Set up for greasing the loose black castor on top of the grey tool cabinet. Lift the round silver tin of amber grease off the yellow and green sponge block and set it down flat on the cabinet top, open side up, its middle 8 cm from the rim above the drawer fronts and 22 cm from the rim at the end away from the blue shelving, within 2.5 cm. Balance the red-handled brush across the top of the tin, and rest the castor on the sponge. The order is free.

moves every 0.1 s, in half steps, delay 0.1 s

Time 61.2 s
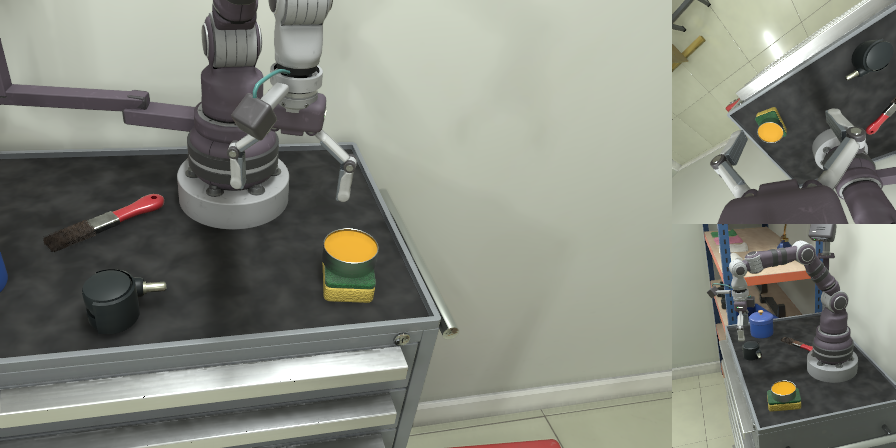C536 R495580375500600500400500509092e480528420

hold
R506506506500502500500
R513514517500506500500
R524530534500512500500
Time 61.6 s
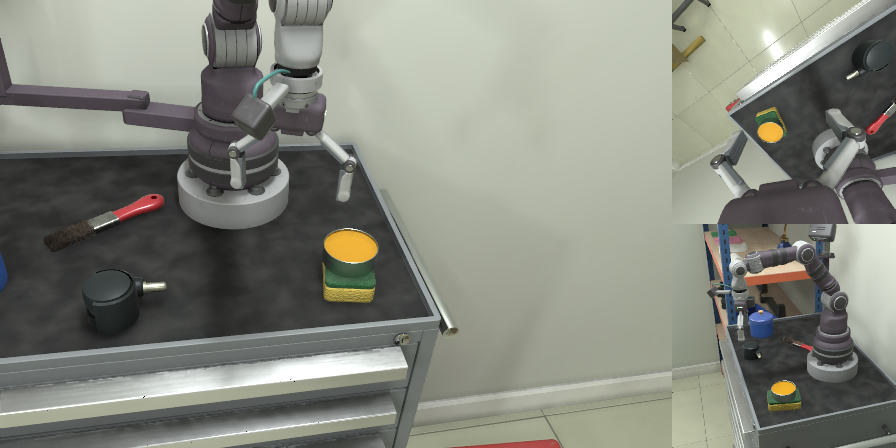C536 R496580375500600500400500509092e480528420

R537544550500516500500
R550562567500522500500
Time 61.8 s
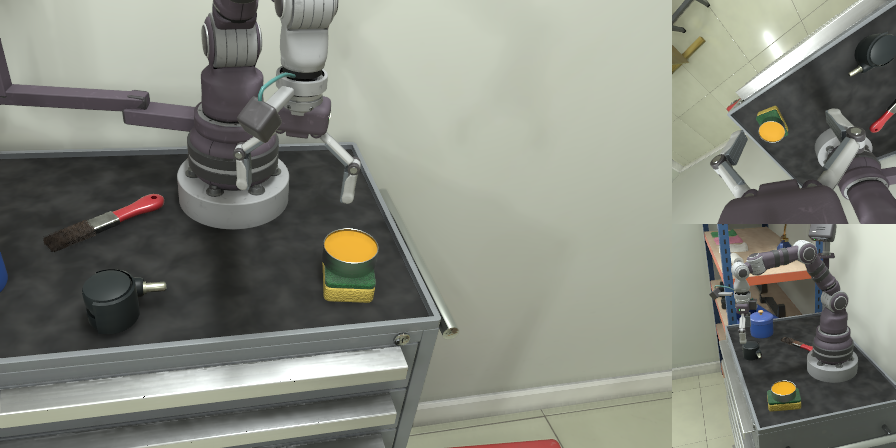C536 R497582377500600500401500512092e480527421

R557574580500526500500
R561582586500528500500
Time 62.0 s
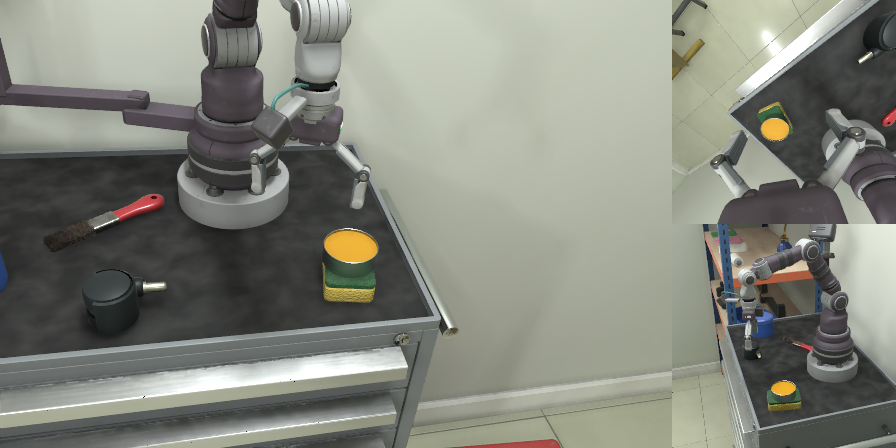C536 R501587382500600500401500517092e481526424

R559586586500528500500
R553584576500526500500
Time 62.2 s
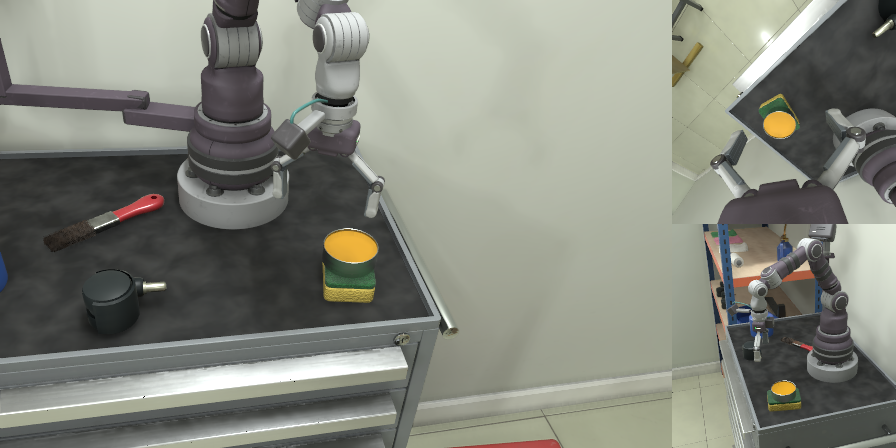C536 R506594389500600500403500525092e482526425

R544578563502524498500
R533564544502520498500
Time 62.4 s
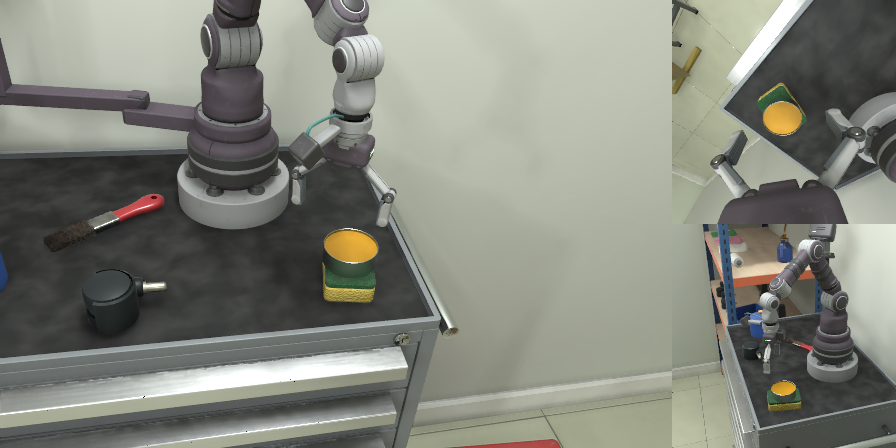C536 R511601396499600499405500533092e484527425

R520550527500514498500
R509534515500508500500
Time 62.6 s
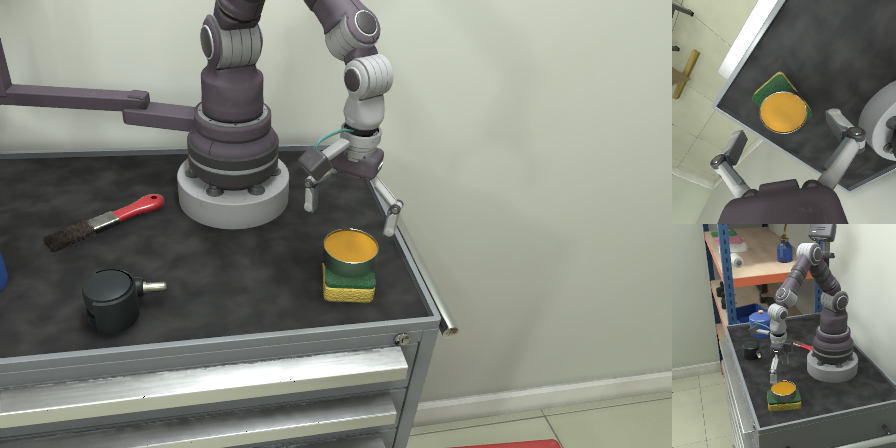C536 R514607400500600500408500539092e486528423

R504518506
hold
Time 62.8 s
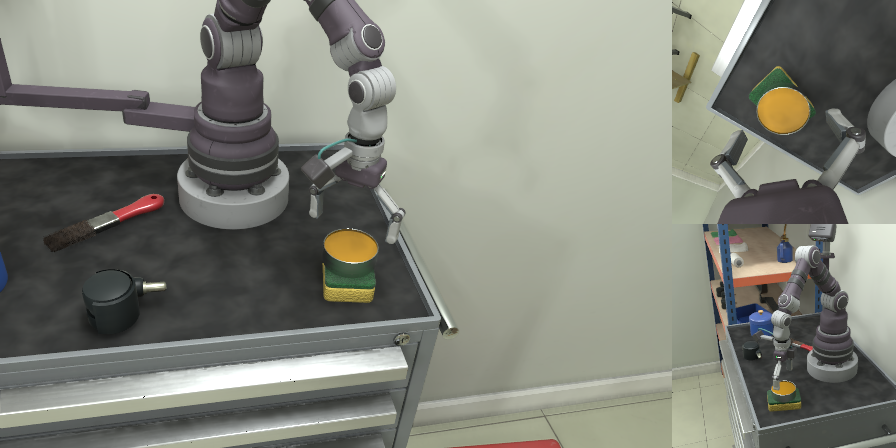C536 R515610402500600500409500541092e488530422

hold
hold
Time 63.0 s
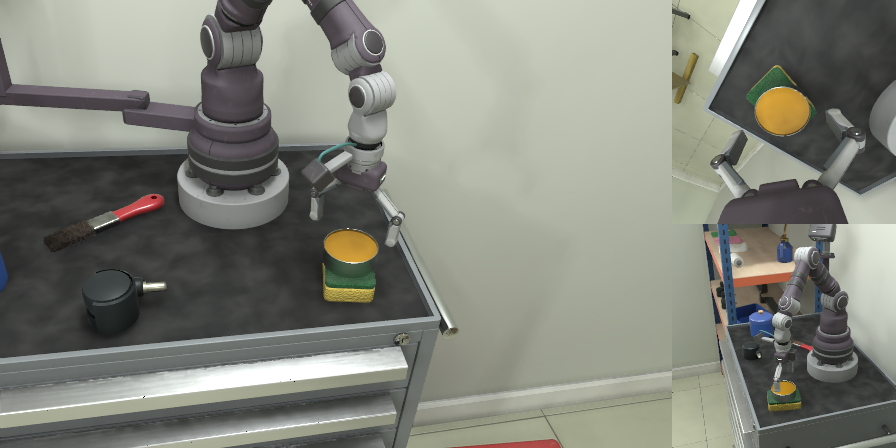C536 R515611402500600500409500542092e488530422

R500518498
R500536496
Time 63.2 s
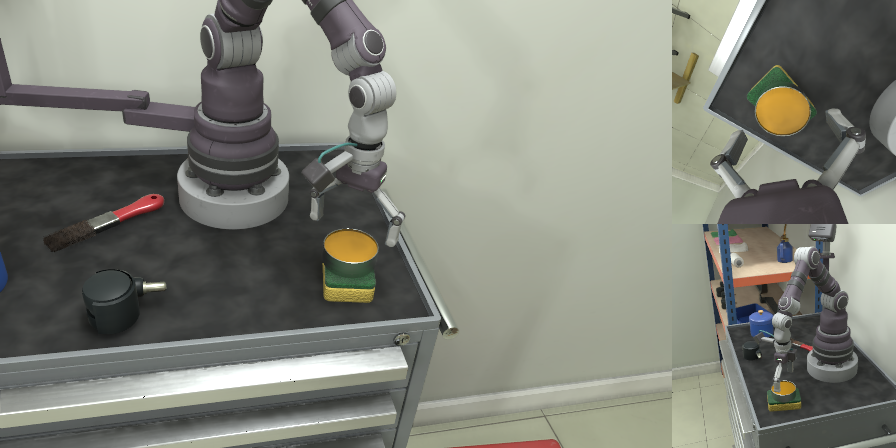C536 R515611402500600500409500542092e488530422

R500548496
R500544498500500500472
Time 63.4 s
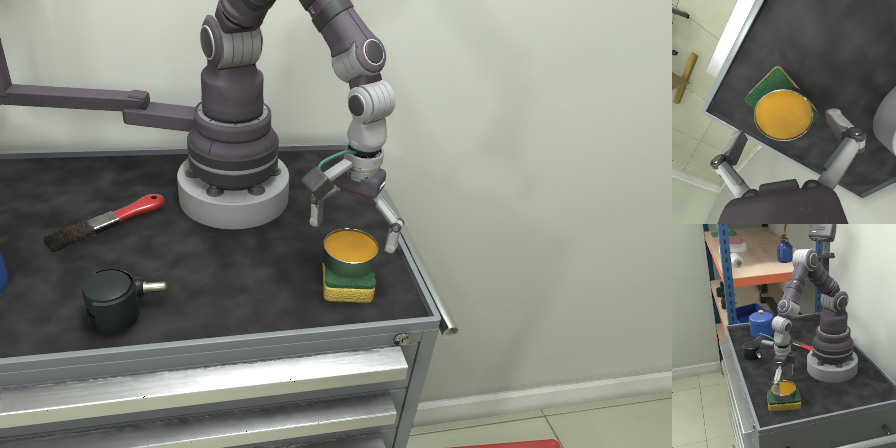C536 R515614402500600500409500542092e489531421

R500532500
R500520500
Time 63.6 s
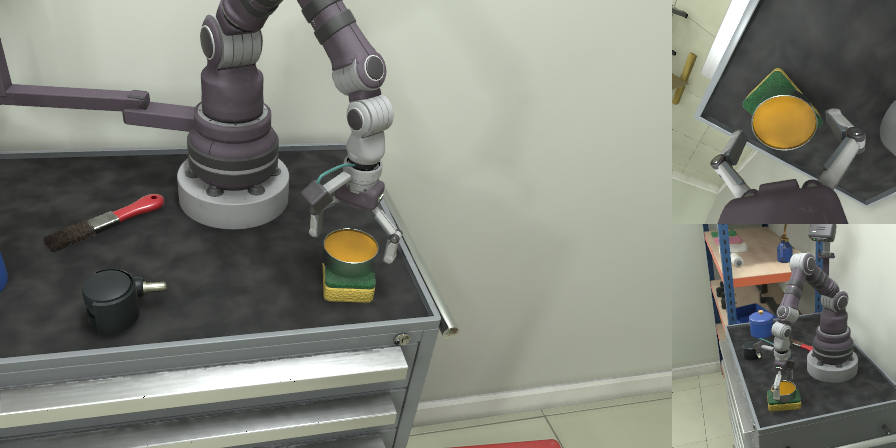C536 R515618402500600500409500542092e491533419

R500510500
hold
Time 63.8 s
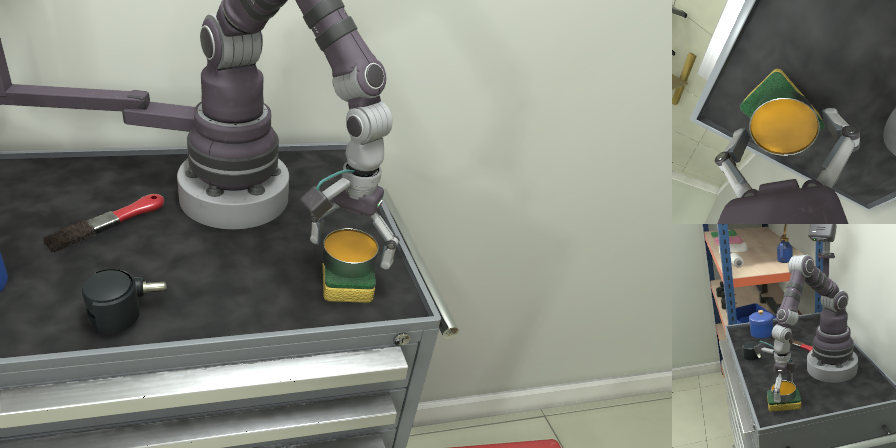C536 R515620402500600500409500542083e492535418

hold
hold
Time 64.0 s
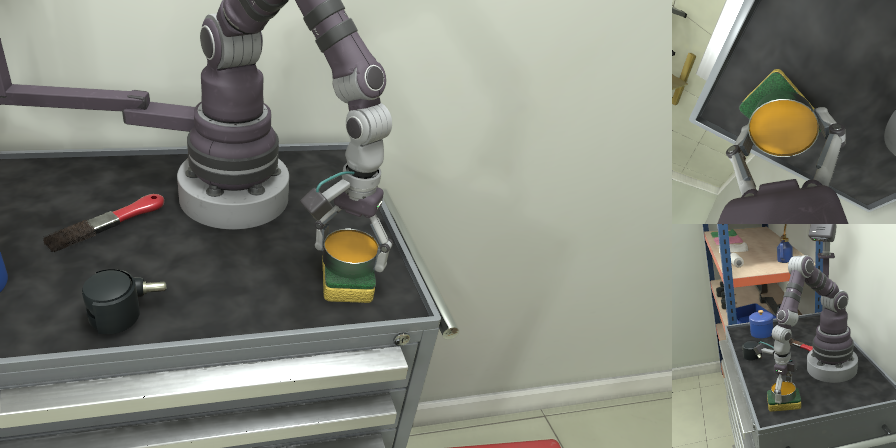C536 R515620402500600500409500542072e492535417

hold
R500500500500500500491
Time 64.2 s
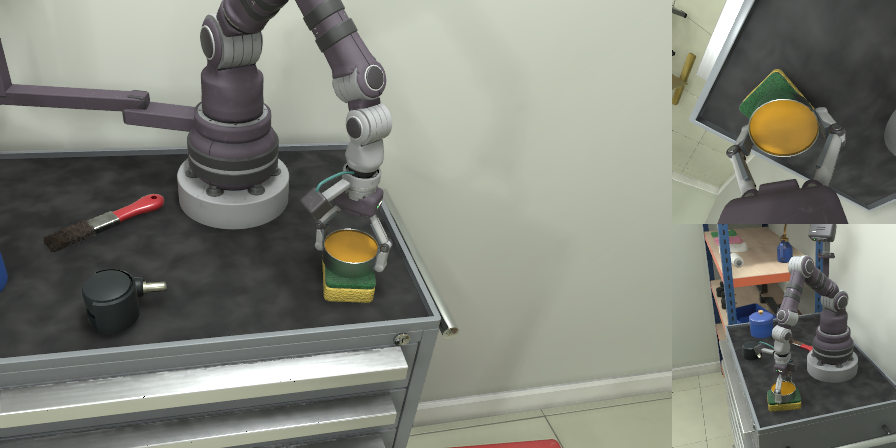C536 R515620402500600500409500542071e492535418

hold
hold
R492488498500502500500
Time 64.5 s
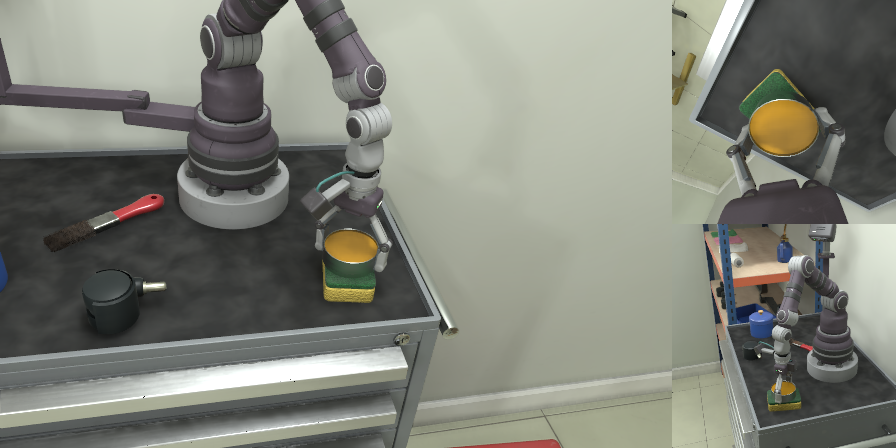C536 R515620402500600500409500542071e492535418

R480476493500504500500
R451472483500512500500
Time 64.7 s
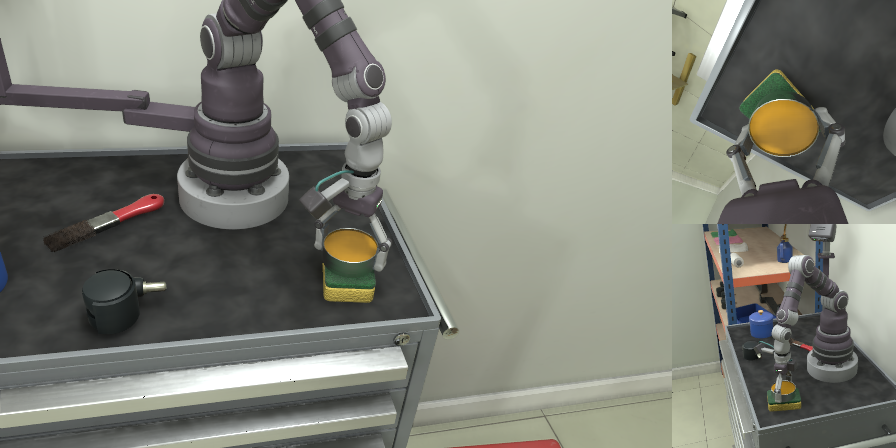C536 R515619401500600500409500542071e491535418

R419480475500518500500
R392492465500526500500
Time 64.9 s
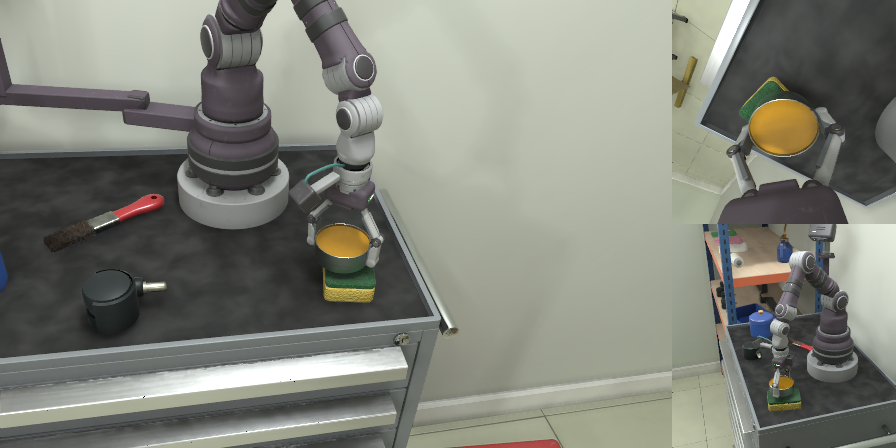C536 R511617400500600500411500545071e489533419

R380504462500530500500
R386514463500530500500
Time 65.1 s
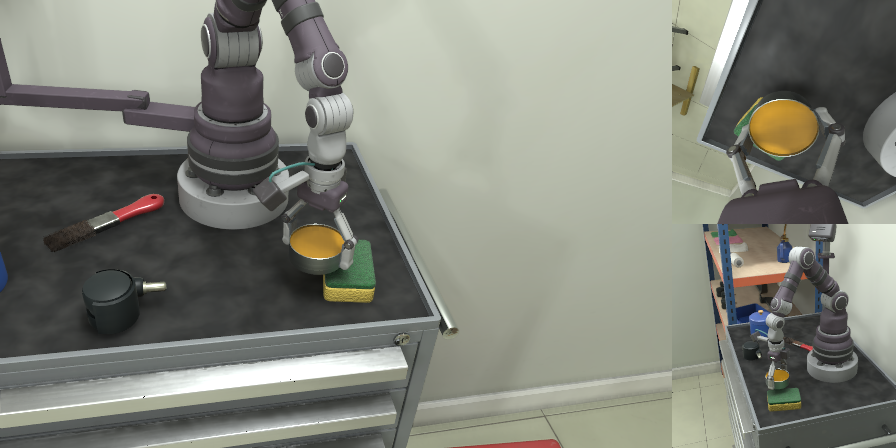C536 R502616397500600500414500552071e485531419

R400522470500526502500
R427526477500520502500
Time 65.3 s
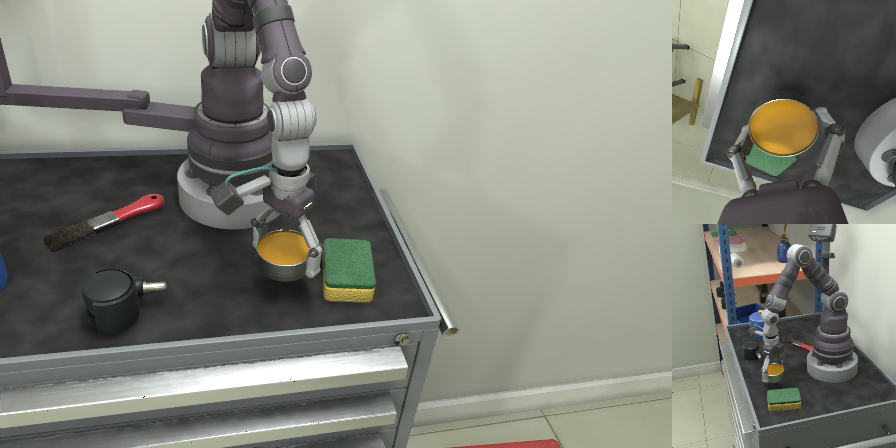C536 R492617394501600500419500559071e481530418

R453526487500514502500
R476518493
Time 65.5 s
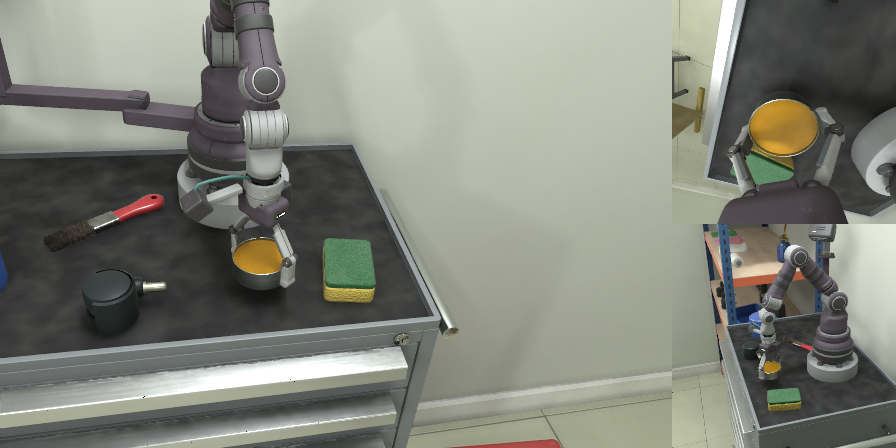C536 R486620392500600500423500563071e478531416

R490510497500504500500
hold
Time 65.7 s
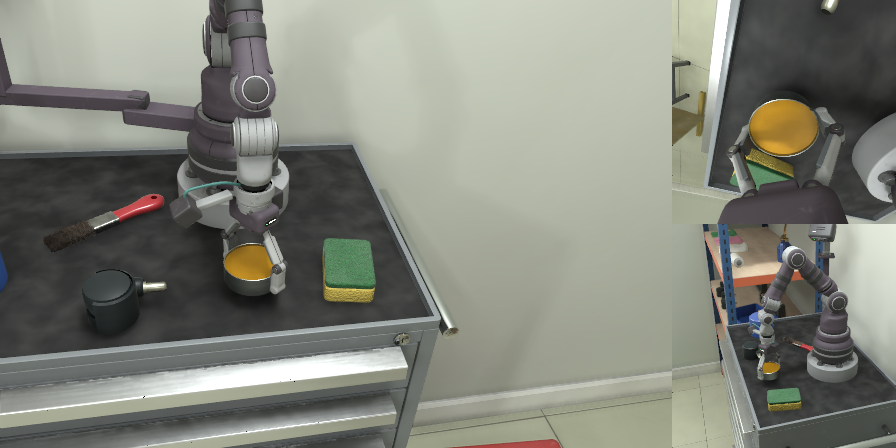C536 R484621392500600500424500565071e477532414

hold
hold
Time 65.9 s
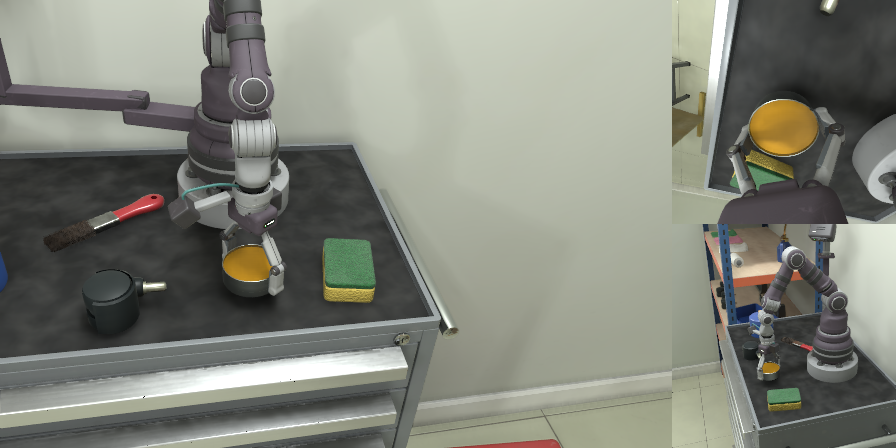C536 R484622392500600500424500565071e477533414

R500512500
R500524500
R500532500
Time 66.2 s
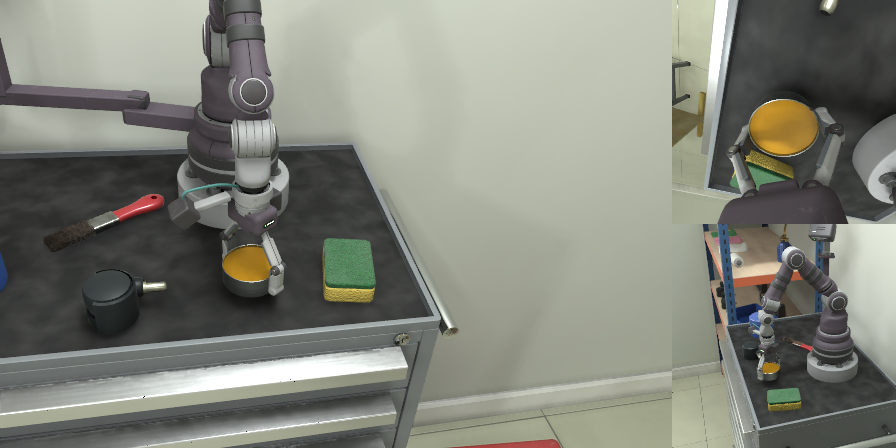C536 R484622392500600500424500565071e477533413

R500532500
R500524500
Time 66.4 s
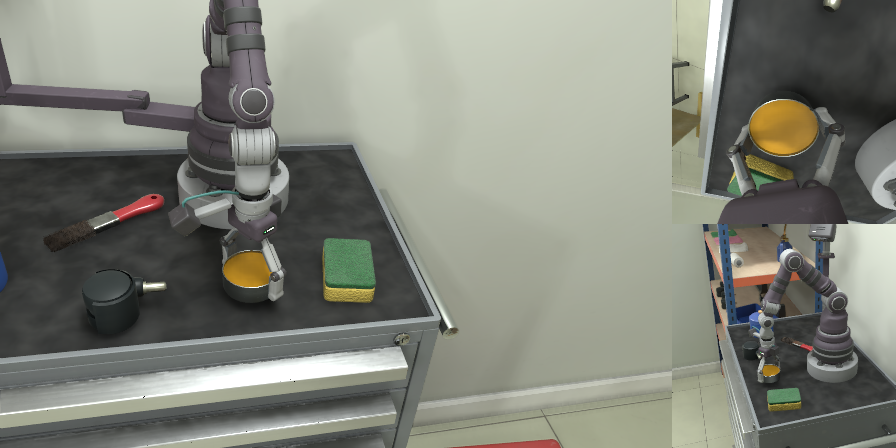C536 R484625392500600500424500565071e478535412

R500516500500500500521
R500508500
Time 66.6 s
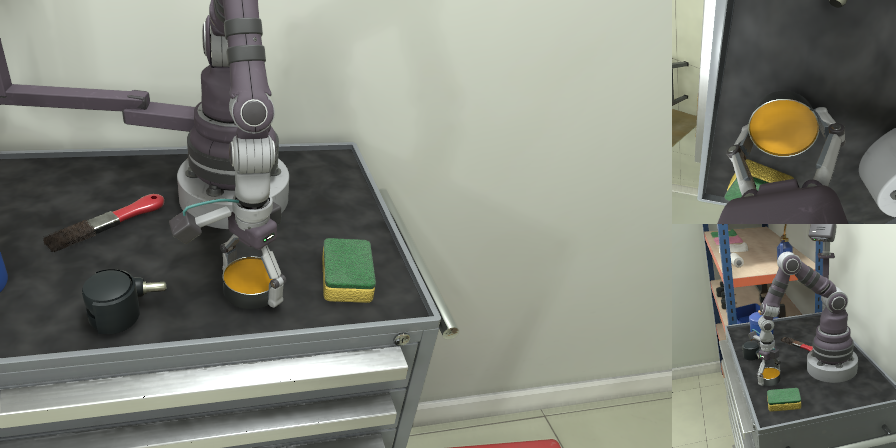C536 R484627392500600500424500565071e478536410

hold
hold
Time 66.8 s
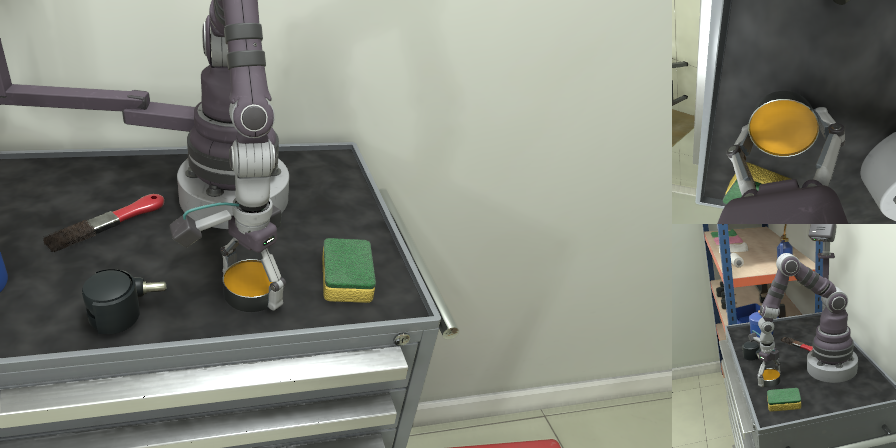C536 R484628392500600501424500565071e478537410

hold
hold
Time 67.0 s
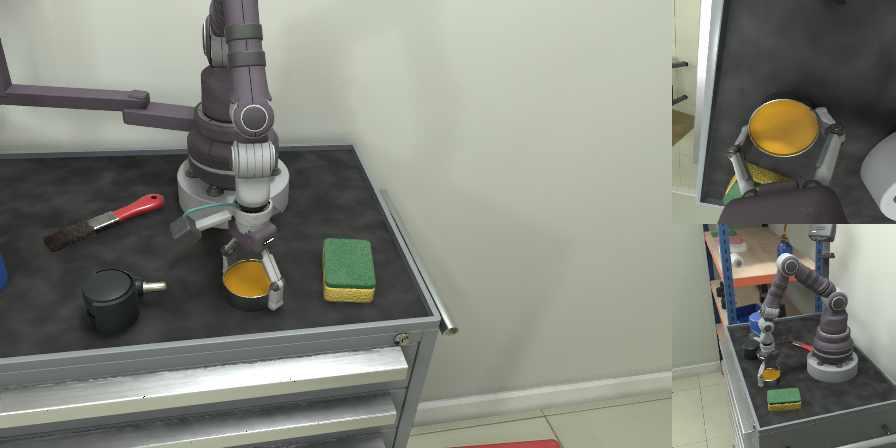C536 R484628392500600501424500565071e478537410

hold
hold
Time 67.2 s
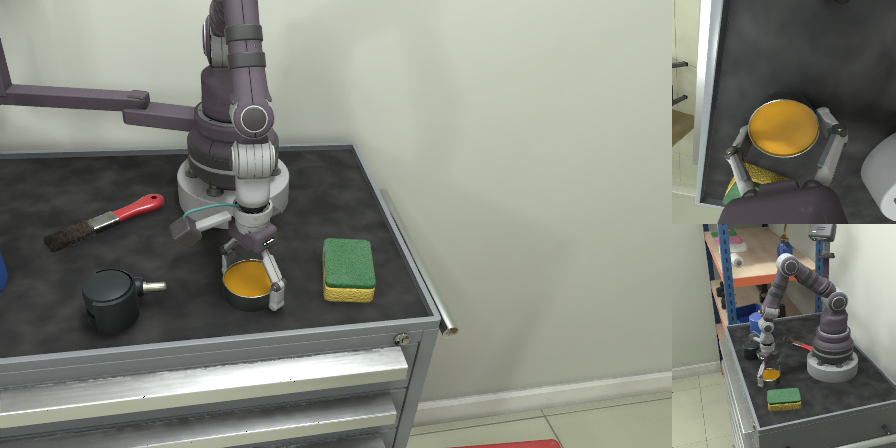C536 R484628392500600501424500565078e478537409

hold
hold
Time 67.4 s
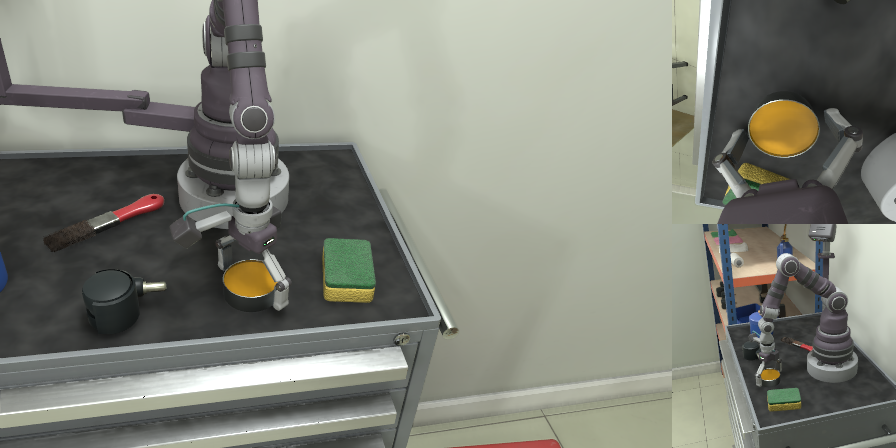C536 R484628392500600500424500565092e478537409

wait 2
R498486500
R496470498498502500500
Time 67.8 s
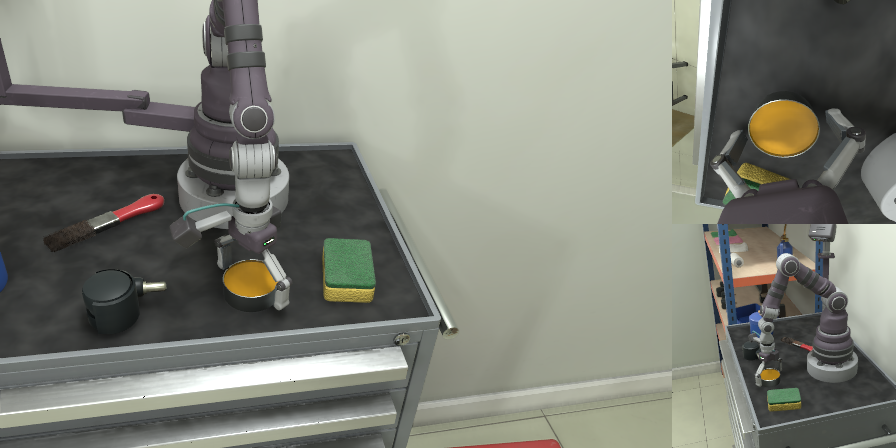C536 R484628392500600500424500565092e478537409

R484450495500508500500
R469436488500514500500
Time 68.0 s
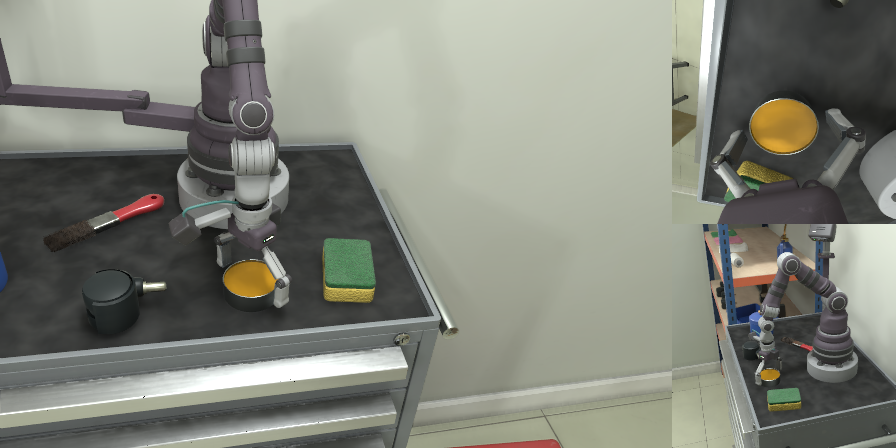C536 R484626391500600500424500565092e478536411

R441434478500520500500
R416442469500524500492
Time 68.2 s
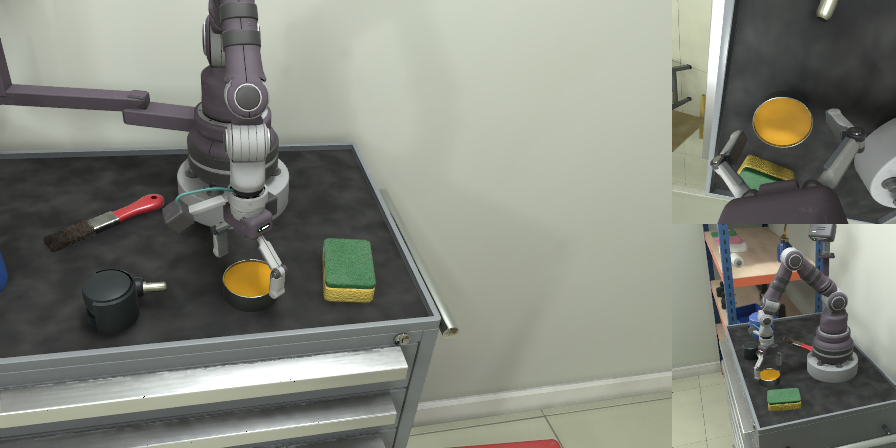C536 R482621391500600500427500568092e476533414

R396458461500526500500
R386470459500526500500
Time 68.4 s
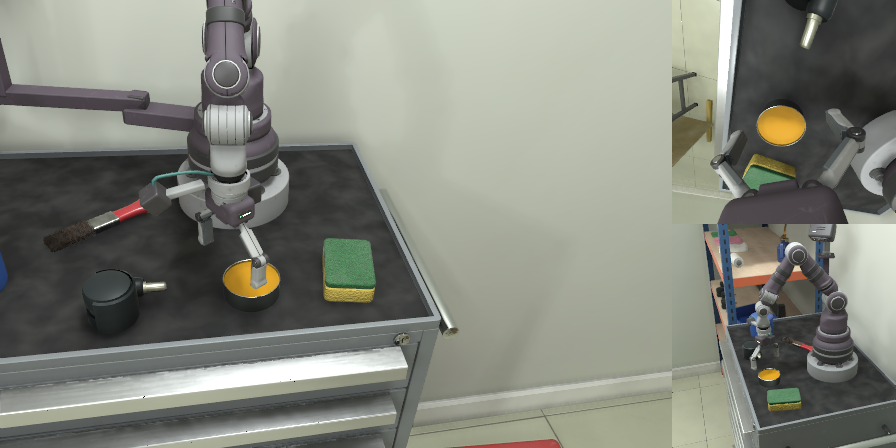C536 R476616388500600500431500573092e473530416

R384480459500526500500
R388486461500524502500
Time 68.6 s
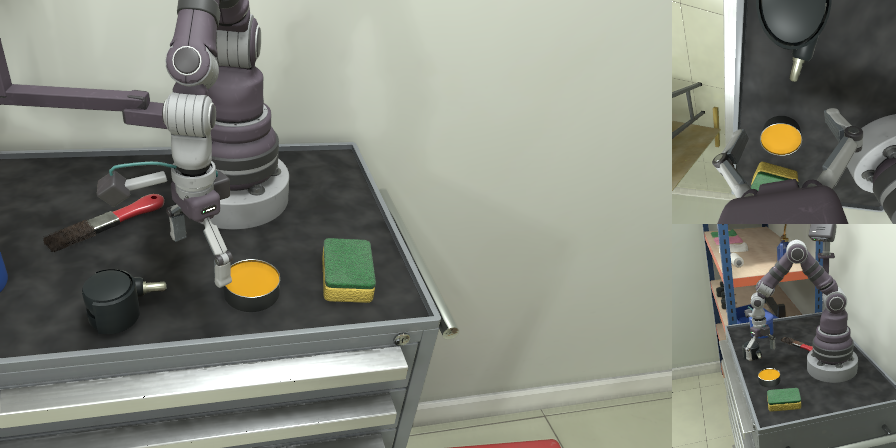C536 R467613385501600500437500578087e469530416

R402492464500522502500
R418496471500518502500
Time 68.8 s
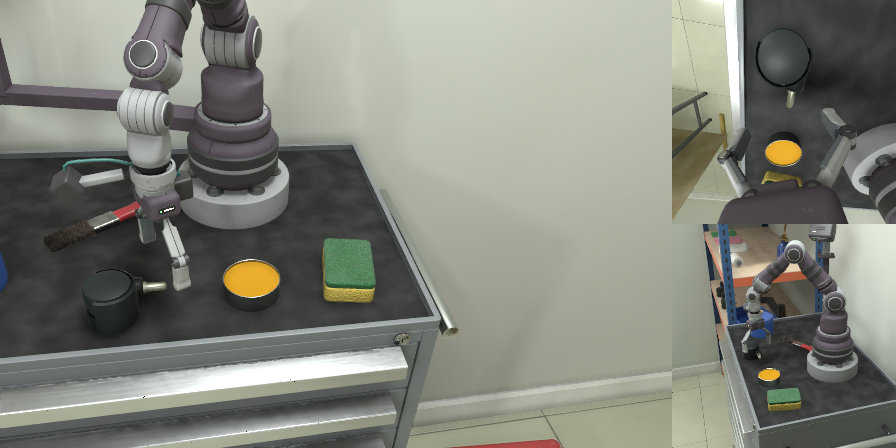C536 R458612382501600500443500582084e466531415

R439502478500514502500
R457506485500510500500
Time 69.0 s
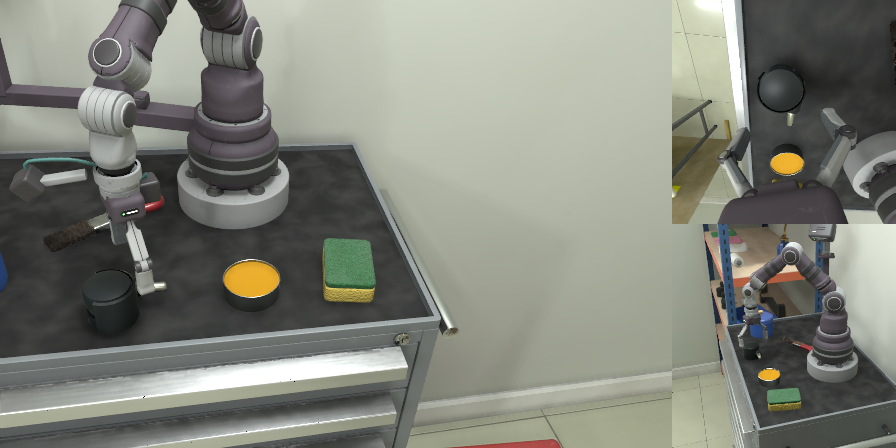C536 R450611379500600500447500585084e463533413

R477508491
hold
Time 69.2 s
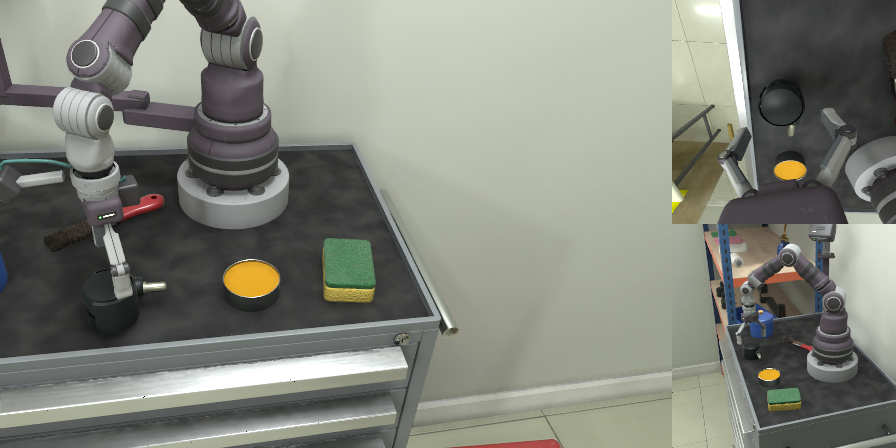C536 R446612378500600500450500587084e461535412

hold
hold
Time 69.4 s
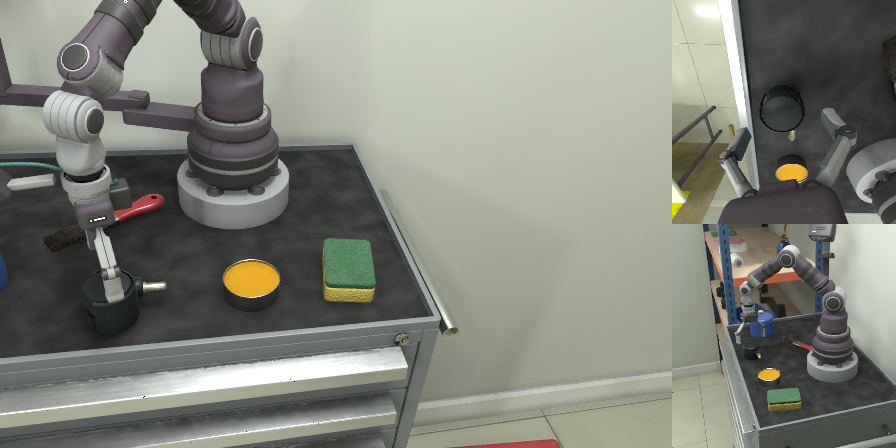C536 R445612377501600500451500587084e460536412

R502520498
R502538496
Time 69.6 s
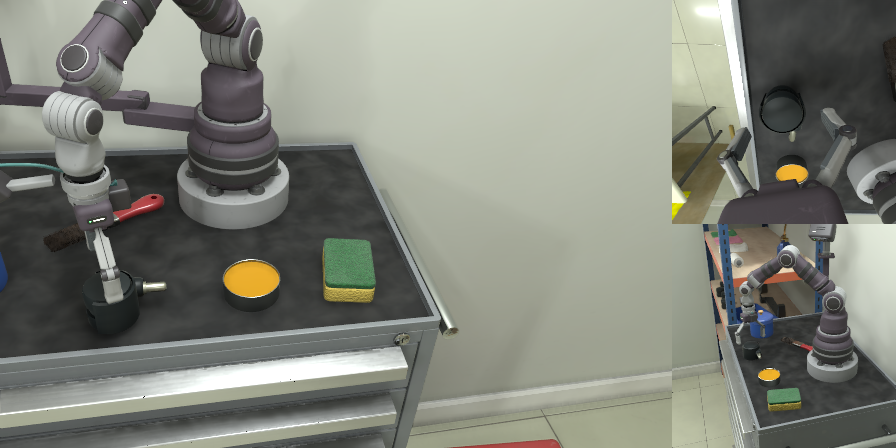C536 R445612377501600500451500587084e460536412

R502552496
R502550498500500502468
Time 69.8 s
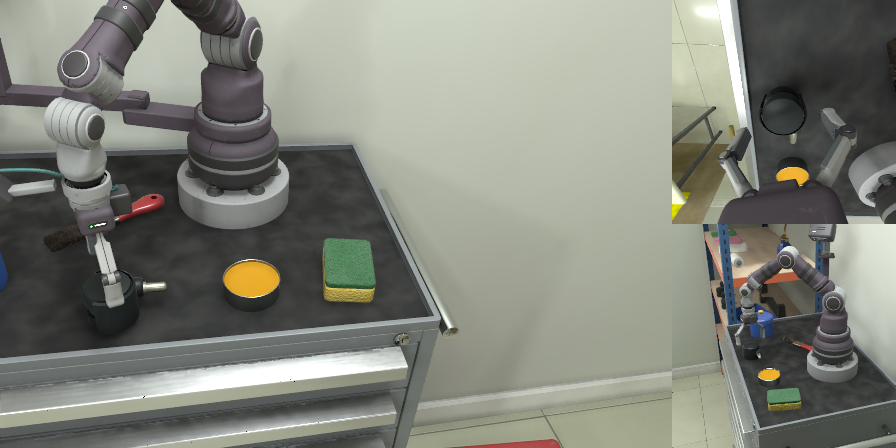C536 R445615377500600500451500587084e460537410

R502538500
R500522500
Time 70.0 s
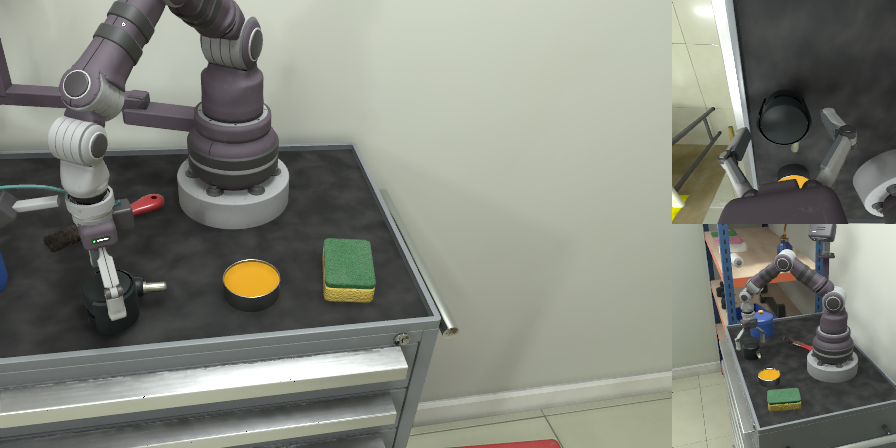C536 R445619377500600500451500587084e459540409

R500510500
hold
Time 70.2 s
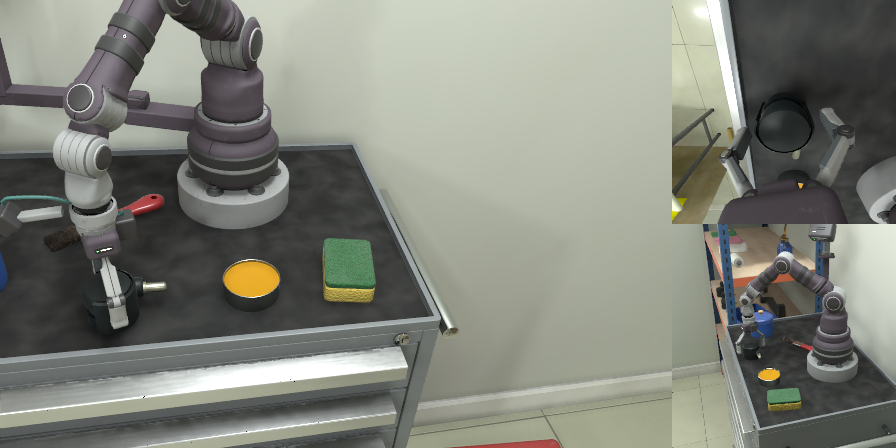C536 R445622377500600500451500587079e459541408

hold
hold
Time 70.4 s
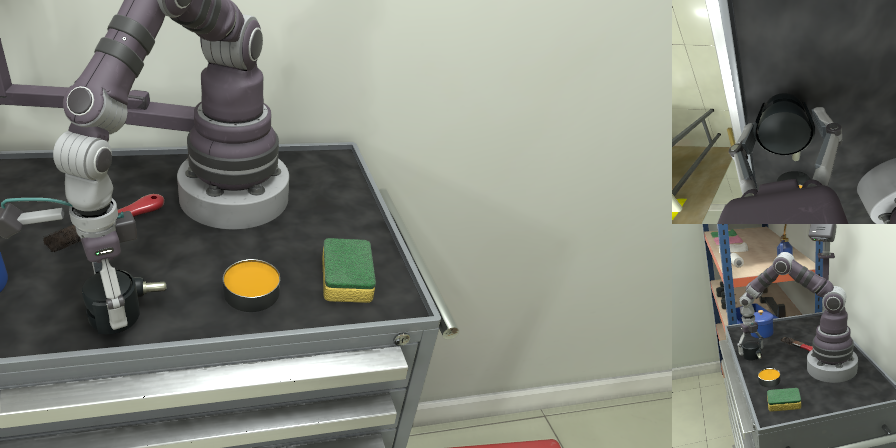C536 R445622377500600500451500587063e459541407

hold
hold
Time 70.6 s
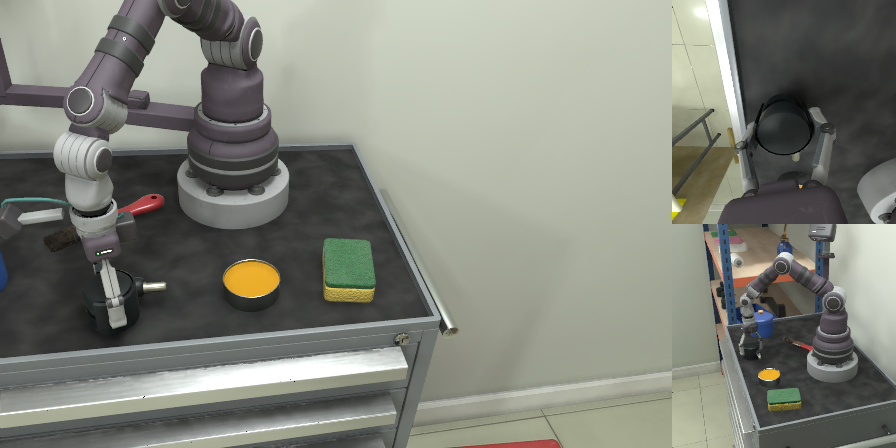C536 R445622377500600500451500587059e459541408

R500500500500500498492
hold
hold
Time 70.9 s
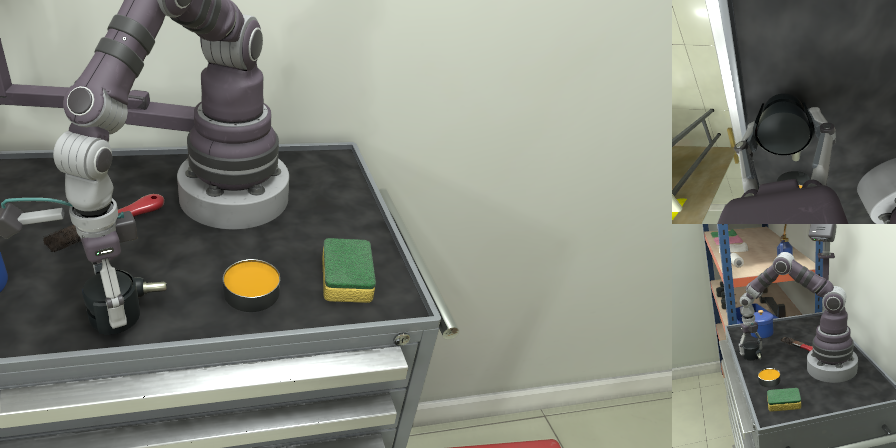C536 R445622377500600500451500587059e459541408

R500502500500500500500
hold
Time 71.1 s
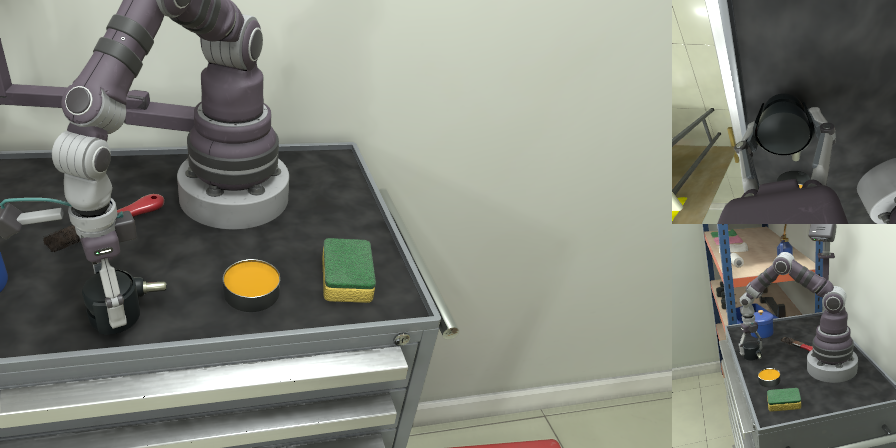C536 R445622377500600500451500587059e459541408

hold
R502486500
R508470502
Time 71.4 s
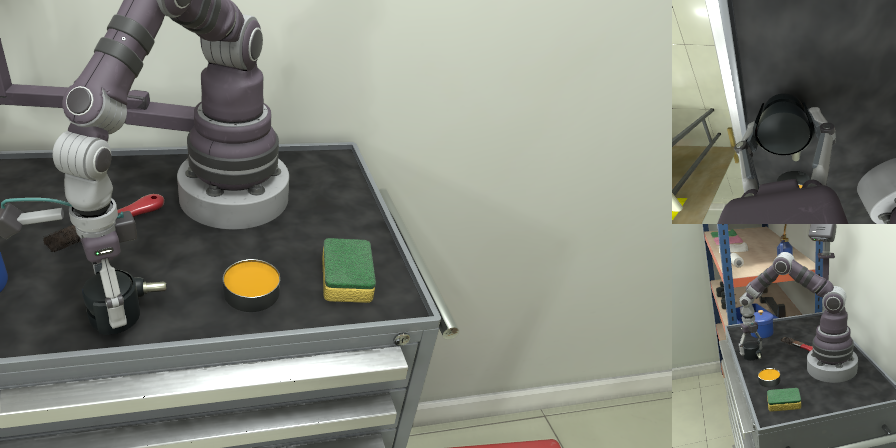C536 R445622377500600500451500587059e459541408

R527448510500498500500
R553438517500496500500
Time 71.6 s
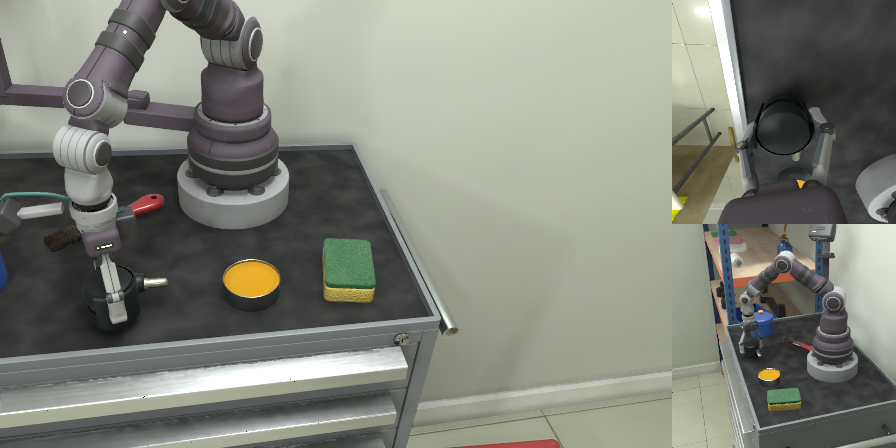C536 R446619377500600500451500587059e459540408

R582442529500494500500
R606456539500494500500
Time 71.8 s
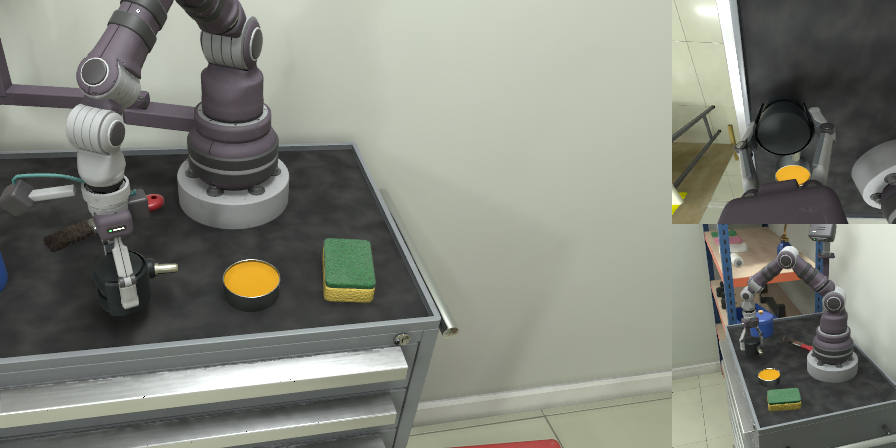C536 R450614378500600500450500587059e462536411

R621470546500494500500
R629478546502492500500
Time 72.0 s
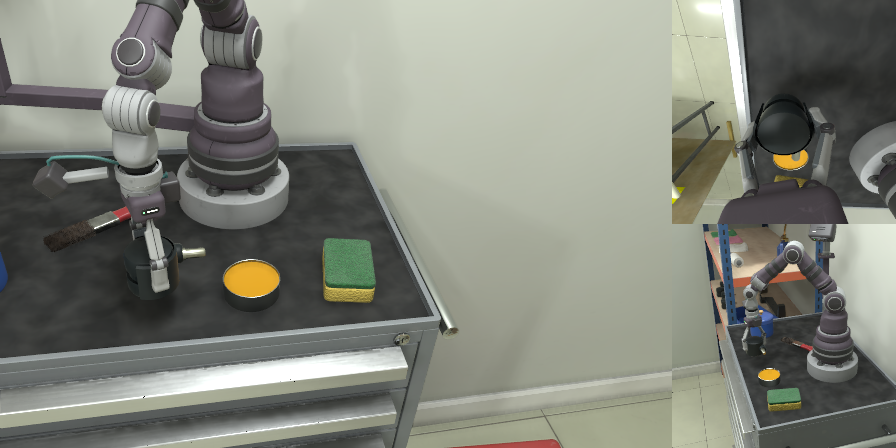C536 R459610381500600500449500586059e465532415

R631482548502492498500
R631484548502492498500
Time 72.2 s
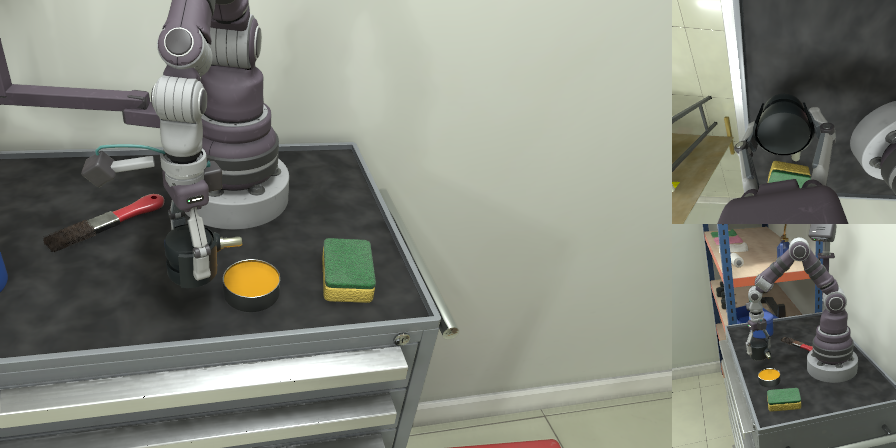C536 R470609385499600500447500585059e470528418

R633486548500494498500
R633486546500494500500
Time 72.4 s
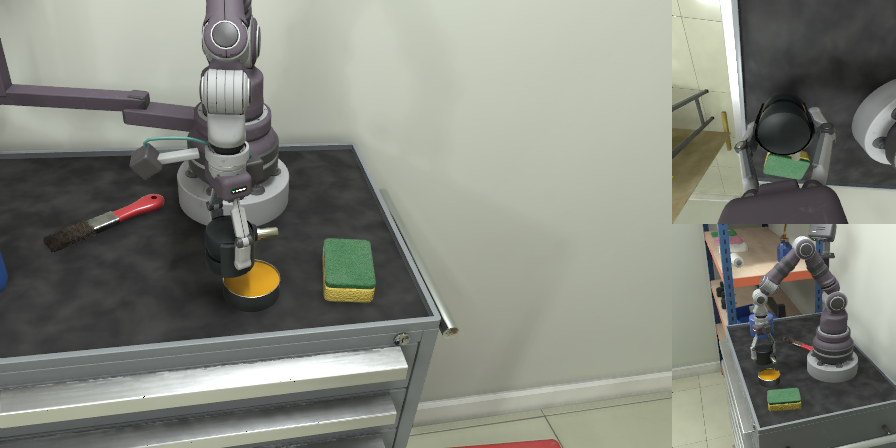C536 R481607389500600500445500584059e473527421

R631486546500492500500
R625486546
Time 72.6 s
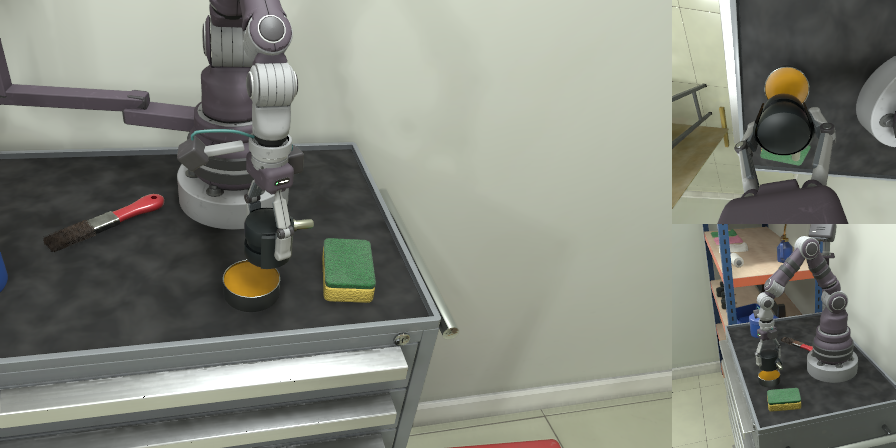C536 R491606393499600500444500583059e476526423

R614488541500494498500
R598492536500494498500
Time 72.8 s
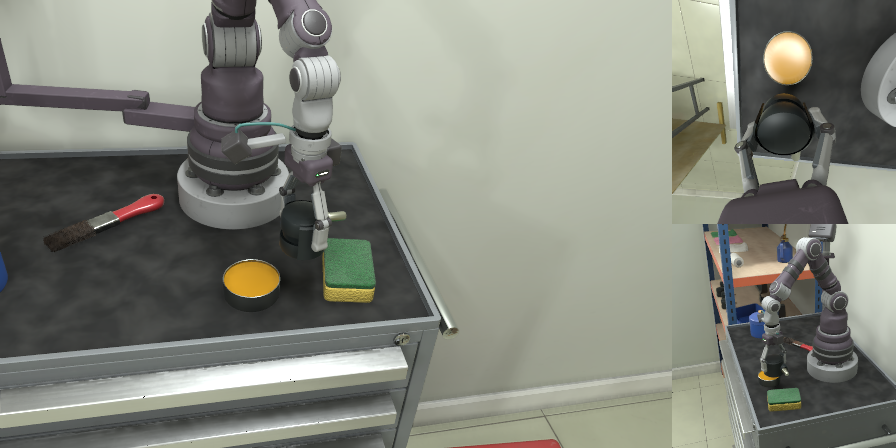C536 R502605396499600500442500581059e479526424

R574498527
R553504519
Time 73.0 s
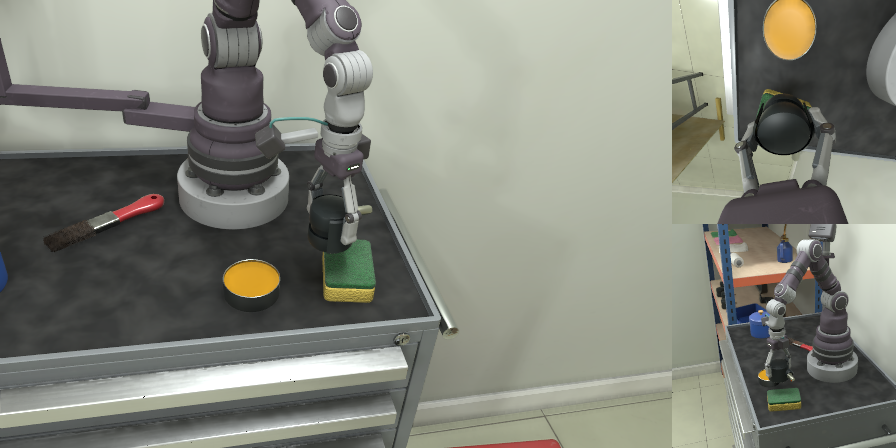C536 R509605399499600500440500580059e482526424

R529504512
R516502505
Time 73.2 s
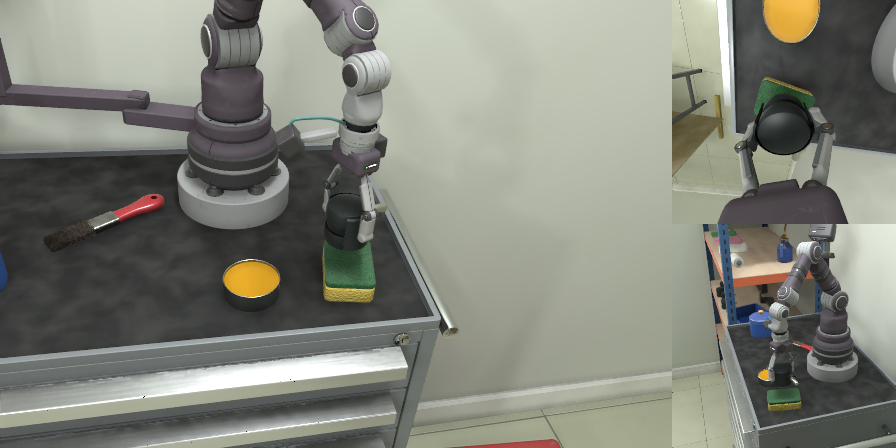C536 R514605401500600500440500580059e485527424

hold
hold
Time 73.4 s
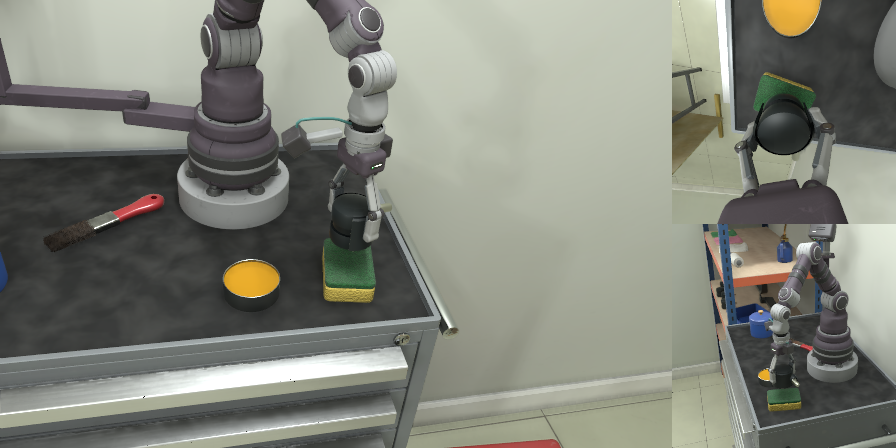C536 R515605401500600500440500580059e485528424

R500500500
hold
R500508500
R500524500
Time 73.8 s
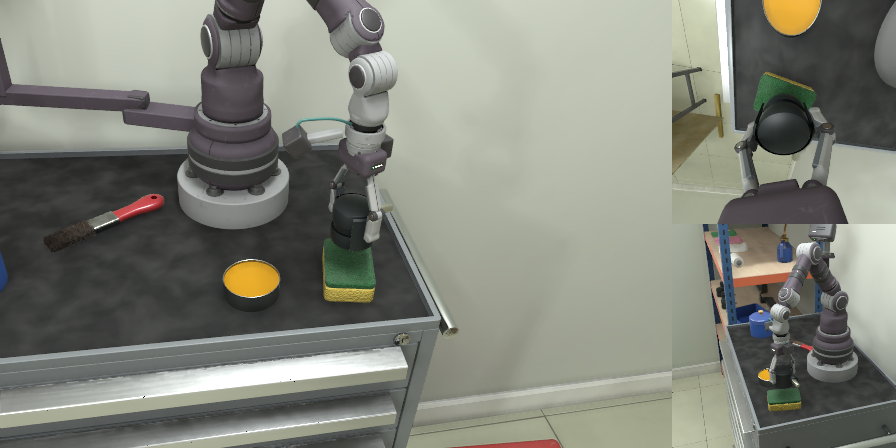C536 R515605401500600500440500580059e485528423

R500538500
R500546500
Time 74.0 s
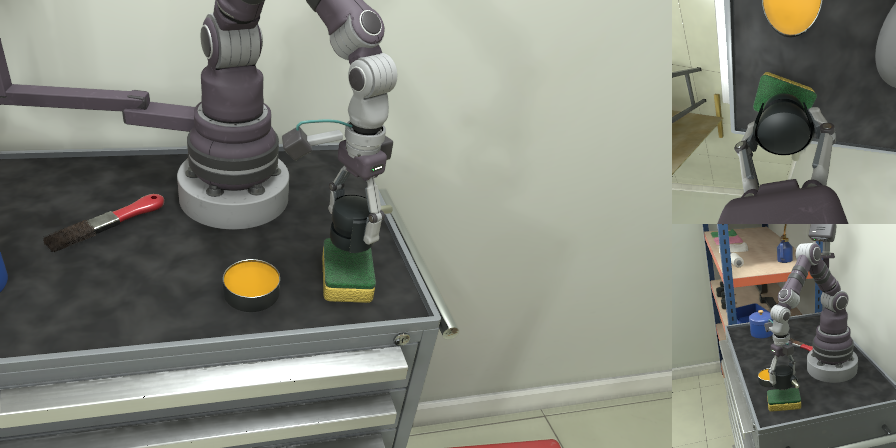C536 R515606401500600500440500580059e486528423

R500540500
R500530500
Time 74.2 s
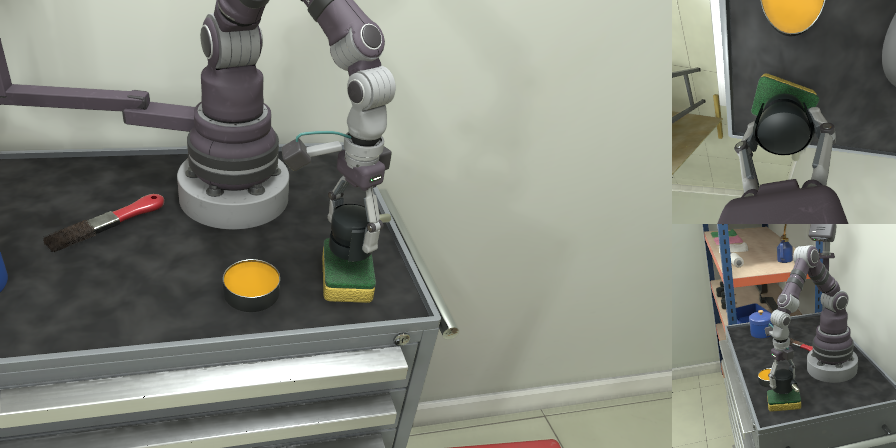C536 R515610401500600500440500580059e487530421

R500518500500500500525
R500508500
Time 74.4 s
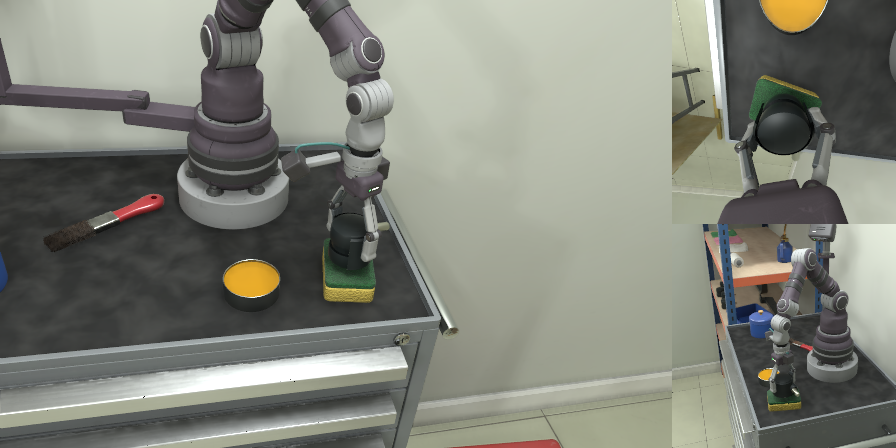C536 R515613401500600500440500580059e488531420

hold
hold
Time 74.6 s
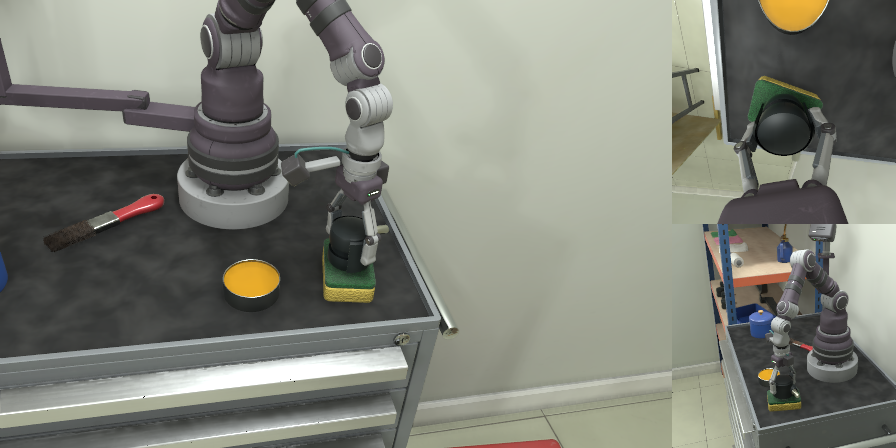C536 R515614401500600500440500580062e489532419

hold
hold
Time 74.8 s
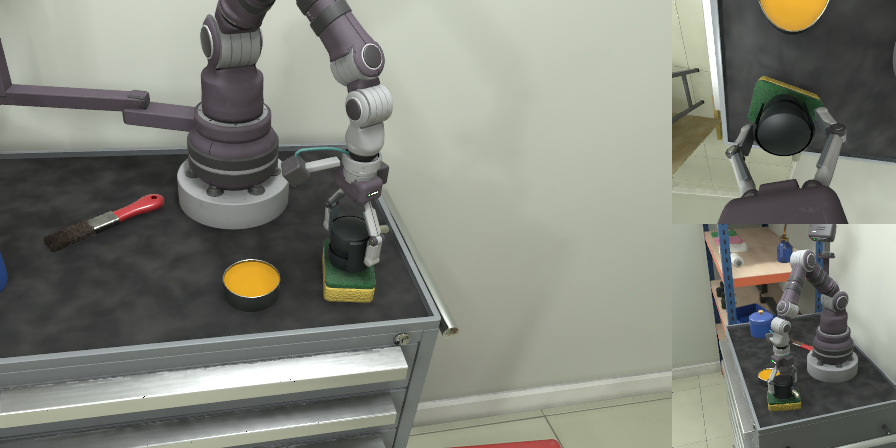C536 R515614401500600500440500580077e489532419

hold
hold
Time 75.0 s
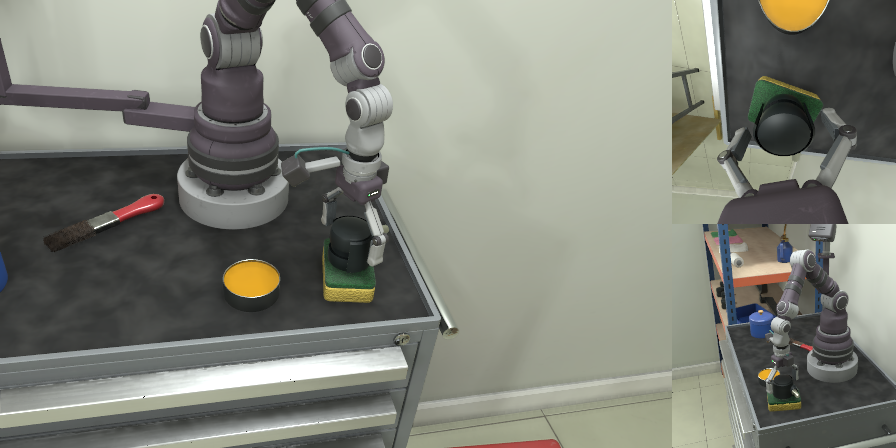C536 R515614401500600500440500580084e489532419

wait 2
R498486500
R492470499
R470456498500498500500
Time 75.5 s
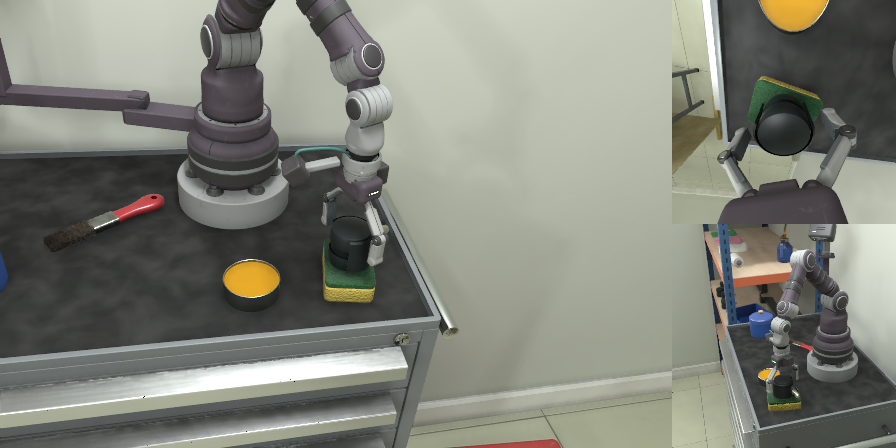C536 R515614401500600500440500580084e488532419

R442454494
R410466492500496500500
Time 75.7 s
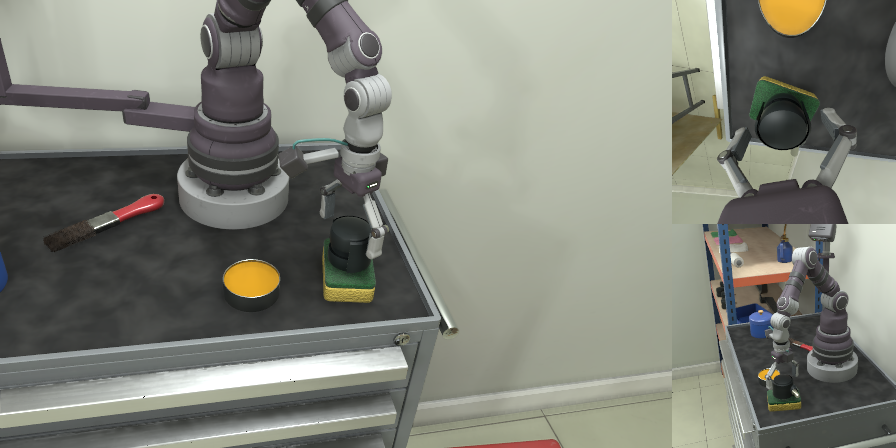C536 R513611401500600500440500580084e486530421

R386482491500496498500
R372498492502494498500
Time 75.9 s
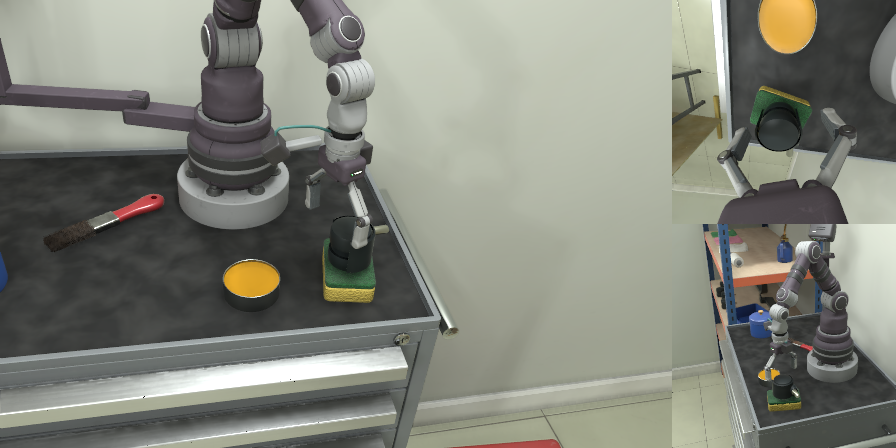C536 R507607400500600500439500579084e482527424

R368508492
R366512498502494500500
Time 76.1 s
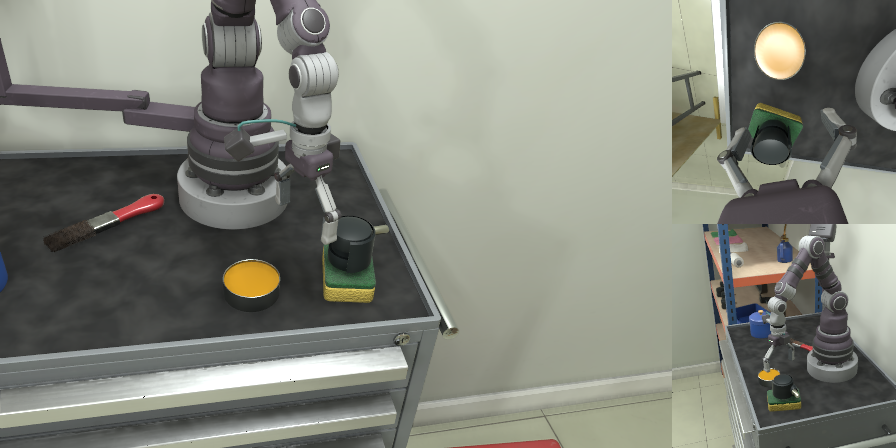C536 R497606400501600500438501578084e478524427

R366514504500494500465
R367514516500494500500
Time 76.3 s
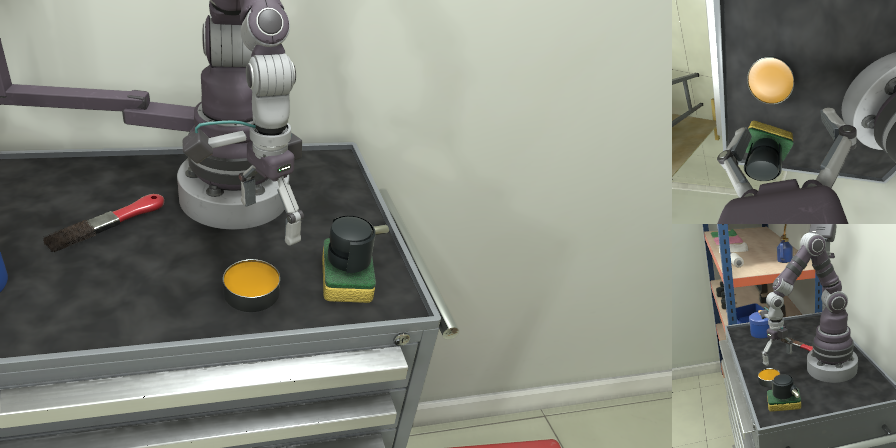C536 R486607399502600501437500577084e474524428

R368514526502494500500
R371514540
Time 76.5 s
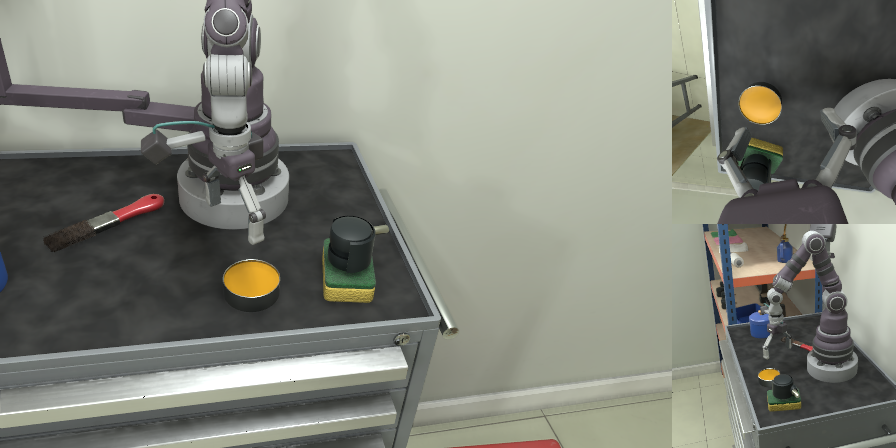C536 R475608400502600501435501576082e471523429

R377516550502494500500
R380516561502494502500
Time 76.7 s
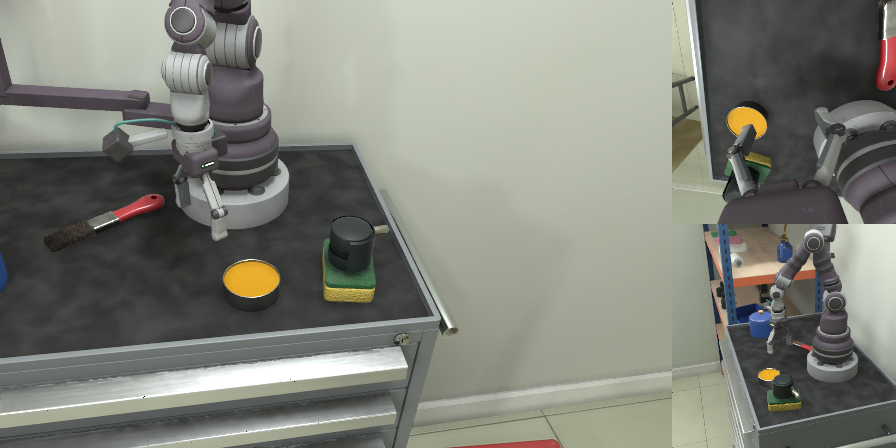C536 R464609402503600501434501575069e468523429

R383516569502494500500
R387516571502494502500
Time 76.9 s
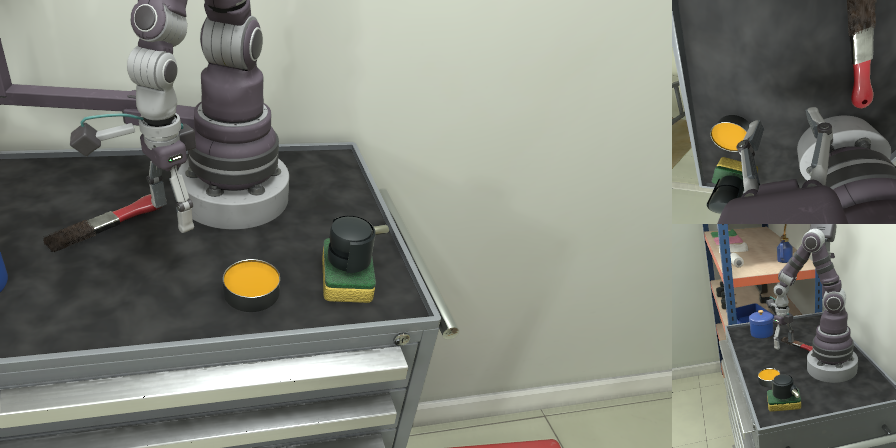C536 R455611407503600501433501574051e465523429

R393518571502494500500
R406522562
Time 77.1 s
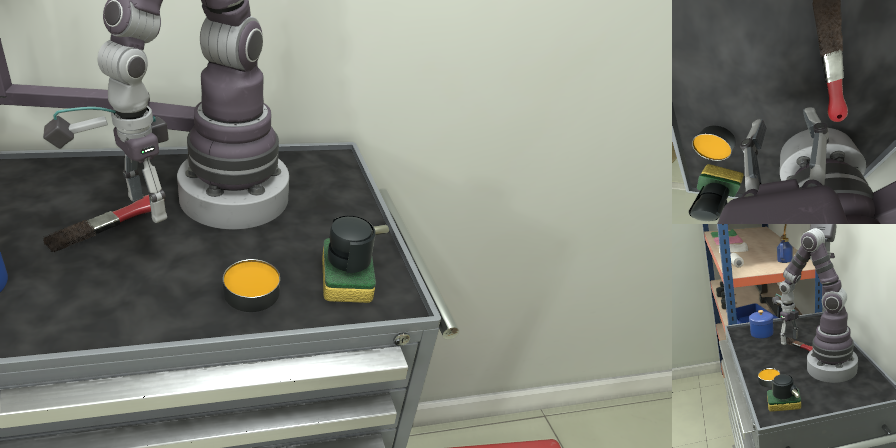C536 R445612413503600502432501573049e462524429

R422526553502496502500
R446528537502496502500
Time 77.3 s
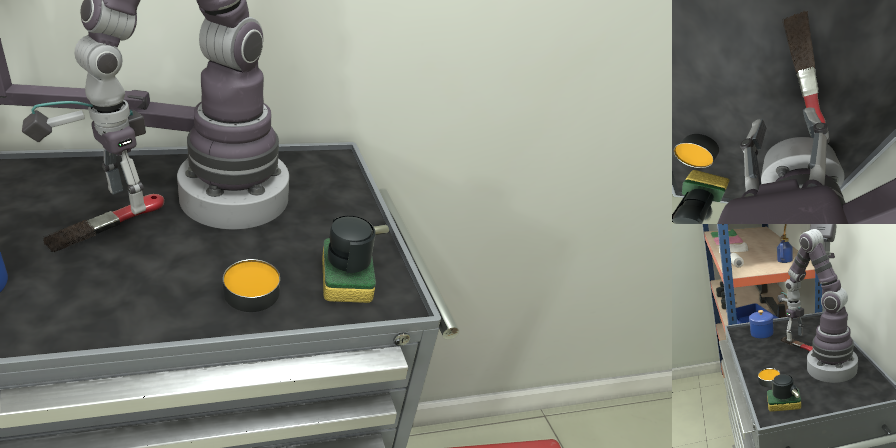C536 R437613418503600502431501572049e457525428

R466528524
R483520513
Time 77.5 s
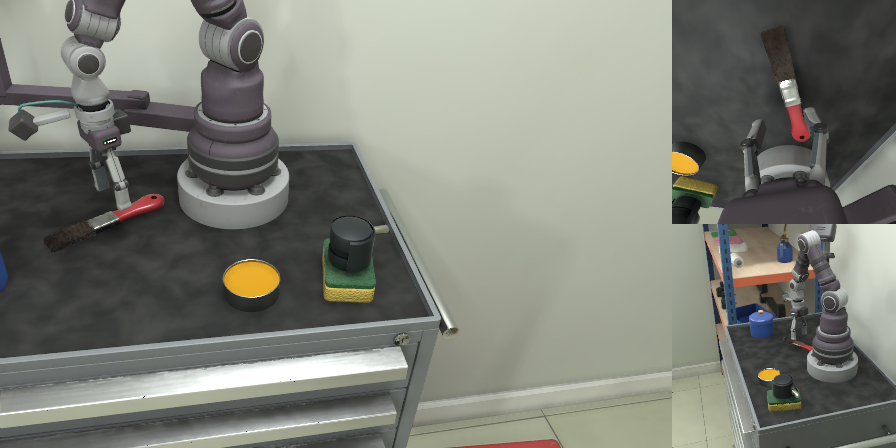C536 R432616422503600502430501571049e453527427

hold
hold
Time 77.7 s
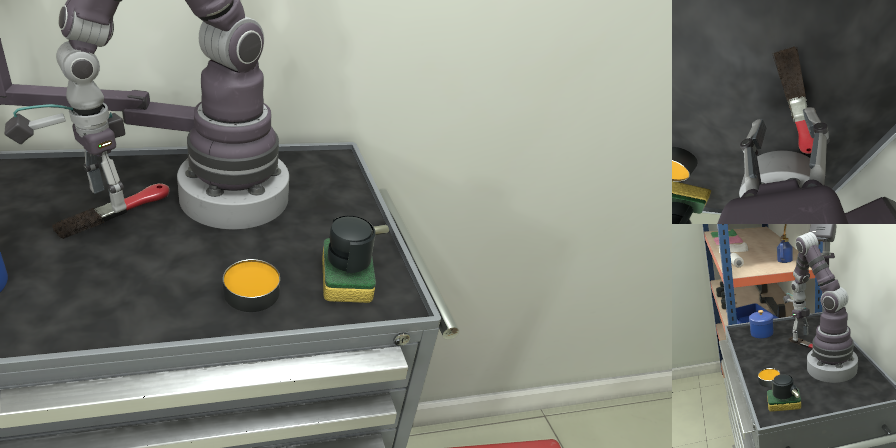C536 R430618423503600503430500571049e451529426

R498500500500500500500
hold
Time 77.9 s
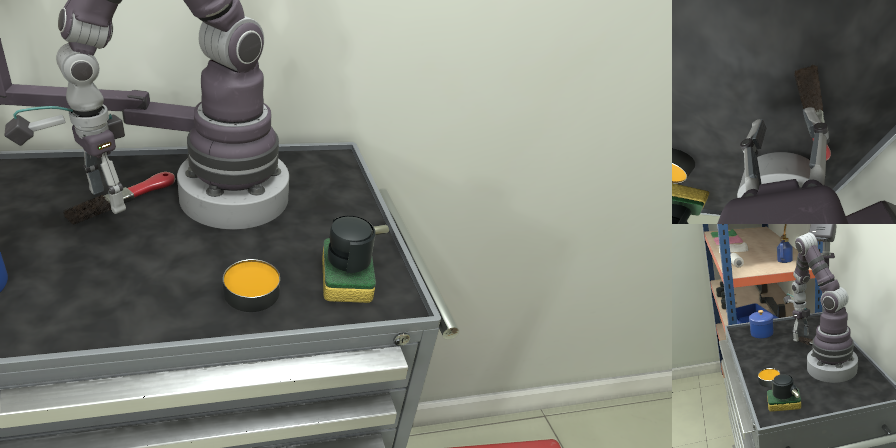C536 R430618423503600503429500571049e451529426

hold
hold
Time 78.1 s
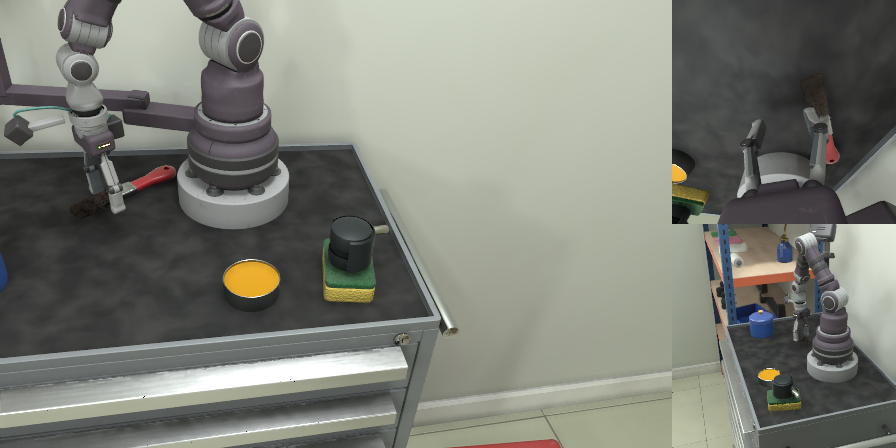C536 R430618423503600503429500571049e451529426

R499498514508498493500
R500496530517496485500
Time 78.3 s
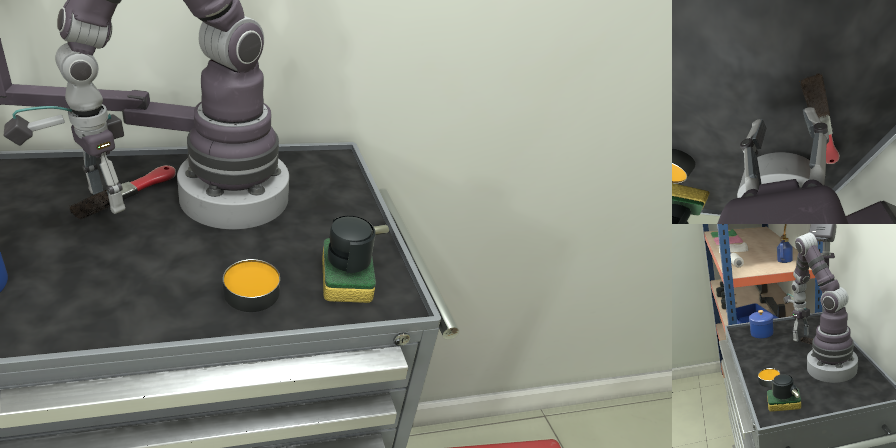C536 R430618423503600503429500571049e451529426

R499494548526494476500
R498494558530494470500
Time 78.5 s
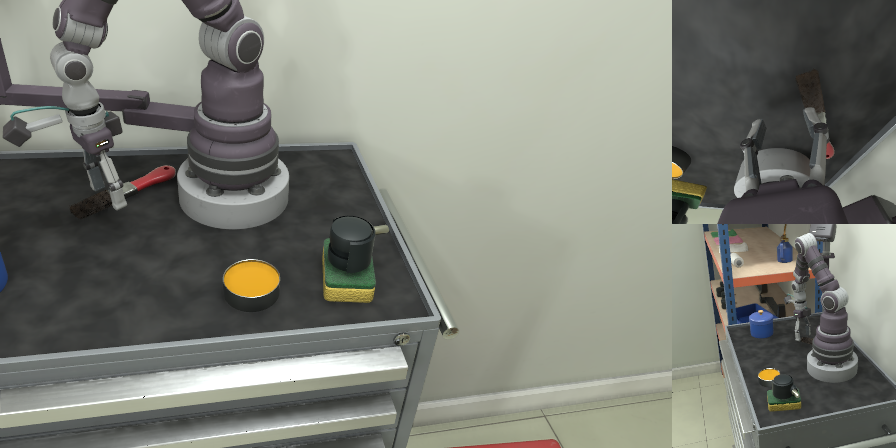C536 R430618426507599508428500570049e450530426

R498498564534492468500
R498500564534492468500
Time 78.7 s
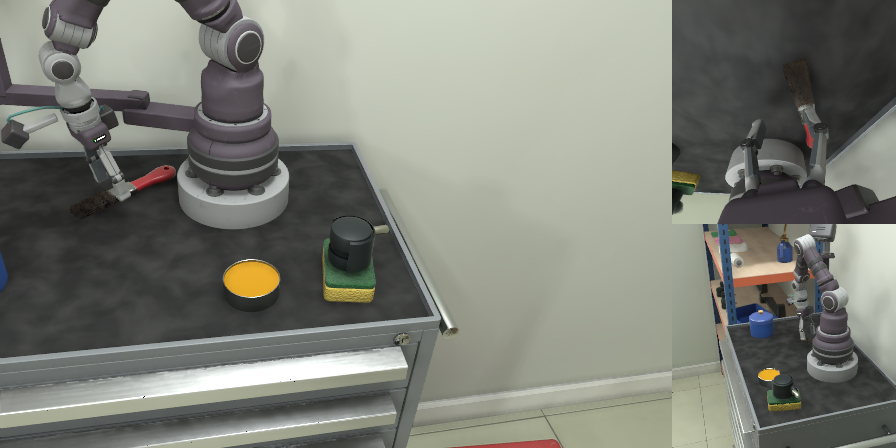C536 R429617431516597517427500569049e449531425

R498504556532492472500
R499504546525494478500
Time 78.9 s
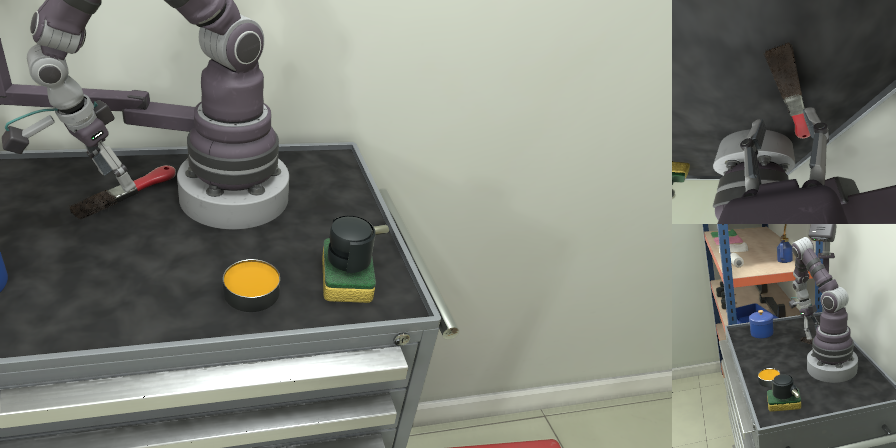C536 R429617436524593527425500567049e446534424

hold
R499502514508498495500
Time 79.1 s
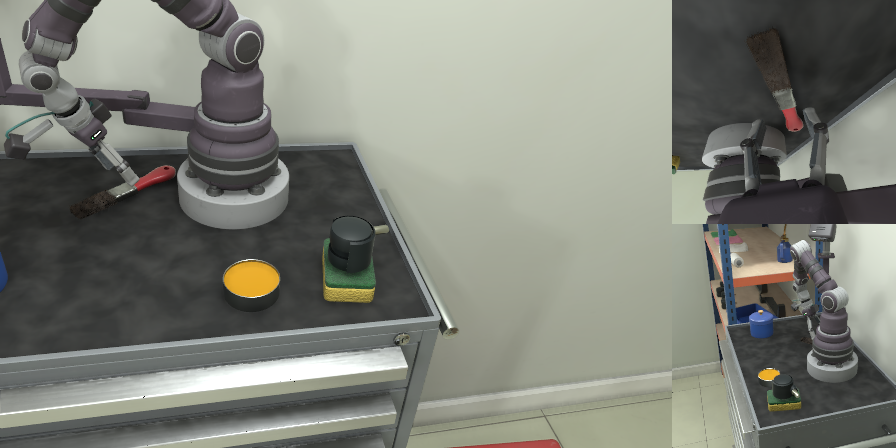C536 R429618440529590534424500565049e444536422

hold
hold
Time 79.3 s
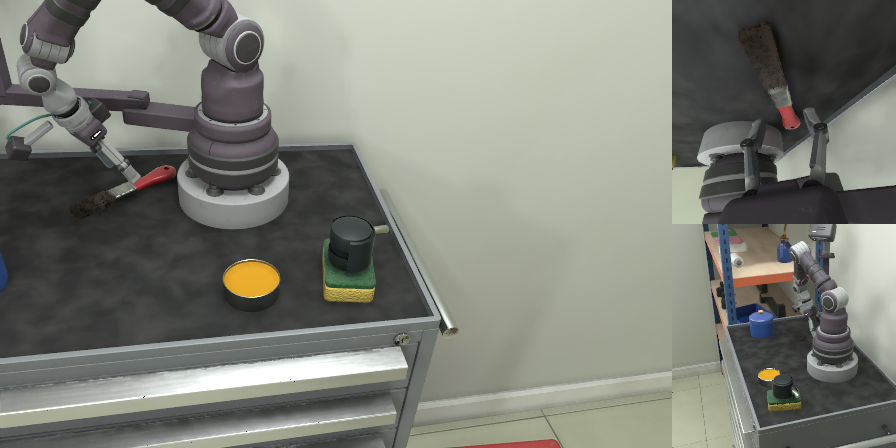C536 R429618441531588535424500565049e443538422

R500500500500500500500
hold
R502508502
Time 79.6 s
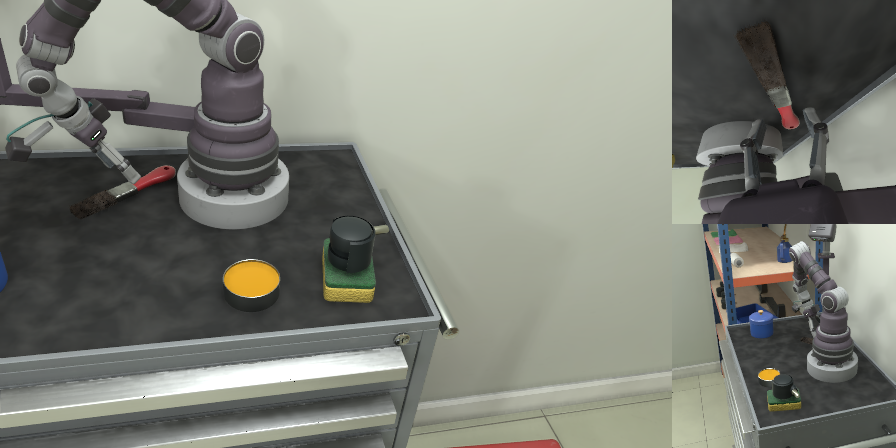C536 R429618441530588536424500565049e443538422

R504524504
R506536506
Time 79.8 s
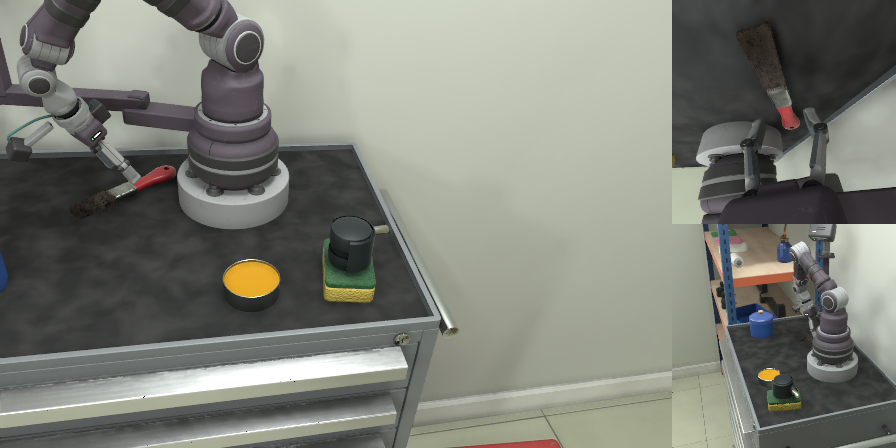C536 R429619441530588536424500565049e443538422

R506540506
R504534504500500500469
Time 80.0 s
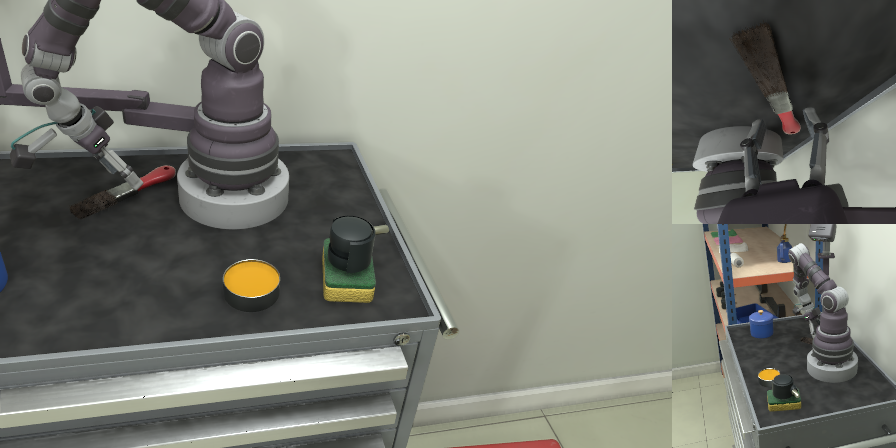C536 R430622442531588536424500565049e441540421

R502524502
hold
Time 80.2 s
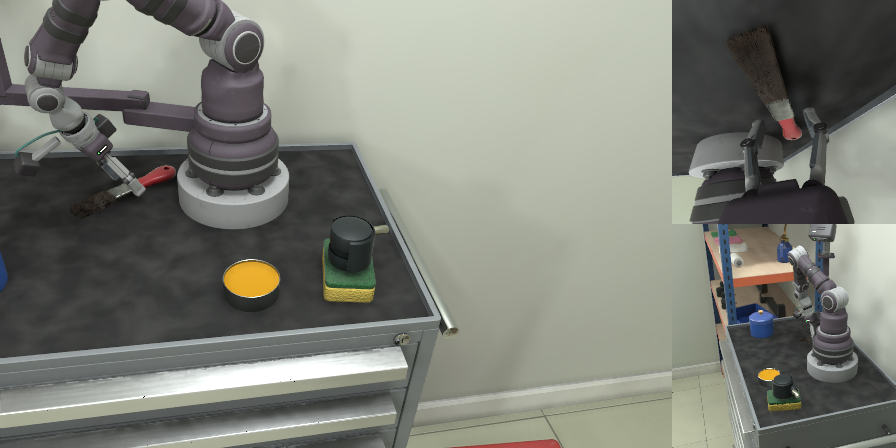C536 R430625442531588536424500565048e440542421

hold
R500502500
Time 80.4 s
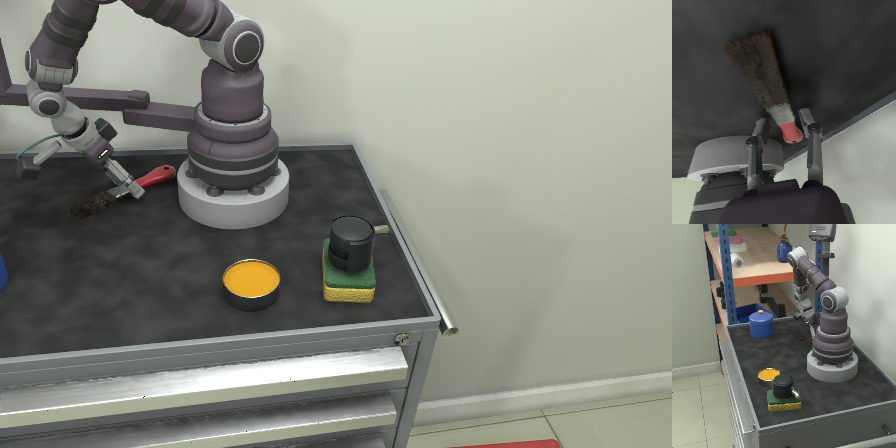C536 R430626442531588536424500565035e439543420

hold
hold
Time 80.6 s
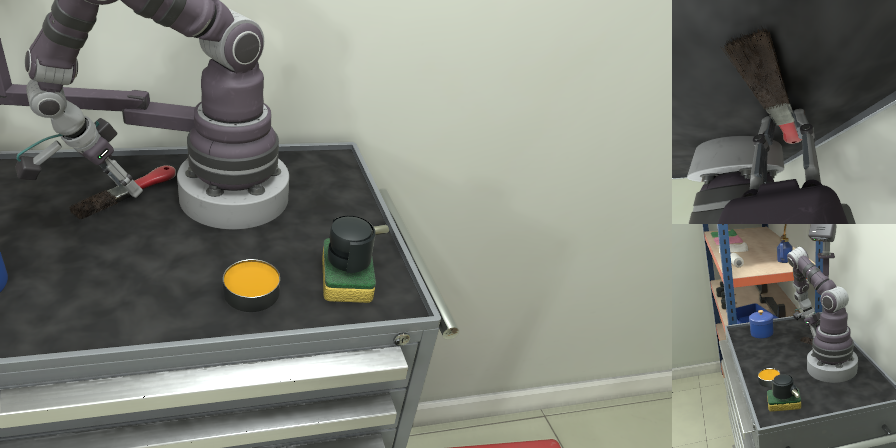C536 R430626442531588536424500565025e439543420

hold
R500500500500500500491
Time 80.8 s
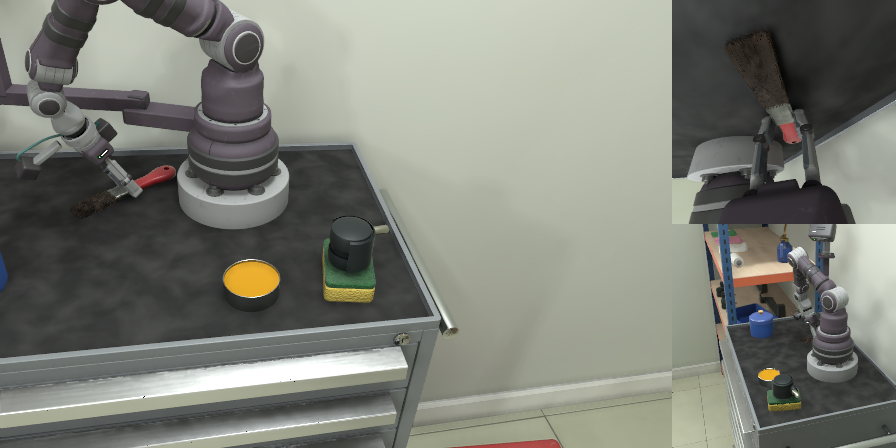C536 R430626442531588536424500565025e439543420

hold
hold
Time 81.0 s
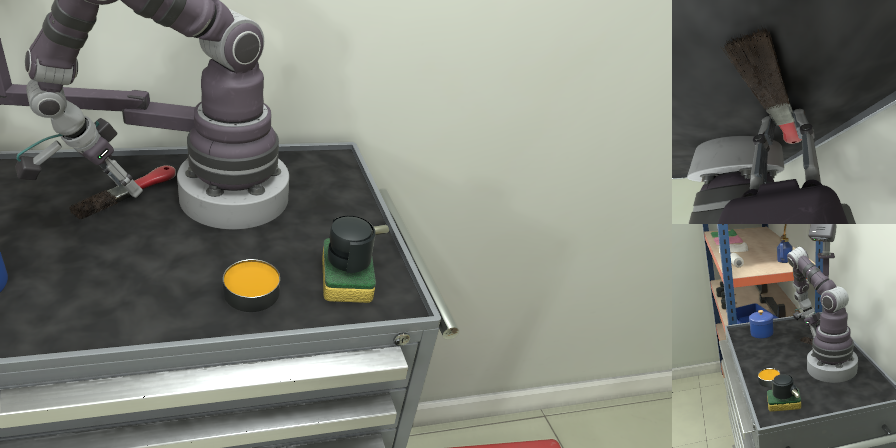C536 R430626442531588536424500565025e439543420

R496486496
R491470487
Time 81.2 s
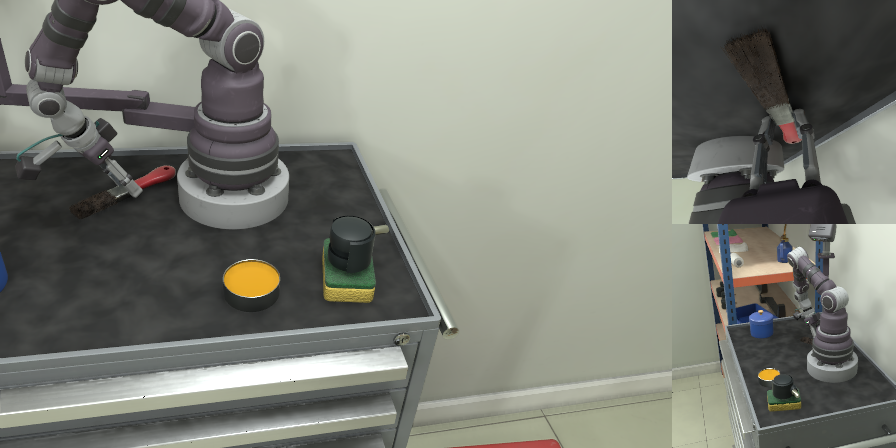C536 R430626442531588536424500565025e439543420

R484444471
R483426453500502500500
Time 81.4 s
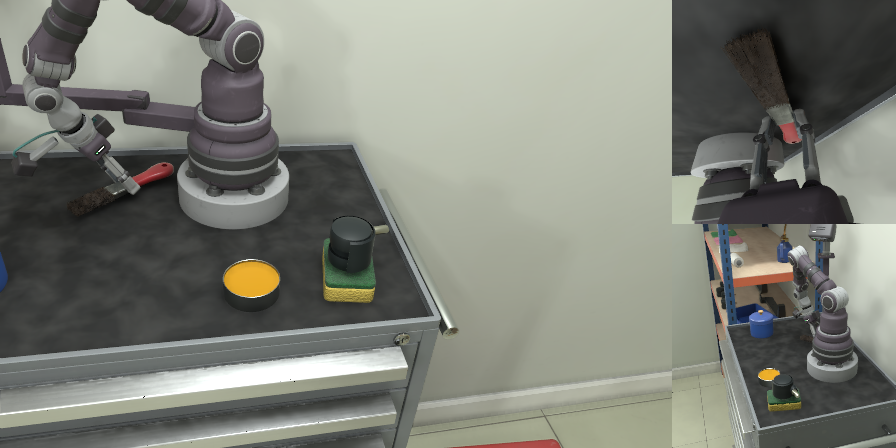C536 R429623441530588536424500565025e440542421

R493418427
R506422404500504500500
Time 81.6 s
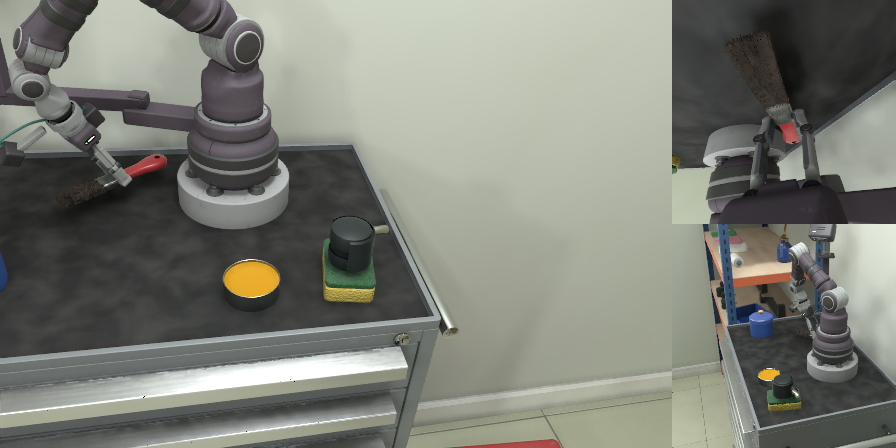C536 R428617437530588536424500565025e442539421

R529446388
R550472381500504500500
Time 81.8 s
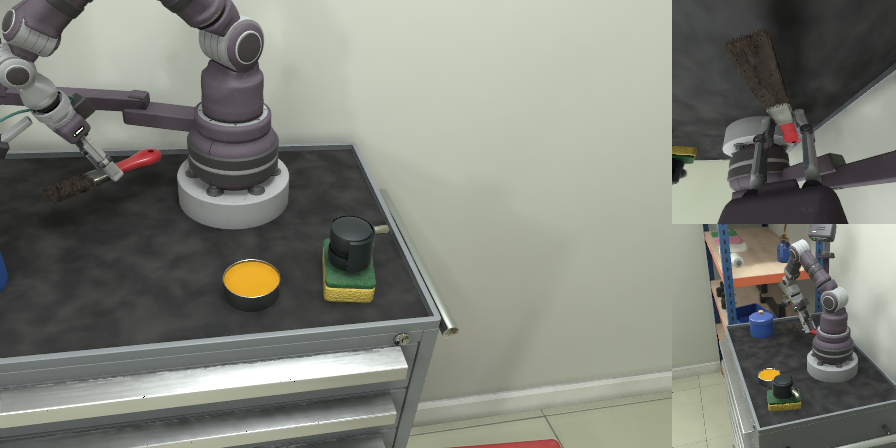C536 R428610429531588535425500566025e446535421

R570494382
R583508387500504498500
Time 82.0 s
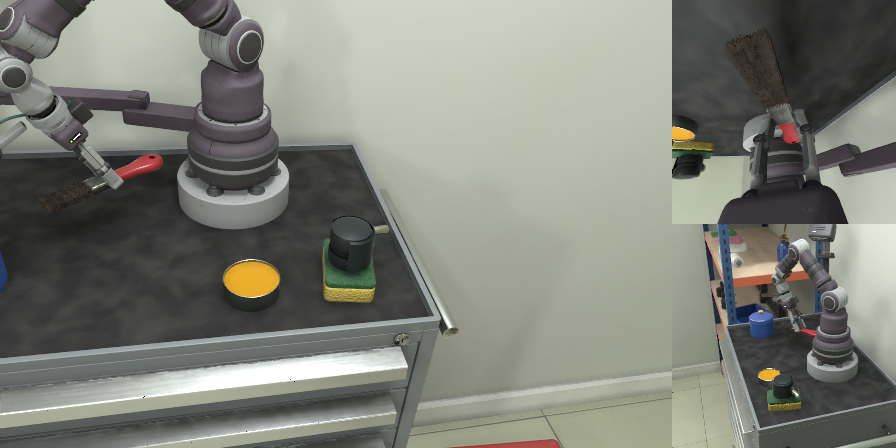C536 R432608419531588536425499567025e448534421

R599514398498504498500
R610516409498504498500
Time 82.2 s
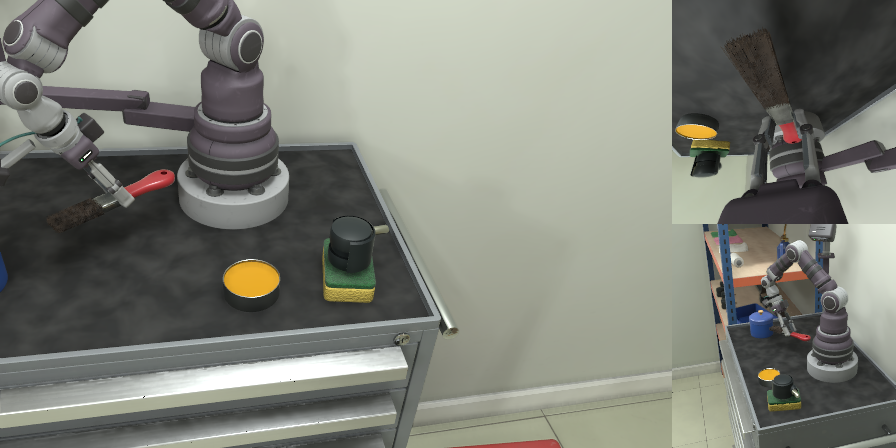C536 R439609410531588536426499567025e449535419

R621516423498504498500
R628516436
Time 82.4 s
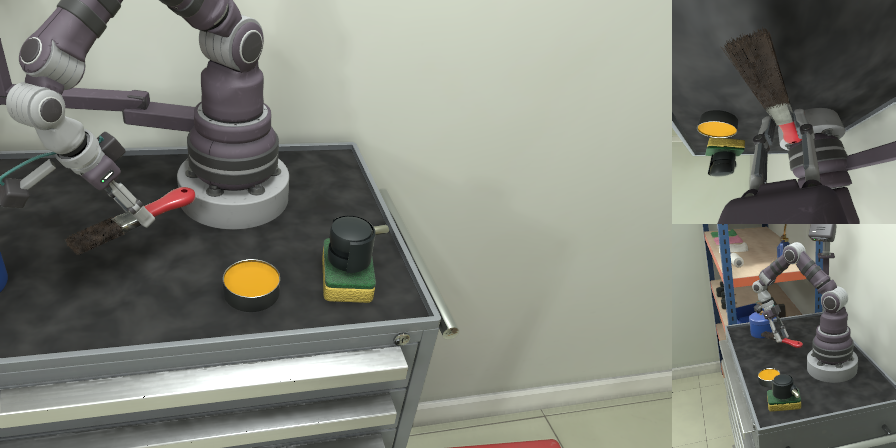C536 R448610402531588535426499568025e451536416

R632516448498504500500
R633514458500504500500
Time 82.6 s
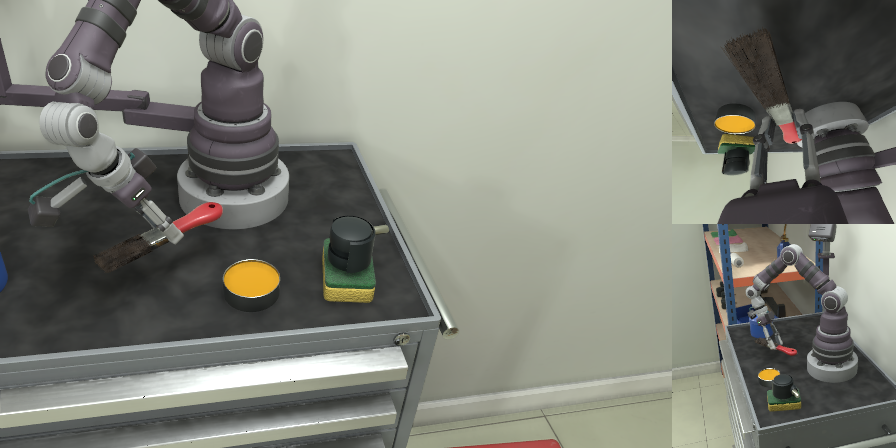C536 R458612397532588535427499568025e453537414

R620514468500506498500
R604514472
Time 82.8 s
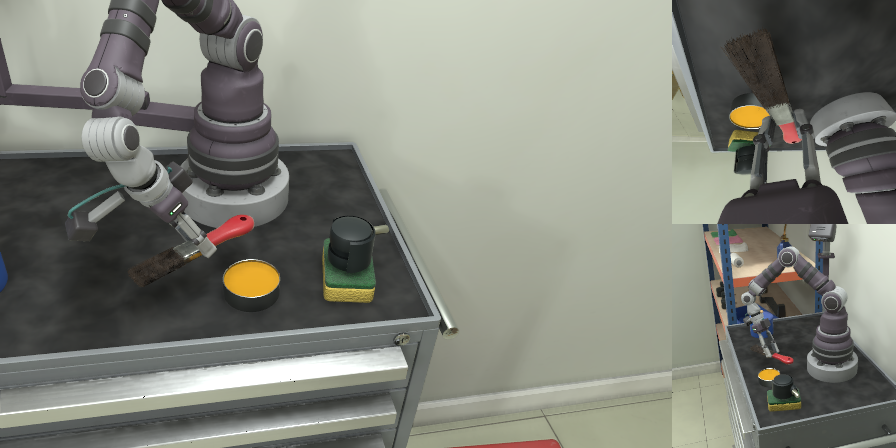C536 R469613394532588534428499569025e456537412

R577514479
R555514485
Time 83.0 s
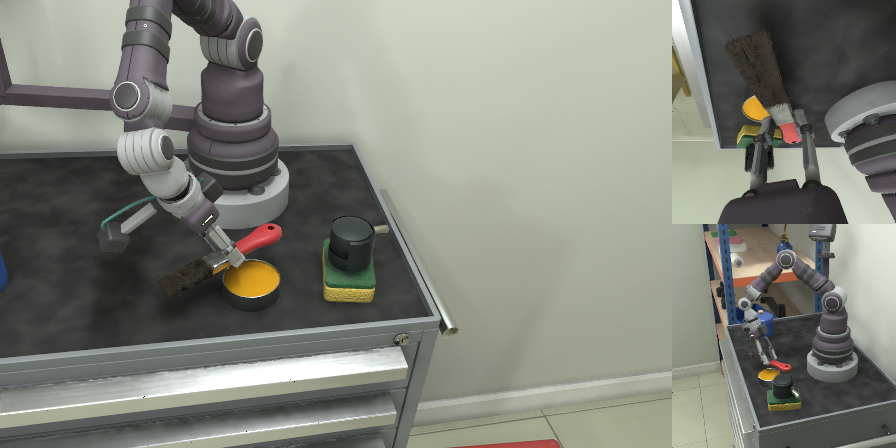C536 R477614392533588534428499570025e458539410

R531510492
hold
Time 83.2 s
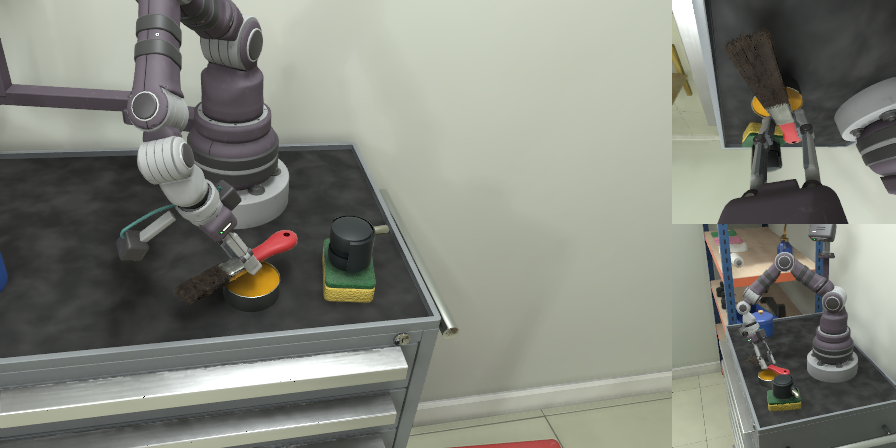C536 R482615390533588534429500570025e459540408

hold
hold
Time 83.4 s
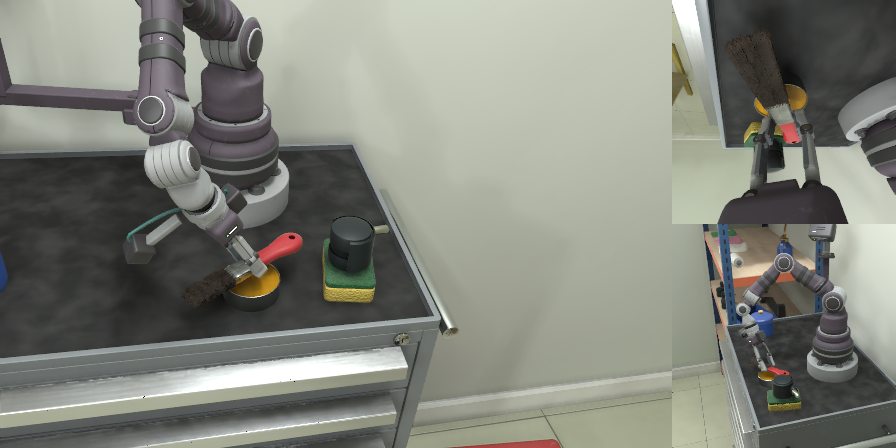C536 R483616390533588534429500570025e460541408

hold
R500508500
R500518500
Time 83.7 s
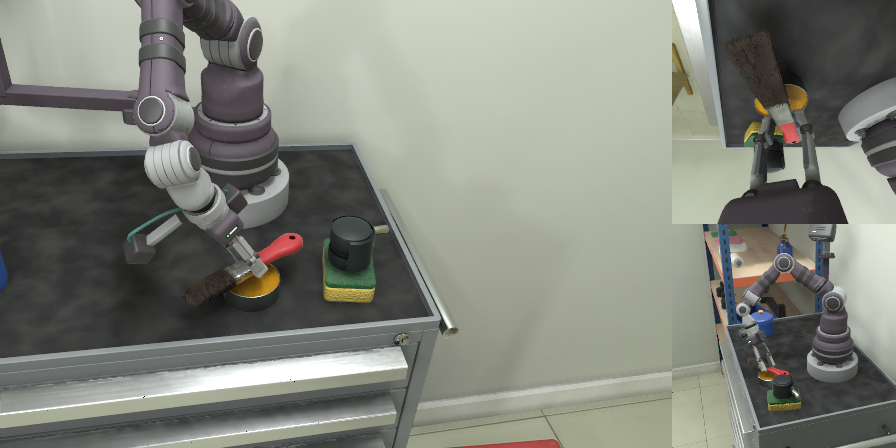C536 R483616390533588534429500570025e460541408

R500524500
R500524500
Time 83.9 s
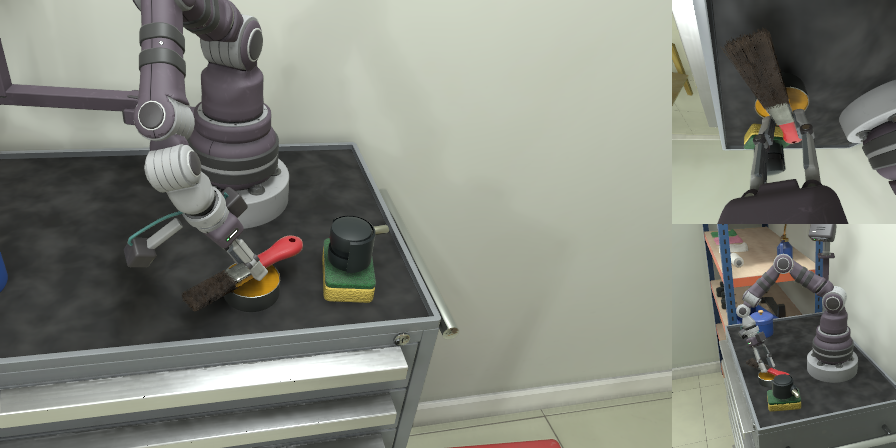C536 R483617390533588534429500570025e460541407

R500518500
R500512500500500500517
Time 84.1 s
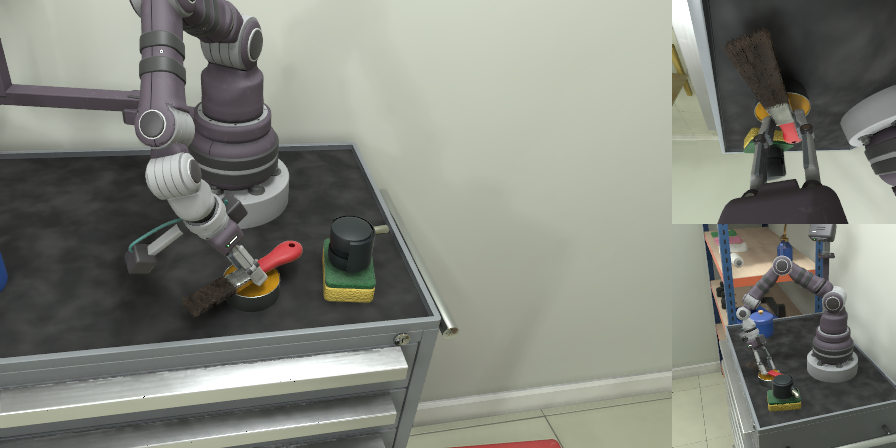C536 R483619390533588534429500570025e460543406

hold
hold
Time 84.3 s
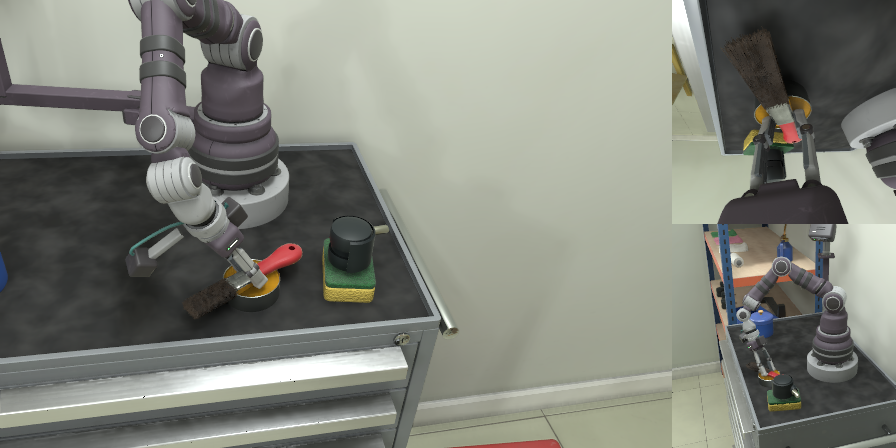C536 R483620390533588534429500570025e460543406

hold
hold
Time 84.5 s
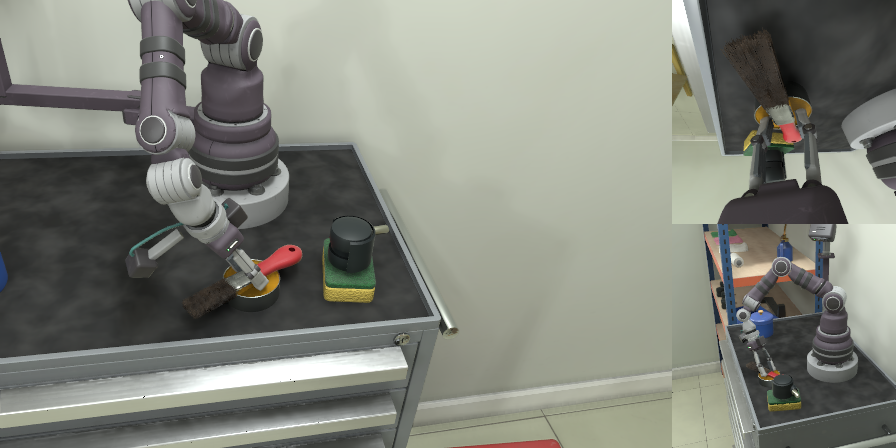C536 R483620390533588534429500570033e460544406

hold
hold
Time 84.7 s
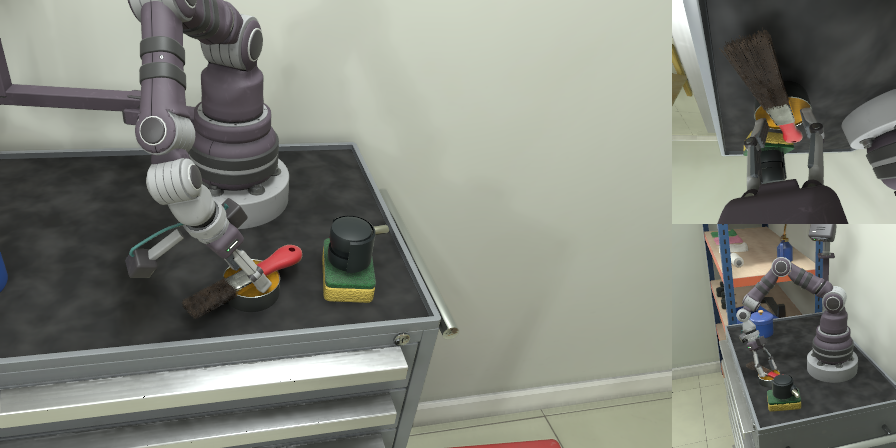C536 R483620390533588534429500570042e460544406

hold
R500484500
R500466500
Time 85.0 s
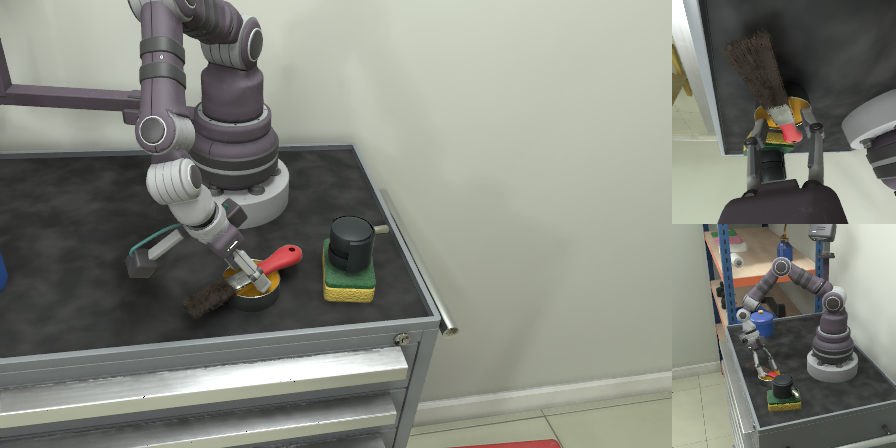C536 R483620390533588534429500570042e460544406

R500440504
R499422510500500500540
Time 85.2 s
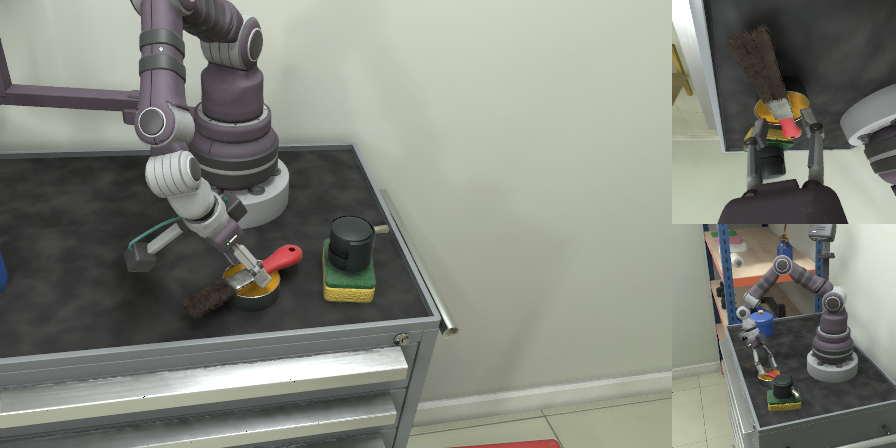C536 R483617390533588534429500570042e460542407

R497414518500500500540
R494418524500500502540
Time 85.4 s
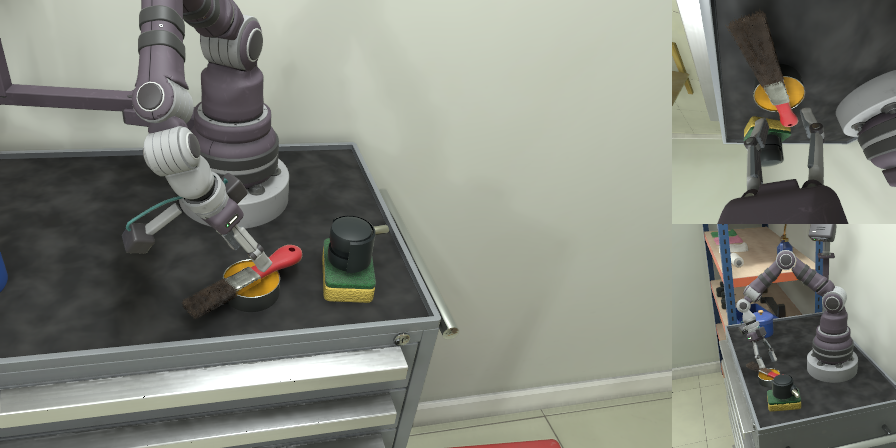C536 R483611391533588533429500570042e460539409

R494434526500500500540
R497452522500500500540
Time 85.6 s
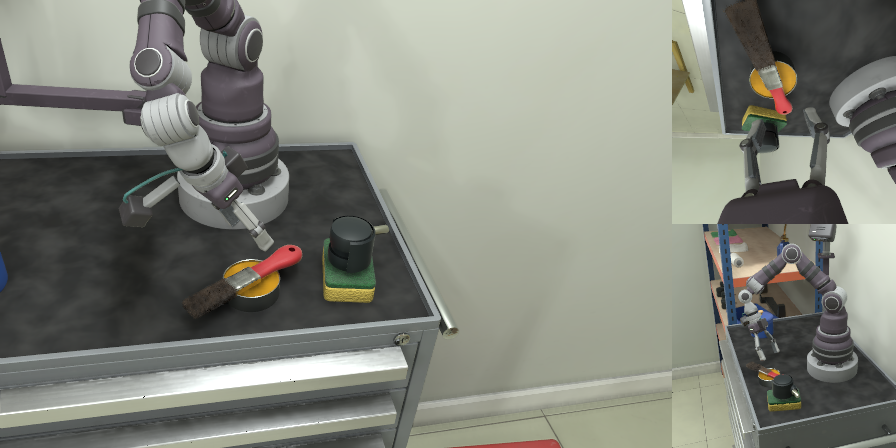C536 R482604393533588533429500570054e459534414

R497472514502500500534
hold
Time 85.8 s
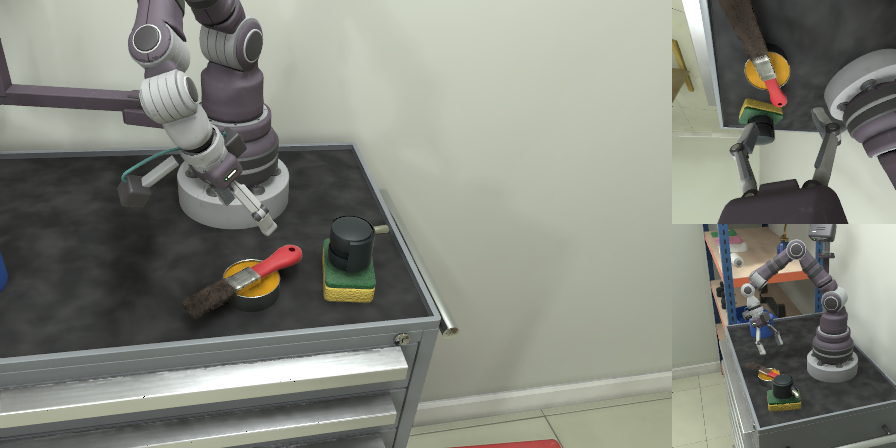C536 R482600395533588533429501570071e459531417

hold
hold
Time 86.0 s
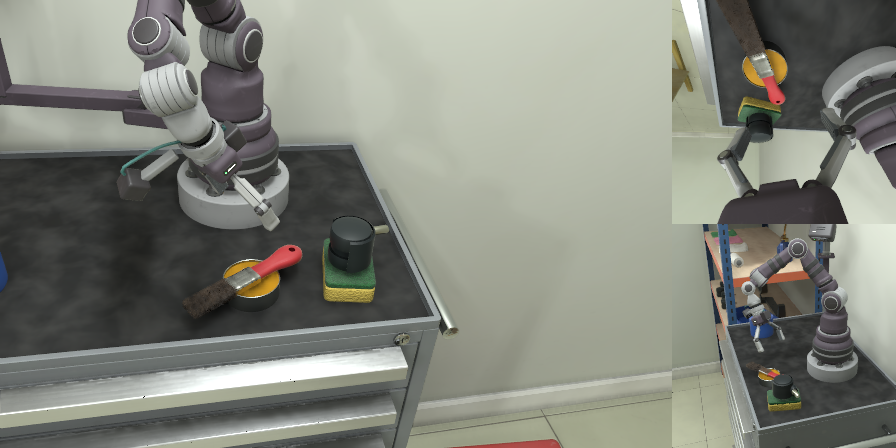C536 R482599395533588533429500570088e459530418

hold
hold
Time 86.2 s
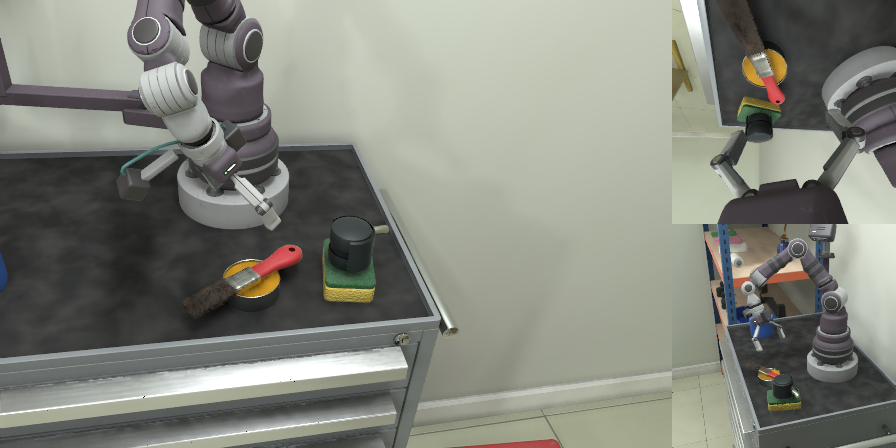C536 R482599395533588534429500570092e459530418

hold
hold
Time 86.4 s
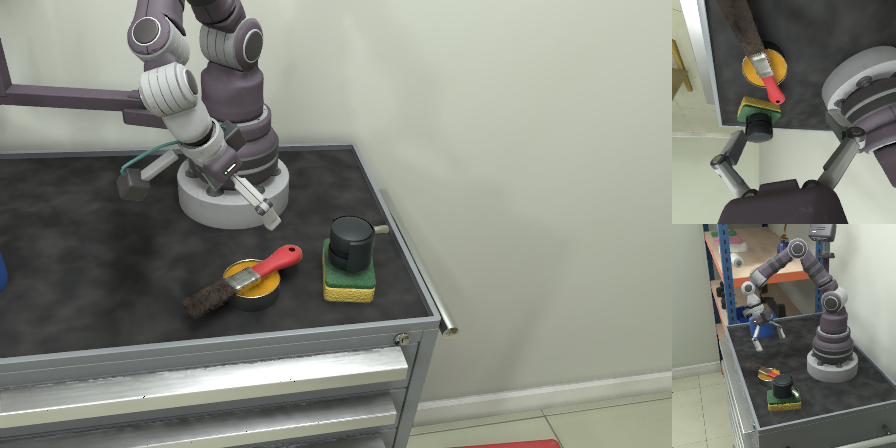C536 R482599395533588534429500570092e459530418

hold
hold
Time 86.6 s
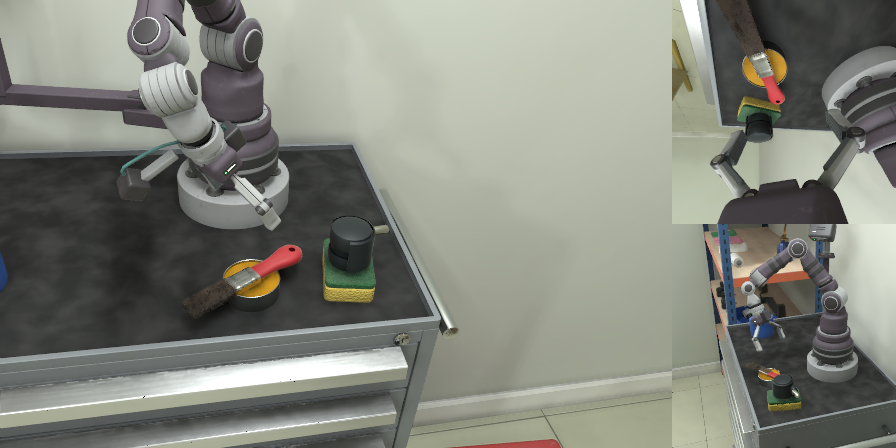C536 R482599395533588534429500570092e459531418

hold
hold
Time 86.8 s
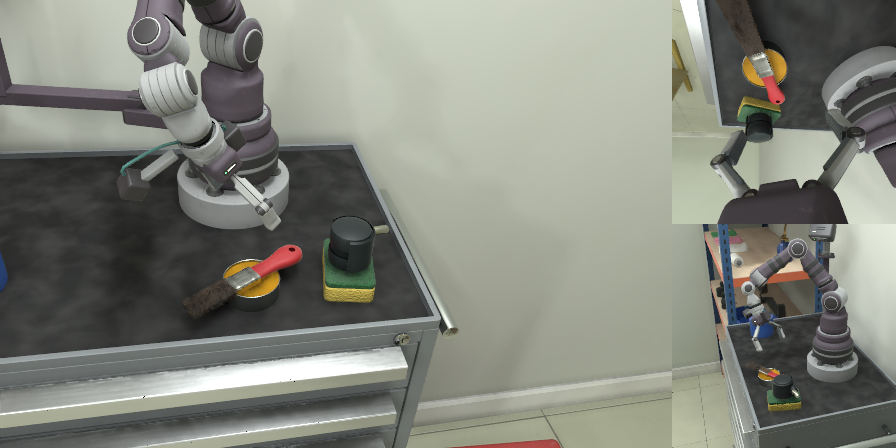C536 R482599395533588534429500570092e459531418

hold
hold
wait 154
done
